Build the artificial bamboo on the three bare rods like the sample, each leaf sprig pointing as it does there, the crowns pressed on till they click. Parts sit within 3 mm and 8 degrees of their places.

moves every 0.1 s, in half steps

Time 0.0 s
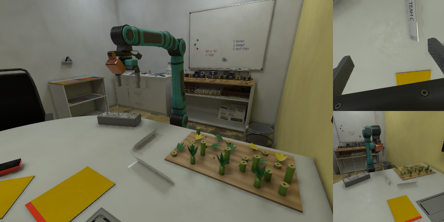C520 R451539449500600500588500453110

R501498502
E500491
E500468
E500435
E500400
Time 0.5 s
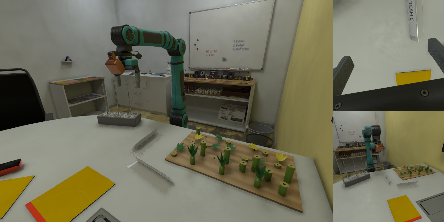C520 R451539449500600500588500453110

E501373
E501357
E501355
E501367
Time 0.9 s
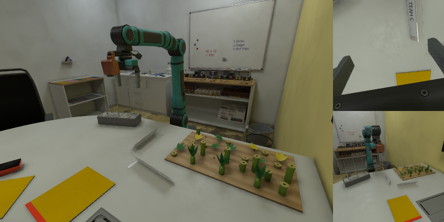C520 R451539449500600500588500453110

E500392
E500428
hold
hold
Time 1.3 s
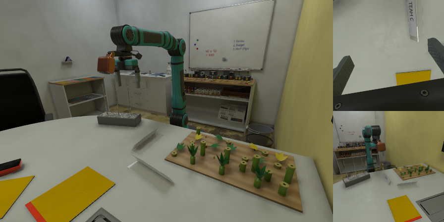C520 R451539449500600500588500453110

hold
hold
hold
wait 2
E489505
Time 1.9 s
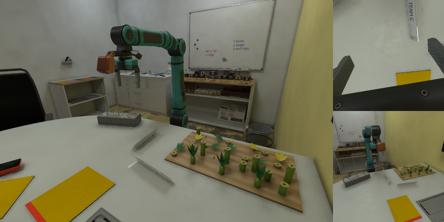C520 R451539449500600500588500453110

E464515
E429529
E395542
E372551
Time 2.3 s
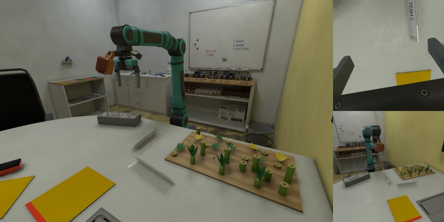C520 R451539449500600500588500453110

E364554
E373551
E397541
E434527
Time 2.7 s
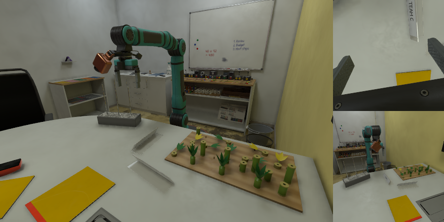C520 R451539449500600500588500453110

hold
hold
hold
hold
hold
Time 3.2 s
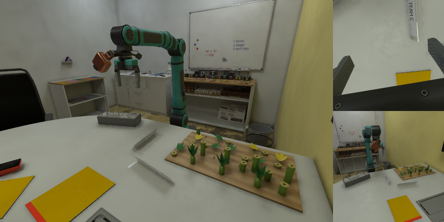C520 R451539449500600500588500453110

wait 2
E511497
E531492
E560486
E591479
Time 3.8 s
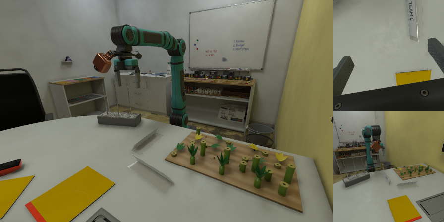C520 R451539449500600500588500453110

E619473
E643467
E661463
E673461
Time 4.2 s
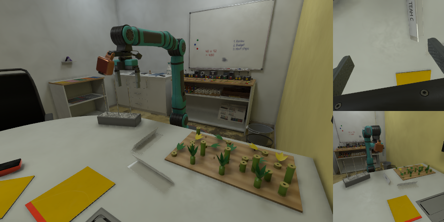C520 R451539449500600500588500453110

E676460
E673461
E661463
E644467
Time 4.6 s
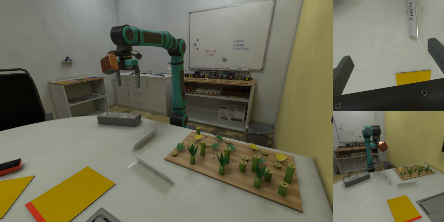C520 R451539449500600500588500453110

E619473
E590479
E558487
hold
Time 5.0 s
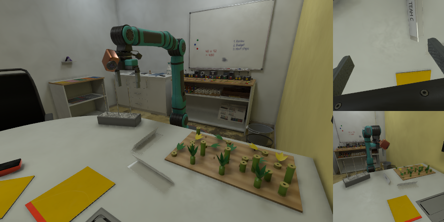C520 R451539449500600500588500453110

hold
hold
hold
hold
hold
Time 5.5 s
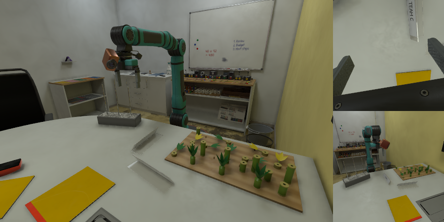C520 R451539449500600500588500453110

R516490475493498504500
R534482445482494509500
R555472406464488517500
R566466383447482524500
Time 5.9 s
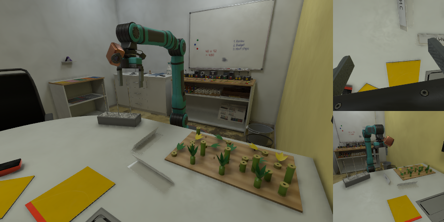C520 R457536438494599487590500457110

R572460369434478528500
R575456366426476529500
R576456364426476526500
R576454371430478521500
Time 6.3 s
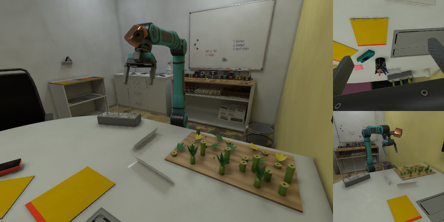C520 R469529415483583447595500470110

R566462391449484515500
R552470418468490508500
R530482453485496503500
hold
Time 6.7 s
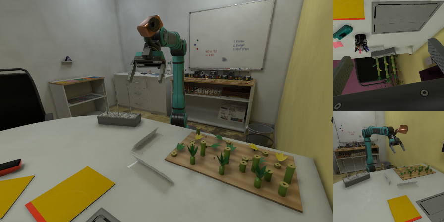C520 R478525401483571432597500476110

hold
hold
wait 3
R500496504
hold
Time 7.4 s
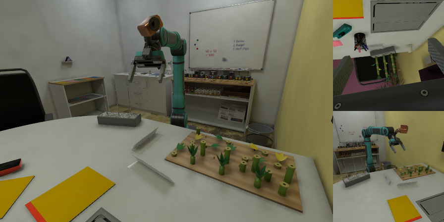C520 R478524401483571431597500476110

hold
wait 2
E491503
E468514
E434529
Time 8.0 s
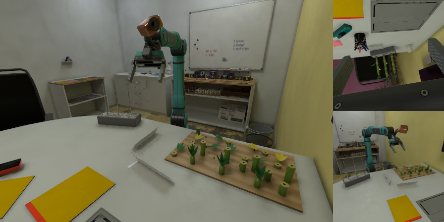C520 R478524401483571431597500476110

E401544
E377555
E371558
E382552
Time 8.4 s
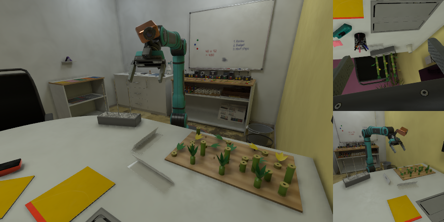C520 R478524401483571431597500476110

E411539
hold
hold
hold
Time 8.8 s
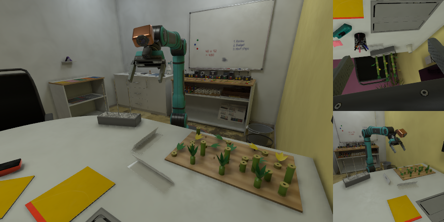C520 R478524401483571431597500476110

hold
hold
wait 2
R523504519502496500500
R549512538506490499500
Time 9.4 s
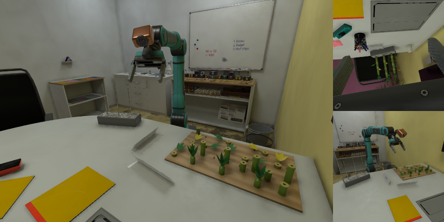C520 R478524401483571431597500476110

R584520565514478498500
R607526582524468498500
R623534593532456498500
R631538601538448497500
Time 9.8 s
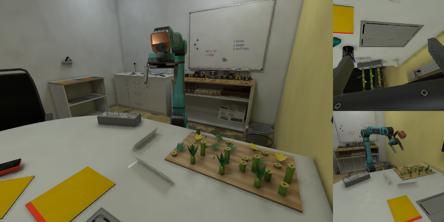C520 R492528412492577437599501489110

R633540605542442499500
R631538607544440503500
R629536606543440508500
R627536605541444511500
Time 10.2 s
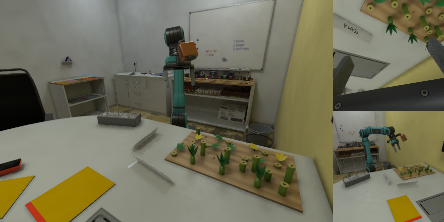C520 R515536429509590457597501523110

R623532602534450512500
R615530596528460510500
R595526577520472506500
R570518558
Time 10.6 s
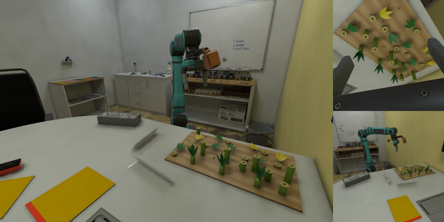C520 R538542447511597480586501551110

R540510533
R518502517
hold
hold
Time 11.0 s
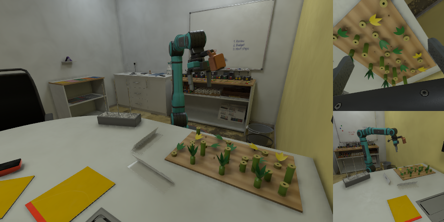C520 R543544451511598482585500553110

E501502
E515510
E541527
E576548
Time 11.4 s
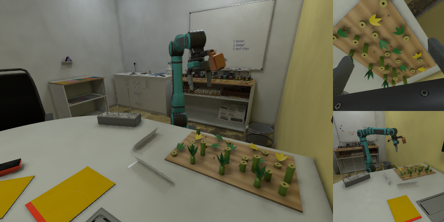C520 R543544451511598482585500553110

E609569
E636585
E652595
E656598
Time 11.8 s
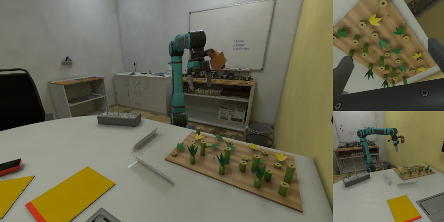C520 R543544451511598482585500553110

E648593
E628581
E598562
E562539
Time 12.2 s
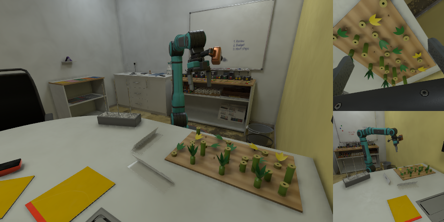C520 R543544451511598482585500553110

hold
hold
hold
hold
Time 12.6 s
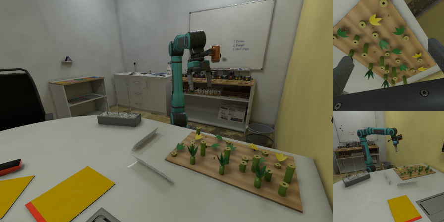C520 R543544451511598482585500553110

hold
hold
R508518485498504498460
R520542463494510497460
R534574435485522494460
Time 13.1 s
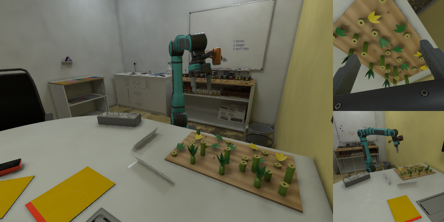C520 R544548447512597480587500550078

R547594416477532491460
R554604405466544488466
R557610401460550486500
R555608401456554489500
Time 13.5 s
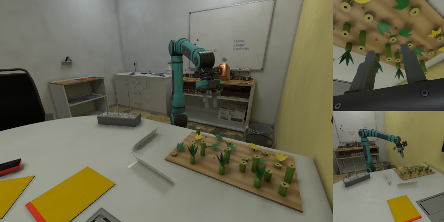C520 R553567431510591459597501526036

R548606400456552492500
R541602399460548495500
R530596399466540495500
R520580412475528499500
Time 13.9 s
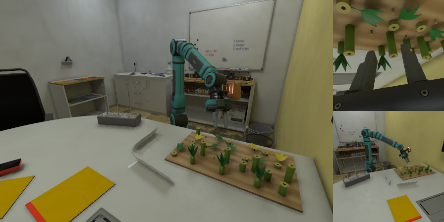C520 R560585413498580440600501497036

R508558431
R504532461492506501500
hold
R499500498
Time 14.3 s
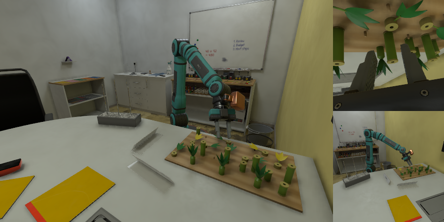C520 R561591406495577436600501493036

hold
hold
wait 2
R497506480499500498500
R494516460
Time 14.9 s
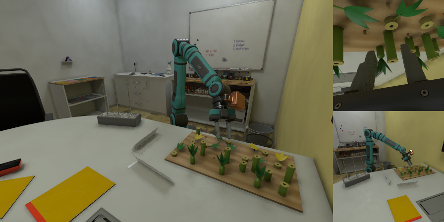C520 R561591404496576436600500493036

R492528441
R494534439
R493538443
R493538449
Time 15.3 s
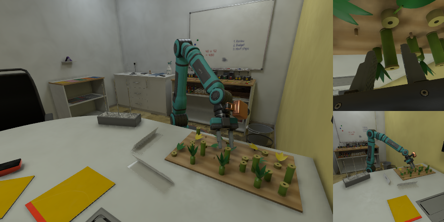C520 R559598393496577436600500493036

R494536460
R497530467
R498520482
hold
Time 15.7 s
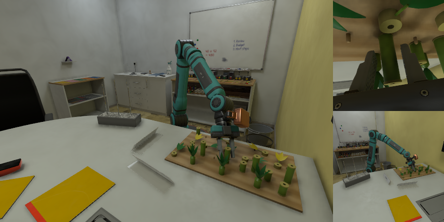C520 R559603388496577436600500493036

hold
hold
R500496500500500500480
hold
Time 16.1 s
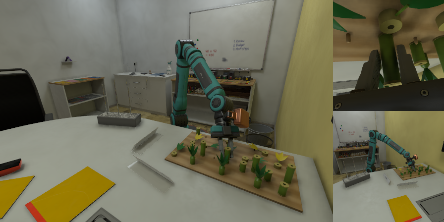C520 R559604387496577436600500493020

hold
R499498503
hold
R499498503500500500495
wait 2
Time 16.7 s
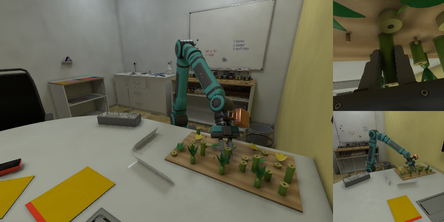C520 R559604387496577436600500493019

R499472503
R494448506500502500500
R474426524500508500500
R450422545500516500500
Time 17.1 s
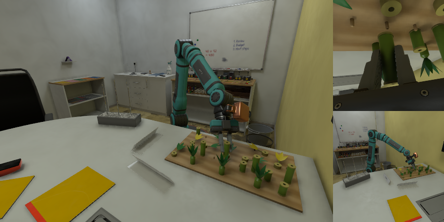C520 R557595389494577436600500491019

R421418569500530500500
R398416585498542501500
R385418596500556500500
R379420601500564500500
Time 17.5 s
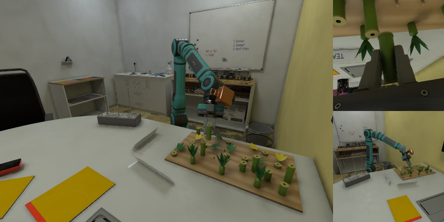C520 R542583401482577438595499470019

R379422604501572502500
R377422606500576503500
R378424607500580503500
R378424609500582503500
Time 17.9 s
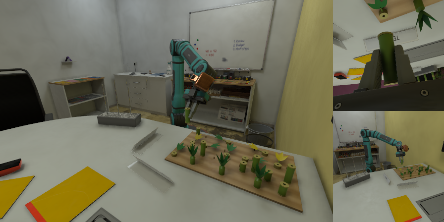C520 R518569422455577455570499428019

R381426608502584501500
R383426610502584501500
R384426610501586503500
R385426610502586502500
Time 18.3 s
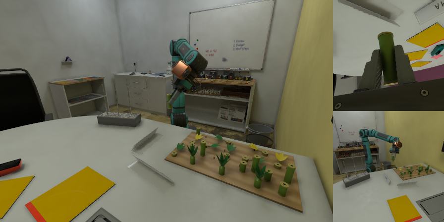C520 R498556440439577482527499404019

R386424613502584502500
R387426613502582502500
R388424613502578502500
R390426613502574501500
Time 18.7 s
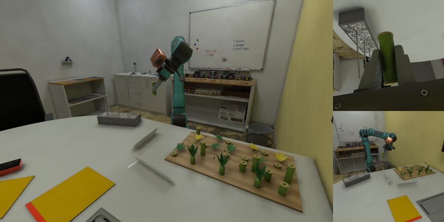C520 R481545457437577509484499401019

R391424611503568501500
R392424609502562503500
R395426604502552503500
R402430597503540503500
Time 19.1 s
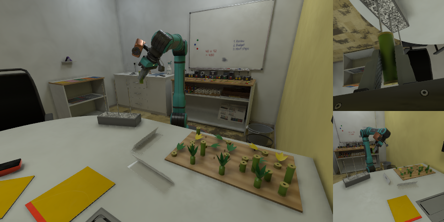C520 R460531478446577534446500416019

R418440579501524501500
R438452560
R463470534
hold
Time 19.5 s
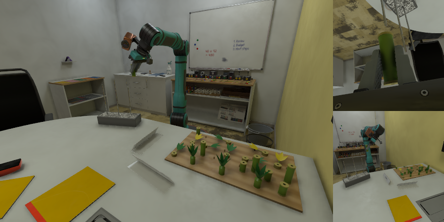C520 R450524488449577538440500420019

hold
hold
hold
R488514516500494500500
R471532531500486500500
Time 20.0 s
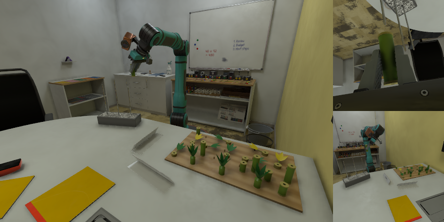C520 R449524488448577538441500420019

R450554550500470500500
R442564558499460502500
R445560550499464501500
R456548535499474501500
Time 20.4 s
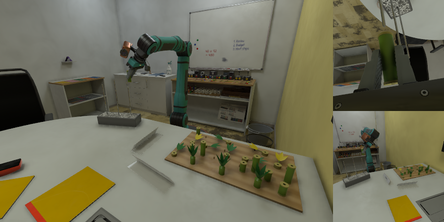C520 R441533496443577529455500411019

R472528516
hold
R498500504
hold
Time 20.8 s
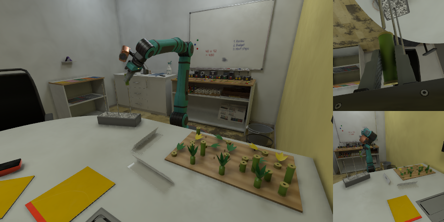C520 R436539498440576524462500407019

hold
hold
hold
R503498500
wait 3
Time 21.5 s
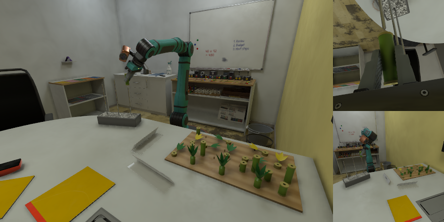C520 R436539498440576524462500407019

R501506502
R501516502
R501524502
R501524502
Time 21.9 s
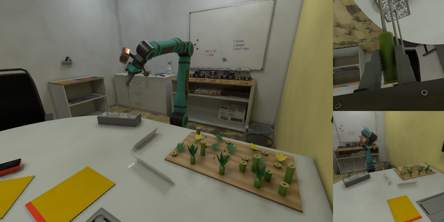C520 R436542498440576524462500407019

R501514502
hold
hold
hold
R501528502
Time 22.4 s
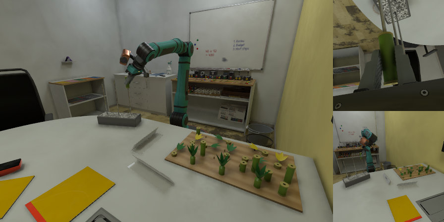C520 R436543498440576524462500407019

R501560502
R501594502
R501608502
R501616502499498498500
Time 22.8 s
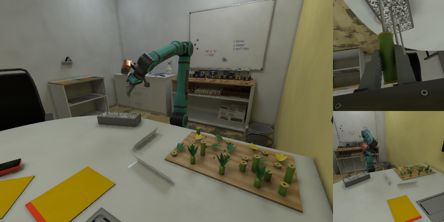C520 R436559498440576524462500407019

R501618502
R501614502
R501608502
R501592502
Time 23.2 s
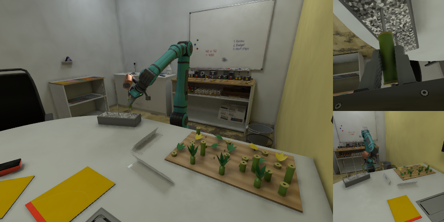C520 R436579498440577524463500407019

R501576502
R501556502
R501540502
R501522502
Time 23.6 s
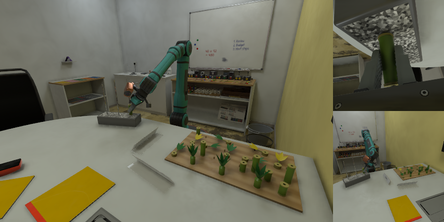C520 R436589498440577524463500407019

hold
hold
hold
R501498502500500500517
hold
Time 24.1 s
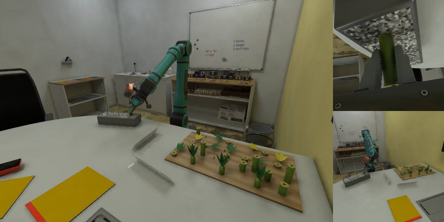C520 R436590498441577524463500407019

hold
hold
R503494500
R518476494
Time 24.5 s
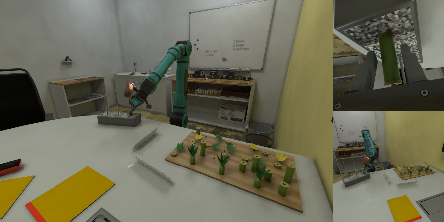C520 R437590498441577524463500407036

R541454484
R576440465500498500500
R606442448500492500500
R628456431500486500500
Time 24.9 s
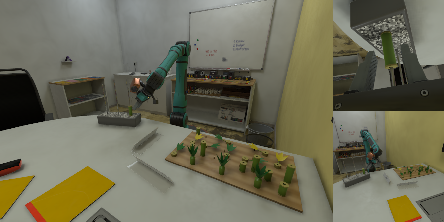C520 R450581492440577522465500406036

R641474422500482500500
R646488416500478500500
R646498413499476498500
R646504412501474497500
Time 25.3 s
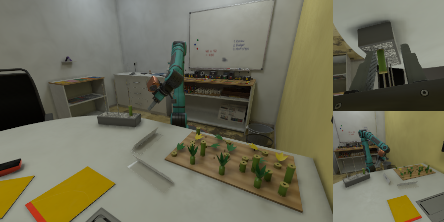C520 R472578479437576515476500403036

R645506411501472497500
R647510410501470497500
R648510410499468498500
R647512410499468498500
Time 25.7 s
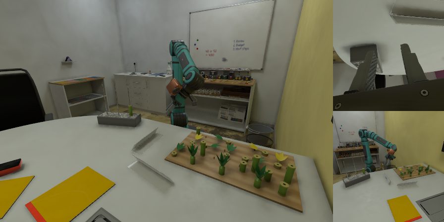C520 R500580461435576503496500400036

R647512410499466498500
R646514409499466498500
R647516409500466498500
R647516407500466498500
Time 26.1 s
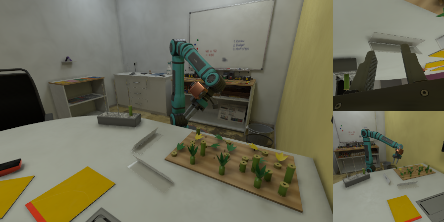C520 R526582445436576490516501401036

R647516407500468498500
R647516409498468498500
R646518410498470498500
R646518409498470498500
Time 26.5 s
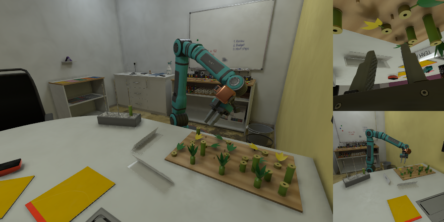C520 R551585429439576478534500406036

R645518408500472498500
R646520408500474498500
R642522409500476498500
R638524408498480498500
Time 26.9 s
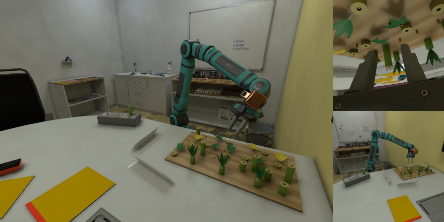C520 R577589413443577470547501412036

R626524412498484498500
R597526422
R561526440
R529518464
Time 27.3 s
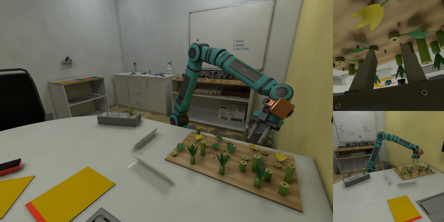C520 R592593401445577467552501415036

hold
hold
hold
hold
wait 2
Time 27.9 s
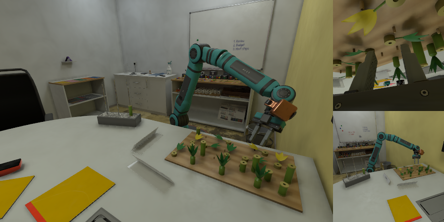C520 R593595399446577467552500415036

hold
R498496501
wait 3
R481506493
R462518481499502502500
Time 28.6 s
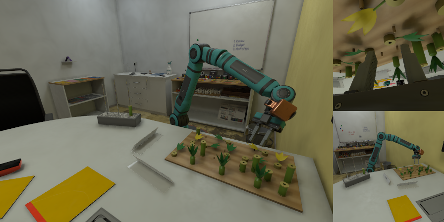C520 R593595399446577467552500415036

R444532469
R443538467
R448540471500502500500
R453540476
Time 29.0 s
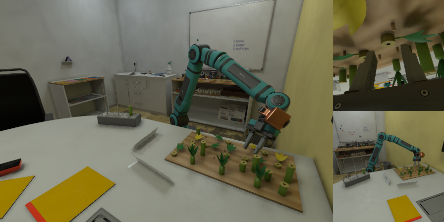C520 R584600394445577467551500414036

R460538479
R467532483
R480520490
hold
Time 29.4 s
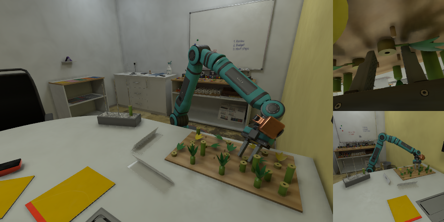C520 R578607390445577468551500414036

hold
hold
R499496502498500499497
R499498502500500500496
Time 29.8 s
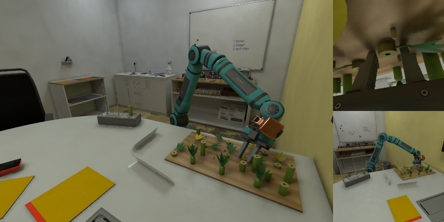C520 R577608389445577467551500414032

R499498502500500500497
hold
R499496502500500500497
hold
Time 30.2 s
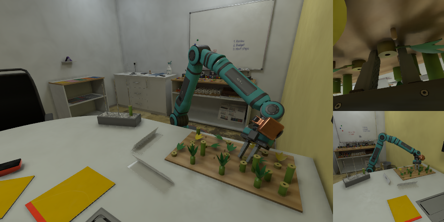C520 R577608389444577468551500414027

R499496502498500499497
hold
R499496502500500500497
hold
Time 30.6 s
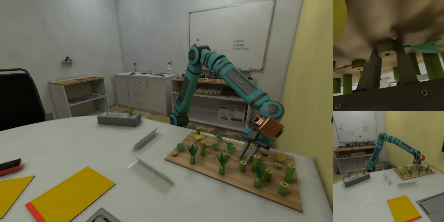C520 R577608389444577467551500414022

hold
hold
hold
R499498502498500499497
R499498502498500499496
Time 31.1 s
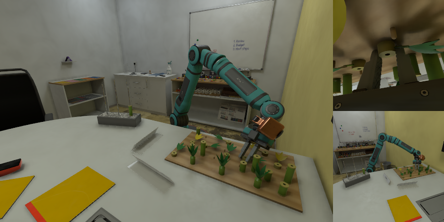C520 R577608389444577468551500414021

R499498504500500500508
hold
R499496502
R499496502500500500508
hold
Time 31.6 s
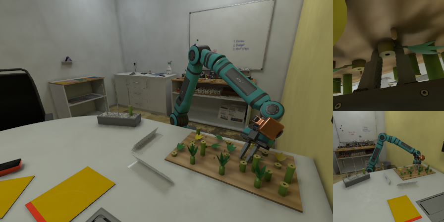C520 R577608389444577468551500414020

hold
R499472502
R494448507
R473432524
R447432544498498499500
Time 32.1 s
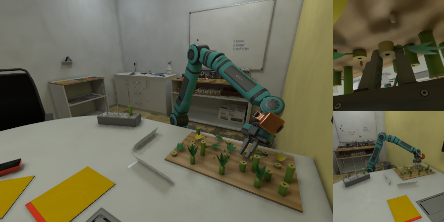C520 R576602390444577468551500414020

R416434567499496502500
R396434584499494502500
R383436595500492500500
R379438598500490500500
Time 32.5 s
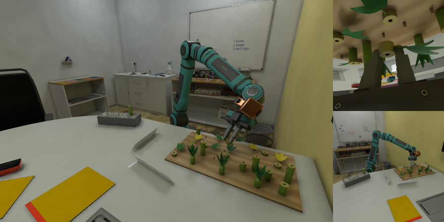C520 R560591403445576465554500416019

R377440598500490500500
R379442599500490500500
R378442599500488500500
R378442600500488500500
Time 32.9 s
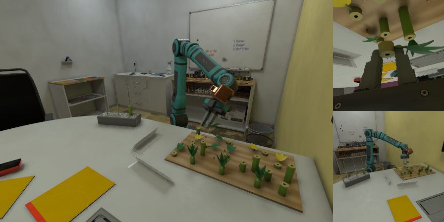C520 R538581420448576461559500420019

R378444598500486500500
R377444598500488500500
R376444598499486502500
R378446600499488502500
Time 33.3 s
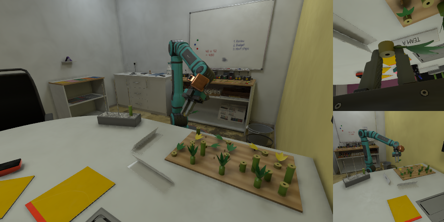C520 R517572437452577457566500425019

R378446598499486502500
R378446599502486501500
R378446597502486501500
R382448596500488500500
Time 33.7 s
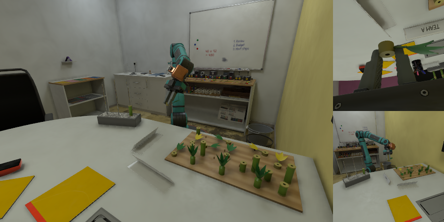C520 R495563454456577453573500431019

R388452588499490502500
R395454583499490502500
R400458577501492503500
R404458575502492501500
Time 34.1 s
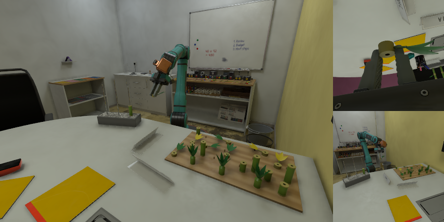C520 R478556467459576450577499436019

R406460573502494501500
R407462571500494500500
R407464568500494500500
R408464568502494501500
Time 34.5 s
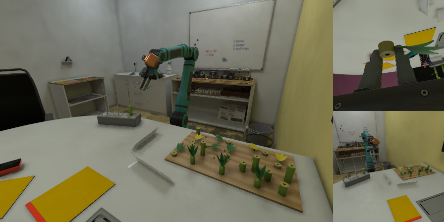C520 R462549480461576448579499439019

R405466565502496501500
R403468566502498501500
R405476560500498500500
R416484542
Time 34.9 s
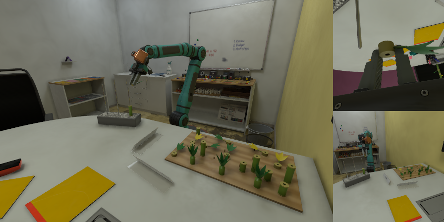C520 R444543493463576447581500442019

R437494526
R463500510
hold
hold
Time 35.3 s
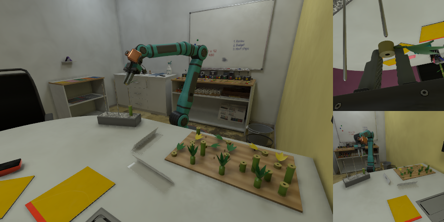C520 R435543496463576447582500442019

hold
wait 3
R503498500
hold
hold
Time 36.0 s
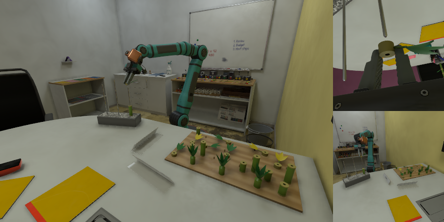C520 R436543496463576447582500442019

hold
R502508501
R502518501502500501500
R500526500
R500524500
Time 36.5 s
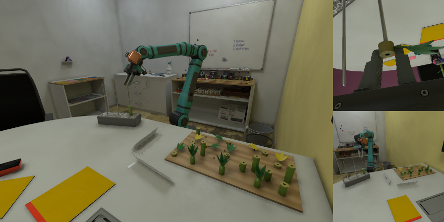C520 R436545495463577448582500442019

R502516501
hold
hold
hold
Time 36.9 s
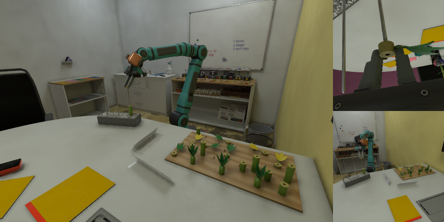C520 R436548495462577448582501442019

R502532501
R502566501
R502602501
R500612503
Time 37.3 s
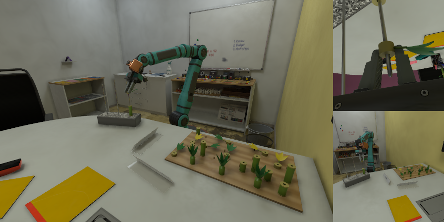C520 R436560495462577448582501442019

R500606503
R500588503
R502566501
R502546501
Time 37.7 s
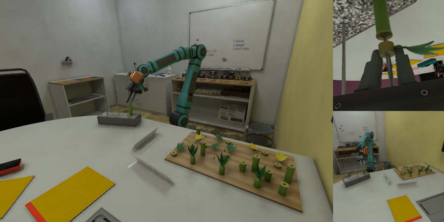C520 R436575495462577448582501442019

R502526501
hold
hold
hold
R500498503500500500516
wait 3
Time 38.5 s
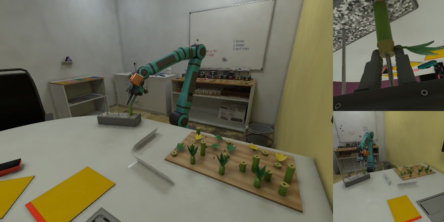C520 R436577495463577448582501442019

hold
hold
hold
hold
R503494503
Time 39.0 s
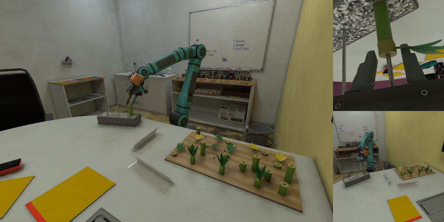C520 R436577495463577448582501442035

R513476516
R526454529
R546442522499502502500
R562444499
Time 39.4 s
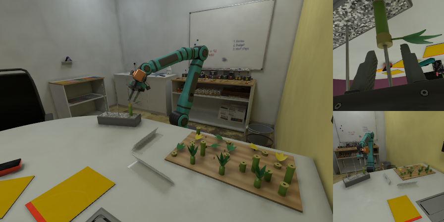C520 R441570499462576448581501442035

R573464467500504500500
R579480445500504500500
R583496433498506499500
R586502430498506499500
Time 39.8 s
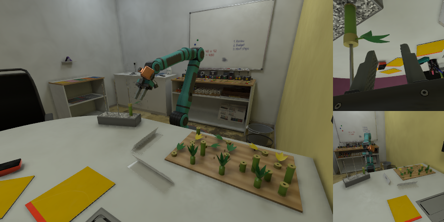C520 R455567489460576449579501439035

R588508433498506499500
R590510435500506500500
R592514438498506499500
R596516440498508499500
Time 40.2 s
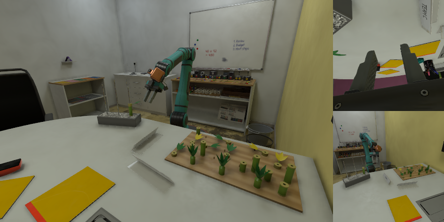C520 R470569478458576451576501436035

R598518441499508497500
R604518445501508498500
R607520448501508498500
R611524454500510500500
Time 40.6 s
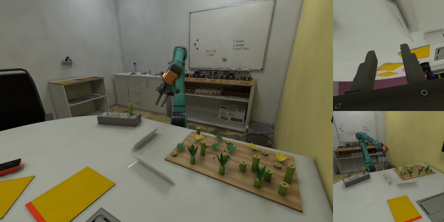C520 R488572469455576454573501431035

R616526458498510499500
R622526462498510499500
R629528467501510498500
R636530472501510498500
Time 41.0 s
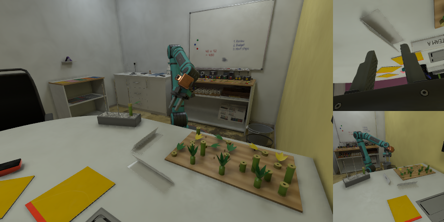C520 R509576462452576456568501427035

R643534478501510498500
R650534486501510498500
R657538497501510498500
R659540509501508498500
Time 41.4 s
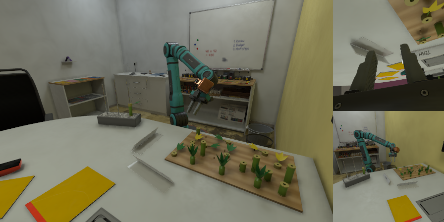C520 R535582460449576459563500423035

R650542518501506498500
R616540519
R578536516
R539526510
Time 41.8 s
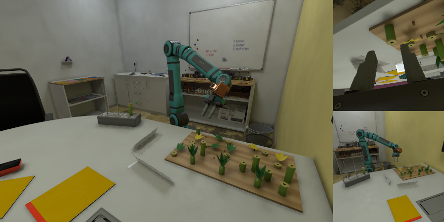C520 R553588462449576460562500421035

hold
hold
hold
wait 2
R483508489
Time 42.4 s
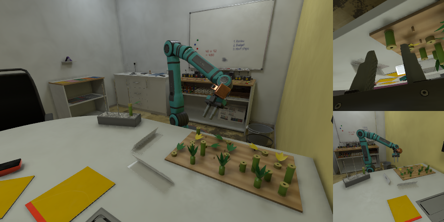C520 R555590463449576460562500421035

R465520474500502500500
R450532464
R446538462
R452540465
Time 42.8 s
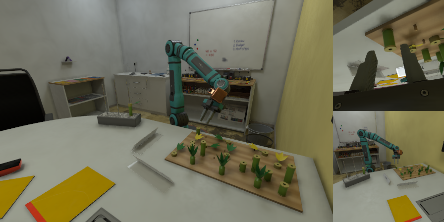C520 R548595457449577461561500421035

R456540469
R466538473
R471532480
R481520488
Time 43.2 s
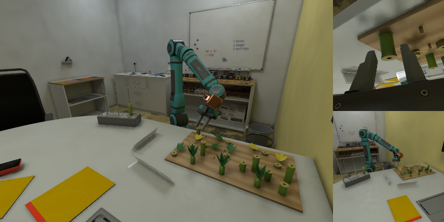C520 R542602452449577461561500421035

hold
hold
hold
R499498502500500500481
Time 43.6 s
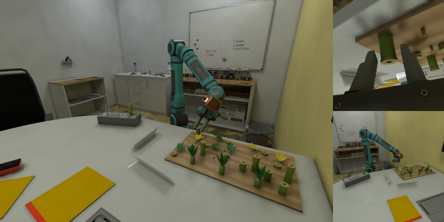C520 R541604451449577461561500421035

hold
hold
hold
hold
R499498502500500500493
R499498502500500500504
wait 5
R498498504
hold
hold
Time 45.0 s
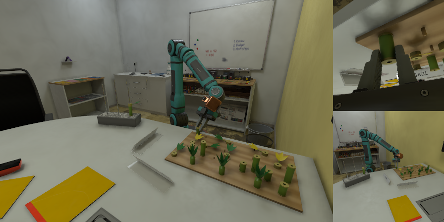C520 R541604451449577461561501421021

R497474503
R493448506
R472426515498502499500
R446418528498506499500
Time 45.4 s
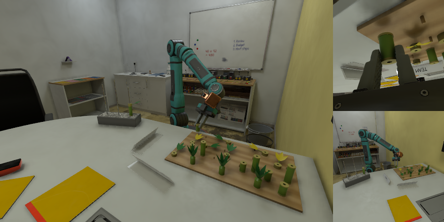C520 R540599451449577461561501421021

R412414542500510500500
R390412553500514500500
R377414560499518502500
R371416564499520502500
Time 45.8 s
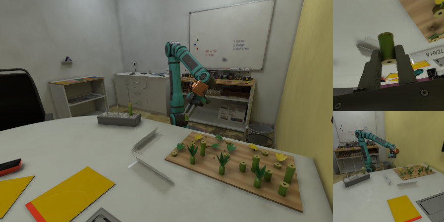C520 R522583460447577465555500417021

R369416564499522502500
R370418566499524502500
R369418565499526502500
R368420564502526502500
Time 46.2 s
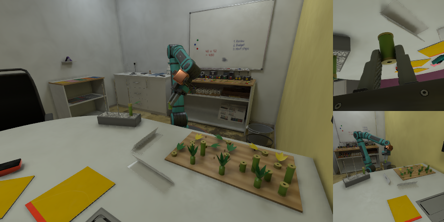C520 R502570469443577471545499411021

R368420565502526502500
R367420565500526502500
R369422565500526504500
R368422563500524504500
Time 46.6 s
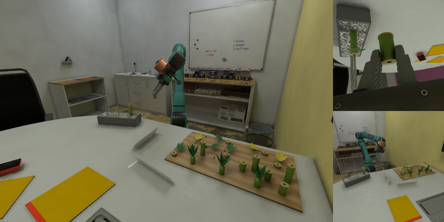C520 R476555482440577481529499404021

R366426564502522504500
R366428562500520502500
R366432559500518502500
R371442553500514502500
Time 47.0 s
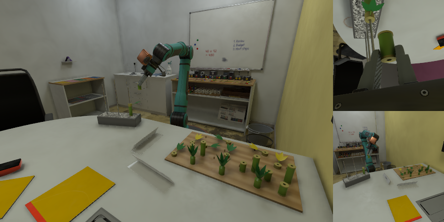C520 R453543492438577488517499402021

R391460542
R416480527
R451494514
R476498505500502502500
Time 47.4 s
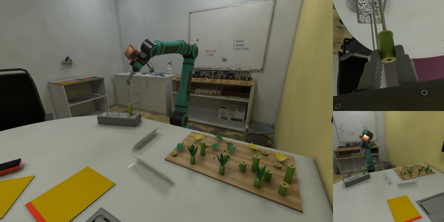C520 R438538498437577491514500401021

hold
hold
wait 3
R502500502
R504500499
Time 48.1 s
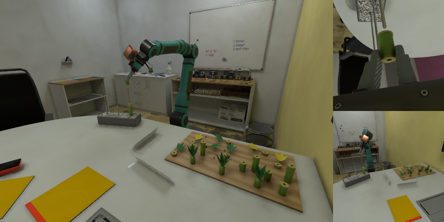C520 R436538498436577492513500401021

hold
R502498502
hold
hold
R500504502
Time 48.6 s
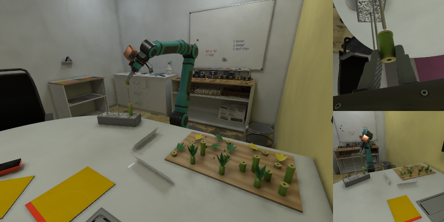C520 R437538498436577492513500401021

R500512502500498500500
R500518502
R502520502
hold
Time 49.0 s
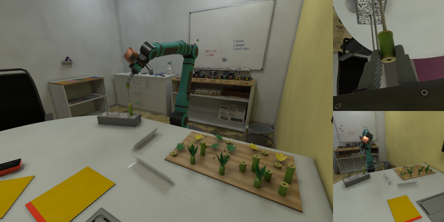C520 R437542498436577491514500401021

R502506502
hold
hold
R500528502
R500558502
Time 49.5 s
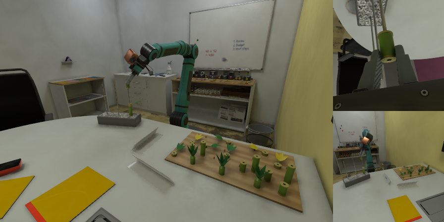C520 R437545498436577491514500401021

R500590502
R502598502
R502592502
R502576502
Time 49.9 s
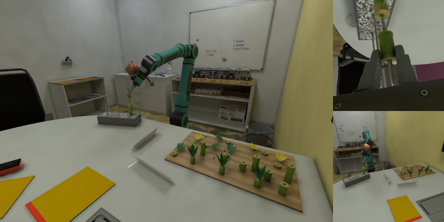C520 R437561498436577491514500401021

R502556502
R502540502
R502522502
R500510502
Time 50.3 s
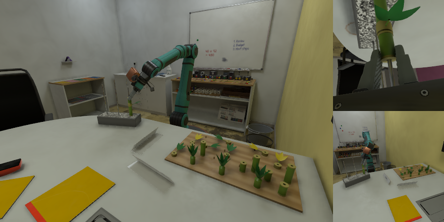C520 R437568498436577491514500401021

hold
hold
hold
R502498502500500500515
hold
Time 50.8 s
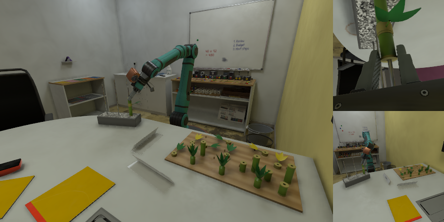C520 R437568498436577491514500401035

hold
hold
R510486503
R527466505
R550456499
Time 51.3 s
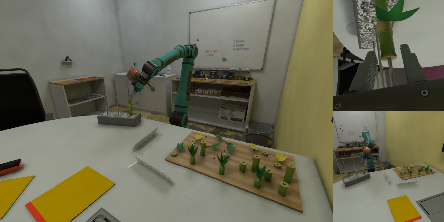C520 R437568498437577491514500401036

R571460485498498500500
R586478463
R602492443500494500500
R612504428500492500500
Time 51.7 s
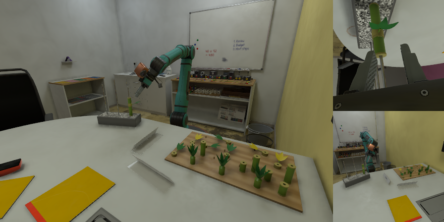C520 R452562493436576490515500401036

R622510420500490500500
R626514415500490498500
R633518408500488498500
R638522404500486498500
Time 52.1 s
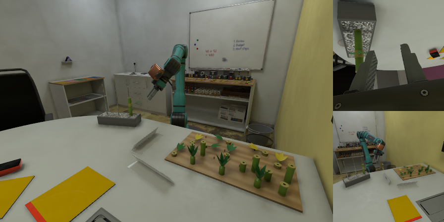C520 R473564479437576487521500402036

R641522402500484498500
R641522401500484498500
R641522398500482498500
R641524400500482498500
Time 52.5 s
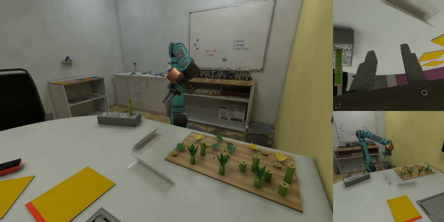C520 R497568461438576481530501405036

R642524399498482498500
R643526399498482498500
R642526398498482498500
R641526398500480498500
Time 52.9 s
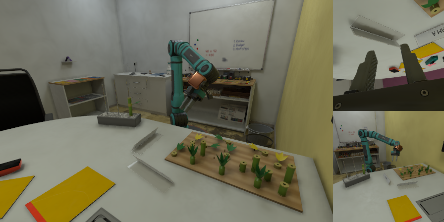C520 R522572444441576474540500408036

R640526399500482498500
R640526399500482498500
R639526400500482500500
R640526398500482500500
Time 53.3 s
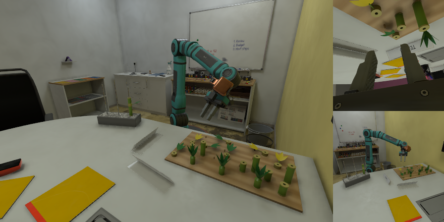C520 R543576428443576469548500412036

R639526399499484498500
R639528397499486498500
R636528397499486498500
R635530397498488499500
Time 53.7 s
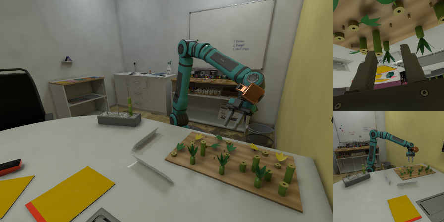C520 R570581408447576464557500418036

R629532397498490499500
R622532400498492499500
R593532414501494498500
R562530432
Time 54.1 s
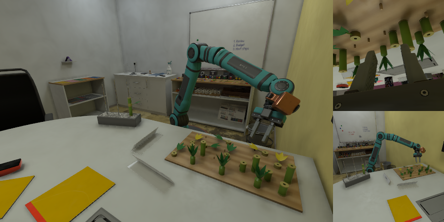C520 R592587391449576461561500421036

R527520459
R510508480
hold
hold
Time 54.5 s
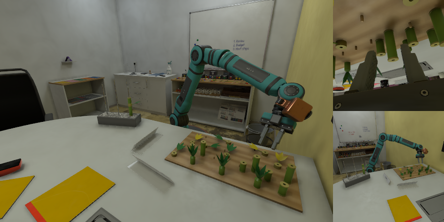C520 R595590385449577461561500421036

R499498502
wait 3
R497496503
hold
hold
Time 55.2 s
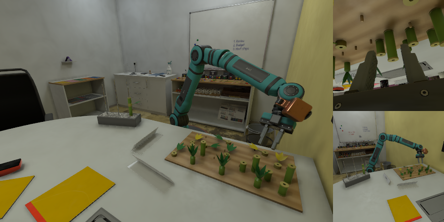C520 R595590385449577461562500421036

hold
R483506489
R465518475497500501500
R450532464
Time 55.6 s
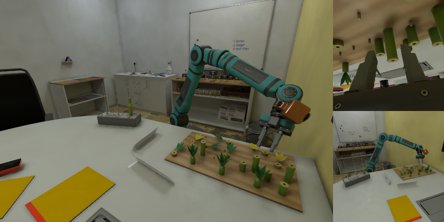C520 R591592383449576460562500421036

R448538463
R451540466
R456540471
R463538476
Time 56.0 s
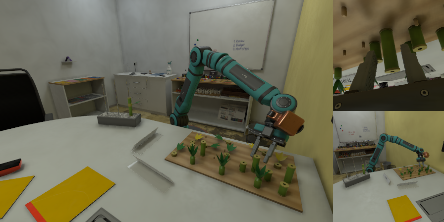C520 R583600376449576460562500421036

R472532479
R481520488
hold
hold
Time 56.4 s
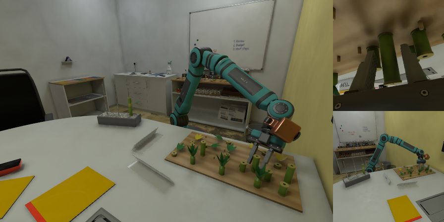C520 R580603374449576460562500421036

hold
R501498503500500500480
hold
hold
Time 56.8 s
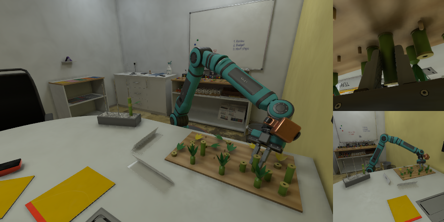C520 R580603374449576460562500421019

hold
hold
R499498502500500500496
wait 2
R497472503
R492448508
R470430524500498500500
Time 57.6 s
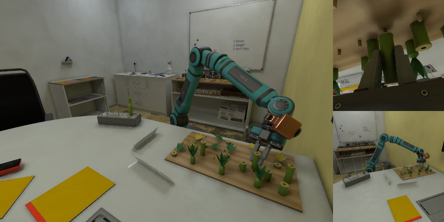C520 R580599374449576460562500421019

R443430548500496500500
R413432572500494500500
R392432589498492499500
R380434598500488500500
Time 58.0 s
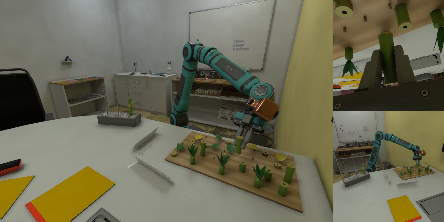C520 R565587386451576458565500424019

R378438602500486500500
R376440602500486500500
R378440601500484500500
R378440602500484500500
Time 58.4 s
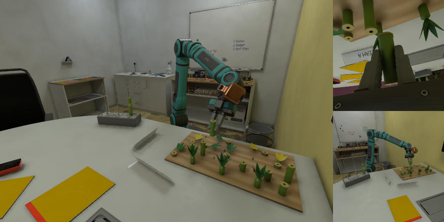C520 R546578402455576454571499429019

R376440601500482500500
R377442603500482500500
R375442602500480500500
R377444601500480500500
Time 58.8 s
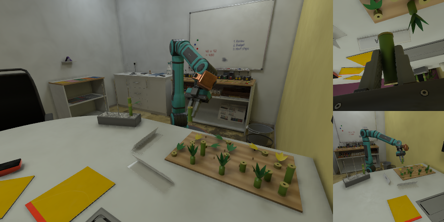C520 R524569419460576449579499438019

R377444603499480502500
R378444602500480503500
R377444602500480503500
R379446598501480501500
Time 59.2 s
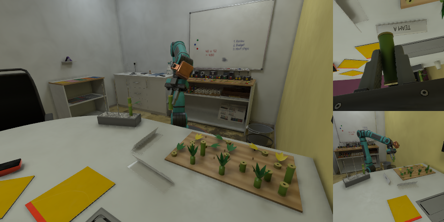C520 R503559437467576444586500449019

R385448595500482500500
R392450590500482500500
R396454585499484501500
R399456582500484503500
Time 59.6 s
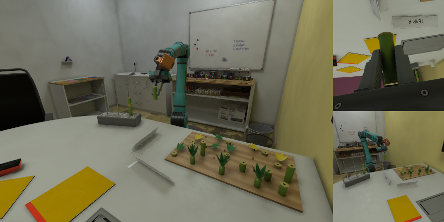C520 R481550454475576440592499460019

R403458580501486502500
R404458578501486502500
R405458576501486502500
R403458577501486502500
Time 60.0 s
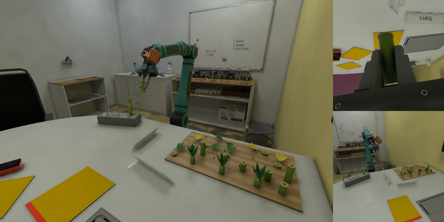C520 R464543468480575437595499469019

R403458578501488502500
R401460579503488501500
R400460579502488499500
R397460581502488499500
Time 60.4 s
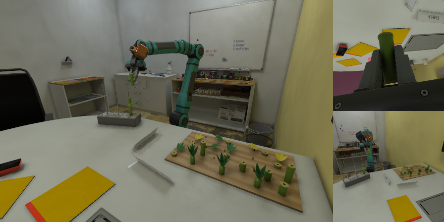C520 R447536482485575436597499476019

R393458582500490500500
R387458586501490502500
R380458587503492501500
R384464581
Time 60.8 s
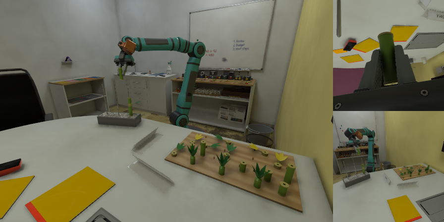C520 R427528496488575435598500482019

R402478560502498499500
R431490537
R461498516
hold
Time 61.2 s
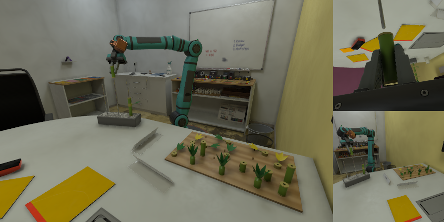C520 R416527503489575435598500483019

hold
hold
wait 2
R504498500
hold
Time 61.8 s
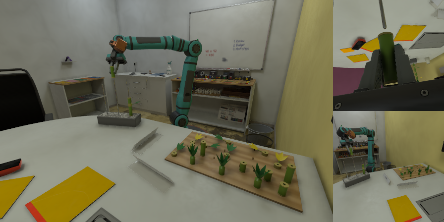C520 R415527502489576436598500482019

R504498500
hold
hold
R503508501
R503516501503500501500
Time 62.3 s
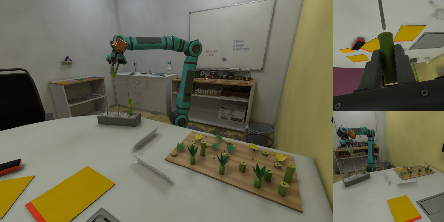C520 R416527502489576436598500482019

R502524499
R503524501
R501516502
hold
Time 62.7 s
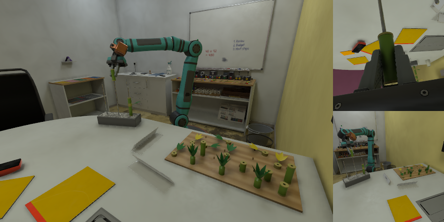C520 R416532502488576436598500482019

hold
R503498501
hold
R503502501
R501528502
R501558502
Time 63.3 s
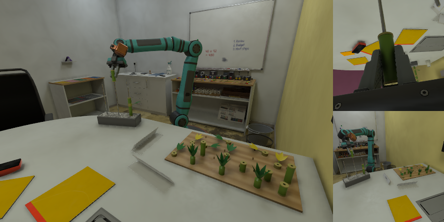C520 R416533502488576437598500482019

R501590502
R503608501
R503618501
R503620501
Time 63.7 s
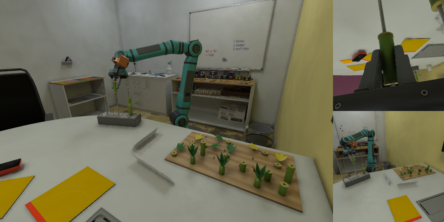C520 R416551502489576436598500483019

R503620501
R503620501
R504616503
R501610502
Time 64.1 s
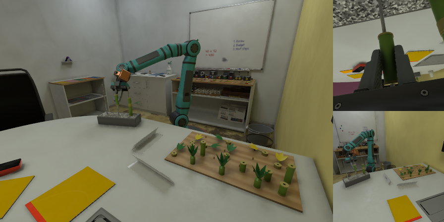C520 R416574502488576436598500482019

R501592502
R503576501
R504556503
R503540501
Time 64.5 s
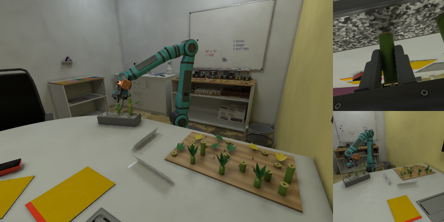C520 R416588502488576436598500482019

R503522501
R503508501
hold
hold
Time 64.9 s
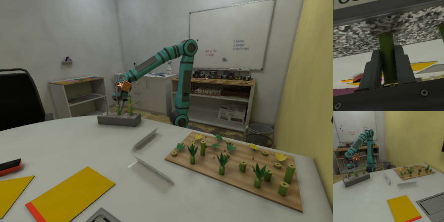C520 R416590502488576436598500482019

R503498501500498500517
hold
hold
hold
R503484512
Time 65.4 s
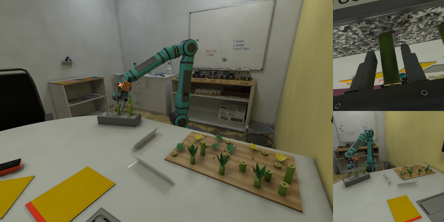C520 R416590502489576436599500483036

R506462532
R517426552
R531390563
R550366552500498500500
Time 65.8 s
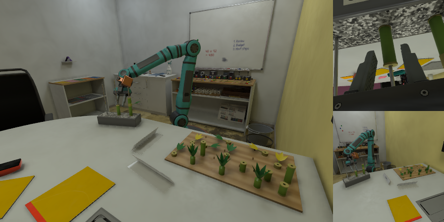C520 R418580509489576436599500483036

R569354530500496500500
R588358499500494500500
R603366475500494500500
R618384456500492500500
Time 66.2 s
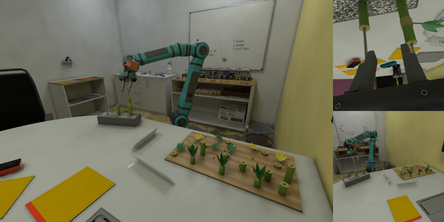C520 R432555511490576436599500486036

R629402439500492500500
R631428431500492500500
R626452428499492498500
R618470430497492499500
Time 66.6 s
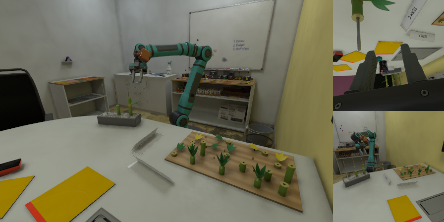C520 R451542501493577437599501489036

R610484430497492499500
R605494432497492499500
R601502433499492498500
R598510430
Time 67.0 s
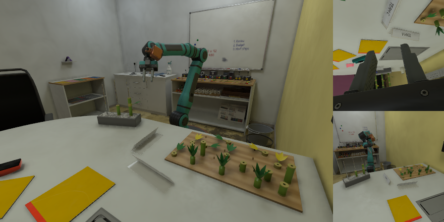C520 R470539489495577436600501493036

R598516430499494498500
R598522428497494499500
R597526430497492499500
R596530427497492499500
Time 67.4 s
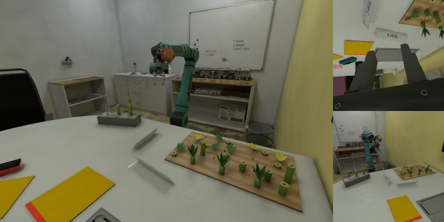C520 R489542476498577436600501497036

R598534425499492498500
R604542421
R609546416500494500500
R615554407500494500500
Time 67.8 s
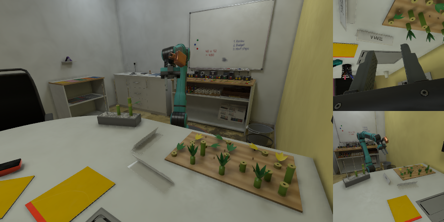C520 R507549463500577436600501500036

R622560401498492499500
R624568395
R625570394
R623572392
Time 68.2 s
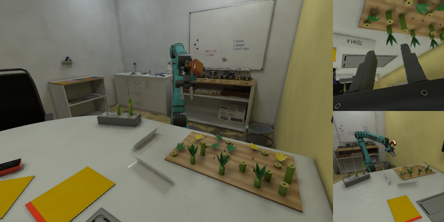C520 R525558448501577436600501503036

R621572391
R619572390
R616572387
R611572384
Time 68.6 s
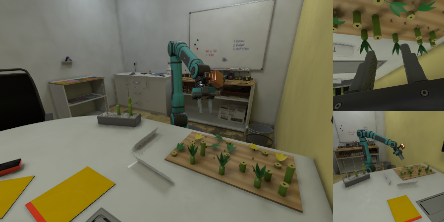C520 R545570429501577436600501503036

R608572379
R597570375500498500500
R584566374
R560556391
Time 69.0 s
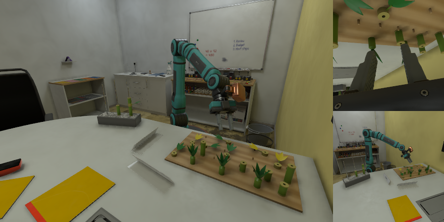C520 R563582407502577436600501503036

R537546415
R517528451
R505514478
hold
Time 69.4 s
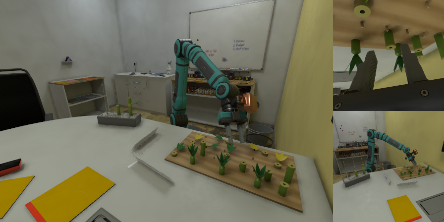C520 R570590393502577436600501504036

hold
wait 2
R499498502
R497496503
hold
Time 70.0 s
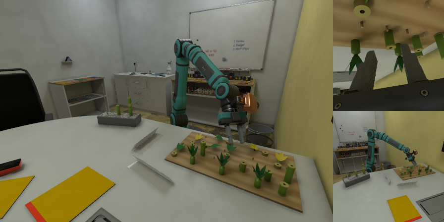C520 R569590393502577436600500504036

hold
hold
R500508482
R500520459
R500534440
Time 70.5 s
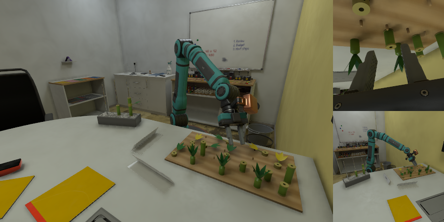C520 R569592390502577436600500504036

R502540438
R501540444500500498500
R501540451
R500536457
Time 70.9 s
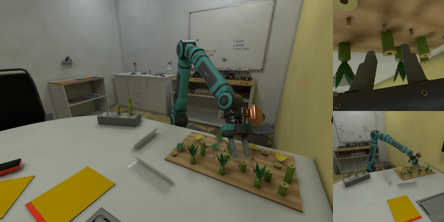C520 R570599380503577436600500504036

R500532465
R499518480
R500508492
hold
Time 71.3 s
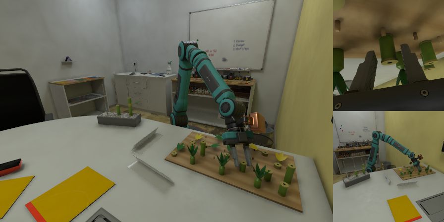C520 R570604375503577436600500504036

hold
R498498502500500500480
hold
hold
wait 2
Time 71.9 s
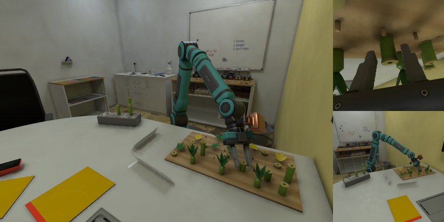C520 R570604375503577436600500504032

hold
hold
hold
R500496502498500500493
R500496502498500500504
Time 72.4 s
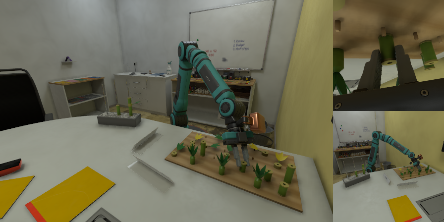C520 R570604375503577436600500504021

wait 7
R499496504
hold
hold
hold
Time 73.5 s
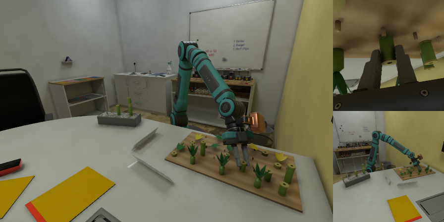C520 R570604375503576435600500504021

R498468502
R492440502
R461414511500502500500
R426410519
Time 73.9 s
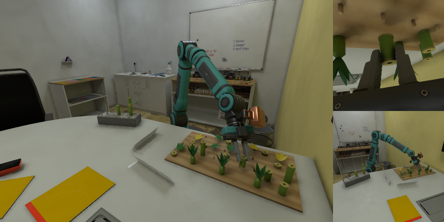C520 R568596375502576435600500504021

R390416532
R369424544500502500500
R358434552500504500500
R356440559
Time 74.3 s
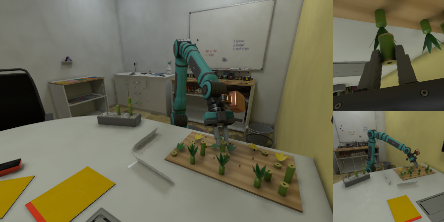C520 R547583381502576435600499502021

R355444563500506502500
R354448570500506502500
R355448573500506502500
R357452577500506500500
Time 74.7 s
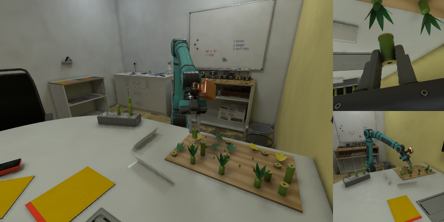C520 R522574393500576435600500500021

R358452580500506500500
R359454584500506500500
R363454588501506502500
R363456589501506502500
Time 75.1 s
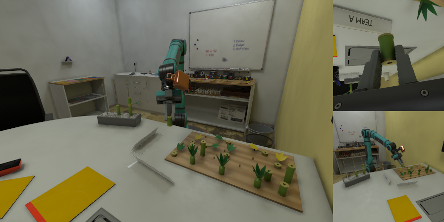C520 R501567405499576435600499497021

R366456591501508502500
R366458595
R369458597501508502500
R368460599
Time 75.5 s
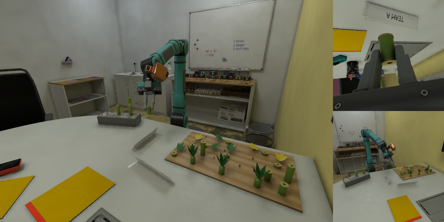C520 R474559423496576435600499494021

R371460601503508501500
R373460605503506501500
R377460609503508501500
R378460610501506502500
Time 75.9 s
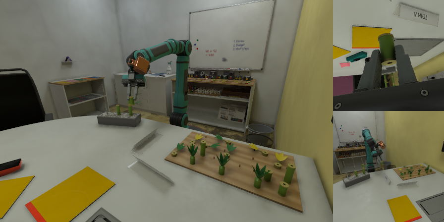C520 R452552441494576436600499490021

R380460613501508502500
R381460614
R385462618503506501500
R386462619502506499500
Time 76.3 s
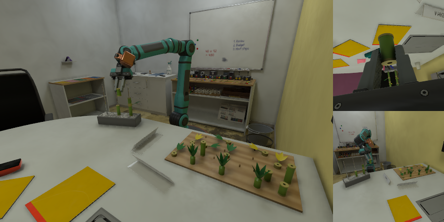C520 R432545460492576435599500487021

R389464621502506499500
R392464625501506502500
R395466626
R399466630503504501500
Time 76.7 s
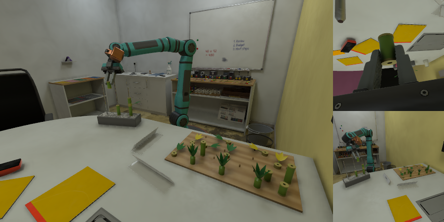C520 R413539482490576435599500484021

R402470630502504499500
R411474625
R428484603
R447494572503502501500
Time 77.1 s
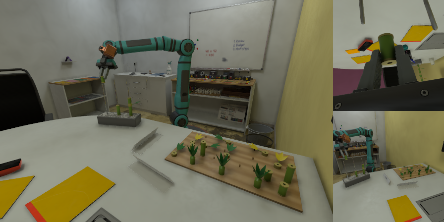C520 R397534503490576435599499483021

R469502538
hold
R500500504
hold
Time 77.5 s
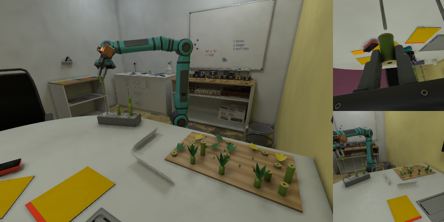C520 R393535508489576436598500483021

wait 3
R504498500
R506498499
hold
R504498500
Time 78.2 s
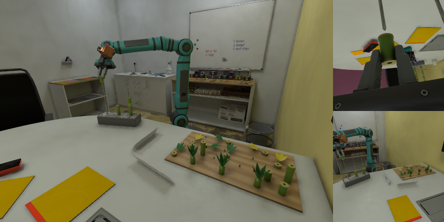C520 R394535507489576436598500482021

hold
hold
R503506501
R502516499
R502524499
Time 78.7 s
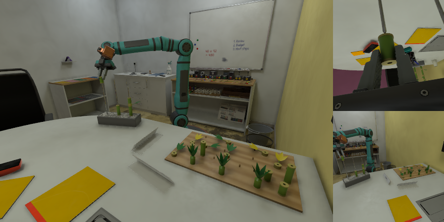C520 R394536507489576436598500483021

R502524499
R503516501
hold
hold
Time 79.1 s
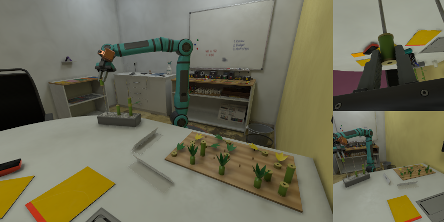C520 R393540507489576436598500482021

hold
R503528501
R503562501
R503598501
R503614501
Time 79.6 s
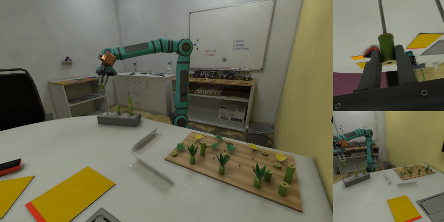C520 R393547507489576436598500483021

R503624501
R503626501
R503624501
R504616503
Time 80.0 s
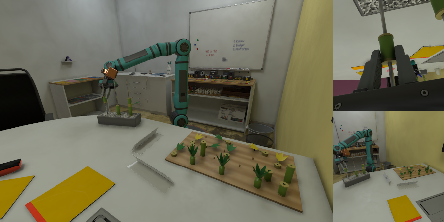C520 R393571507489576436598500483021

R504600503
R503582501
R503560501
R503542501
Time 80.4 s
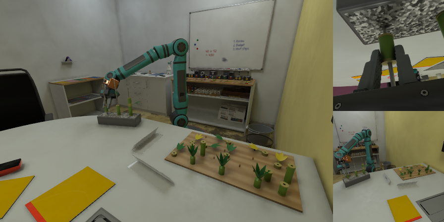C520 R393586507489576436598500483021

R503524501
hold
hold
hold
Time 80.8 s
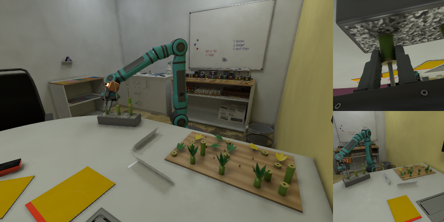C520 R394591507489576436598500482021

R503498501500500500515
hold
hold
hold
R503486512
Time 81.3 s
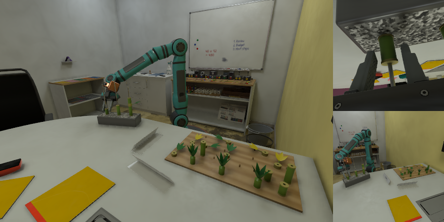C520 R394591507489576436598500482036

R507464530
R517432554
R529400571
R546376569
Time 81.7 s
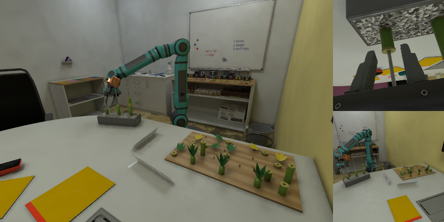C520 R396581515489576436598500482036

R564364552
R583366521
R600372491
R614388464
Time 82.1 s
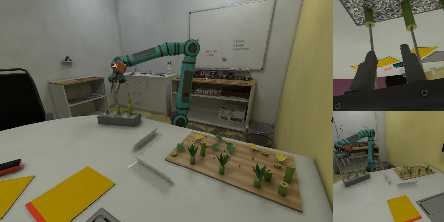C520 R406561521489576436598500482036

R625404445
R633424430
R636442422
R635460417
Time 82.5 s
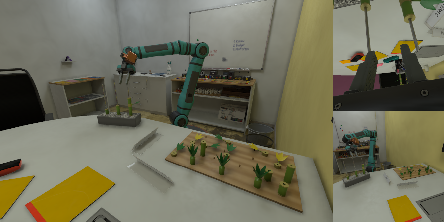C520 R430544509488577437598500482036

R630476419
R624486422
R616496428
R611504430
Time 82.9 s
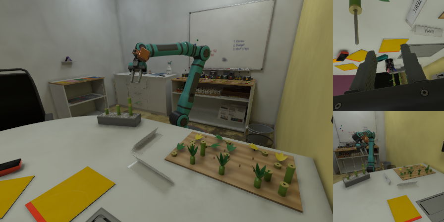C520 R450541497488577437598500482036

R604510436
R601514437
R599518438
R597520439
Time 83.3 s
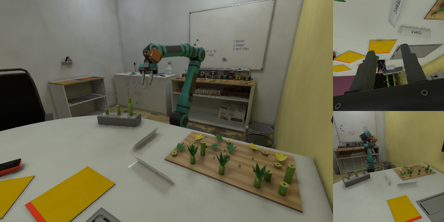C520 R470543484488577437598501482036

R600524440
R601528442
R602532441
R602536441
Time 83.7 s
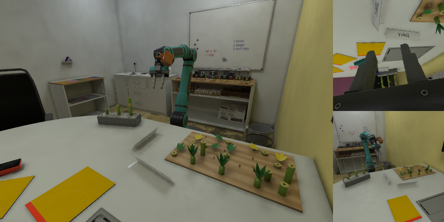C520 R487548474488577437598501482036

R605540442
R610544442
R612546443
R617552443
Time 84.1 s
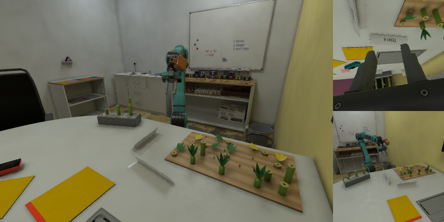C520 R506555464488576437598501482036

R622558440
R629562441
R636568442
R642572444
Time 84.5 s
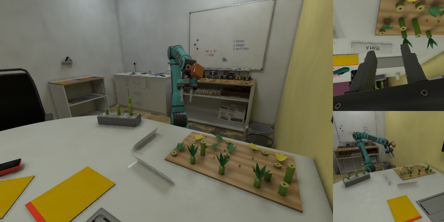C520 R527565454488576437598501482036

R644578449
R646580453
R647582459
R645582465
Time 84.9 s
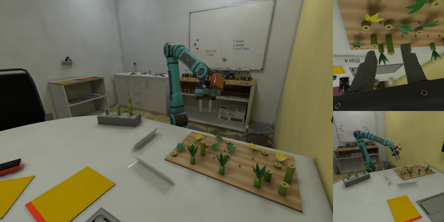C520 R552578446488576436598500482036

R642582471
R625576477
R598564481
R563546487
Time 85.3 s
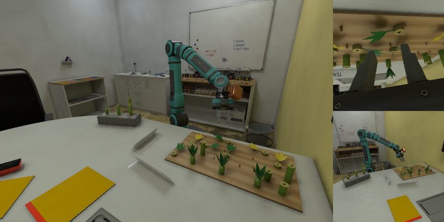C520 R572590441488576436598500482036

R532526493
hold
R501500502500500500500
hold
R499498503
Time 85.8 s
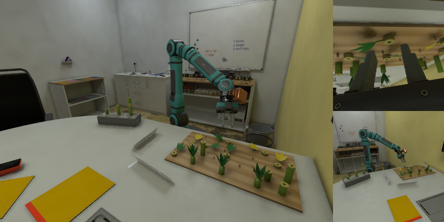C520 R578594440488576436598500482036

R497504493
R493514472
R488526452500498500500
R487534440
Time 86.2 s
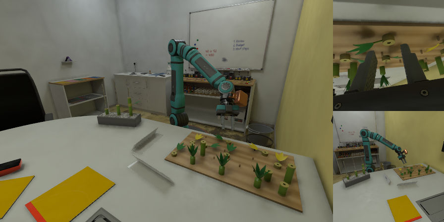C520 R577597436488576437598500482036

R487538440
R487540444499498498500
R489540454
R491536462
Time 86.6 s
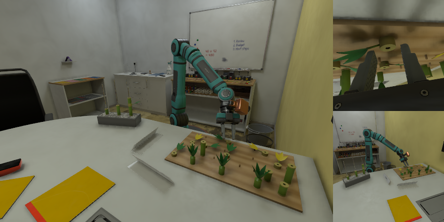C520 R575605425490577437599500484036

R494528472
R495516485
hold
R499498503500500500500
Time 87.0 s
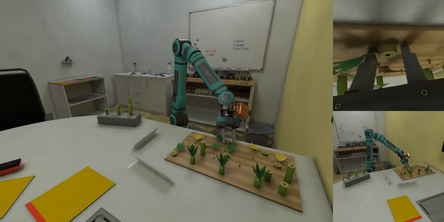C520 R574608422490577436599500484036

hold
hold
R501496502500500500497
R501498502500500500496
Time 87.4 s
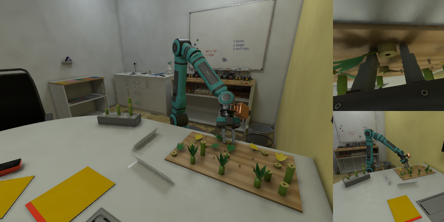C520 R574608422490577437599500484032

hold
R499498503500500500497
hold
R499496503500500500497
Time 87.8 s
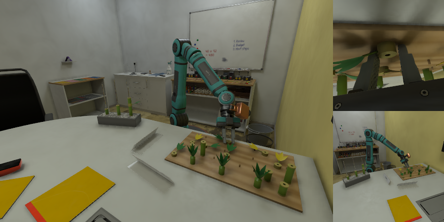C520 R574608422490577437599500484026

hold
R499496503500500500497
hold
R499498503500500500497
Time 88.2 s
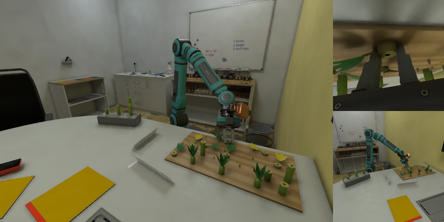C520 R574608422490577437599500484023

R500498500
hold
hold
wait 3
R497496503
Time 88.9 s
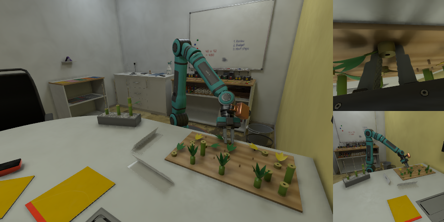C520 R574608421490577437599500484021

R495496504498500501497
R497496503498500501496
R497498503500500500508
R499498503
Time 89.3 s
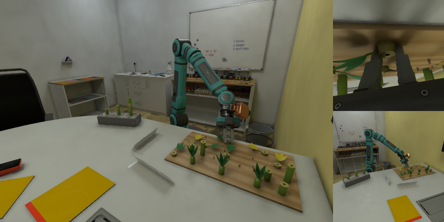C520 R574608422489577437599500484020

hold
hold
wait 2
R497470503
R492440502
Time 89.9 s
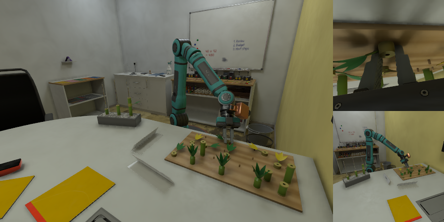C520 R574608422490577437599500484020

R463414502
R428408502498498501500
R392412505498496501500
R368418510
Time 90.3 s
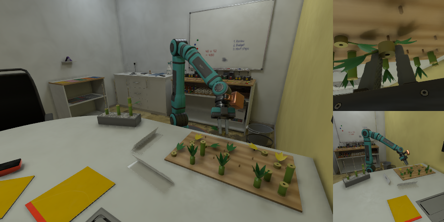C520 R564593422490577437599500485020

R356424516500496500500
R353430522500494500500
R351434528500494500500
R352436534500494500500
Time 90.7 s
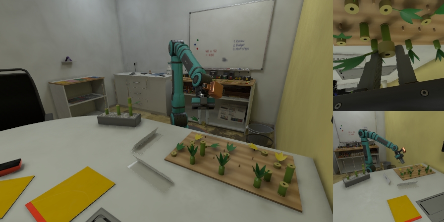C520 R539581425493577436599499489021

R350440539501494502500
R352442543499492503500
R351444546499492503500
R352444550501492502500
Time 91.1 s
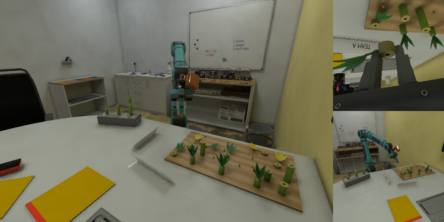C520 R513571432496577436600499494020

R353444553501492502500
R354446557501492502500
R355448561501492502500
R358450564501492502500
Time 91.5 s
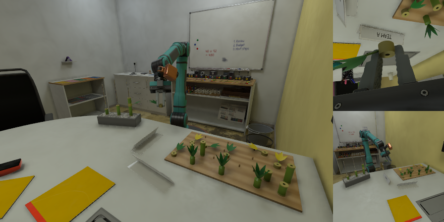C520 R487561441500576435600500499020

R359452568502492501500
R360454572502492501500
R360454574502492501500
R362456577502492500500
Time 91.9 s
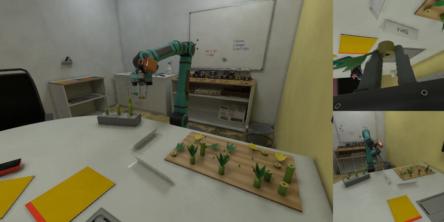C520 R463553453503577436600500505020

R362458581502492500500
R364460585502494502500
R366462588502494502500
R368464590502494502500
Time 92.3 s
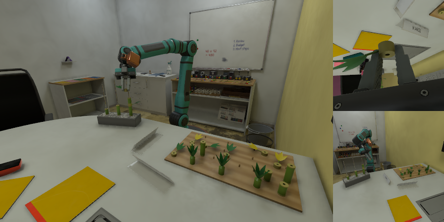C520 R439546467506577436600500509020

R370466595502494500500
R370468598502494500500
R374472604502494500500
R377478606
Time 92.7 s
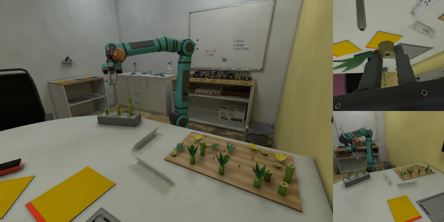C520 R417540484509576436599500514020

R383484608502496500500
R394490605
R415502584
R442510559
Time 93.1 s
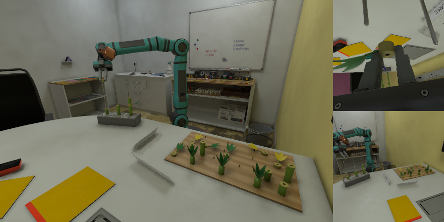C520 R398538502510576436599500516020

R469512529
hold
hold
hold
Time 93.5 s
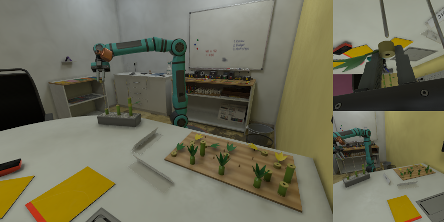C520 R393539505510577437599500515020

hold
hold
hold
R506498499
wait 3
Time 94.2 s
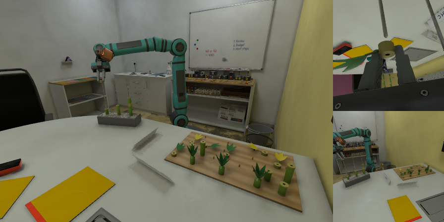C520 R394540505510577437599500515020

hold
R504506500
R506514499500498502500
R506522499
R506522501
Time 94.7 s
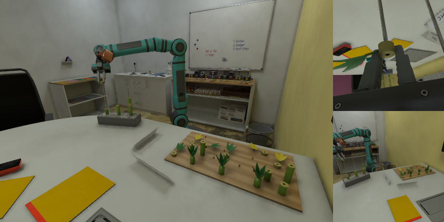C520 R394542505510577437599500516020

R504516502
hold
hold
hold
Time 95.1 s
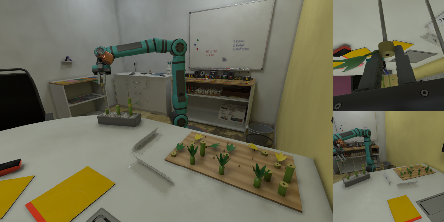C520 R394544505510577437599500516020

R502522502
R502550502
R502580502
R502596500
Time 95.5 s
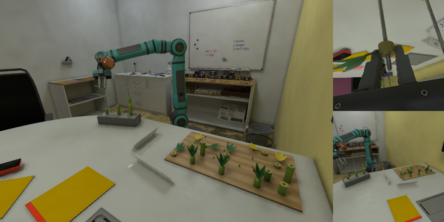C520 R394551505510577437599500516020

R504604500
R504606500
R502600502
R502590502
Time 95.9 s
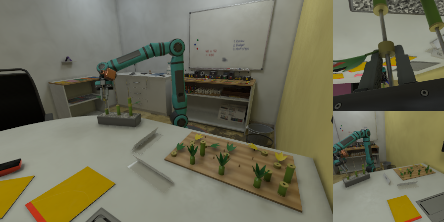C520 R394572505510577437599501516020

R502574502
R504560502
R504544502
R502532502
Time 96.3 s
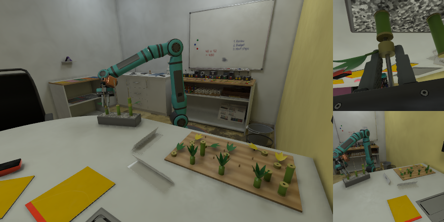C520 R394583505510577437599501516020

R502518502
hold
hold
hold
R504498500500500500516
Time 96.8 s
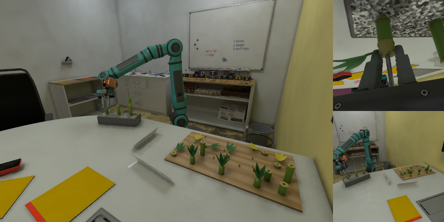C520 R394585505510577437599500516020

hold
hold
R502496502
R501492506
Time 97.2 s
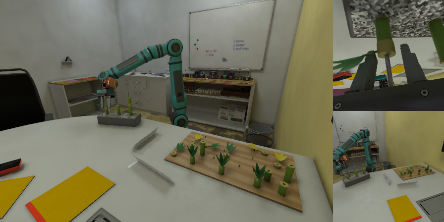C520 R394585505510577437599500516036

R498474522
R500452540
R524428554
R556414554
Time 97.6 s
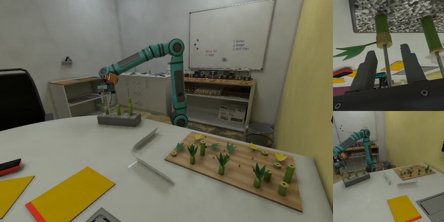C520 R396577512510577437599500516036

R601414541500496500500
R635426522500490500500
R659446501500484500500
R670460487500478500500
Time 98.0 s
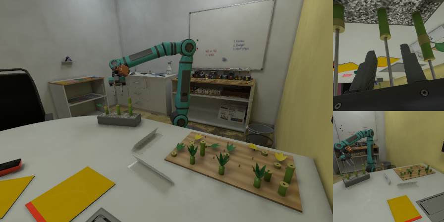C520 R419565515514577438598501522036

R673474474500472500500
R673484466500466498500
R672494456500464498500
R673502453500462498500
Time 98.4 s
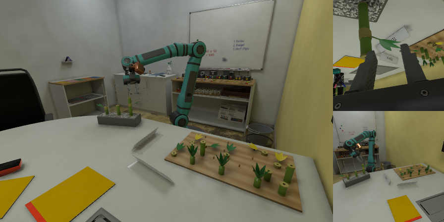C520 R445562510524577441593501538036

R671508447498460500500
R668512443498458498500
R657516441498458498500
R648518441499460498500
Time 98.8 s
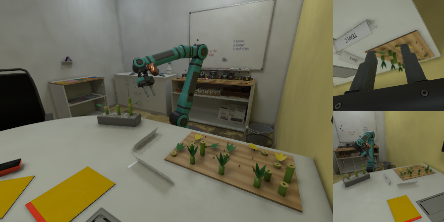C520 R477565499538577449579501561036

R637520439499462497500
R631520439499464497500
R625522437498464499500
R622524436498466499500
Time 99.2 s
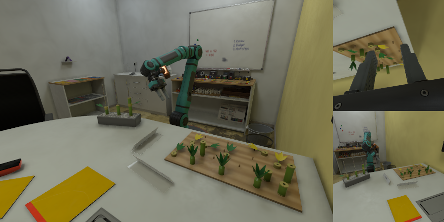C520 R497568489547577458566500575036

R620526435498466499500
R619526430500468497500
R622528426500468497500
R624530420498470499500
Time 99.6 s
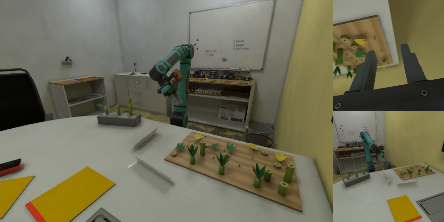C520 R520574476555577469549500587036

R627532412499472499500
R629534406499474499500
R629536398497478497500
R630536393497484497500
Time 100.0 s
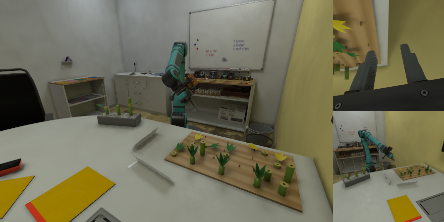C520 R542580460559577477535500594036

R628536387
R626534383499496498500
R621536379
R618534375
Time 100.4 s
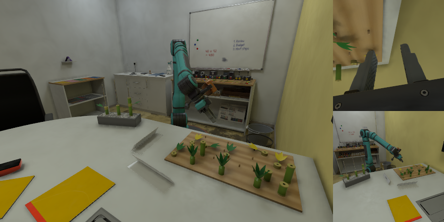C520 R561585442560577479532500595036

R614532369
R608530368
R600528366
R590526376
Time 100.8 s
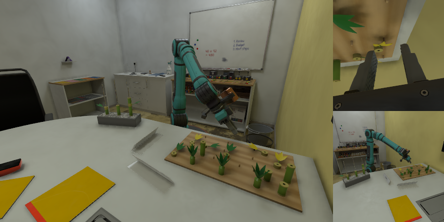C520 R582591417560577479532500595036

R572522400
R552518431
R529508464
R513502487
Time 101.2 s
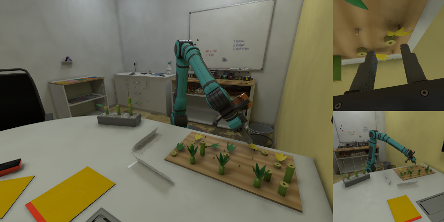C520 R590594405560577479532500595036

hold
hold
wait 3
R497496502
R495496503
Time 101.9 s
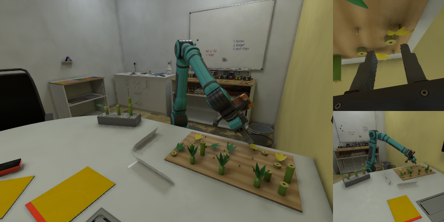C520 R590594405561577479532501595036

hold
hold
hold
R521508495
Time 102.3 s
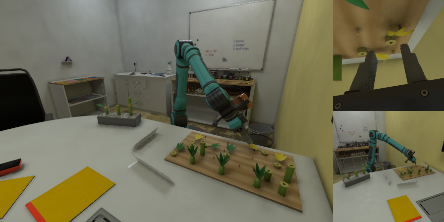C520 R590594405561577479532501595036

R541520489502502499500
R558534482
R560538481
R556540483
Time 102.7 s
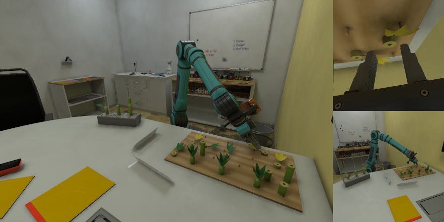C520 R600601402561577479533500594036

R550540485
R543538488
R535534491
R521520495
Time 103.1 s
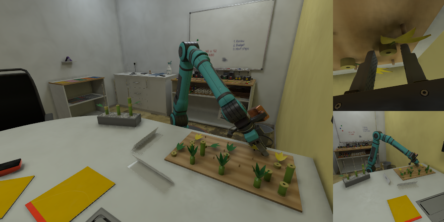C520 R607608399561577479533500594036

hold
R501498502
hold
R499498503500500500497
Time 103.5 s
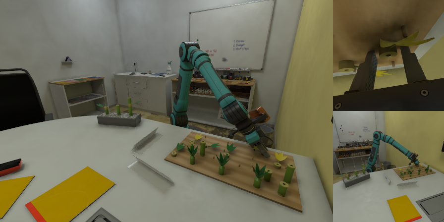C520 R608608399561577479533500594034

R499498503500500500496
R499498503500500500497
hold
R498496501500500500497
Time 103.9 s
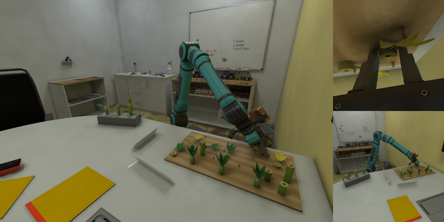C520 R608608399561577479533500594027

hold
R498496501500500500497
hold
R499496503498500501497
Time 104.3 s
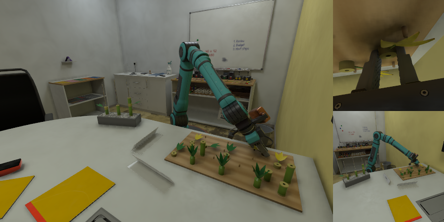C520 R608608399561577479533499594022

hold
hold
hold
hold
R501498502499500498497
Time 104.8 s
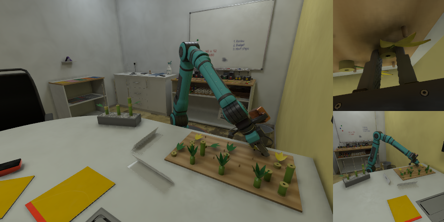C520 R608608399560577479533500594021

R499498503499500498496
R499498503500500500508
hold
R501496502500500500508
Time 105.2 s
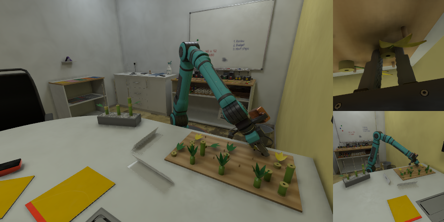C520 R608608399560577479533500594020

hold
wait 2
R497472502
R490448507
R466430521500502500500
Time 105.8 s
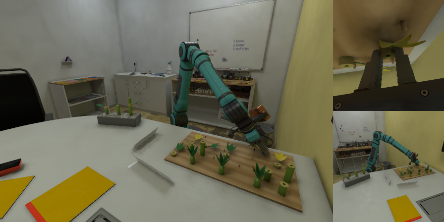C520 R607605399561577479533500594019

R434430538500506500500
R399434558500510500500
R376434571500514500500
R363436578500518500500
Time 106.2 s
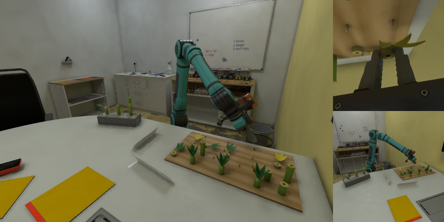C520 R593593407560576475538500593019

R360438580501520502500
R356440580501522502500
R356442581501524502500
R355444581501526501500
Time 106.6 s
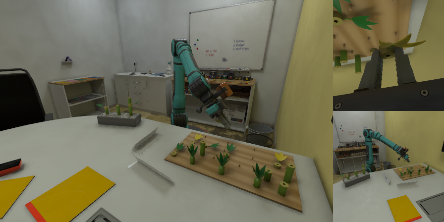C520 R568583421557576468549500587019

R355444580500528503500
R355444580500528503500
R352444581500530503500
R353444580500530500500
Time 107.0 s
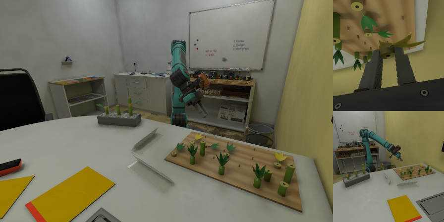C520 R543573435550576459563500578019

R352446581500532500500
R353446581502532501500
R353446582501532503500
R352446579501532503500
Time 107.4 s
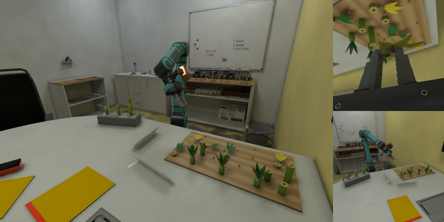C520 R517564449543576451576499565019

R351446579501532503500
R351446580501532503500
R351448581501530503500
R351448581501530503500
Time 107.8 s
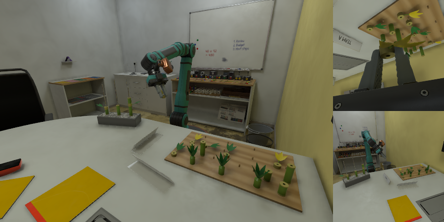C520 R491555463533576444587500550019

R350448580501530502500
R351448580502528500500
R352446582502526500500
R350448581502524502500
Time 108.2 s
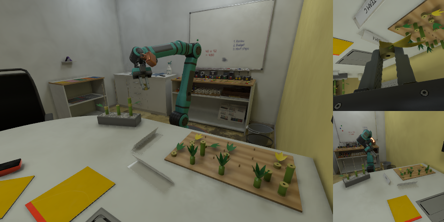C520 R469547475524576440593499536019

R349448581500524502500
R349450581500522502500
R350450580500520500500
R350452577502516502500
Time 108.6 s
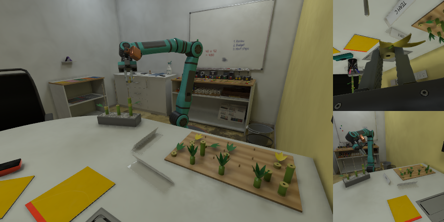C520 R440537490515576437597500522019

R358458571502512502500
R383472553
R414486533500504500500
R451494514
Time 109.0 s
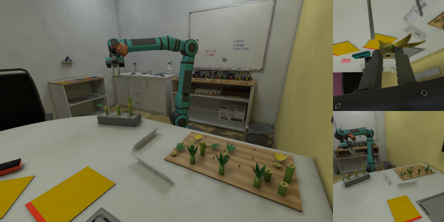C520 R419532500511576437599500517019

hold
hold
hold
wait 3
R504498500
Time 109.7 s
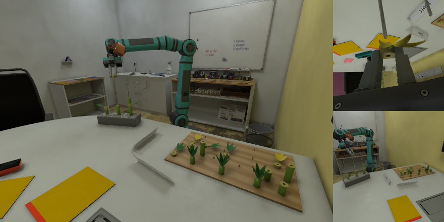C520 R416532501511576436599500517019

hold
hold
hold
R502506502
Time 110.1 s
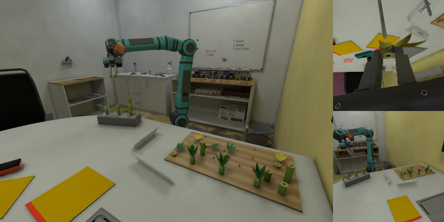C520 R416532501511576436599500517019

R502516504
R502524504500500502500
R502524502
hold
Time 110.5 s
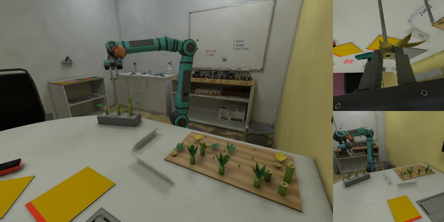C520 R416536501510576436599501517019

R502506500
R502500502
hold
hold
R502522502
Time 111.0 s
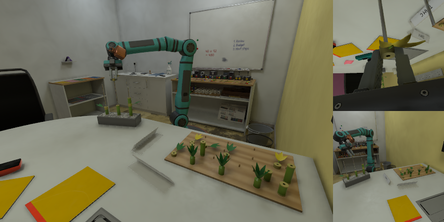C520 R416537501510577436599501517019

R502550502
R502580502
R502596502
R502604502
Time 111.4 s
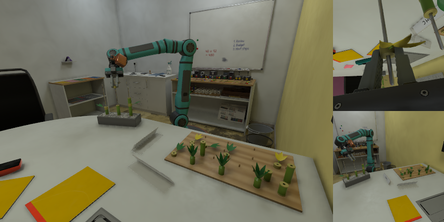C520 R416551501510576436599501517019

R502606502
R502600502
R502590502
R502576502
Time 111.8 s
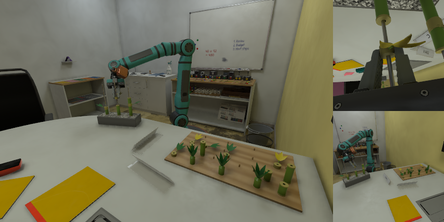C520 R416568501510576436599501517019

R502560502
R502546502
R502532500
R502518500
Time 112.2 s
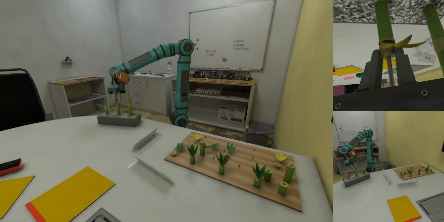C520 R416576501510576436599500517019

hold
hold
hold
R502498502500500500517
hold
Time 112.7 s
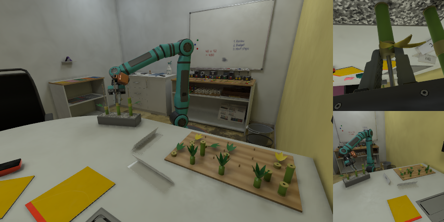C520 R416577501510577436599500517019

hold
hold
R502492504
R500474520
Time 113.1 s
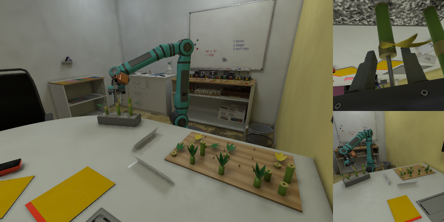C520 R416577501510577436599500517036

R498448542
R503414566
R518386575
R552374559
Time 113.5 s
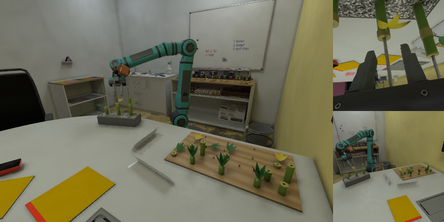C520 R417562512510576436599500517036

R587378529
R620398490
R636420458500498500500
R646446434
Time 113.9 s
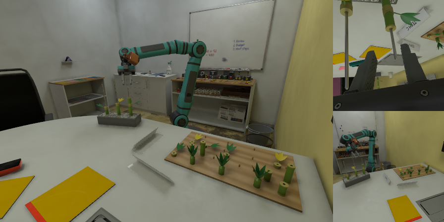C520 R434547511510577437599501517036

R645464422
R636478419
R626488418500498498500
R616496421
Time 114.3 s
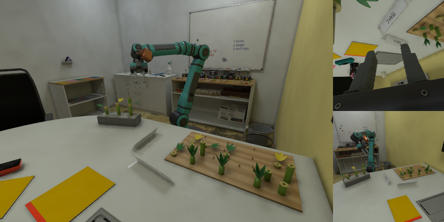C520 R458542497510577437599501517036

R609502422498496498500
R605506423
R601508424
R602510423
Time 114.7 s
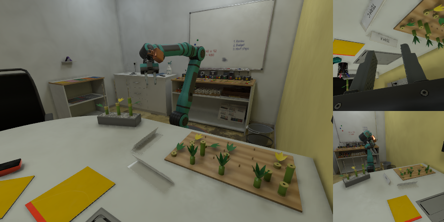C520 R476543484512577437598500518036

R600512421498498500500
R599516419
R599518417
R603522415498498498500
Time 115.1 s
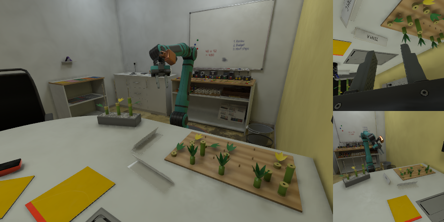C520 R496546468511577437598501519036

R605524412
R608528408500496498500
R615530404
R620534398
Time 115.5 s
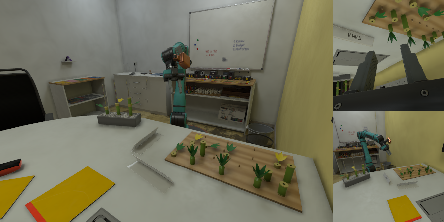C520 R512550455512577438598500520036

R625538395498496498500
R626542391
R627546391
R628548390
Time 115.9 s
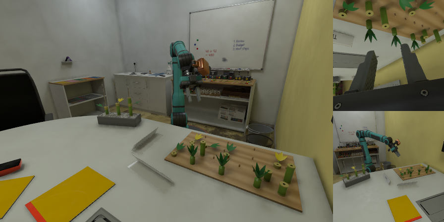C520 R536558434513577438598500521036

R628550390498496500500
R626552390
R626552391
R624554393
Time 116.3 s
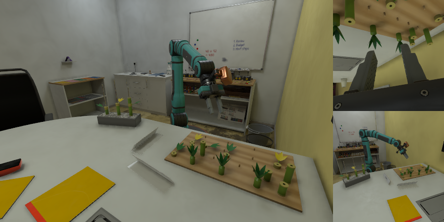C520 R554565417514577438597501522036

R625556393500498498500
R623560393
R621562394
R619564397498498500500
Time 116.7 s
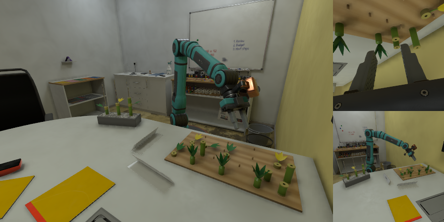C520 R576576398514577438597500523036

R618564401
R608564407
R587556422498498498500
R560542443
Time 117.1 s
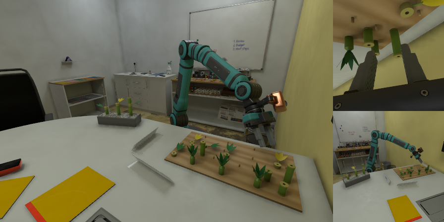C520 R596588380514577438597501524036

R533522469
hold
hold
hold
hold
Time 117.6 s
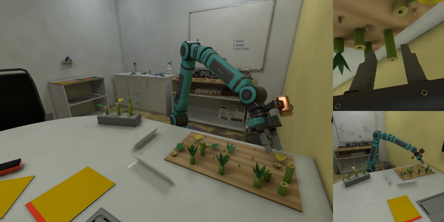C520 R599590378515576437597500524036

hold
R498498502
R496496502
hold
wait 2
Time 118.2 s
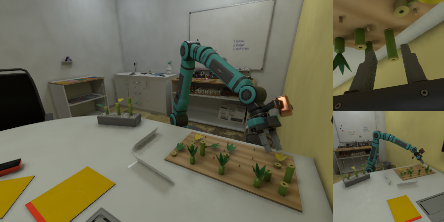C520 R598590378515576437597500524036

R506508482
R511520460
R515534442502500500500
R514540440
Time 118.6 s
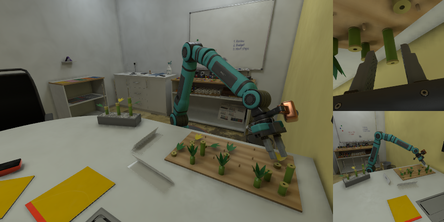C520 R600593372515577438597500524036

R512538444
R513538452
R511536458
R509532468
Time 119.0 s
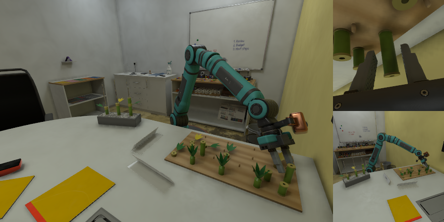C520 R602601362515577438597500524036

R503520480
hold
hold
hold
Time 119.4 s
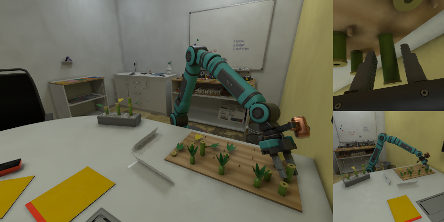C520 R603603360515577438597500524036

R500498502500500500480
hold
hold
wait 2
R500496502498500500494
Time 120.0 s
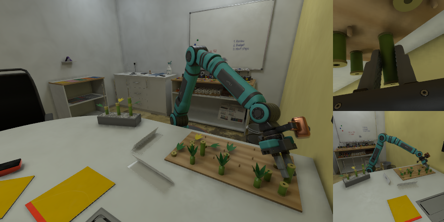C520 R603604360515577438597500524020

hold
hold
hold
R498470502
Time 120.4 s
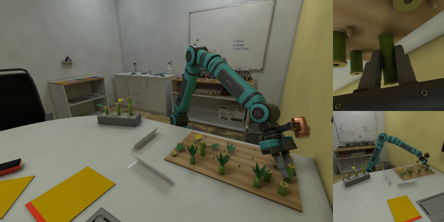C520 R603604360515577438597500524020

R490442504
R460416513
R423412522
R385418533500502500500
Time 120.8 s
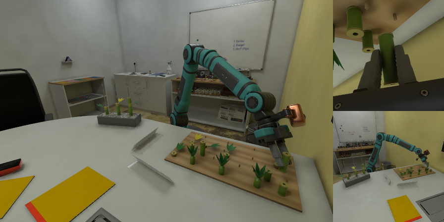C520 R595591362515576437597500524020

R365428544500504500500
R353438554500508500500
R350442559500508500500
R348448564502508500500
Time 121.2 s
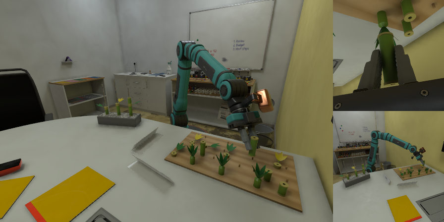C520 R570580370514576437598500521020

R349452568502508502500
R352454573500508502500
R353454576500508502500
R352456578500510502500
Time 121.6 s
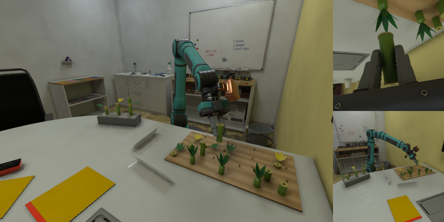C520 R547573381511576436599500517020

R353458580500510500500
R356458582500510500500
R357460586500510500500
R358460589502510502500
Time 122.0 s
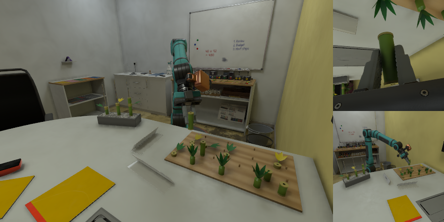C520 R519566397508576436599499511020

R357460591502512502500
R359460591502512502500
R360462594500512502500
R362462596500510502500
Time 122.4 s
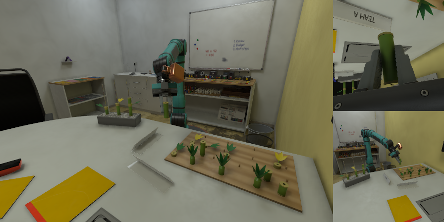C520 R494559413503577436600499504020

R363464598500510502500
R365462600500512502500
R366464602500512502500
R368464604502512501500
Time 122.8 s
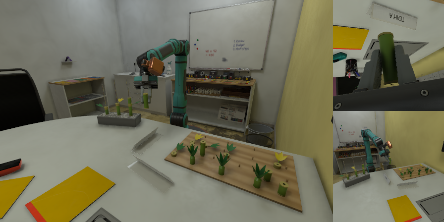C520 R471553430499576435600500498020

R370464607502510501500
R371464608502510501500
R373464610500510500500
R374464612501510502500
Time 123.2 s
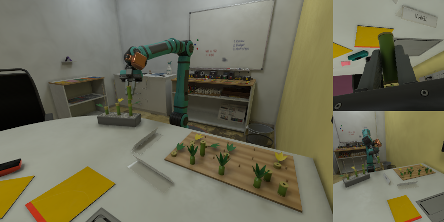C520 R449547449496576436600499493020

R375466613501510502500
R377466616503510501500
R379466619503510501500
R381466620503508501500
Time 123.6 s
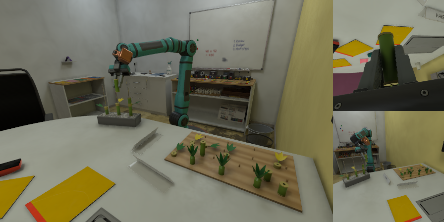C520 R428541469492577436599500488020

R384468621501508502500
R387470624500508500500
R389470627
R393474627503506501500
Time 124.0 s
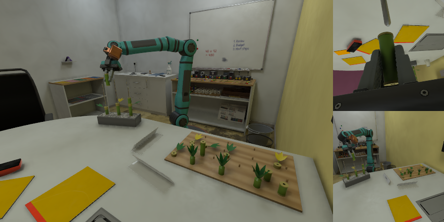C520 R408536490490576436599499484020

R401478622503504501500
R419488599
R440496571
R467500537
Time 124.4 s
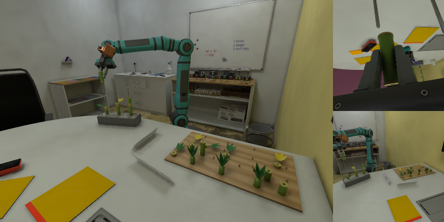C520 R395534506489576436599500483020

hold
hold
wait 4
R504498500
hold
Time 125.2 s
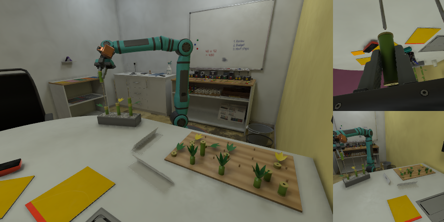C520 R393535507489577437599500483020

hold
hold
R504506498
R504516498
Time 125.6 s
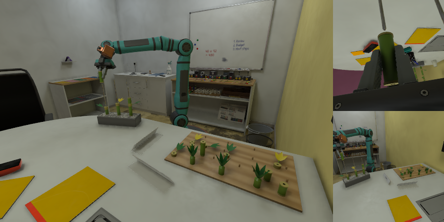C520 R394535507489577437599500483020

R504524498
R503524501
hold
hold
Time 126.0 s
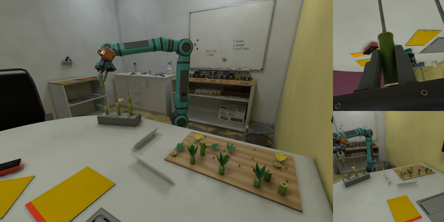C520 R394539507489577437599500483020

hold
R503498501
hold
R503504501
R503528501
R503558501
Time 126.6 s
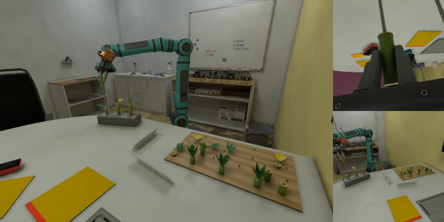C520 R394541507489577437599500483020

R503590501
R503606501
R503614501
R503610501
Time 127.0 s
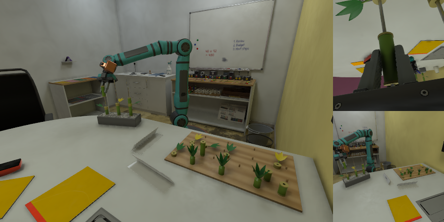C520 R394561507489577437599500483020

R503594501
R504576503
R504554503
R504540503
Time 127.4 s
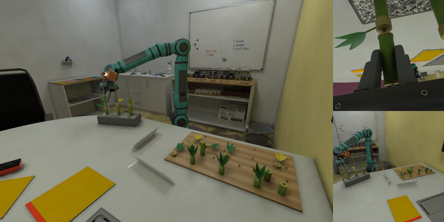C520 R394573507489577437599500483020

R503522501
hold
hold
hold
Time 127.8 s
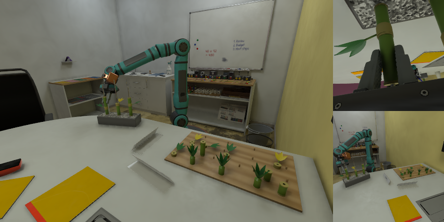C520 R394577507489577437599500483020

R503496501500500500515
hold
hold
hold
R505486511
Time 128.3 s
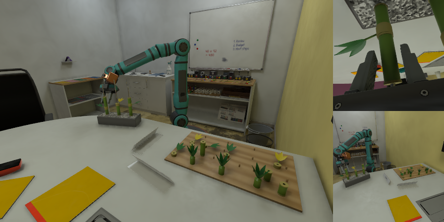C520 R394576507489577437599500483035

R507464530
R516432554
R530404574
R557388575
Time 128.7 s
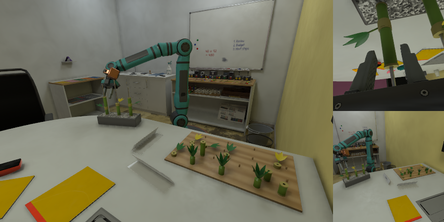C520 R395570513489577437599500483035

R588388556
R620402521
R642424486
R650446458
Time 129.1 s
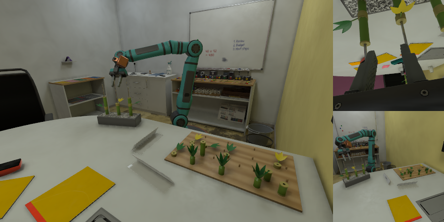C520 R410551521489577437598500483035

R651464440
R645478429
R637488425
R625496424497502499500
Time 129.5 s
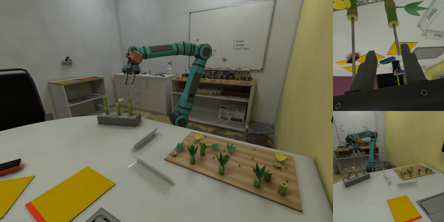C520 R439545509488577437598500482035

R614500427
R605506429497502499500
R597508430500502500500
R590512430500502500500
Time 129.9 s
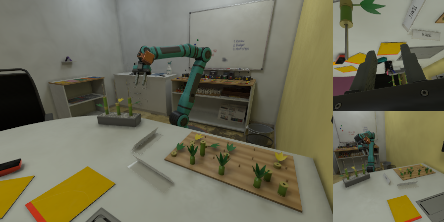C520 R458546496487577437598501481035

R584514431499504498500
R581516431497504499500
R580522429
R580524425497502499500
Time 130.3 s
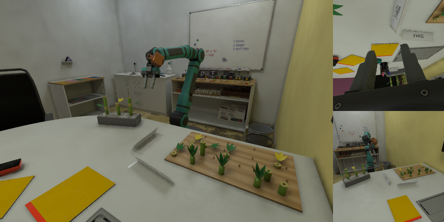C520 R473549484485577438598501478035

R579528423499504498500
R578534418499504498500
R580540414500504500500
R583548407500504500500
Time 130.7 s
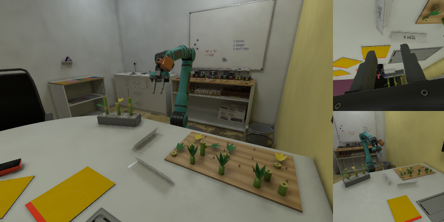C520 R484554473484577438597500475035

R586558397499504498500
R586570386499506498500
R583580379
R575590378497504499500
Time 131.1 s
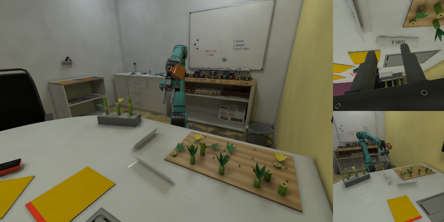C520 R500566452481577439596501471035

R565598378497504499500
R551604379
R537606381500502500500
R519596394
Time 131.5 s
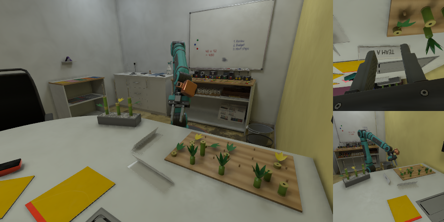C520 R510583431480577439595501469035

R507576416
R498550446
hold
hold
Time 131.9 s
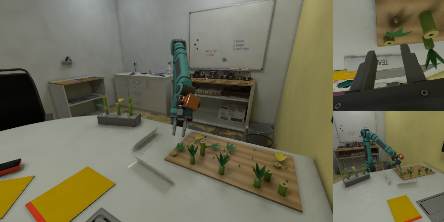C520 R511594419480577439595501469035

R498498501
hold
hold
hold
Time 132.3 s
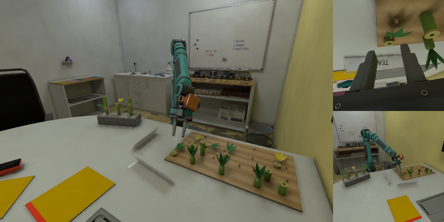C520 R510594419480577439595500469035

hold
R498498504
hold
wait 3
R492508481
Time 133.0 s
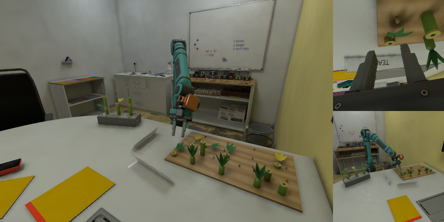C520 R510595419480577439595500469035

R485520459499500498500
R480532441
R479538439
R480538444
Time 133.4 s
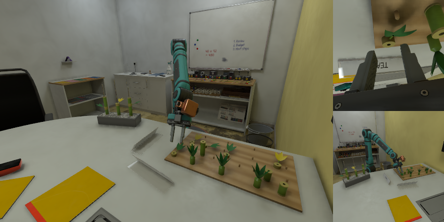C520 R508599412481577439595500469035

R482542450
R486538459
R488532467
R492520481
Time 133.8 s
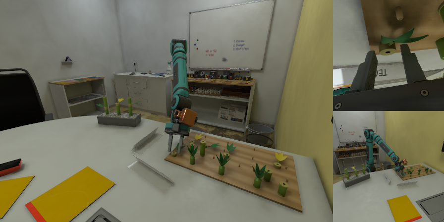C520 R504607403480577439595500469035

hold
hold
hold
R499498503500502500497
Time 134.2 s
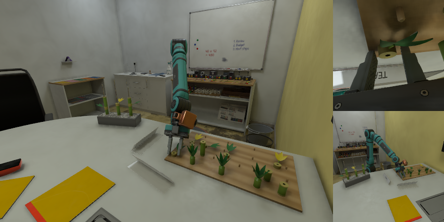C520 R504608402480577439595500469035

R501498502500502500496
hold
R501498502500500500497
hold
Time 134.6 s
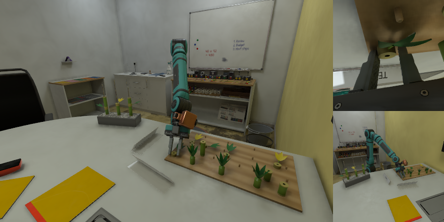C520 R504608401480577439595500469028

R498498501500500500497
hold
R499496503500500500497
R499496503
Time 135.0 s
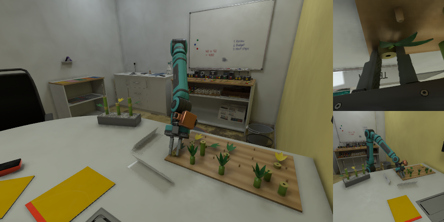C520 R504608401480577439595500469023

R499496503498500501497
hold
hold
hold
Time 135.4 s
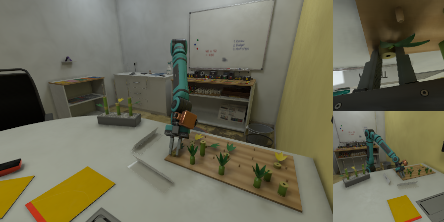C520 R504608401480576439595500469021

hold
R499468503
R496438508500500500497
R478404524500500500496
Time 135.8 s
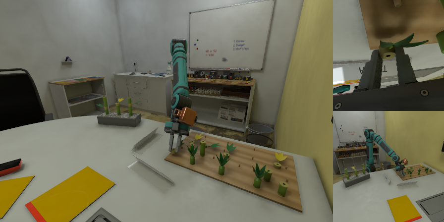C520 R504604402479576439595500468020

R456392546500500500508
R430392571
R412400588
R401410597500500500508
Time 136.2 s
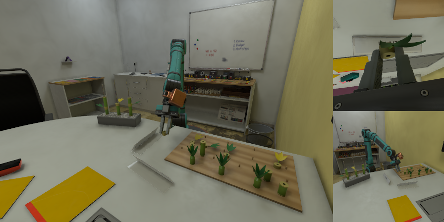C520 R494586412480576439595500469019

R397414599
R395416599
R395416599
R395416599501496502500
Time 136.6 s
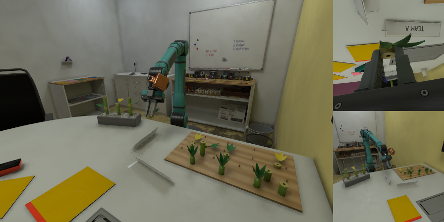C520 R474570431481576438595499469019

R395418599501490502500
R394418598501484502500
R395420597500482500500
R395420597500480500500
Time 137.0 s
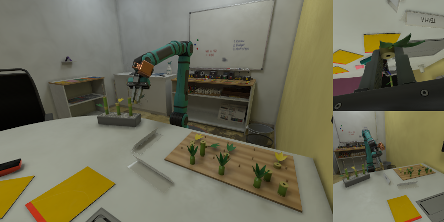C520 R458558446486576437597499477019

R394422599500478500500
R393426601501476502500
R393428600501474502500
R392434601503474501500
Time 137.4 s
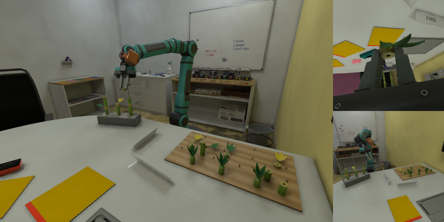C520 R437543465496576435600500494019

R390438603503474501500
R389446608502476499500
R387452609502478499500
R384466613502480500500
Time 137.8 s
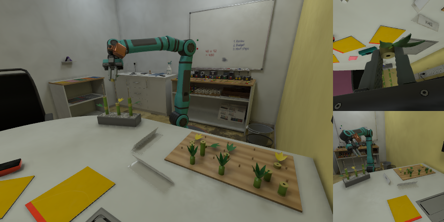C520 R421534481505576435600500507019

R384478614502482502500
R388500611502488500500
R395522605502494500500
R419540578
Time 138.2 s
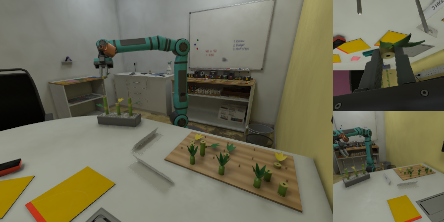C520 R399534502510575435599500516019

R447546550
R474534523
hold
R498504502
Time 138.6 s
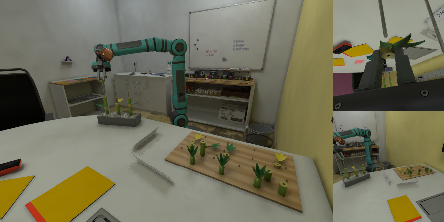C520 R394539506510576436599500515019

hold
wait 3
R506498501
hold
hold
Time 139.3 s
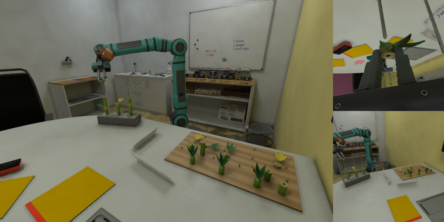C520 R394539506510576436599500515019

hold
hold
R502506500500498502500
R502516498
R502524498
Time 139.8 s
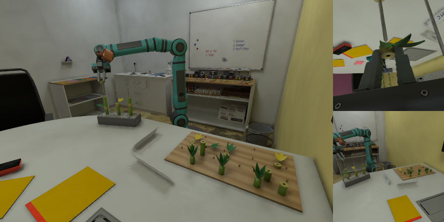C520 R394541506510576436599500516019

R502524500
hold
R502506502
hold
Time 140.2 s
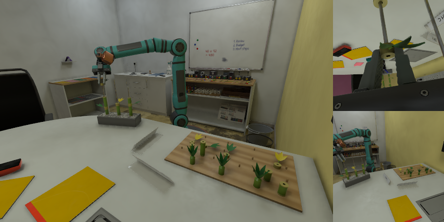C520 R394544506510576436599500516019

hold
hold
R502520500
R502544500
R502566500
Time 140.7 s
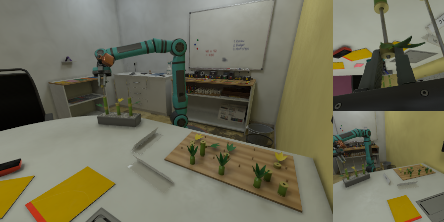C520 R394549506510576436599500516019

R502572502
R502566502
R502556502
R502542500
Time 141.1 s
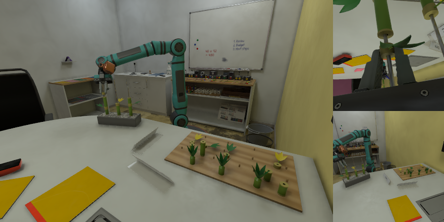C520 R394560506510576436599500516019

R502530500
R502518500
hold
hold
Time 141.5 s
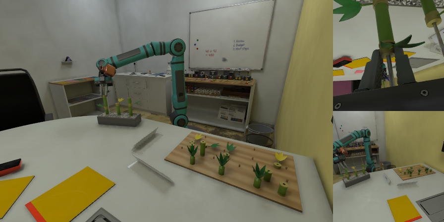C520 R394564506510576436599500516019

hold
R502496502500500500517
hold
hold
hold
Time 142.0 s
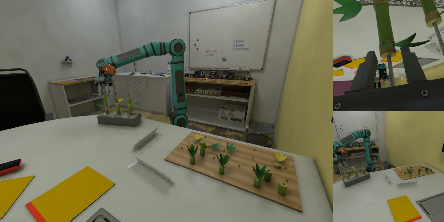C520 R394564506510576436599500516036

R502494504
R500476518
R502456538
R524440554500498500500
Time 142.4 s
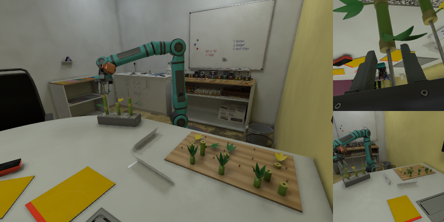C520 R394559510510576436599500516036

R556438557
R601446546
R636462532500496502500
R660482509
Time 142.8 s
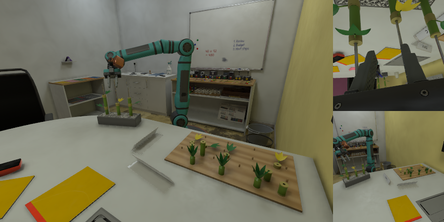C520 R408552517511576436598500517036

R666498491500494500500
R664514471500494498500
R659524456500492498500
R654532441500492500500
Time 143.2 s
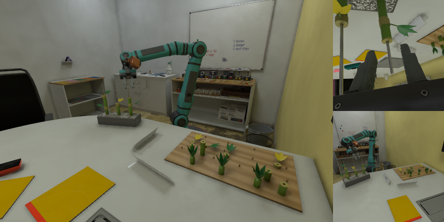C520 R439554512513576437598500521036

R648538431500492500500
R636542425500492500500
R627544420
R615544418500494498500
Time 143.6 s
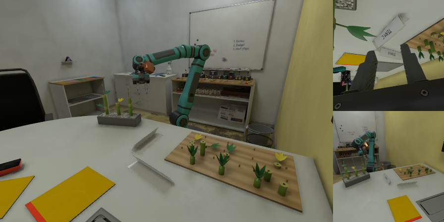C520 R463561498515577438597501525036

R608542415500494498500
R600542414498492500500
R595542411498492500500
R592542410
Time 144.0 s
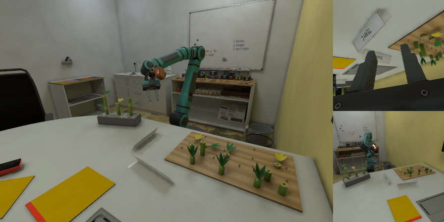C520 R481569483518577439596501529036

R589542403498494498500
R588542398498494498500
R589544390498494498500
R590542383500494500500
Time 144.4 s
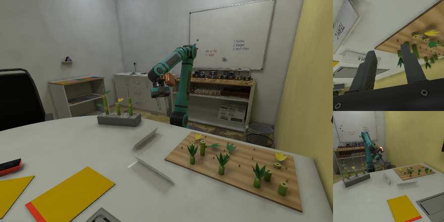C520 R496577466520577439595500532036

R592542376498494500500
R591540369
R588540365498496498500
R583538363
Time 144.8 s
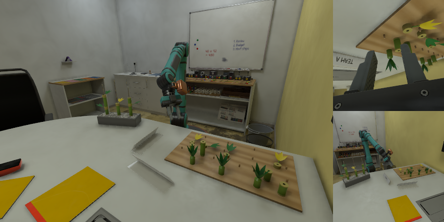C520 R511585443521577440594501534036

R570534376
R553530402
R531520434
R515510465
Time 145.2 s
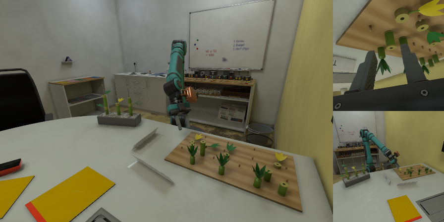C520 R520590427522577440594500534036

hold
hold
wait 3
R500498502
R498498502
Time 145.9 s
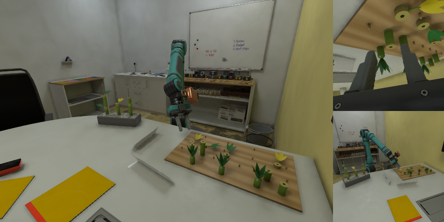C520 R520590426522577440594500534036

hold
hold
hold
R507508483
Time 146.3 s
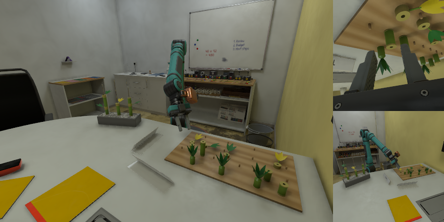C520 R520590426522577440594500534036

R515520461
R521534444
R521540442
R520542448
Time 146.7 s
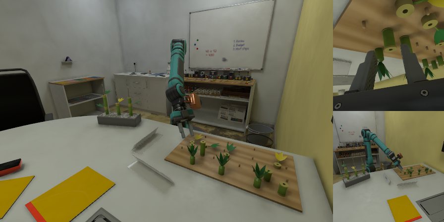C520 R523596417522577440594500534036

R520540453
R515538459
R513532467
R508522481
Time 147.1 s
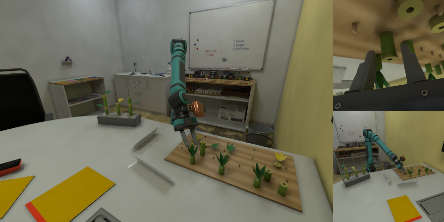C520 R526603409522577440594500534036

hold
hold
hold
R500496502
R500496502500500500481
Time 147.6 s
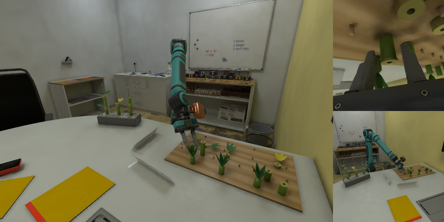C520 R526604409522577440594500534035

hold
R500498502
hold
hold
R500498502500500500491
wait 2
R498474502
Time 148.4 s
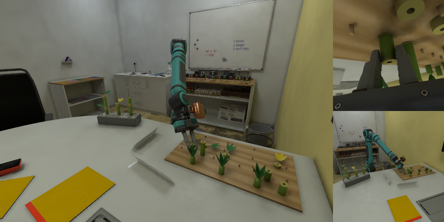C520 R526604409522577440594500534022

R494450503
R467432507500502500500
R437430513500504500500
R400432522498510500500
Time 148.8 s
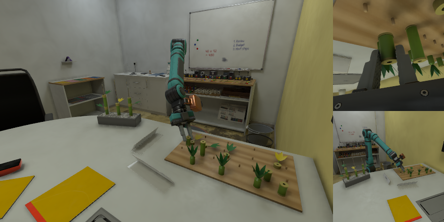C520 R520593410521577440594500533022

R375430535498514500500
R361428545500518502500
R357428554500520502500
R359432561500522502500
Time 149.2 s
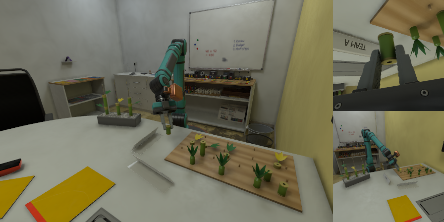C520 R496581417515576437597500523022

R361432567500524502500
R363434574500526502500
R366432578500528502500
R369436584502530502500
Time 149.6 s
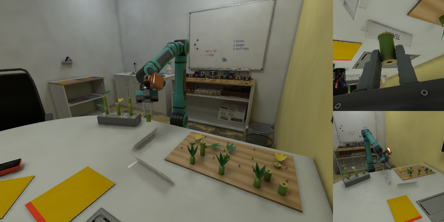C520 R472570430506576435600500509022

R372434587502530502500
R373436591500530500500
R375436595500530500500
R379438600501530502500
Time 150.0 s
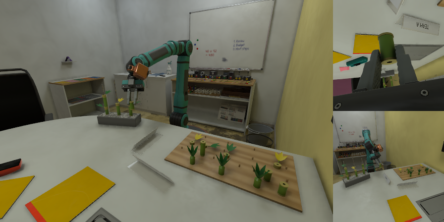C520 R450559446495576436600499491022

R381438603501530502500
R384436606501530502500
R387438611501528502500
R391440613501528502500
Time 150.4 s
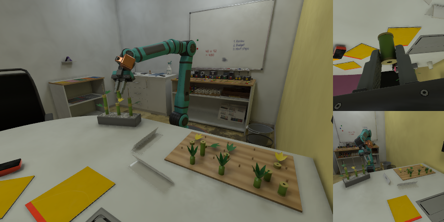C520 R430548464484576437597500475022

R395440618501526502500
R398442621501526502500
R399444624501524502500
R403448626503522500500
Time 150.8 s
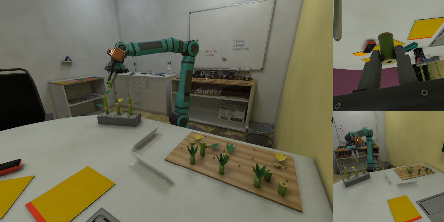C520 R412539485475576440592500461022

R408452627503518500500
R414462620501514502500
R423474607501510502500
R439494570
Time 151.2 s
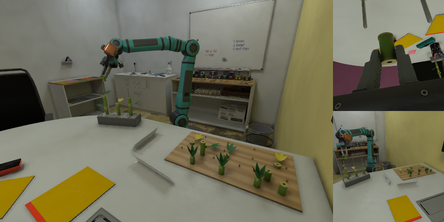C520 R398533505470576443589500454022

R455510533
R474516508
hold
hold
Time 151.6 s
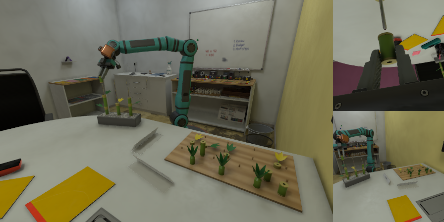C520 R393535507470577444589501454022

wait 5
R504496502
hold
hold
R503508500499502499500
R503518500
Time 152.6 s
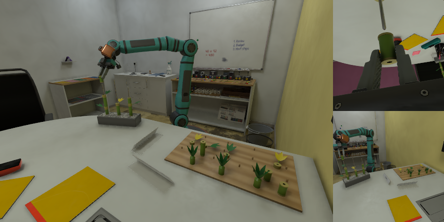C520 R393535507470577444588500453022

R503524500
R503524500
hold
R503506500
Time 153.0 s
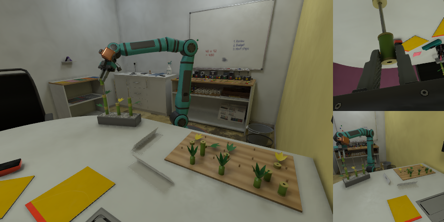C520 R393539507470577443588500453022

hold
hold
hold
R504524502
R504552502
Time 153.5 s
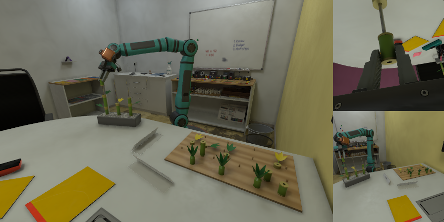C520 R393540507470577443588500453022

R503570500
R503568500
R503556500
R504542502
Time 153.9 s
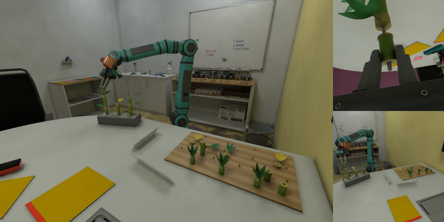C520 R393552507470577443588500453022

R504524502
hold
hold
hold
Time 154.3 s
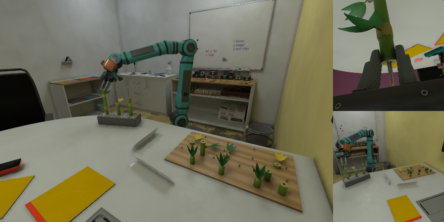C520 R393556507470577443588500453022

R503496500500500500514
hold
hold
hold
R504494504
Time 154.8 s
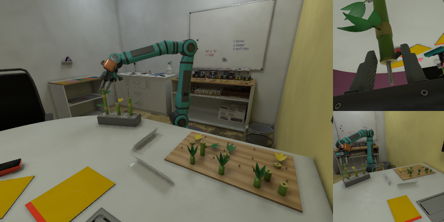C520 R394556507470577443588500453036

R511476520
R526452536
R557424548
R589412545
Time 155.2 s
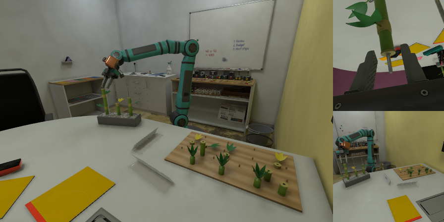C520 R397549512470577443588500453036

R623422519
R643440486
R653468455
R653488437
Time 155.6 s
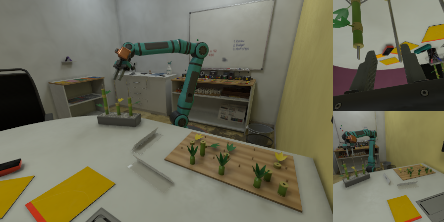C520 R417539513469577443588500452036

R640506429
R627516430
R616524430499496499500
R610528429499494499500
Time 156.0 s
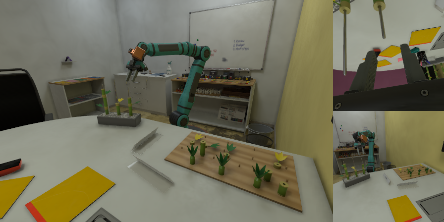C520 R443540499469577444588500452036

R606534425499492499500
R608540419499486499500
R613546413499478499500
R620552406499470499500
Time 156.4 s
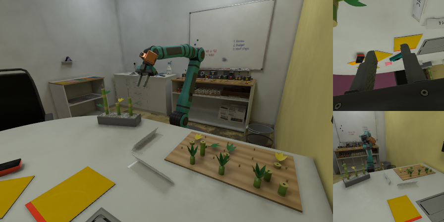C520 R462547486473577442591500458036

R625556400499464498500
R626562395499460498500
R628566393499456498500
R626570391499454498500
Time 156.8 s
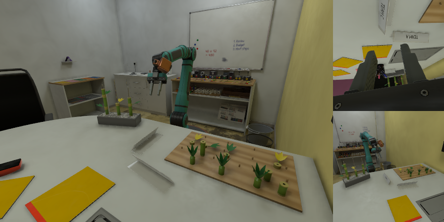C520 R481556471484577438597501476036

R624572392499454498500
R621572392499454498500
R618574391499454498500
R616576389499456498500
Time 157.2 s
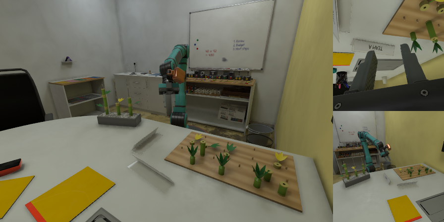C520 R504570450503577436600501506036

R615576387498458498500
R608574387498464498500
R603572388498468498500
R583562403500478498500
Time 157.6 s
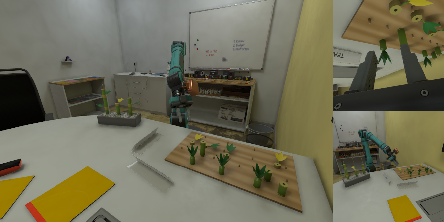C520 R521581433516577438597501526036

R563550421500486498500
R536532452
R518514475
hold
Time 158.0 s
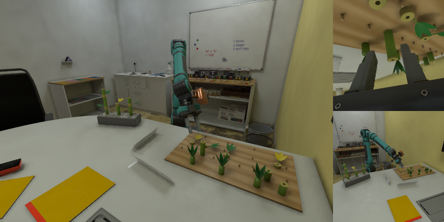C520 R531590420521577440594500534036

hold
hold
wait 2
R498498502
R496498502
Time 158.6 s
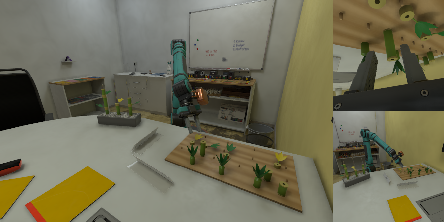C520 R532590419522577439594500534036

hold
hold
hold
R507508483
R515520461
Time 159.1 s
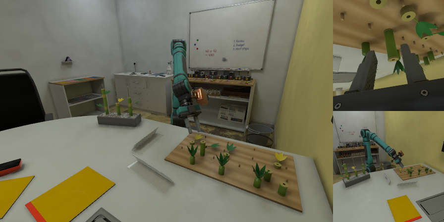C520 R531590419522576439594500534036

R521534443
R521540441500498500500
R520540445
R518540451
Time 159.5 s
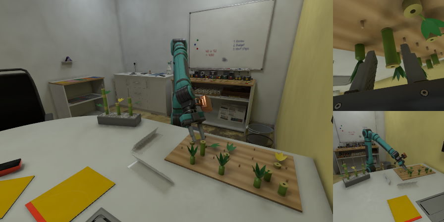C520 R535597409522577440594500534036

R515538461
R513532469
R508518483
R503508492
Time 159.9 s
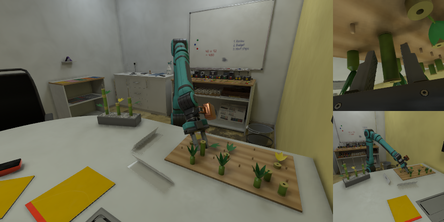C520 R537603403522577440594500535036

hold
hold
hold
R500496502500500500481
hold
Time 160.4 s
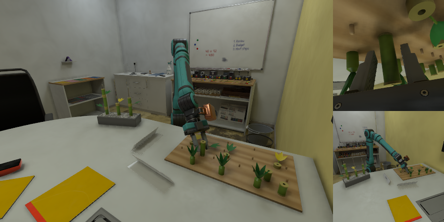C520 R537604402522577440594500534029

R500498502
R500498502498500500494
hold
hold
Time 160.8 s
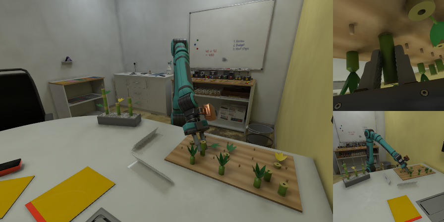C520 R537604402522576439594500534020

hold
R500474502
R495450506
R476428524500502500500
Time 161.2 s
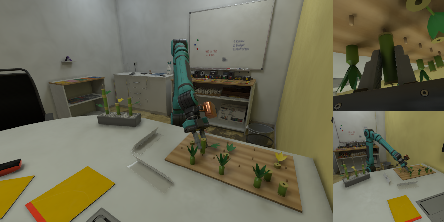C520 R537599402522576439594500535020

R450424546500506500500
R422424570500510500500
R403422585500514500500
R392422595500516502500
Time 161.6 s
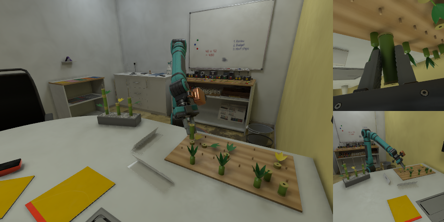C520 R524586414519576438596500529020

R387424599500520502500
R386426599500522502500
R385430599500524500500
R384430599502524500500
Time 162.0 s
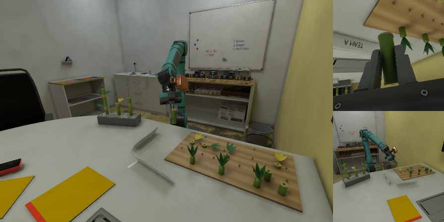C520 R504573431511576436599499517020

R383430601502526502500
R384430601500526502500
R383430601500528502500
R382432601500528502500
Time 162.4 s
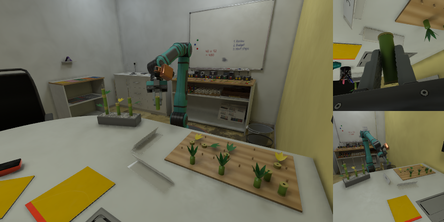C520 R484561448502576435600499502020

R383432602500528502500
R382432602501528502500
R383432601501528502500
R381432601501528502500
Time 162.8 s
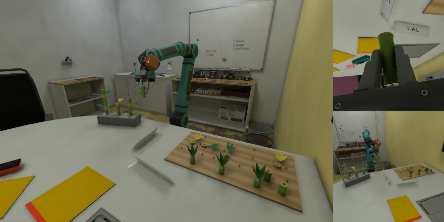C520 R463550466491576435599500486020

R381434601501526502500
R381434601501524502500
R380434601501522502500
R378434599501522502500
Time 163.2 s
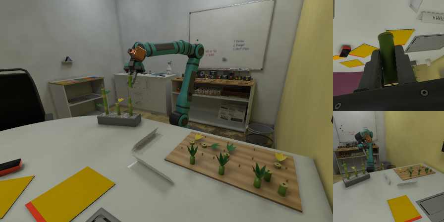C520 R443539483482576437596499472020

R377436599503520501500
R380438595503516501500
R385446588501512502500
R404462564
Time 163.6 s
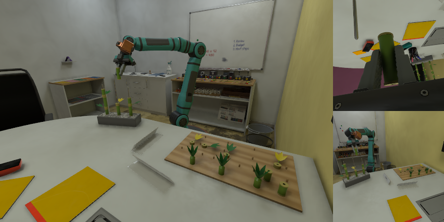C520 R423528499477576439593500464020

R426480541
R456492518
hold
R496498501500502500500
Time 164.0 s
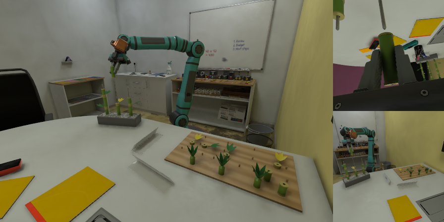C520 R415527502476576440593500463020

hold
hold
R501508502
R501518502
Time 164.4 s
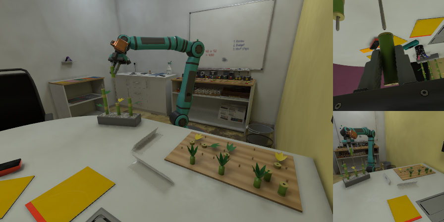C520 R415527502476576440593500462020

R501524502
R501524502
R503516500
hold
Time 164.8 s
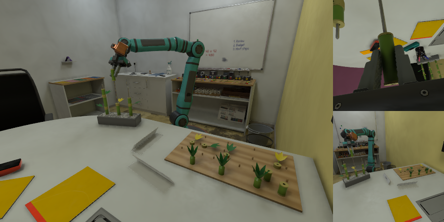C520 R415532502475576440593500462020

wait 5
R504498502
hold
hold
hold
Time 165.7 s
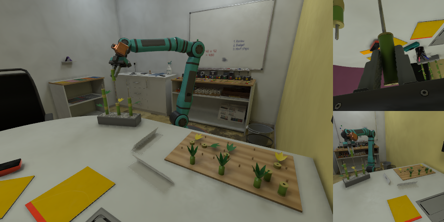C520 R415532502475576440593500462020

R501528502
R501560502
R501594502
R501608502
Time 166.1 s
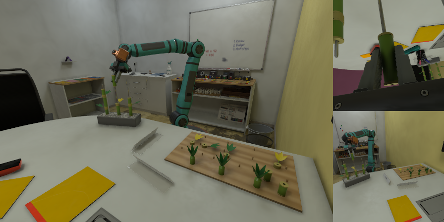C520 R415541502475576440593500462020

R502614503
R502610503
R502596503
R504576502
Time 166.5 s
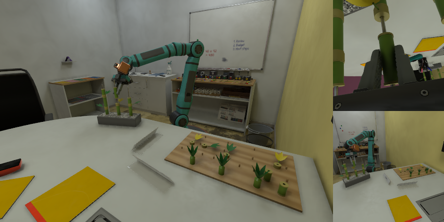C520 R415560502476576440593500462020

R503556500
R501540502
R502522503
R502510503
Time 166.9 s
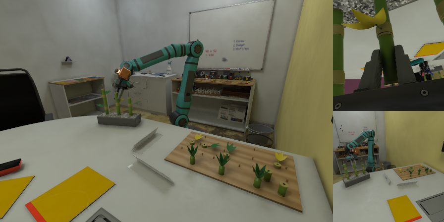C520 R415569502475576440593500462020

hold
hold
R503498500502500499516
hold
hold
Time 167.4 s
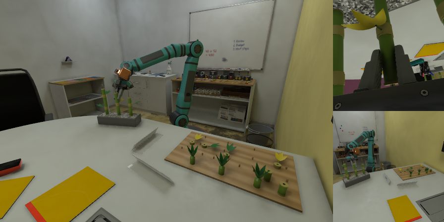C520 R415569502475576440593500462020

hold
hold
hold
R504494505
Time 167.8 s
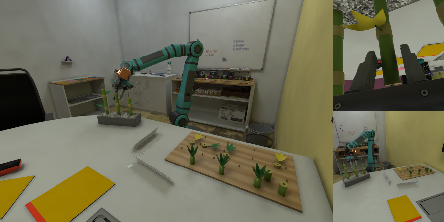C520 R416569502476576440593500462036

R507476520
R519456535
R548446544498494501500
R582450538500488500500
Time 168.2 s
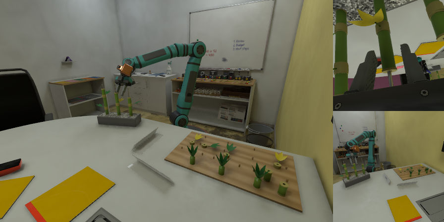C520 R420563508477576439593500464036

R620466513500476500500
R646482487500464500500
R661498460500452500500
R664508443500444500500
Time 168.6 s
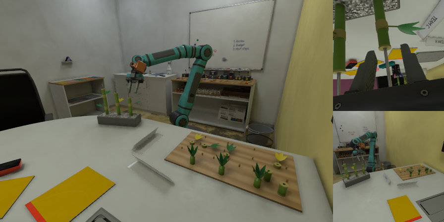C520 R445560505490576436599501485036

R662516430502438499500
R657522424499434498500
R653526418499430498500
R650526415500428498500
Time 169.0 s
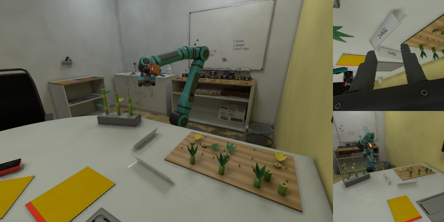C520 R472564491514577437597501523036

R644526412500426498500
R641528409500426498500
R636530405500428498500
R636530402499430498500
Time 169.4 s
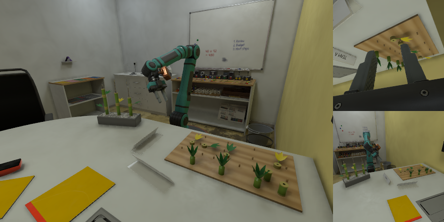C520 R496569476539577450579501562036

R632528400499432497500
R632528398499434497500
R628530395499440497500
R625530391500446497500
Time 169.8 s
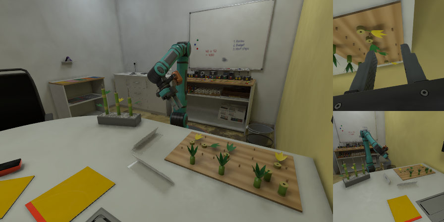C520 R519574458555577468550500586036

R621530389500458497500
R619528387500470497500
R616528383499484498500
R615528380
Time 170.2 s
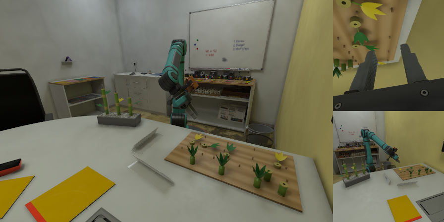C520 R536579441560577478535500594036

R613526377
R613526375
R612524374
R609524374499500498500
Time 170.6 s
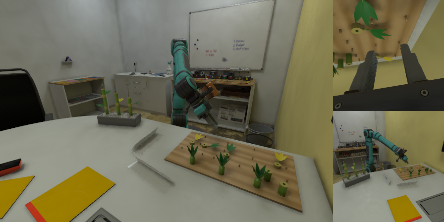C520 R556584419560577478534500594036

R609524374
R609526374
R610530381
R607532391
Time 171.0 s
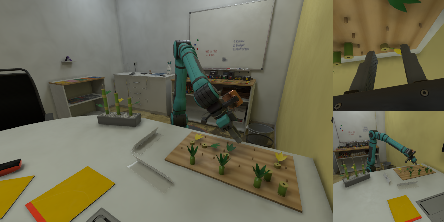C520 R577589395560577479534499594036

R592534416
R574532441
R545522471
hold
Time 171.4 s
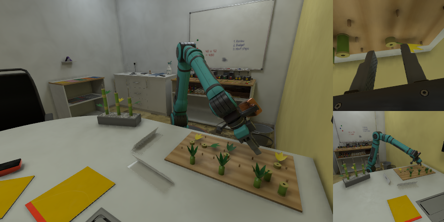C520 R588594386560577478534500594036

hold
hold
R500500500
hold
hold
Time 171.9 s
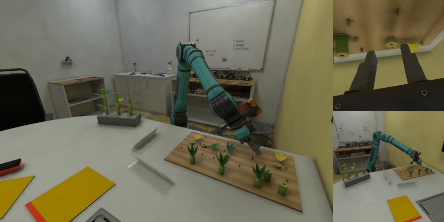C520 R589595385560577478534500594036

hold
R497496502
hold
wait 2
R521508495
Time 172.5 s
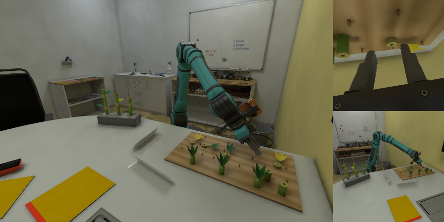C520 R589595385560577478534500594036

R541520488
R559532483
R561536482
R557538484
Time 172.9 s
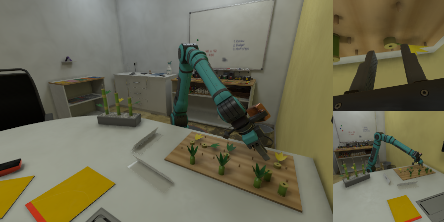C520 R597600382560577478534500594036

R550540484
R541538488
R533532491
R521520495
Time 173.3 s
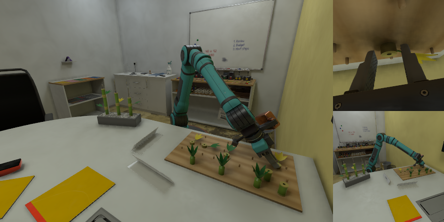C520 R605607380560577478534500594036

hold
hold
hold
R498496501500502500497
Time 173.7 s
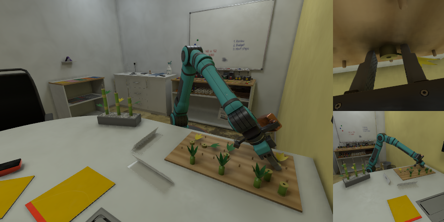C520 R606608379560577478534500594036

hold
R500498503500500500497
R500498503
R500498503498500501497
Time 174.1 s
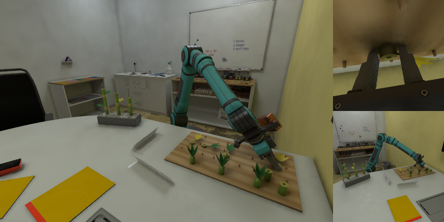C520 R606608379560577478535500594030

hold
R500496503499500498497
hold
R498496501500500500497
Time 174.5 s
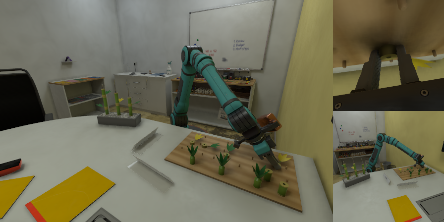C520 R606608379561576477535500594024

hold
hold
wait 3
R500496503
R501496504500500500497
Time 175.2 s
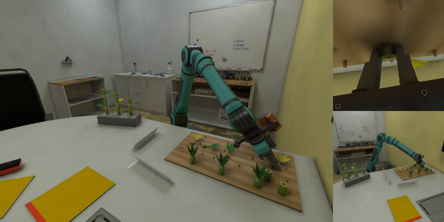C520 R606608379560577477535500594022

R501496504500500500496
R500496503499500498508
hold
hold
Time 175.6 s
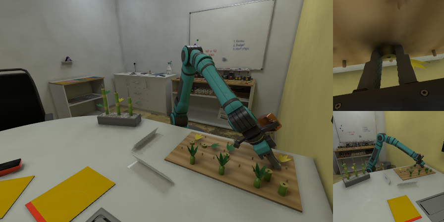C520 R606608379560577477535500594021

R500496503500500500508
hold
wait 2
R498468504
R492438506500502500500
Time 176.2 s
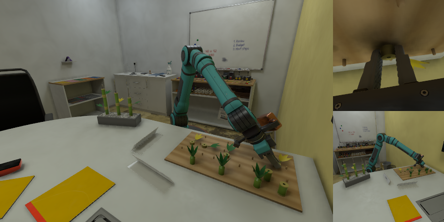C520 R606606379560576477535500594020

R464410519500510500500
R431404535500520500500
R395410553500536500500
R373420563500548500500
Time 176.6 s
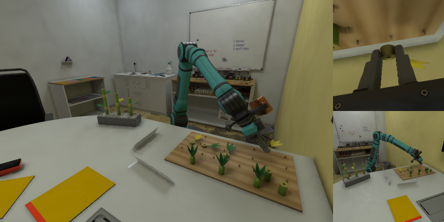C520 R594591386557576469548500588020

R363430568499560501500
R355438569499566501500
R353442571499572502500
R351446572502576501500
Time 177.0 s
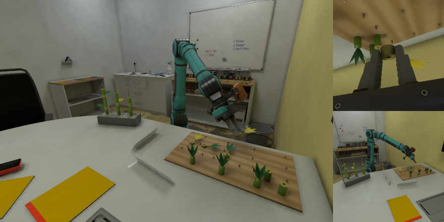C520 R569580397541576449578500562020

R355448570501578503500
R358452566499578502500
R362456565500578502500
R365458566500578502500
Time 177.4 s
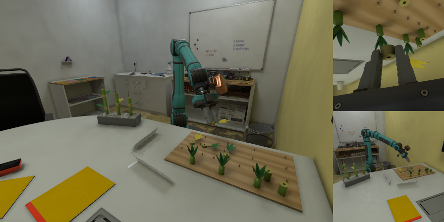C520 R544572409514577437598499521020

R369460567500580502500
R368460566500582502500
R368460567498584502500
R366460569499584503500
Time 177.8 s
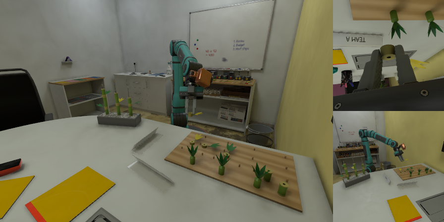C520 R522566421483577438596499473020

R367460574499586503500
R365460576501586502500
R368460577503588503500
R370462577502588504500
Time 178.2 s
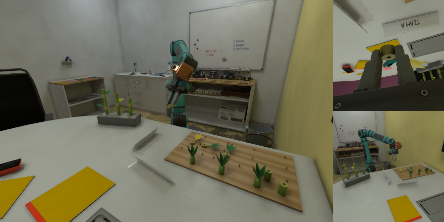C520 R501560432459577451575499434020

R371462579502588504500
R372462582501586503500
R372462583501586503500
R372462586502586502500
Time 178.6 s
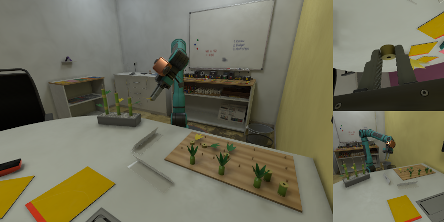C520 R476553447439577482527499404020

R373462587502588502500
R372462589502588502500
R370462591502586502500
R368462592503586501500
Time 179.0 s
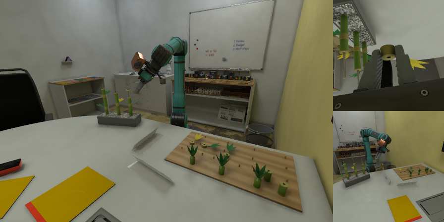C520 R454547463438577515476499403020

R366462595503584501500
R366462596504582502500
R364464597504578502500
R365466596503574503500
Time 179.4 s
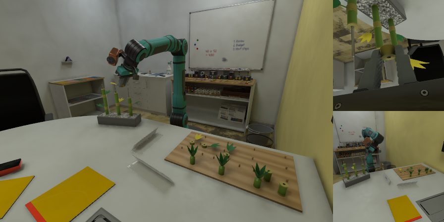C520 R434542477450577540437500422020

R365468595502568501500
R365472596502562501500
R368478597502552501500
R371488596504540501500
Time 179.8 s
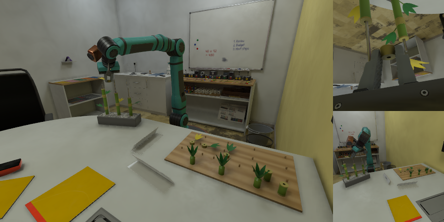C520 R410537494469577556413500451020

R390498589504524501500
R418510575502512500500
R450514552
R478510528
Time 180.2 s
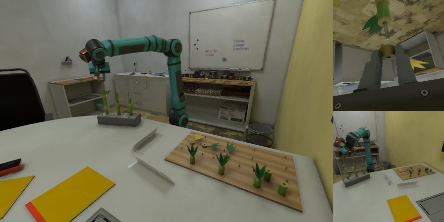C520 R394539508476577560408501462020

hold
hold
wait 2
R502498500
R504498499
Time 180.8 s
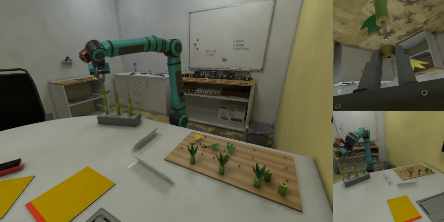C520 R393539508476576560408501461020

hold
R504498499
hold
hold
R502508500500500502500
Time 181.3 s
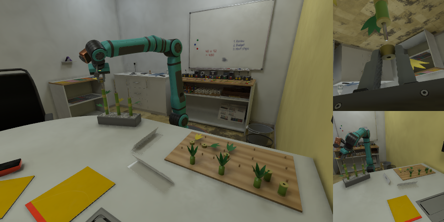C520 R394539508476577560408501462020

R502518500
R504524500
R504524501
hold
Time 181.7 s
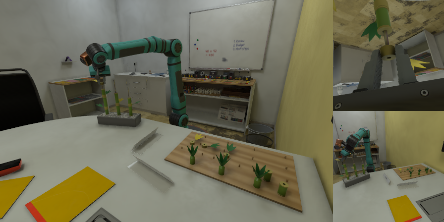C520 R394543508475576560408500461021

R502508500
hold
hold
hold
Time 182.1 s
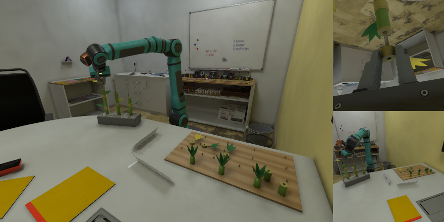C520 R394543508475576560408500462021

R502486502
R502472502
R502468502
hold
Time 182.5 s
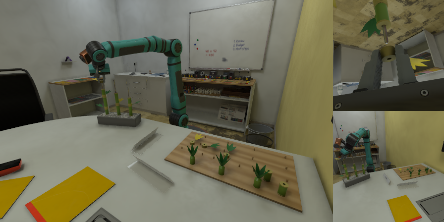C520 R394540508475576559408500462021

hold
hold
R502506502500504500500
R501516504500506500500
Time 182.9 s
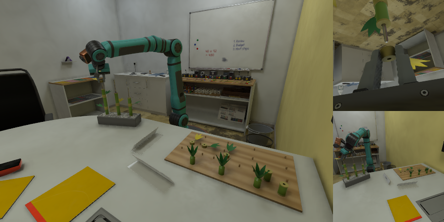C520 R394540508475576560408500462020

R502526502500506500500
R502526502
R502518500
hold
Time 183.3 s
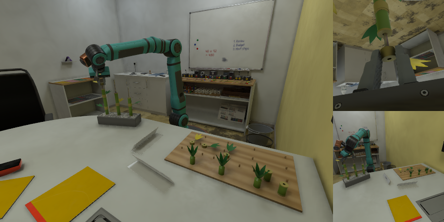C520 R393545508477576560407500464020

hold
hold
R502512500
R502524500
R502532500
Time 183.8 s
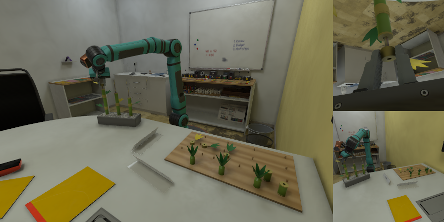C520 R394546508477576560407500464020

R502528500
R502518500
R502508500498500500508
hold
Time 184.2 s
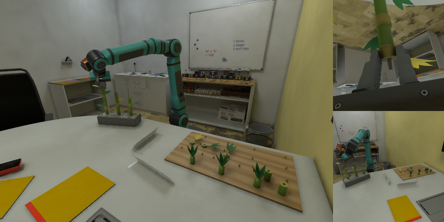C520 R393551508477576560407500464022

R502498500500500500508
hold
hold
R502496502498500502508
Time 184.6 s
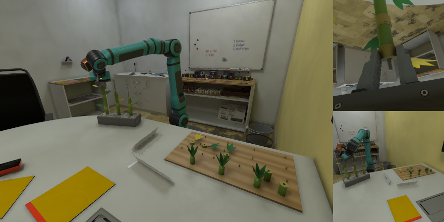C520 R393551508477576561407500464023

hold
hold
R504498500500500500500
hold
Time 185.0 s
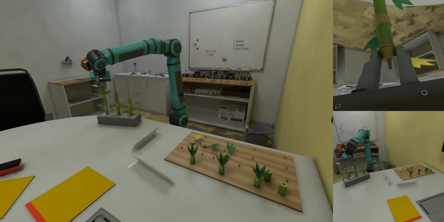C520 R393551508477577560407500465023

R504498500500502500500
R502496500500510500500
R502496502500518500500
R502496502500516500500
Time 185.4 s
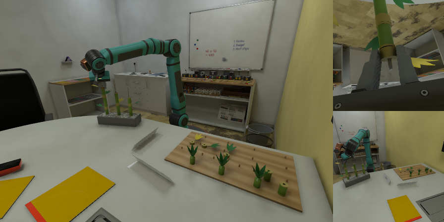C520 R393551508481577561404500471023

R502498502
hold
hold
hold
R502498500500500500512
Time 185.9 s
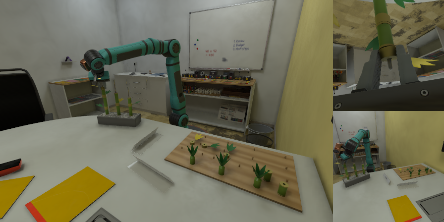C520 R393551508482577562404500473023

hold
hold
hold
R504494498
R508478484
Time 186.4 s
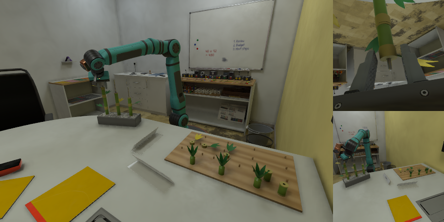C520 R393551508482577562404500473035

R514462468
R531460454
R551472449500498500500
R581492439500494500500
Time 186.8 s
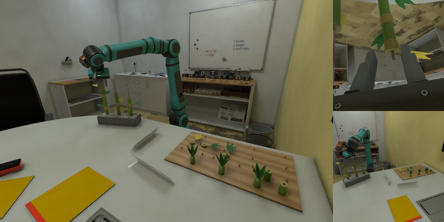C520 R398545501482577562404500472035

R609510432500490500500
R628526425500484500500
R636534424500482500500
R638538424500480500500
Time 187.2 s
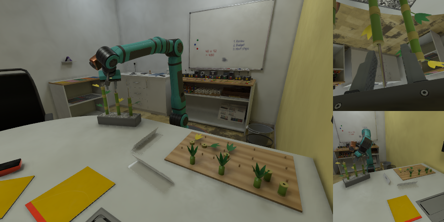C520 R417549489476576560407499464035

R639538424500478500500
R638540424498476498500
R637542425498474498500
R636542427498474498500
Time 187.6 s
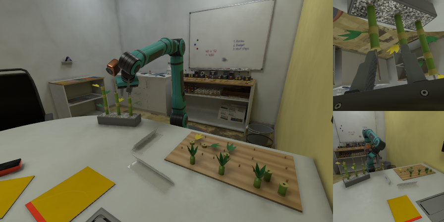C520 R441556475468576557413499452035

R637544426499472498500
R637544426499472498500
R638544425499472497500
R637544425498472499500
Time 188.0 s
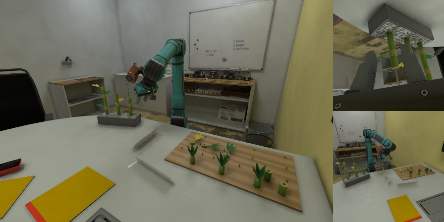C520 R465563462459576551422500437035

R636544425498472499500
R635546427499472497500
R638546426499472497500
R638548425499474497500
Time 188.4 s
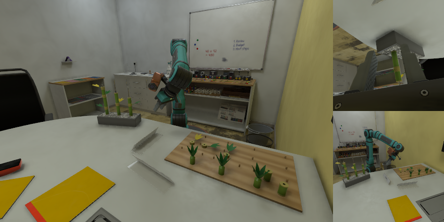C520 R489571449451576543434500425035

R637546426498474499500
R636548426498476499500
R637548427500478497500
R637550428500480497500
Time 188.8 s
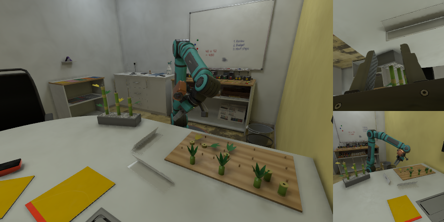C520 R510578437445576536445499417035

R636550426500482497500
R630552431499484499500
R621552435499488499500
R592550452
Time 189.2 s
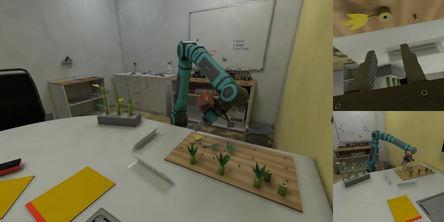C520 R536588423442576529455500411035

R560542468
R528526486
hold
R502502499
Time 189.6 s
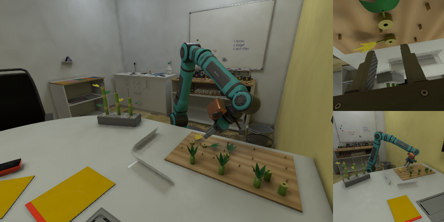C520 R544594419442576528456500410035

hold
hold
hold
hold
R497496505
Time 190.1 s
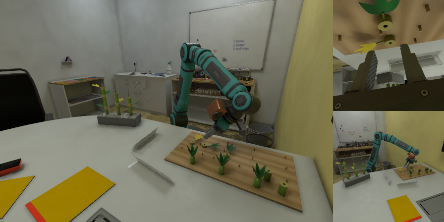C520 R544595419442577528456500410035

hold
hold
hold
hold
R478508511500498500500
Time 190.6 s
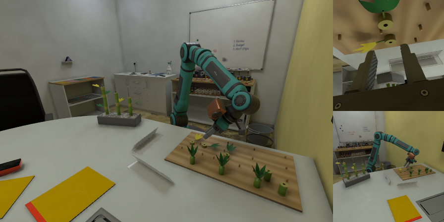C520 R543594419442577528456500410035

R459520520500496500500
R441532530
R441538533500496500500
R444540530
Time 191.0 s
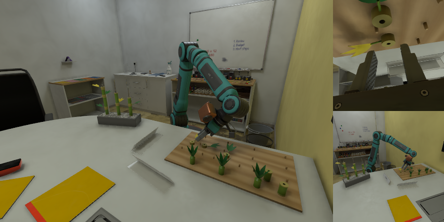C520 R535599423442576528457500410035

R451540526
R460538521500498500500
R467534517
R478522511
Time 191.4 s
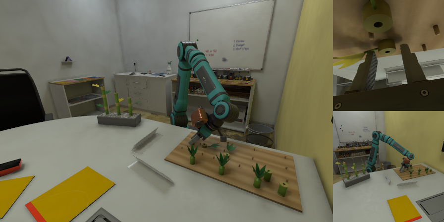C520 R527607427441576527458500409035

hold
hold
hold
R500498503500500500497
R500498503500500500496
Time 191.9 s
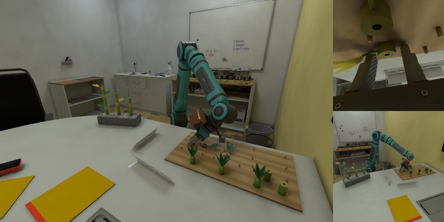C520 R526608427441576527459500409032

hold
R501496502500500500497
hold
R498498501500500500497
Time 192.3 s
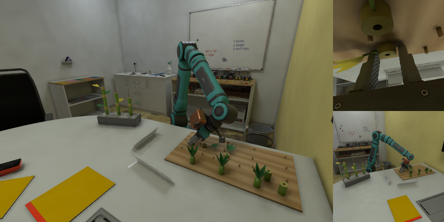C520 R526608427441576527459500409028

R498498501
R498498501499500498497
hold
R500496503498500501497
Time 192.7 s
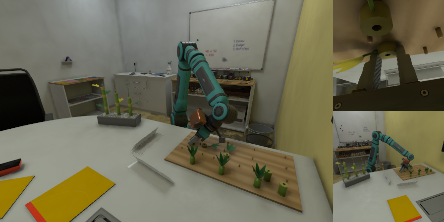C520 R526608427442577527459500409023

hold
R500498503500500500500
hold
hold
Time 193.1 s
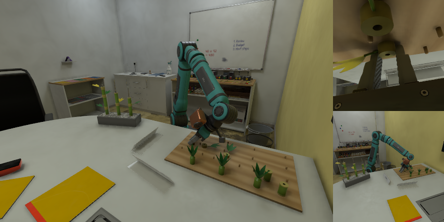C520 R526608427441576527459500409021

hold
R500472503
R495446507
R474424522500498500497
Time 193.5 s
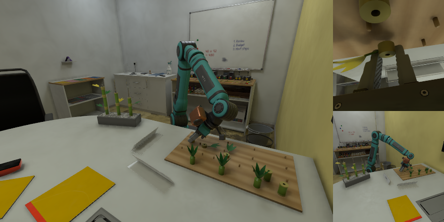C520 R526605427441576527459500409021

R449418542500494500496
R422416565500488500508
R403412580498484501500
R393412590498480501500
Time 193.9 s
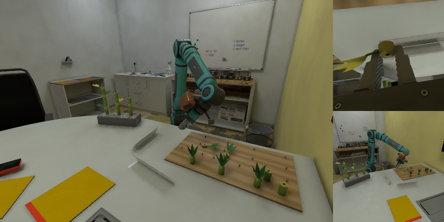C520 R515591437440577523464500407020

R387414592498478501500
R387418593501474502500
R386420592501472502500
R387420592501472502500
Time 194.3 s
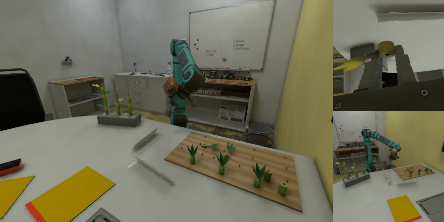C520 R493575454437577513480500402019

R387420593498472501500
R385422594498472501500
R384422594499472503500
R384424594501472502500
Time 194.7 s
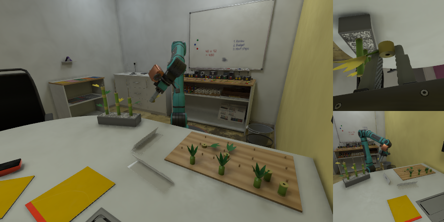C520 R472562470436577502497500400020

R385424593501474502500
R387426591501476502500
R388428588499478502500
R389434583498482502500
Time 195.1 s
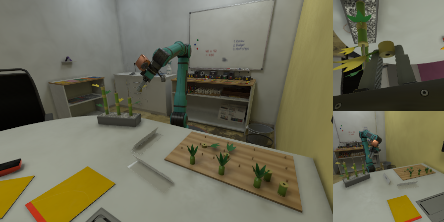C520 R455551484437577494510500400020

R392440580498486502500
R404458566500490502500
R419476548
R444490528
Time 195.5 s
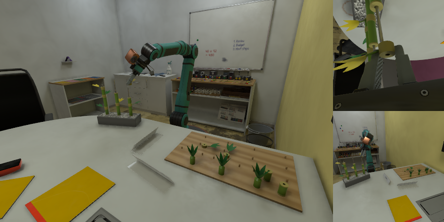C520 R437543497437577489517500401020

hold
hold
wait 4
R502500500
hold
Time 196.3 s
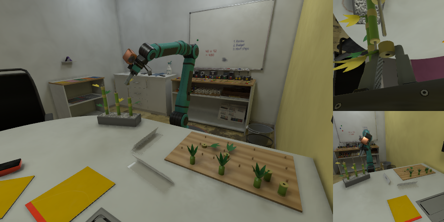C520 R434543497437577489517500401020

hold
R502498502
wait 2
R502506502
R502516504
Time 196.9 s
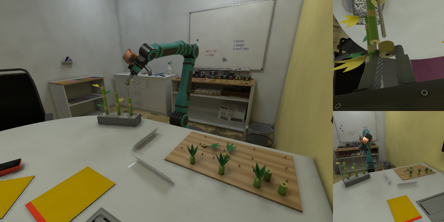C520 R435543497437577489517500401020

R502524504
R500524504
R500516502
hold
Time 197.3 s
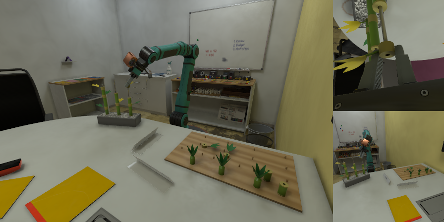C520 R435547497436576489517500401020

hold
R502498502
hold
R502502502
R502526502
R502552502
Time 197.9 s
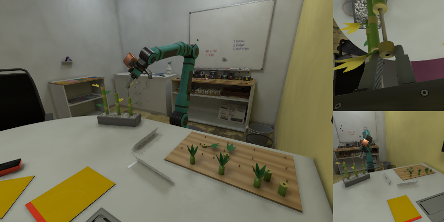C520 R435549497436576489517500401020

R502568502
R500566502
R500556502
R502542502
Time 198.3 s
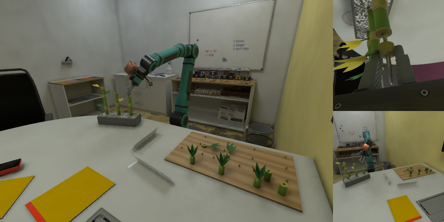C520 R435560497436576489517500401020

R502524502
hold
hold
hold
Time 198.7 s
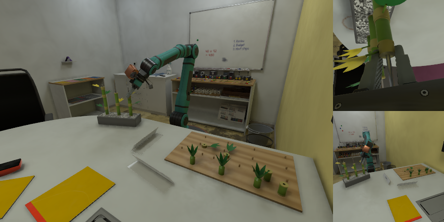C520 R435564497437577489517500401020

R500498502500500500516
hold
hold
hold
R504494502
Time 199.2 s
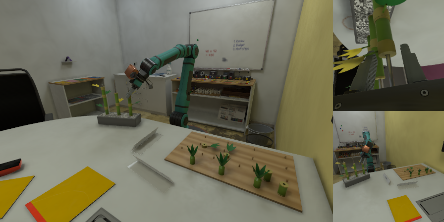C520 R435564497437577489517500401036

R520476504
R543456506500498502500
R576444496500488502500
R602450478500472500500
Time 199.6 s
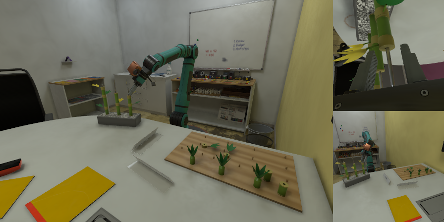C520 R439559498436576489517500402036

R622476448500452498500
R633504425500436498500
R633528413500424498500
R627540410498418498500
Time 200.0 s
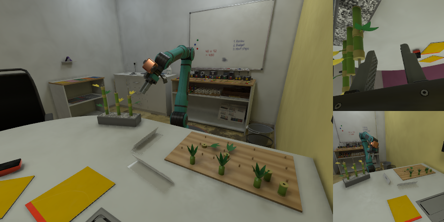C520 R463557487443576469550501413036

R619544412499414498500
R614546415499414497500
R610546418498414499500
R607546419498414499500
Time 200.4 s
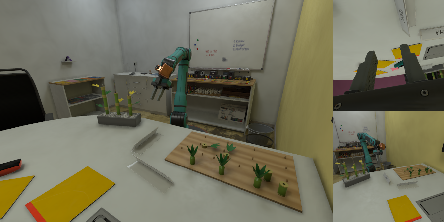C520 R483565472466577446585501448036

R606548421499414499500
R606548421497416497500
R609552422498416497500
R612556423499416498500
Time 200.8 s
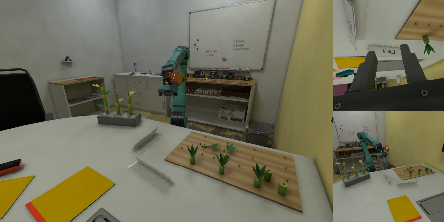C520 R499572460493577436599501490036

R614560418499414498500
R618566414500416498500
R616570410500426496500
R607572412500438498500
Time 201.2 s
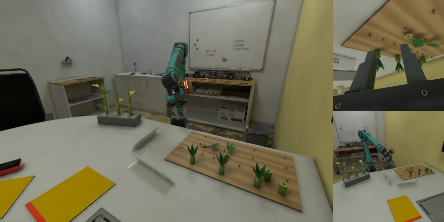C520 R521584444527577442590501543036

R584562425500460498500
R558550445
R532528468
R513512488498498499500
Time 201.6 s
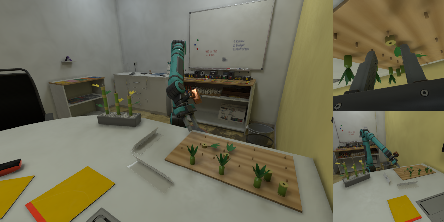C520 R533594433537577448581500558036

hold
hold
hold
hold
hold
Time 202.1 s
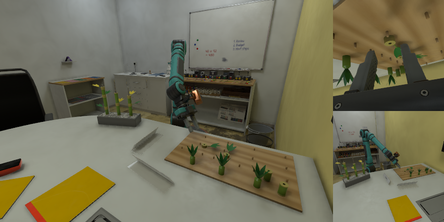C520 R533595433538577448581500559036

R513508483
R526520465
R536534449501502498500
R537538448
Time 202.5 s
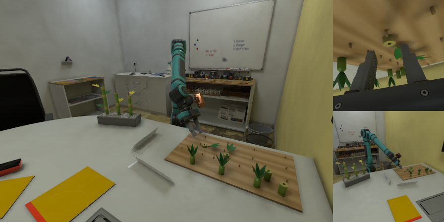C520 R537598427538577448581500558036

R535540453
R531540458
R526538465
R521534472
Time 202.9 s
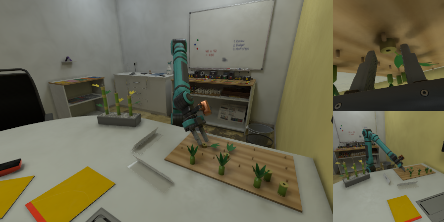C520 R542605419538577448581499558036

R513520483
R507508494
hold
hold
hold
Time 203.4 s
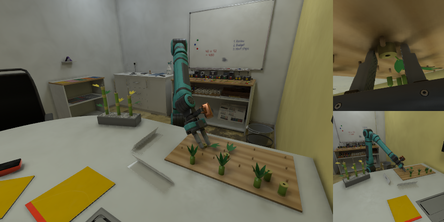C520 R544608417538576448581499558036

R499498502500500500497
R499498502500500500496
R499498502500500500497
hold
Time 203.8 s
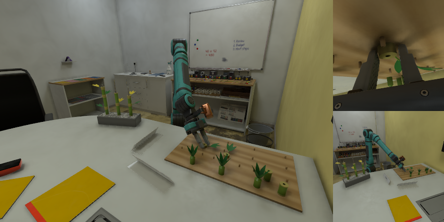C520 R544608417538577448581499558030

R499496502500500500497
hold
R499496502498500499497
hold
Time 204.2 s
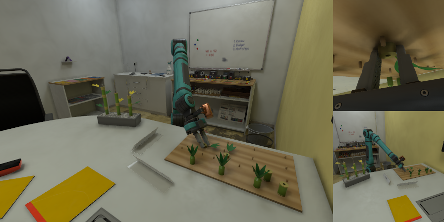C520 R544608417538577448581499558024

R499498502500500500497
hold
hold
hold
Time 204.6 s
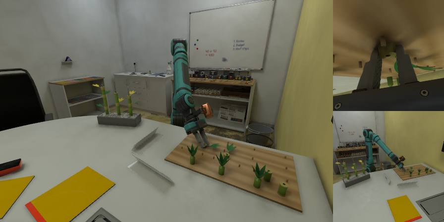C520 R544608417538577448581499558021

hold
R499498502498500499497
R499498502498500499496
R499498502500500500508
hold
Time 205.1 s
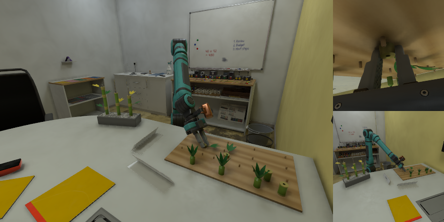C520 R544608417538576447581499558020

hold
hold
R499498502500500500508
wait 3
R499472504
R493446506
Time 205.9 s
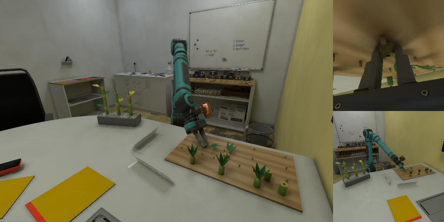C520 R544607417538577448581499558019

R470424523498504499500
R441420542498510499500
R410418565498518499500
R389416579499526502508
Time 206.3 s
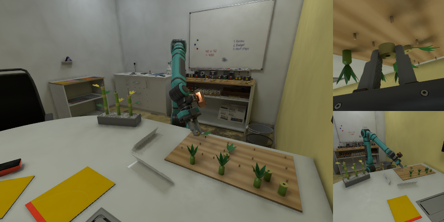C520 R536595423536576446584499554021

R376418588501532503500
R370420590501538502500
R369422589502540500500
R367422589500544502500
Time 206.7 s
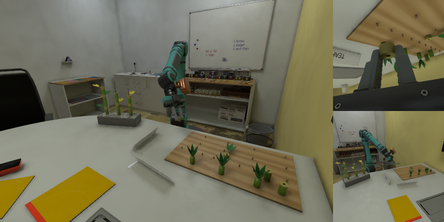C520 R511579440522576439594499533020

R365424591500546502500
R365424591500548502500
R366426592502550502500
R365426592502550502500
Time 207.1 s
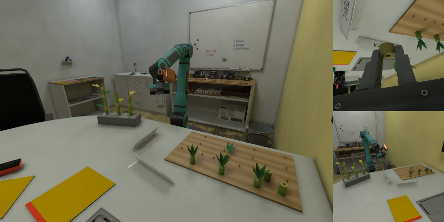C520 R488566455504576435600499505019

R363426593500550502500
R362426593500550502500
R362426594501550502500
R363426595501548502500
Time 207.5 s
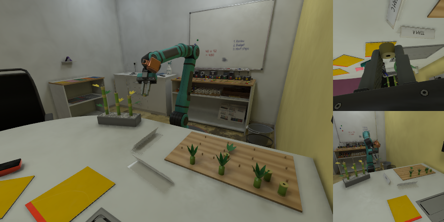C520 R464554471486576437597499477019

R364428595501546502500
R363428594502542503500
R362430593502540503500
R361432592501536502500
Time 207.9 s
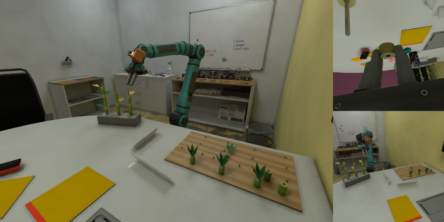C520 R440541487471576442589499454019

R363436589501530502500
R368442582501524501500
R389460560501516501500
R415476537
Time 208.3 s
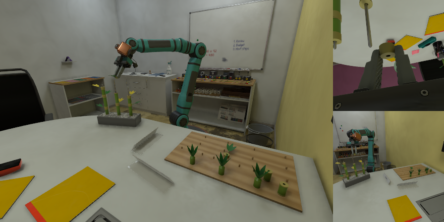C520 R419532500464577447582499443019

R449490517
R476496506
hold
hold
R502508501
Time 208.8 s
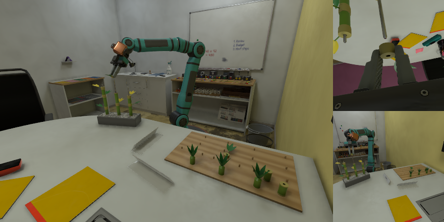C520 R414532501463576447581500442019

R502516501
R502524501500500503500
R503524503
R503518503
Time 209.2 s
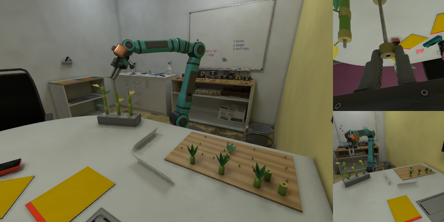C520 R414536501462576447581501442019

R502506501500500500500
hold
hold
R502498501
R502502501
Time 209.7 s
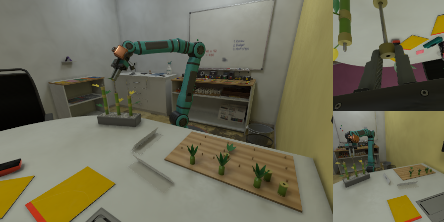C520 R414537501462576448581501442019

R502522501
R502544501
R502564501
R502570501
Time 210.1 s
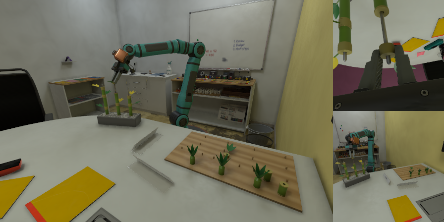C520 R414543501462576448581501442019

R503566503
R503556503
R503542503
R502532501
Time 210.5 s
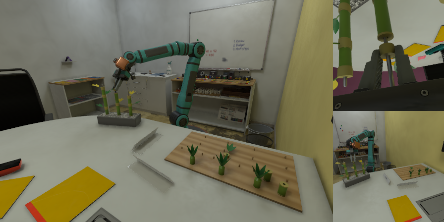C520 R414554501462576448581501442020

R502518501
hold
hold
hold
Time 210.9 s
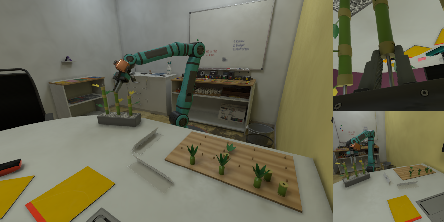C520 R414556501462576448581501442019

R502496501500500500516
hold
hold
R502498501
R505496504
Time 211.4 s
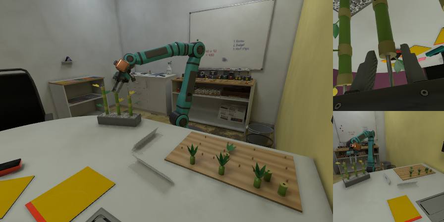C520 R415556501462576448581501442035

R513478516
R526454529
R551434526
R576428510
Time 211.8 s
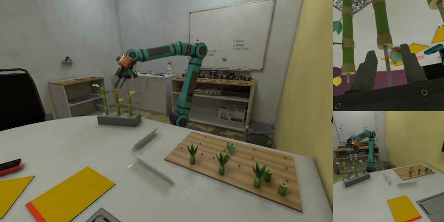C520 R418550505462576448581501442035

R603434481
R619448455
R621466438
R615480433
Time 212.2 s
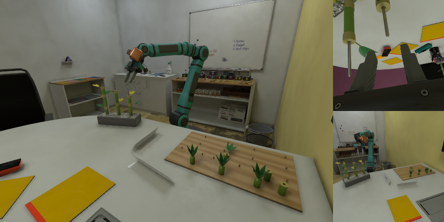C520 R440540497461576448581501442035

R609490433498498499500
R604498432
R602502435
R599506433
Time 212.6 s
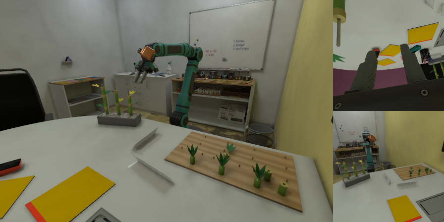C520 R458540486462576448581501442035

R600510432
R600514429
R601518427
R603520426
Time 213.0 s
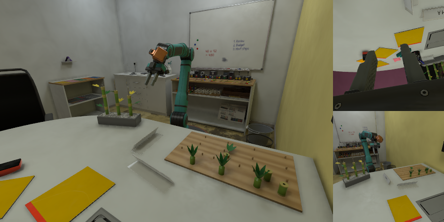C520 R475542474462576448581501442035

R606524426
R609526421
R616530416
R624534410501496498500
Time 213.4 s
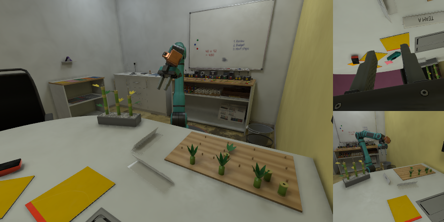C520 R494547460462576447581501442035

R629538406
R632542403
R632544404
R632546404498498499500
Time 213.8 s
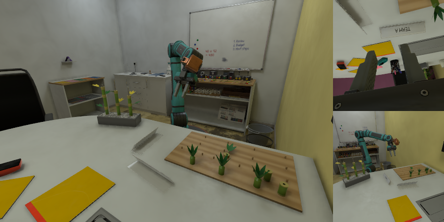C520 R514553446462576448582501443035

R631548406
R630550405
R629552404
R629552404
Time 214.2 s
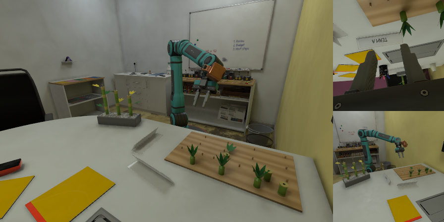C520 R539562427463576447582501443035

R628552406
R627552406
R625552406
R623554405
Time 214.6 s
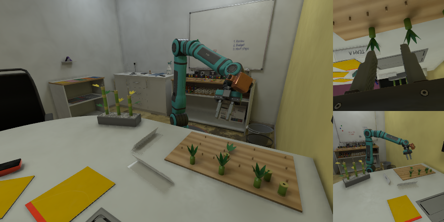C520 R558571412463576447582501443035

R622552406
R620554405
R619552406498498499500
R615552405
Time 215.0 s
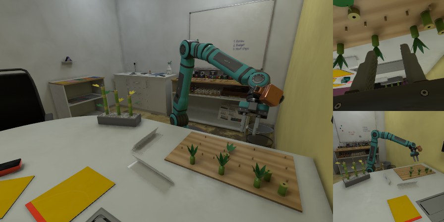C520 R582581393463576447582501443035

R608550408
R582544420
R556536437
R525520464
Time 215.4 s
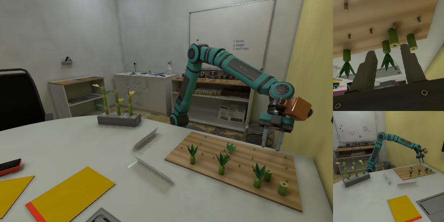C520 R596590379463576447583501444035

hold
hold
hold
hold
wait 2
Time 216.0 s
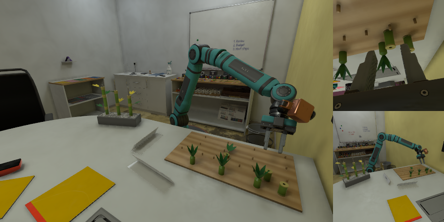C520 R597590378463576446583500444035

hold
R497496503
hold
hold
R500496503
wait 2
R487506484
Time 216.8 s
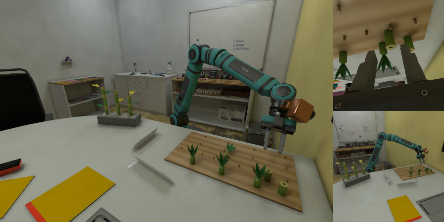C520 R597590378464576446583500444035

R475518465
R464532450501500498500
R462538449
R464538453
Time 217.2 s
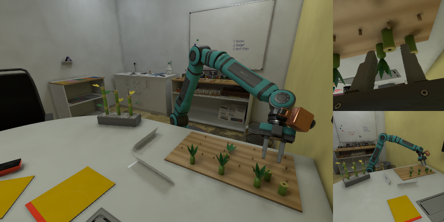C520 R591596370464577447583500444035

R470540458
R475538465
R479532472
R487520484
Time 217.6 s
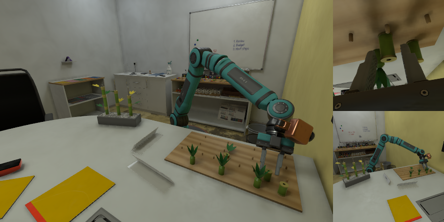C520 R587603363464577447583500444035

hold
hold
hold
R499498502500500500481
hold
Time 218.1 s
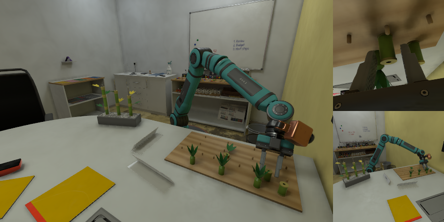C520 R586604363464577447583500444027

hold
hold
hold
R499496502500500500493
R499496502500500500504
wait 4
R499472504
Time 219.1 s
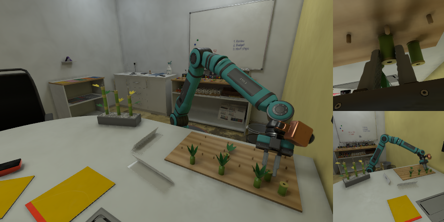C520 R586604362464577447583500444021

R492448509
R470430529
R440428552500504500500
R408432577500508500500
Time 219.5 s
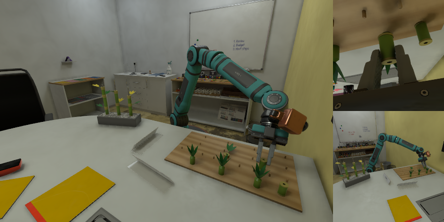C520 R580593368464577447582500443021

R389432594500512500500
R378434604500514500500
R372436608500516500500
R373438609502518501500
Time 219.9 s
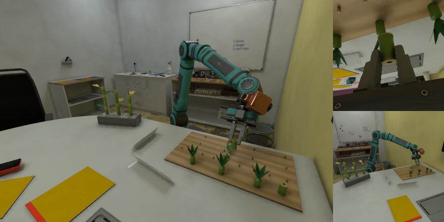C520 R562583383460577450578499438021

R371440611502520501500
R372440610502520501500
R370440611500522500500
R371440611502524501500
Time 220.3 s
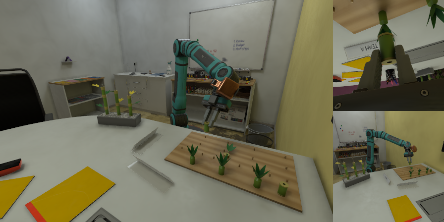C520 R539573402455577455571500429021

R370442610501524503500
R370442610501524503500
R370442611500524500500
R370442613500526500500
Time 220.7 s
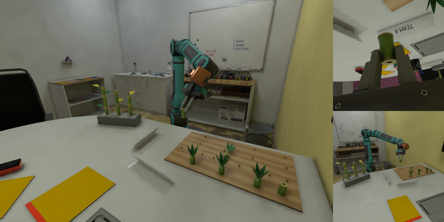C520 R514562423449577462558499419021

R370444612500526500500
R368444612501526503500
R368444612501526503500
R370444611501526502500
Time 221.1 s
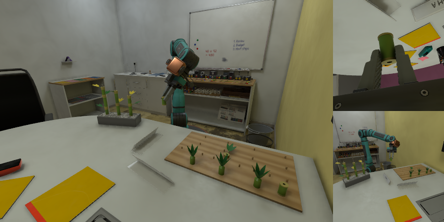C520 R491553442443577471546500411021

R369444611502524500500
R371444612500524500500
R370444612500522502500
R370444611500522502500
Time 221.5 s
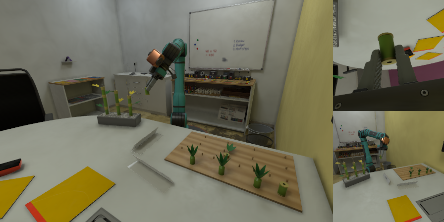C520 R471545459441577478535499406021

R369444611502522502500
R369444608502520502500
R369446608502520502500
R369448609500518502500
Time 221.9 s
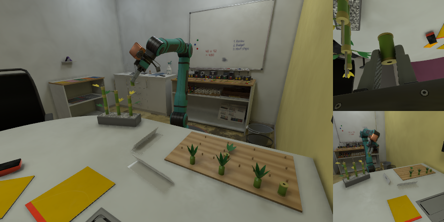C520 R446535480438578486522500402021

R368450609500516502500
R368454604500512502500
R371458598502510502500
R391470577
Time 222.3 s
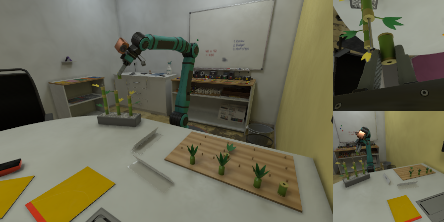C520 R424528498438578490515500401021

R415486553
R449494528
R475498513
hold
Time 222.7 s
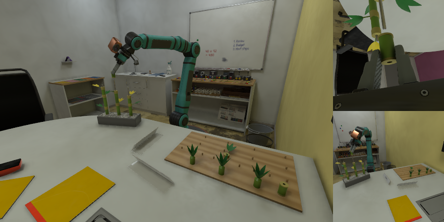C520 R415527503437577491514500401021

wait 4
R502498502
hold
hold
R502508500498500502500
R504518499
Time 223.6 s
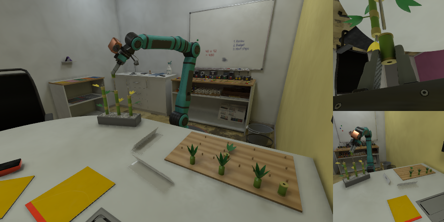C520 R415528503437577491514500401021

R504526501
R502524502
R500516502
hold
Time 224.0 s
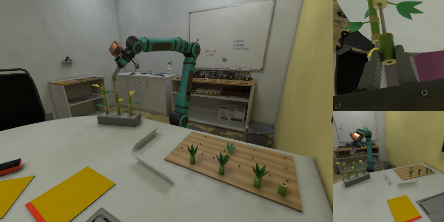C520 R415532503436577491514500401021

hold
hold
R502524502
R502552502
R502570502
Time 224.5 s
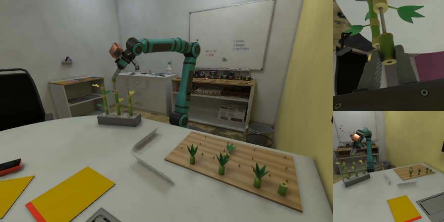C520 R415534503436577491514500401021

R502568502
R502556502
R502542500
R502524500
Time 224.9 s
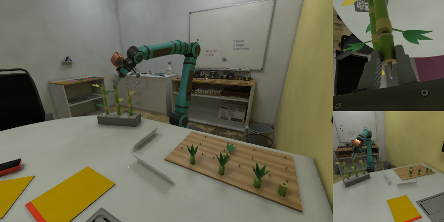C520 R415547503436576491514500401021

hold
hold
hold
hold
R502498502500500500515
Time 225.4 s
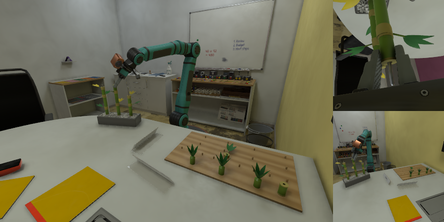C520 R415548503436576491514500401021

hold
hold
R502498502
R502496502
R517480504
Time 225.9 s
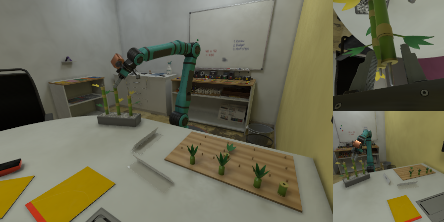C520 R415548503436577491514500401036

R537458505
R572448497500498500500
R600454481500494500500
R624476460500486500500
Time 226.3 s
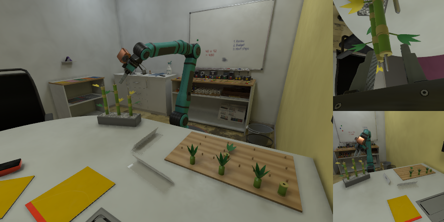C520 R428541501436576490516500401036

R636500444500480500500
R640520432498476498500
R642534427498472498500
R642540422498470498500
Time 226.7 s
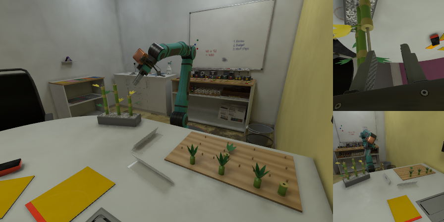C520 R452544489438576481530500405036

R643548418500466498500
R644550415500464498500
R644554413500462498500
R644554414500460498500
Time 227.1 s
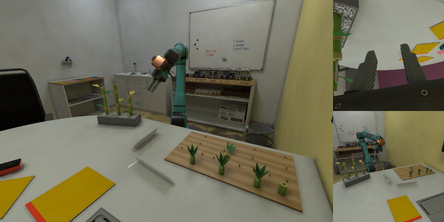C520 R473551477442576470546501411036

R644556413498458498500
R644556413499458498500
R644558412499458497500
R645558413499458497500
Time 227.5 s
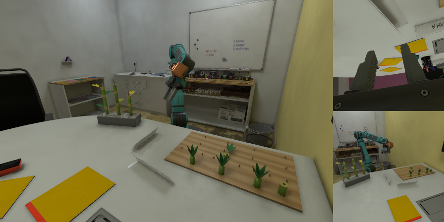C520 R501562460452576456569501427036

R643558412499458497500
R643560414499460497500
R644560412499460497500
R644560413500462497500
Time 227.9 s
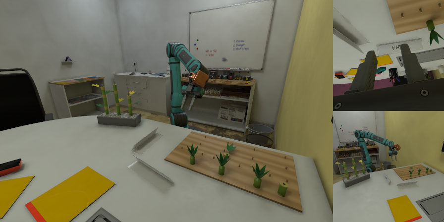C520 R526572444464576446584500445036

R643560413500464497500
R641562413500468497500
R637564412499470499500
R633564412499474498500
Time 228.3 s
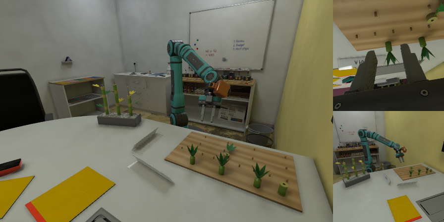C520 R550583429475576440592500462036

R627564413500478500500
R606558421499484498500
R575550433
R540534456499496498500
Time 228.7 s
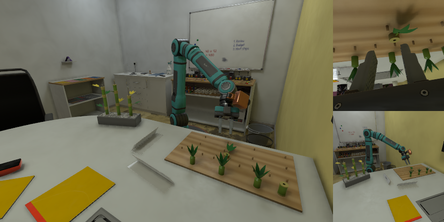C520 R567593416480576438595500470036

hold
hold
R500498500
hold
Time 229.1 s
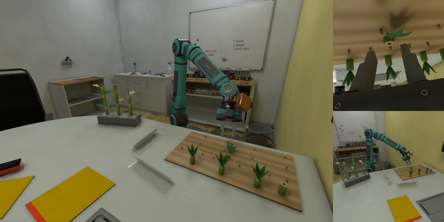C520 R568595414481576438595500470036

R500498500
hold
hold
R497494502
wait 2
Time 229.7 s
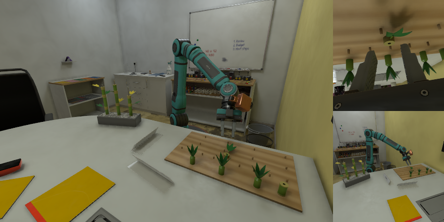C520 R568595414481576438595500470036

hold
R499498498
R494508483
R485520462
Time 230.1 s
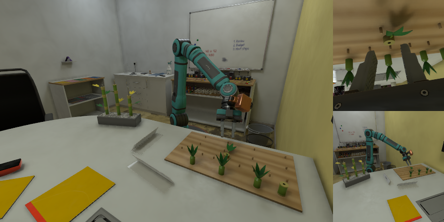C520 R567595412481576438595500470036

R480532446
R477538441502500499500
R479540445
R483540451
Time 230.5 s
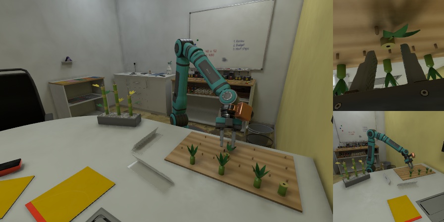C520 R564602402481577439595500470036

R486538459
R490534469
R493520481
R495508492
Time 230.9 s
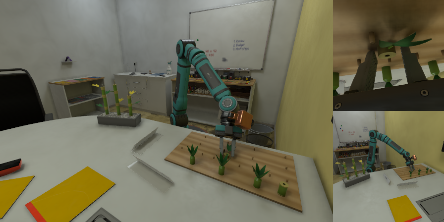C520 R562608396481577439595500470036

hold
hold
R499498503500502500497
R499498503500502500496
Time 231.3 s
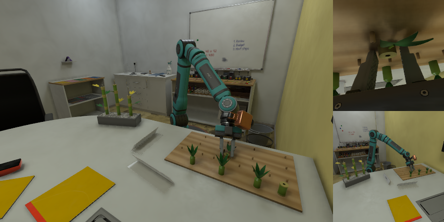C520 R562608396481577439595500470033

hold
R499496503500500500497
hold
R501496502500500500497
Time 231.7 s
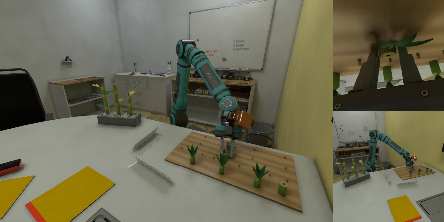C520 R562608396481577439595500469026

hold
R501498502500500500497
hold
R499498503498500501497
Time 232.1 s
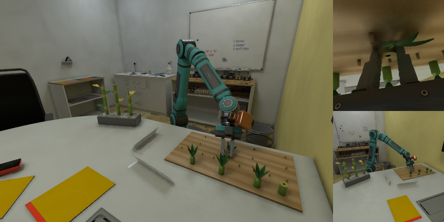C520 R562608396481577439595500469023

hold
hold
R498496501
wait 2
R499498503500500500497
R499498503500500500496
R499498503500500500508
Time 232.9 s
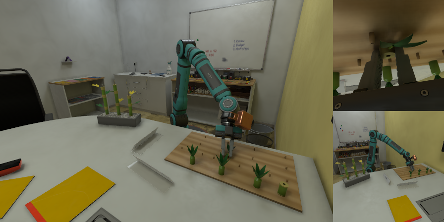C520 R562608396480577439595500469020

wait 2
R499496503500500500508
R499492503
R498472504
R493448507
R469430523499498498500
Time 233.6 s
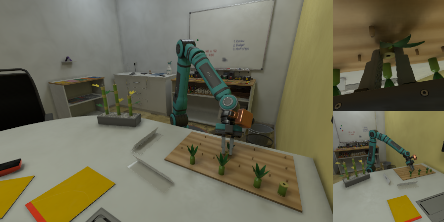C520 R562605397480577439595500469019

R442426543499496498500
R409428566500494500500
R390428584500492500500
R379428593500492500500
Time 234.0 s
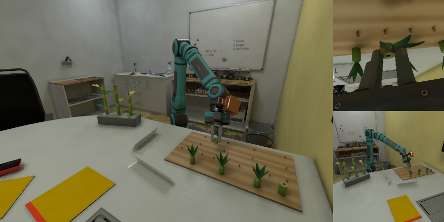C520 R549593406483577438596500473019

R375430596500490500500
R375432595501490502500
R372434595501488502500
R373434597501488502500
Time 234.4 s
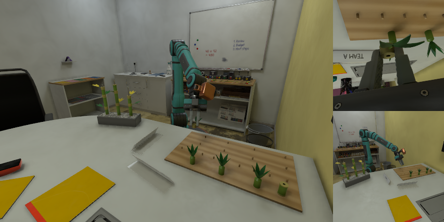C520 R527581422487577437598500479019

R374434596500486500500
R375436596500486500500
R377438593501486502500
R381440589501486502500
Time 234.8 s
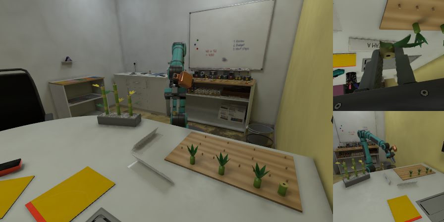C520 R505570439493576436599499488019

R386444586501488502500
R390446582501488502500
R390448580501488502500
R391448580503488501500
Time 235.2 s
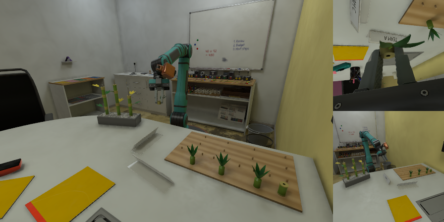C520 R485560454498576435600500496019

R393450579502488501500
R394448580502488501500
R391448581501488502500
R389448583502488500500
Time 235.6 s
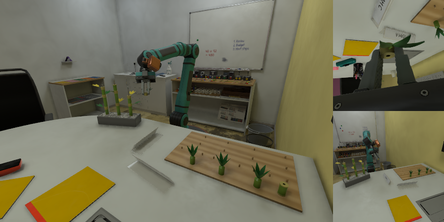C520 R467552467503576435600500504019

R386448583502490500500
R381448586502490500500
R376446588502490502500
R370444593502490502500
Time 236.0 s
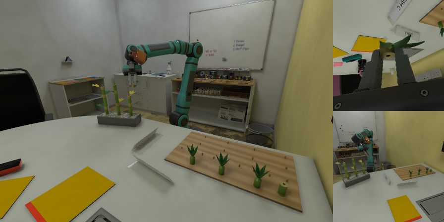C520 R447542482507576435599500511019

R369444591502492500500
R368448592502494500500
R381456578502496500500
R402472556
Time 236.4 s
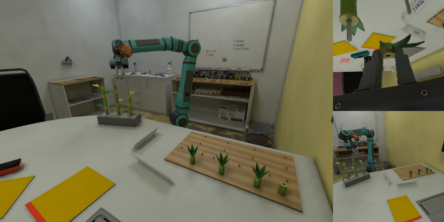C520 R424533497510576436599500515019

R433488532
R465498514502500500500
hold
R500498502
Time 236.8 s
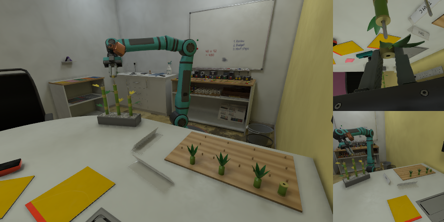C520 R416532501510576436599500516019

hold
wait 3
R504498500
hold
hold
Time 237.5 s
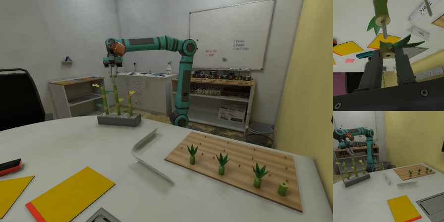C520 R416532501510577437599500516019

hold
R504508502
R504518502500498500500
R504524502
R502524502
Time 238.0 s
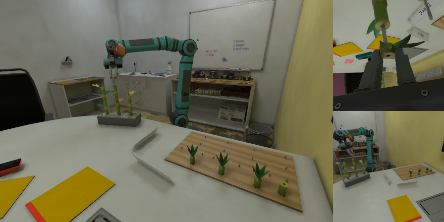C520 R416535501511577437599500516019

R502516502
hold
hold
hold
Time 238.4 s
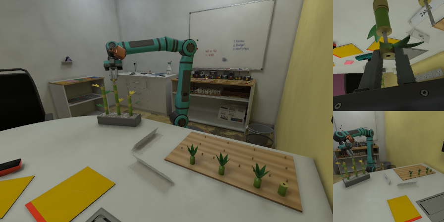C520 R416537501511577436599500516019

R502512502
R502524502
R502532502
R502528502
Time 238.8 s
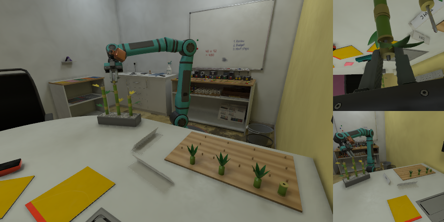C520 R416540501511576436599500516019

R502518502
hold
hold
hold
R504496502500500500521
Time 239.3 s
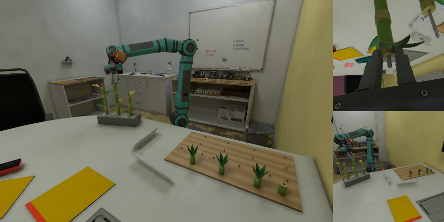C520 R416543501511577437599500516019

hold
hold
R502498500
R500494504
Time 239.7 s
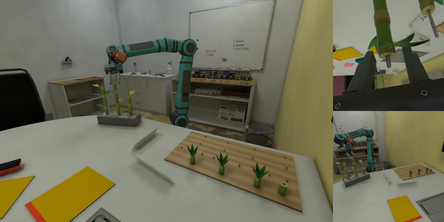C520 R416543501511577437599500516040

R498476520
R498454536
R511442535
R534444517
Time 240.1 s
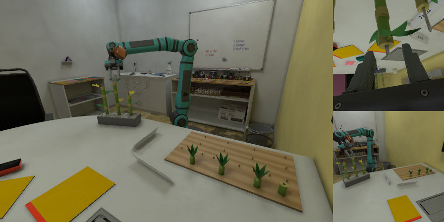C520 R416537506511576436599500516040

R568466475500498500500
R598490436
R618518406500496500500
R625536394500494500500
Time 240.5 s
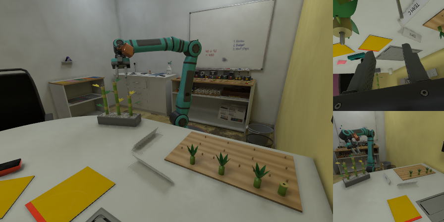C520 R433535495512577437598500518040

R623548391498494500500
R621554390498492500500
R618560389498492500500
R619564390498492500500
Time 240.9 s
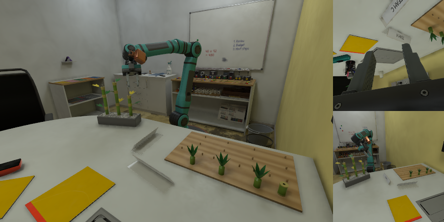C520 R453545476514577438598500522040

R616568390498492500500
R615570391498492500500
R614572390500492498500
R613572389498492498500
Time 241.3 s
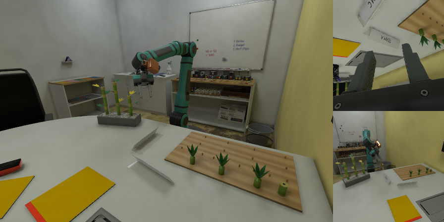C520 R473557456516577439597500526040

R612574390498492498500
R612574390498492500500
R611578389498492500500
R610578388498492498500
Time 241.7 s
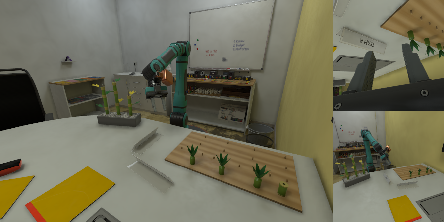C520 R492571437519577439595501530040

R607580389498494498500
R605580388500494498500
R600582387
R591578391498496500500
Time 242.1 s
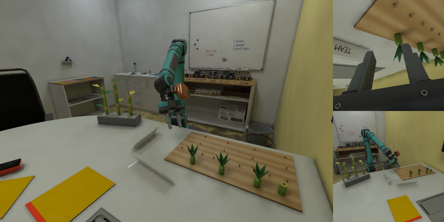C520 R510585417521577440594500533040

R570568407
R547552431
R525530460
hold
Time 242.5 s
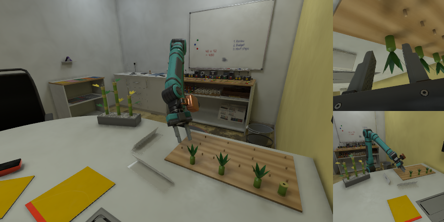C520 R518594406521577440594500534040

R502500496
hold
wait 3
R498498504
hold
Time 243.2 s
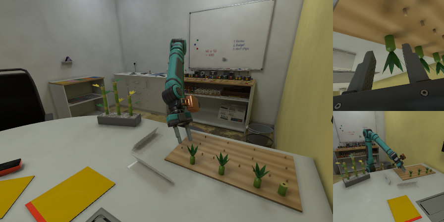C520 R518594405522577439594500534040

hold
R498496502
hold
hold
R508508481
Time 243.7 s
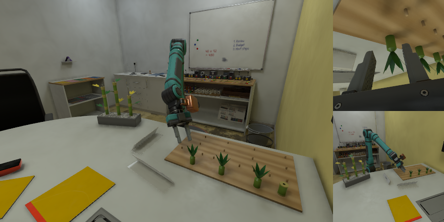C520 R517594405522577439594500534040

R515520461500498498500
R521534441
R521538439
R521540446500500500500
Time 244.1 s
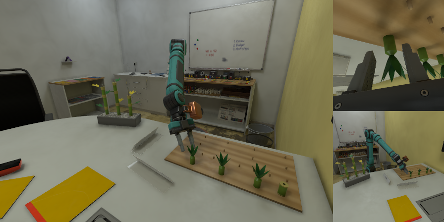C520 R521600396523577440594499535040

R519538452
R516536461
R511532469
R508520481
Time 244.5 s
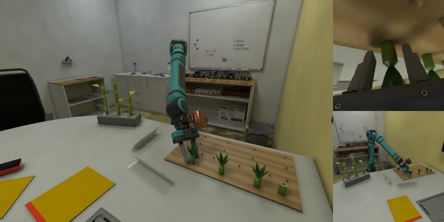C520 R523607388522577440594500535040

hold
hold
hold
R498498502500500500474
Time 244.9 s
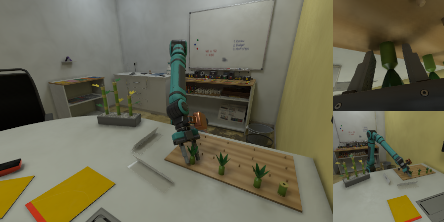C520 R524607388522577440594500535040

hold
hold
R500498502
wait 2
R500474502500500500490
R495450506
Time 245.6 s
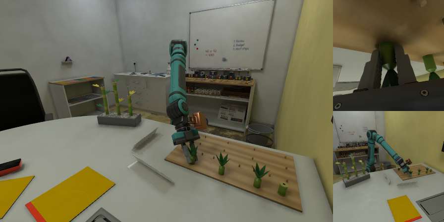C520 R524607388522577440594500535020

R476428524500504500500
R454424546500510500500
R426420570498520500500
R406418586500530500500
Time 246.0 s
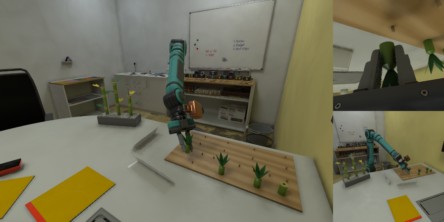C520 R519596392521577439595499531020

R394416596500538502500
R390414598500544502500
R388416601500548502500
R388418601500552502500
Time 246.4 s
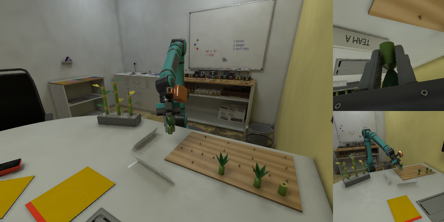C520 R499580410504576436600499506020

R386420603500556502500
R384420603501560502500
R384422606501562502500
R383422607501564502500
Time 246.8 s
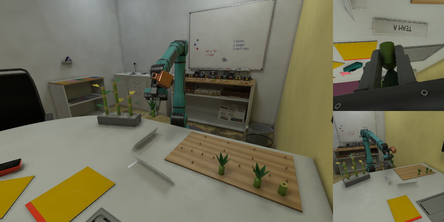C520 R481568426486577437597499477020

R382426607501564502500
R381426609501566502500
R382428611501566501500
R381430613501566501500
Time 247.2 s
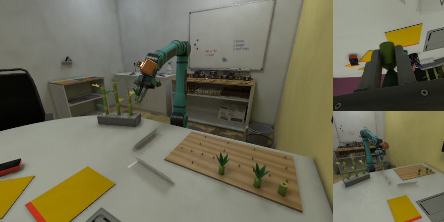C520 R458554447461577449579499438020

R382434616502564501500
R382436615501562503500
R382440616501560503500
R382444617501558503500
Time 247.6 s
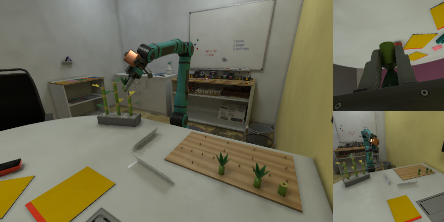C520 R438544466446577467551499414020

R381450617502556501500
R378458618502552502500
R378466619502548502500
R378476618502542502500
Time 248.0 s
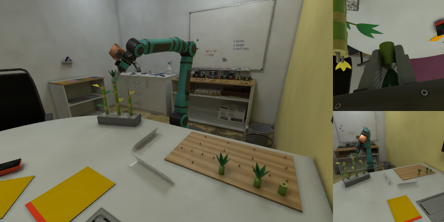C520 R417536487438577485522499403020

R379490614502534502500
R385504603502526502500
R404516579502516502500
R429524554
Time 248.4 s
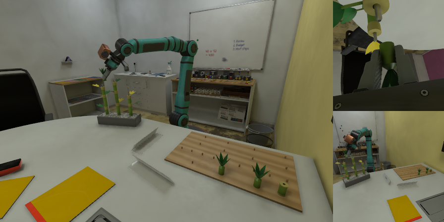C520 R397536505436577496505499400020

R459518527
hold
R497500503
hold
hold
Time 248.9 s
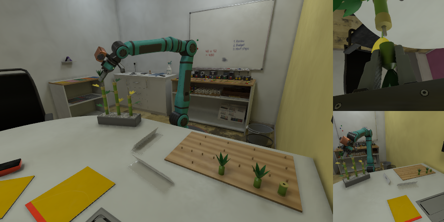C520 R392538508436577498504500400020

hold
hold
R504498499
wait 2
R502498501
hold
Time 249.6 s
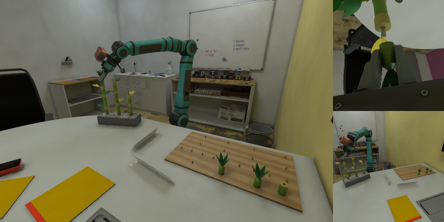C520 R392539508436577497504500400020

hold
R502508501498502500500
R503516503
R503524503
R503522503
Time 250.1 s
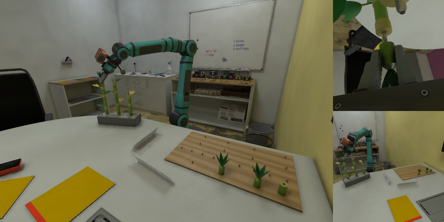C520 R392541508436577497503499400020

R502516502
hold
hold
hold
R502504501
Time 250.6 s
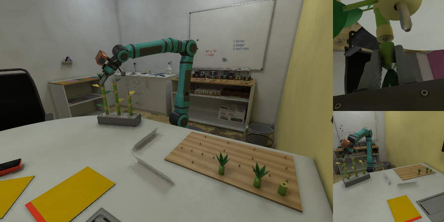C520 R392543508436577497503499400020

R502512501
R502518501
R502518501
R502518501
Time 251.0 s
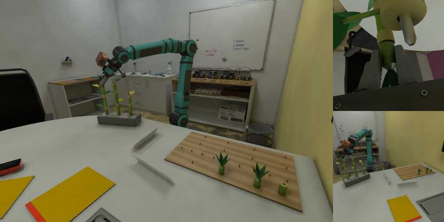C520 R392546508435576497503499400020

R502524502
R502530500
R502534502
R502536502
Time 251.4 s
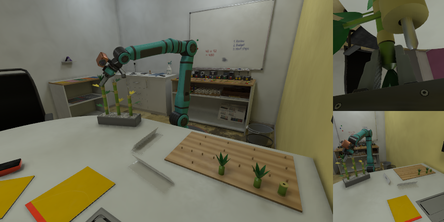C520 R392546508434575497503499400020

hold
hold
hold
R502526502
R502516502
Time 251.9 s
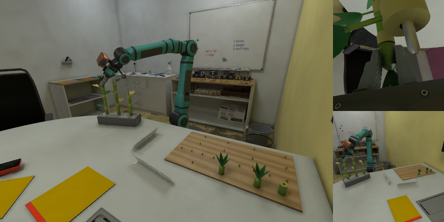C520 R392546508433574497504499400020

R502506502
R502498502
R504496501
hold
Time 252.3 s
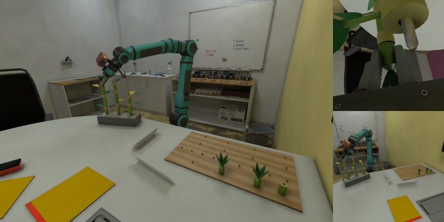C520 R392546508435576497504500400020

hold
R504496501500502498520
hold
hold
R502498501500500498500
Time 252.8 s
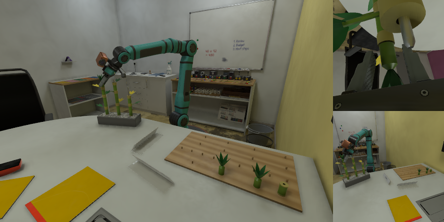C520 R393546508435576498503500400040

R504494501
R521476501
R543454500
R578432492500496500500
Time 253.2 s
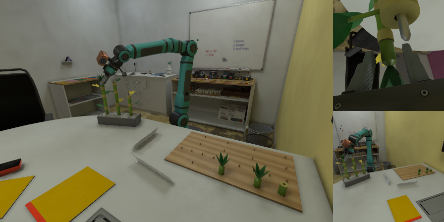C520 R395543508436577498503500400040

R608424481500492500500
R632438457500488500500
R643462440500484500500
R644490423500480500500
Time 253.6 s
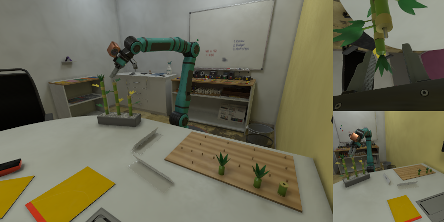C520 R413532503436577495508500400040

R644508416500476498500
R640520409500474498500
R639528406500474498500
R635534404498472498500
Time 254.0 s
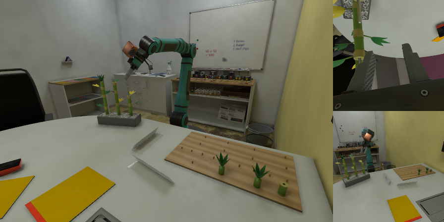C520 R440534486437576485523500403040

R634538403498470498500
R634542402498468498500
R633544401500468498500
R632546401500466498500
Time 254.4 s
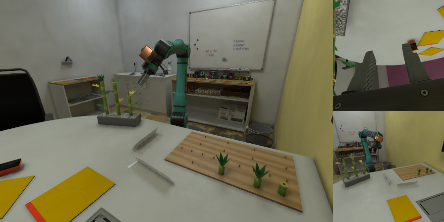C520 R463541469441576474540500408040

R632548400500466498500
R631548401498464498500
R631550400499464498500
R631550401499464498500
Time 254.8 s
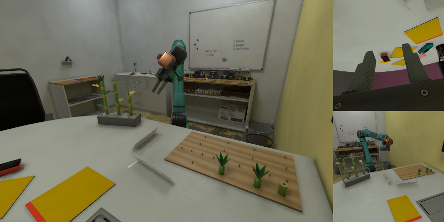C520 R485549452447576463558500418040

R632552399498466499500
R631554399498466499500
R631554398499466497500
R629554399501466498500
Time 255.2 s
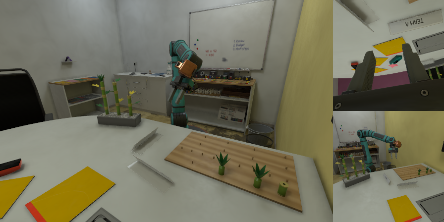C520 R508559434455576453573500431040

R628554400499466497500
R629556398498466499500
R627556400498468499500
R627556400498470499500
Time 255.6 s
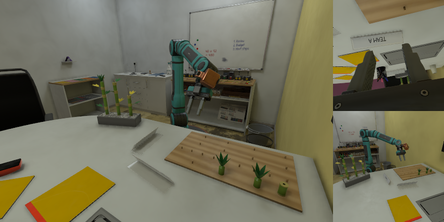C520 R527567419464576446583500445040

R627556399499470499500
R625556399499472499500
R624558399499474499500
R622558399500478497500
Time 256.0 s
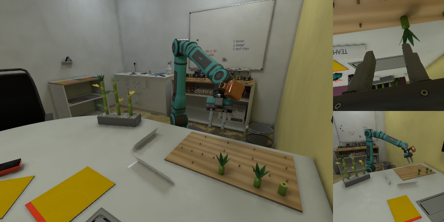C520 R552578399475576441592500461040

R621558399499480498500
R615560400499484498500
R606558404499486498500
R581552420
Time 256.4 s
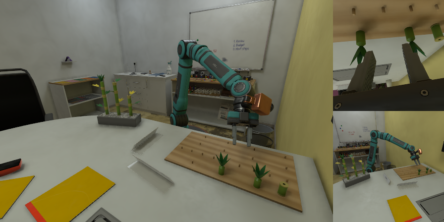C520 R572588382481577439595500470040

R553540438
R524524464
hold
hold
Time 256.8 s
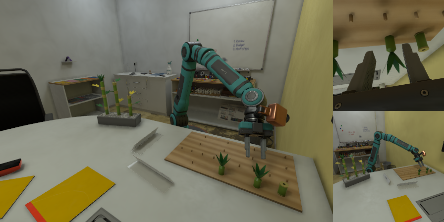C520 R579594373482577438596500472040

hold
hold
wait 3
R498496504
hold
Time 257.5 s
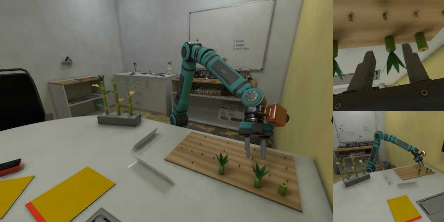C520 R579594373483577438596499472040

hold
hold
R493506481501500502500
R487518459
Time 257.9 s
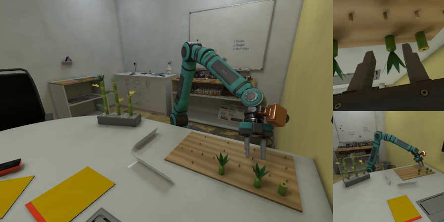C520 R578594372482577438596500472040

R481532441499500503500
R480538437
R481538443
R484540448
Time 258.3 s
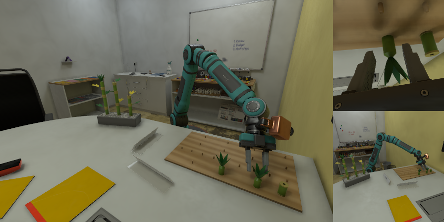C520 R575602361482576438596501472040

R486536459
R489532467
R493520481
hold
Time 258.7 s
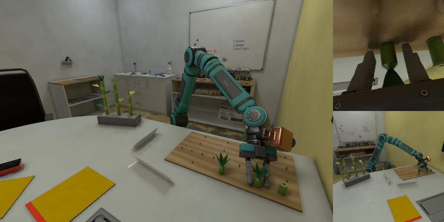C520 R573607356482576438596501472040

hold
hold
R501496502500500500473
hold
hold
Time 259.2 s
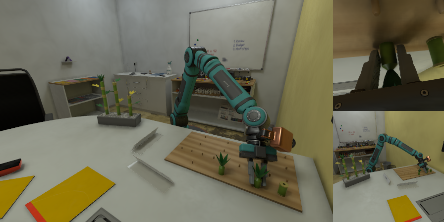C520 R574608355482576438596501472020

hold
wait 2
R498468504500500500490
R492438510
R470408531
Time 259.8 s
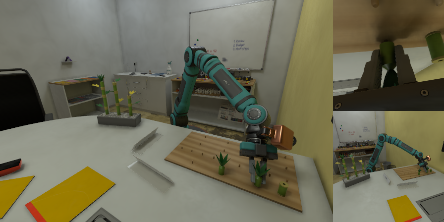C520 R573604355481577438596501472020

R443400557499502498500
R415406583500504500500
R397414599500508500500
R389426609500508500500
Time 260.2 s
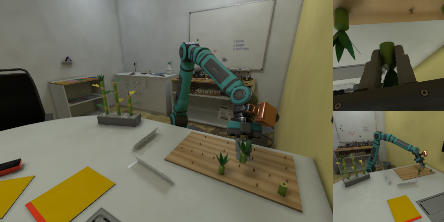C520 R563589365481576438596500471020

R384434612500510500500
R384438614501510502500
R382440615501510502500
R382442615501510502500
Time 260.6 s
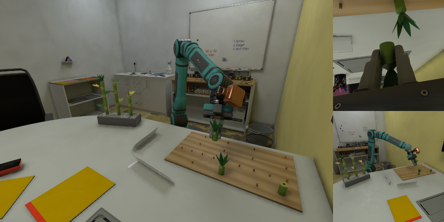C520 R541577387477576439594500465020

R381444615500512500500
R381446615500512500500
R381446615501512502500
R380446616501512502500
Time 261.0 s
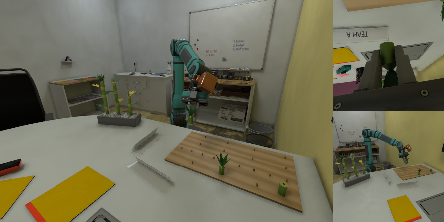C520 R520568406474576441591500459020

R381448617501512502500
R379448617500514500500
R379448616500514500500
R379450617501514501500
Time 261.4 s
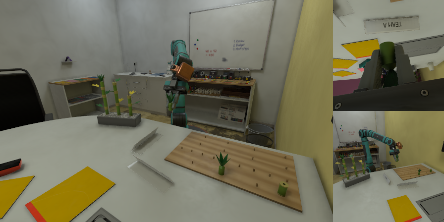C520 R499559427470576443588500453020

R378450616501512501500
R378450615501512501500
R379450616501512501500
R379452616501514501500
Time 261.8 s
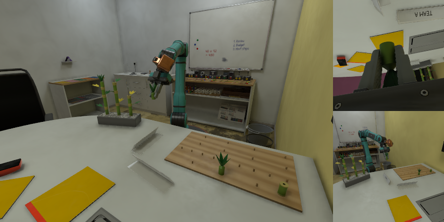C520 R478551447466576445585500447020

R378452616501512501500
R378452614500512503500
R381452612500512503500
R384454609500510503500
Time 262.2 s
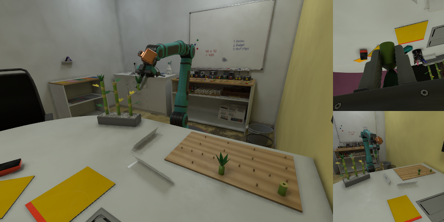C520 R457543466462576447581500442020

R385456605502510501500
R385458605502508501500
R386460604502508501500
R384460603502508501500
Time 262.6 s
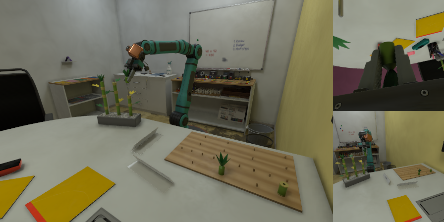C520 R440537482460576449579500438020

R383464600
R389472587
R406484565
R432494540
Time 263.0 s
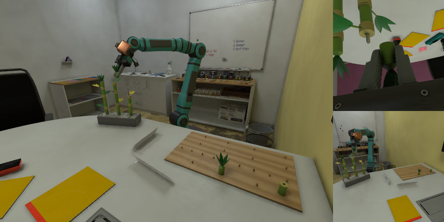C520 R419531500459576450577500436020

R462498519
hold
R499496502499502502500
hold
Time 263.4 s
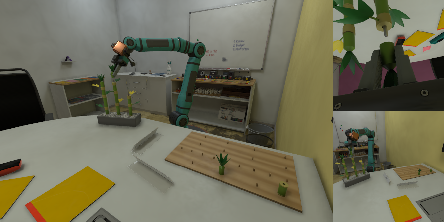C520 R414531502458576451577500436020

hold
R501498503500500500500
R501502503
R502512501
R503522499501500498500
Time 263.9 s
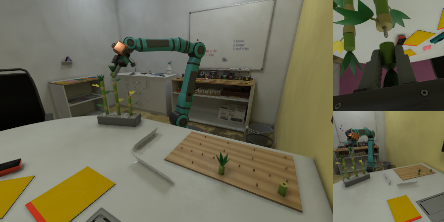C520 R414532502458576451577500436020

R503526499
R502522501
R501514503
hold
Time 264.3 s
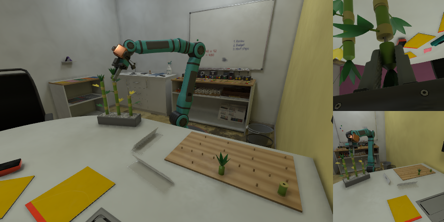C520 R415536502459577451577500436020

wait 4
R502498501
R504498501
hold
hold
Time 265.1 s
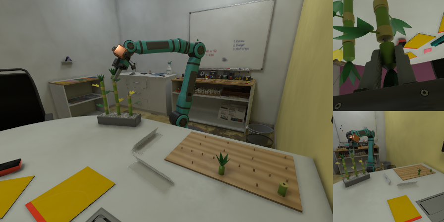C520 R415536502459577451576500436020

hold
R502504501
R502512501
R502518501
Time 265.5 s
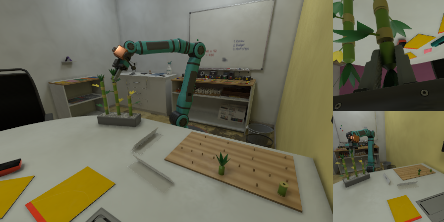C520 R415537502459577451576500436020

R502518501
R502518501
R502524501
R502530501
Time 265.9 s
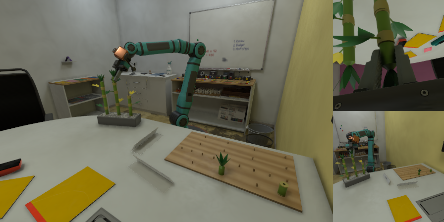C520 R415538502457576450576501435020

R502536501
hold
hold
hold
R502526501
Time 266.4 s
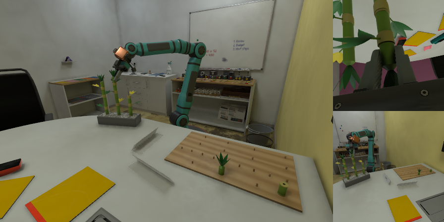C520 R415538502457574449576501436020

R502516501
R503508500
R502498501
hold
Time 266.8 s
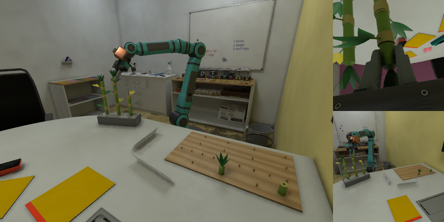C520 R415538502458576450576500436020

R502496501
hold
hold
R503496502501500498516
hold
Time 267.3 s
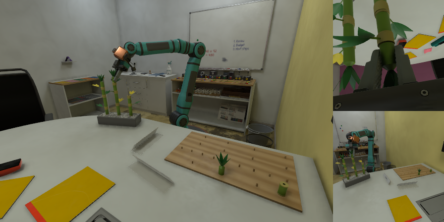C520 R415538502458576451576500436026

hold
R502498501500500500500
R508486510
R519466522
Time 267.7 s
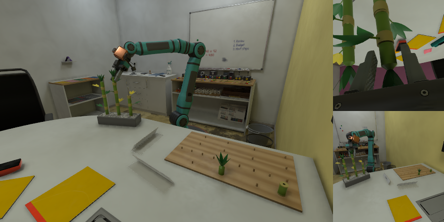C520 R415538502459577451576500436036

R540452527
R562450519500498500500
R586464491500496500500
R608484460500492500500
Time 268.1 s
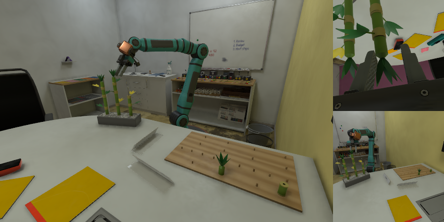C520 R424530505459577451577500436036

R621504436500490500500
R623518424500488500500
R619524419498486499500
R617528415498484499500
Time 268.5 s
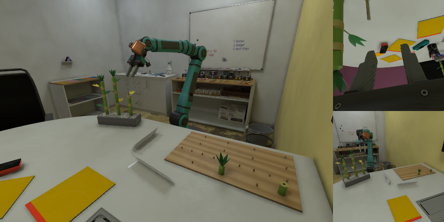C520 R445532492462577449581501441036

R615530415498484499500
R617532412498482499500
R617534410498482499500
R618536404499480499500
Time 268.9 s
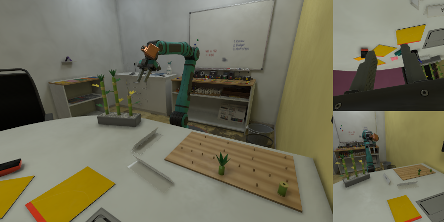C520 R462537479466576445585501448036

R622540401500478497500
R626542397500476497500
R628544397500476497500
R629542395499476498500
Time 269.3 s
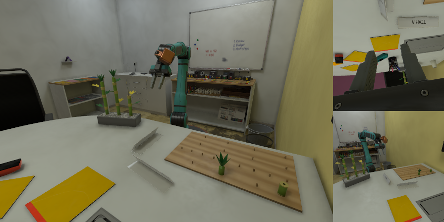C520 R486545460474577442592501460036

R630544396499476498500
R629544396499476498500
R628544397499476498500
R627544394499476498500
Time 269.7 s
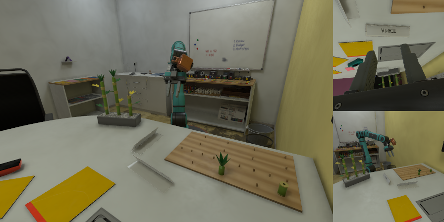C520 R508553442482577439596501473036

R625544395499474498500
R624546395499474498500
R624546395499476498500
R625548395499478498500
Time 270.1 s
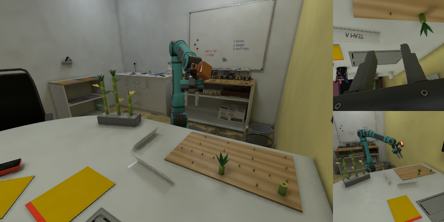C520 R527560426490577437599501485036

R625548394499478498500
R623548393499478498500
R620548396499480498500
R620550395499480498500
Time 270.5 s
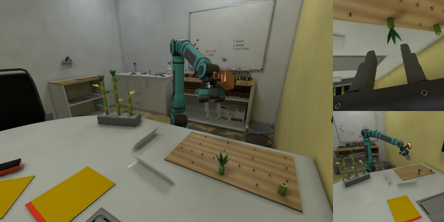C520 R551569405499577436600500499036

R617550393499482498500
R617552391500482500500
R612554390498484500500
R608556390498488498500
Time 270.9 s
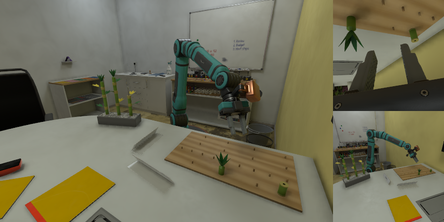C520 R569577389505577437600501508036

R598558392498490498500
R577554404
R551546424
R525532450
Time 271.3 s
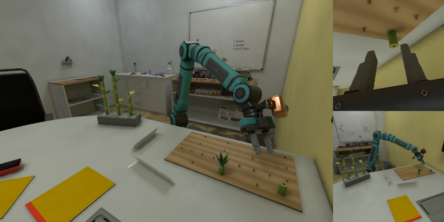C520 R586588369508577437599501514036

hold
R501502494
R500496500
hold
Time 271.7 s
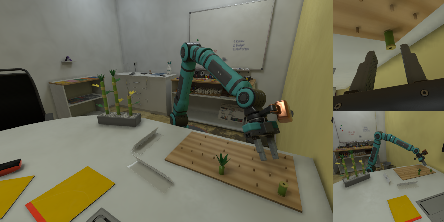C520 R587590366509577436599500514036

hold
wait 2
R496496502
hold
hold
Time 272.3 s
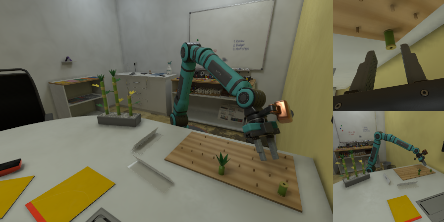C520 R587590366509577436599500514036

hold
R500498500
R504506481
R507518459
R508530440
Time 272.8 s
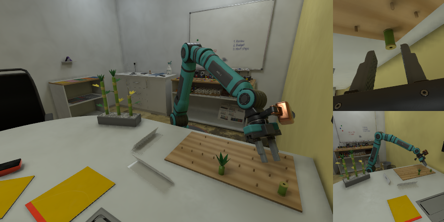C520 R588592363509577436599500514036

R508538436
R507538443
R506538451
R505534459
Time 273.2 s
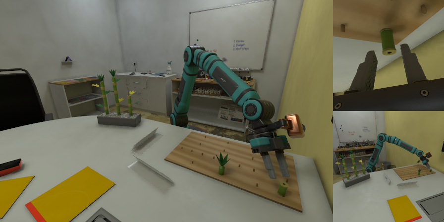C520 R589598353509577436599500514036

R504532467
R503520479
hold
hold
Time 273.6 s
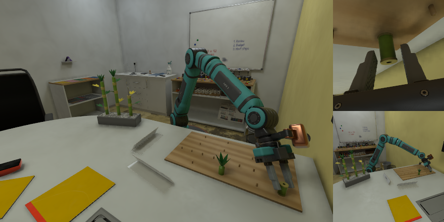C520 R590604347509577436599500514036

hold
R498496502500500500480
hold
hold
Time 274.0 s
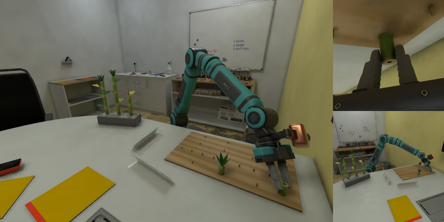C520 R590604347509577436599500514022

hold
R500498502500500500492
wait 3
R498472502
R495450507
R475432525500502500500
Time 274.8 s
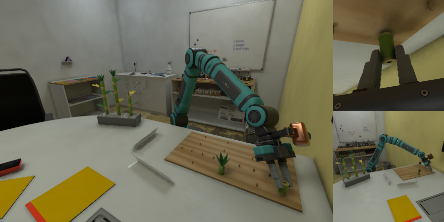C520 R589601347509577437599500514021

R452434551500508498500
R424438577500516498500
R403438597500522500500
R390440609500528502500
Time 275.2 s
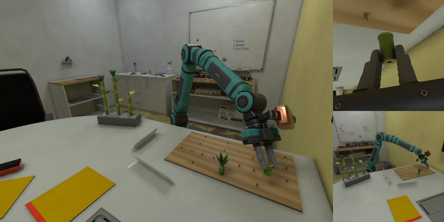C520 R581591356506577436600499508021

R386442614500534502500
R383446614500538502500
R382448614500542500500
R380448615500544500500
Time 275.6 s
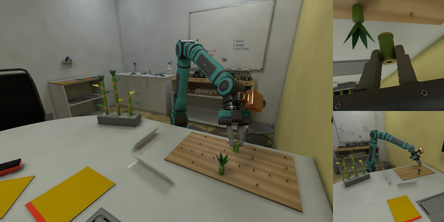C520 R558581378491576436599500486021

R380450616503546501500
R380450618503548501500
R382450618501550502500
R379450620501552502500
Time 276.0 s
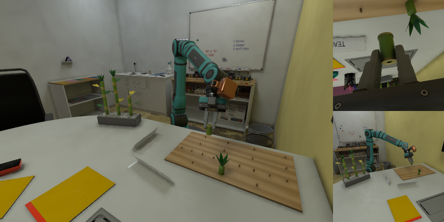C520 R538572398474577441591499459021

R379450621501552502500
R380452621501554501500
R380450621501554501500
R381452621502554501500
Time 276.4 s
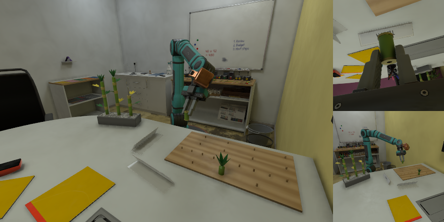C520 R517564418458577452574499433021

R380450622502554501500
R381452622501552503500
R382452623501552503500
R384452622501550503500
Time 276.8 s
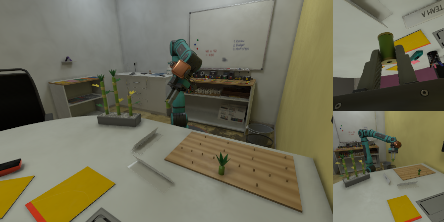C520 R496556439445577467550499414021

R383452624502550501500
R384452624502548500500
R385454623500546502500
R384456621500542502500
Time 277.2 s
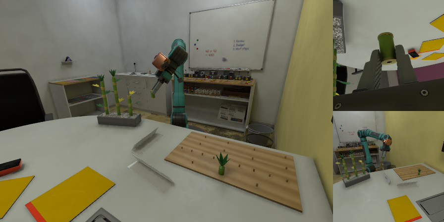C520 R476549460439577484524499403021

R384456620502540502500
R385456619502536502500
R385458619502532502500
R386460614500526502500
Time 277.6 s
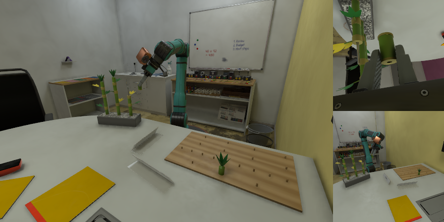C520 R456542481437577498502500400021

R391466607500520502500
R405478583501512502500
R428490558
R456498532
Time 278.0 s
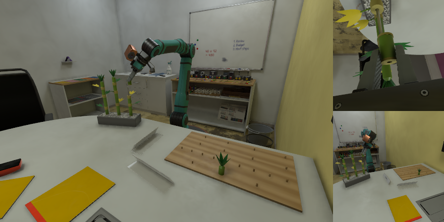C520 R441538495437577504494499400021

hold
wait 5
R503498501
hold
hold
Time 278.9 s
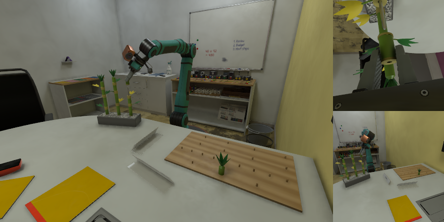C520 R437538498436577504493500400021

hold
R501508502
R500518500
R500526500
R501524502
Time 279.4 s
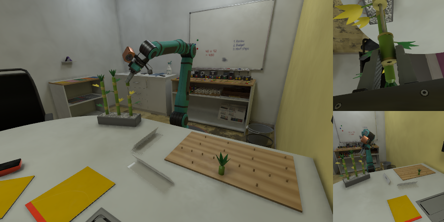C520 R437541498436577504493500400021

R503516501
hold
R503500501
hold
hold
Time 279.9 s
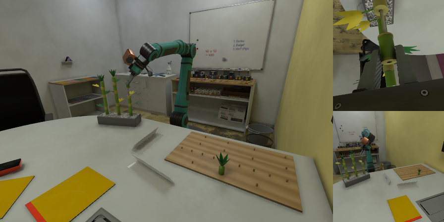C520 R437543498436577504493500400021

R501520502
R501540502
R501554502
R501552502
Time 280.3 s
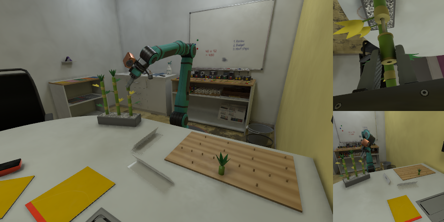C520 R437549498436577504493500400021

R503542501
R501532502
R503518501
R501508502
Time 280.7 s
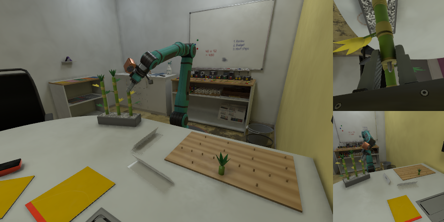C520 R437555498436577504493500400021

R501500502501500502504
R501498502
hold
hold
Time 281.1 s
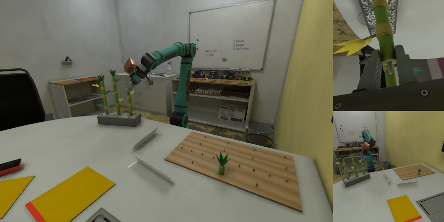C520 R437556498436576505493500400021

hold
R501498502500502500519
hold
hold
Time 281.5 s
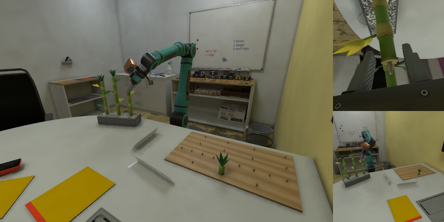C520 R437556498436576505493500400040

hold
R511488502
R528468501
R548458491500498500500
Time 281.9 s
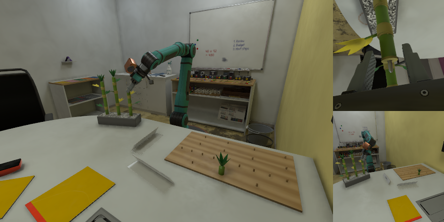C520 R438554498436576505492500400040

R564464477500494500500
R581484452499488498500
R600506427499480498500
R615522406499470498500
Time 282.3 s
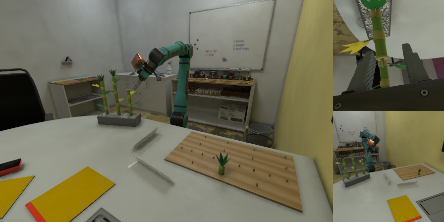C520 R451550491436576501498500400040

R624532395500462500500
R625538389500456500500
R626540389500450498500
R626542388500446498500
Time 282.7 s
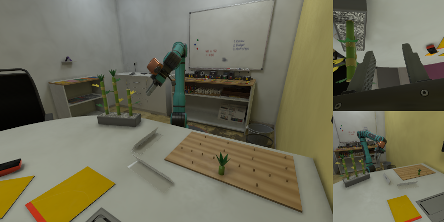C520 R472556472437576486523501403040

R627542388498444498500
R628544386498442498500
R628544386498440498500
R626546385498438498500
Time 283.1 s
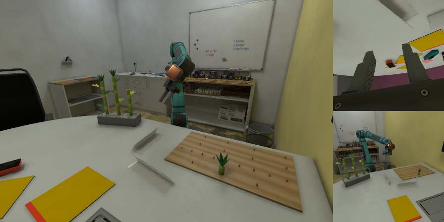C520 R494564452445576466554501416040

R626546385499438498500
R625546387499440497500
R626546387499442497500
R626548386498444499500
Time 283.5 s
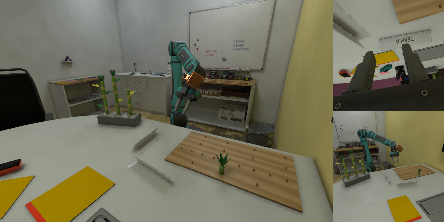C520 R516572433461577449580501440040

R624550385498446499500
R621552385499448499500
R617554385499452499500
R607556385499460498500
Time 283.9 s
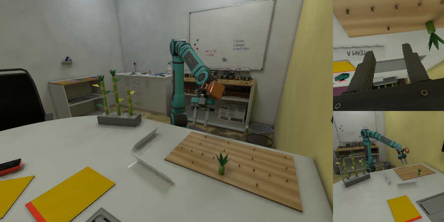C520 R537581412478577440594501466040

R597562384499466498500
R572558393499476498500
R545552413
R518536443
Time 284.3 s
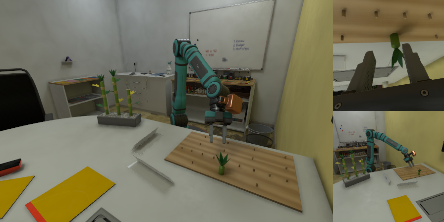C520 R551591394487577437598501482040

R504518471
hold
hold
hold
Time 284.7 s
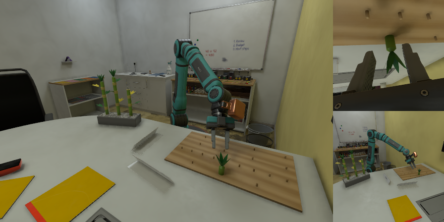C520 R552594390488576437598500482040

hold
hold
hold
hold
R497496504
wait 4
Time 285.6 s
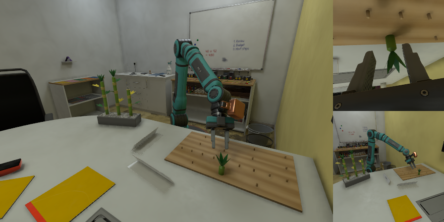C520 R552594390488576437598500482040

R497508479
R493520459
R489534441
R488540437499498498500
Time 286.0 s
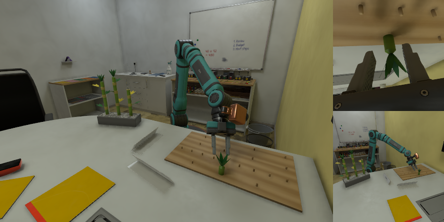C520 R551598383488577437598500482040

R488540443
R489540450
R491538458500500500500
R493532466
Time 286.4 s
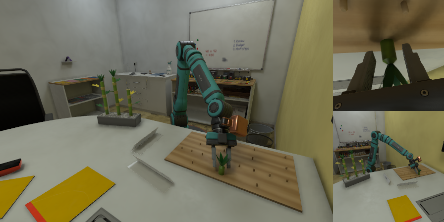C520 R549606374489577437599500483040

R497520479
R498506492
hold
hold
R499498503500500500473
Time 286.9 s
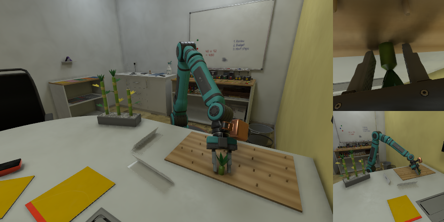C520 R549608372489577437599500483040

hold
hold
hold
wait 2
R499472503500500500490
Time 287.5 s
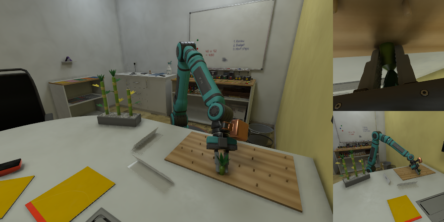C520 R549608372489577437599500483020

R494448507
R477430526498504501500
R456430552498508501500
R428430583500516500500
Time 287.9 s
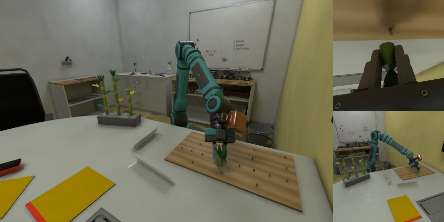C520 R545599375488576437598500481020

R411430604500524500500
R399430615500532500500
R396432620500536500500
R394436620501540502500
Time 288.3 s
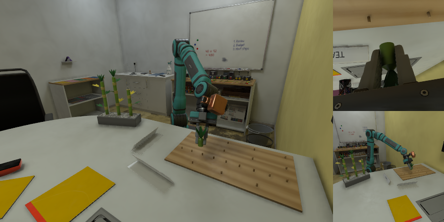C520 R531588391480576439595499468020

R393436623501542502500
R393438622501546502500
R393438626501548501500
R391438626501550501500
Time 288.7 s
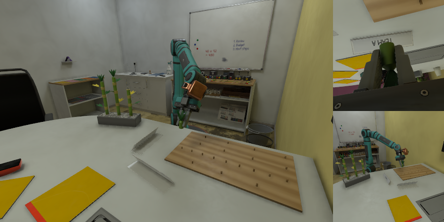C520 R511576415463576447582499442020

R390440627502550501500
R391440626500550500500
R391440628502550501500
R393440627502550501500
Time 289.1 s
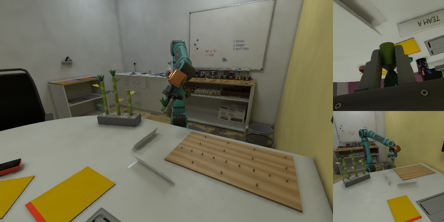C520 R492566436450577460562499421020

R392442627501550503500
R394442628501550503500
R393442629501548502500
R394442628502546502500
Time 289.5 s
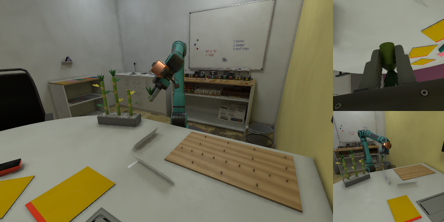C520 R476558456442577474540499408020

R393444626502542502500
R394444627500538502500
R392446625500534502500
R394450622500528502500
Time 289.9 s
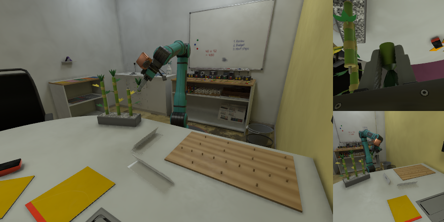C520 R455547480437577490514499401020

R398458610502522502500
R412472587502514502500
R430486560
R458496533
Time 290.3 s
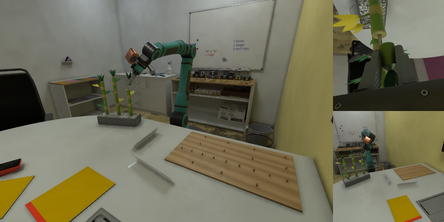C520 R439542496436577497504500400020

R479498515
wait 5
R502498501
hold
R504500501
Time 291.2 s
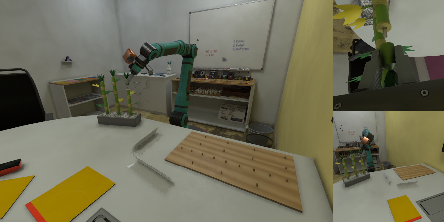C520 R436542498436577497504500400020

hold
R502498501
hold
hold
R500508502500502500500
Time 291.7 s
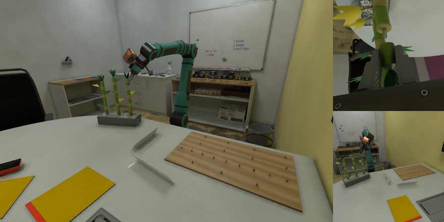C520 R436542498436577497504500400020

R499516502
R499524502
R500522502
R500514502
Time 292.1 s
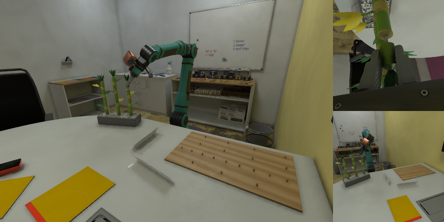C520 R436546498436577498503500400020

R502506501
hold
hold
hold
R500504502
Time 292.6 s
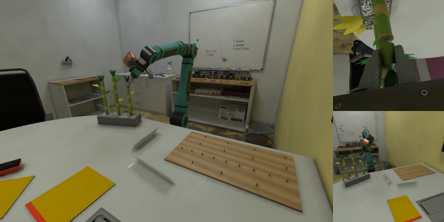C520 R436547498436577498503500400020

R500512502
R500518502
R500518502
R500516502
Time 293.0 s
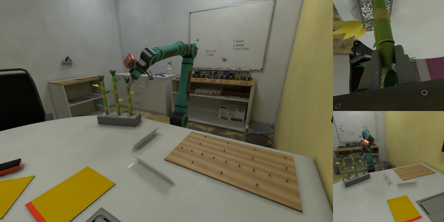C520 R436549498436576498503500400020

R500522502
R500530502500500498500
R500534502
R500534502
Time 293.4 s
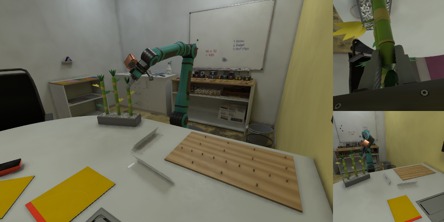C520 R436550498434575497503499400020

hold
hold
R500524502
R500514502
R500506502
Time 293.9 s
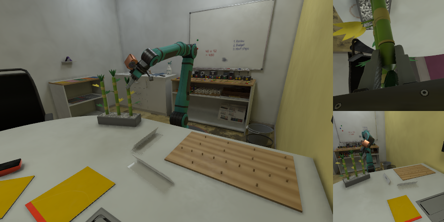C520 R436550498434575497504499400020

R500496502
hold
R502494502
hold
hold
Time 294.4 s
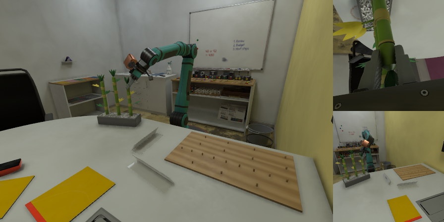C520 R436550498435576497504499400020

R502494502500500498520
hold
hold
hold
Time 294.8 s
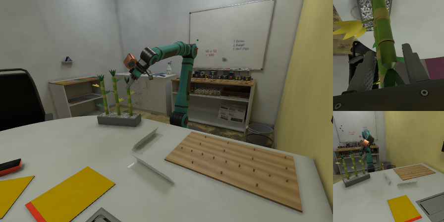C520 R436549498436577497504499400040

R511488502
R530466504
R554444492500506500500
R575430468502514498500
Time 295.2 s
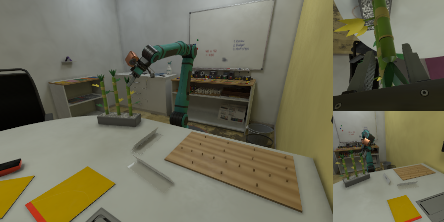C520 R439546498436577497503499400040

R588432436501524494500
R596436407499536490500
R600442390498546486540
R603444381499552485540
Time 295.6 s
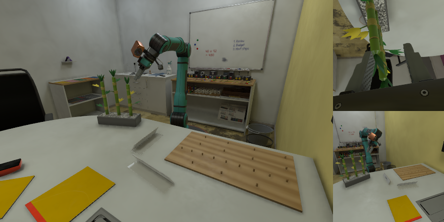C520 R454534487439579507488499401044

R604444380498552486540
R604442383498548488534
R594446401496536491500
R574454424498522494500
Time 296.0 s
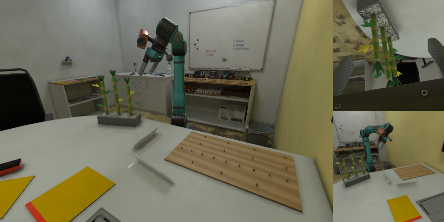C520 R474523464451584523457499410110

R549468452
R524482476501504499500
hold
hold
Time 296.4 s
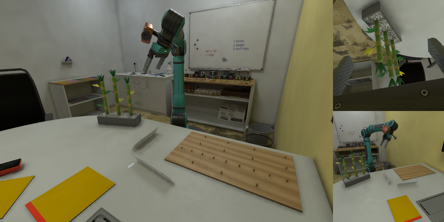C520 R480520457453585525453500412110

hold
hold
hold
hold
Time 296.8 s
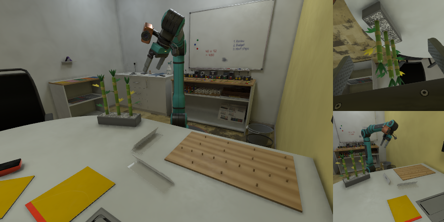C520 R480520457453585525453500412110

hold
hold
hold
hold
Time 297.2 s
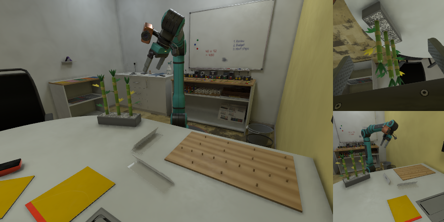C520 R480520457453585525453500412110

done
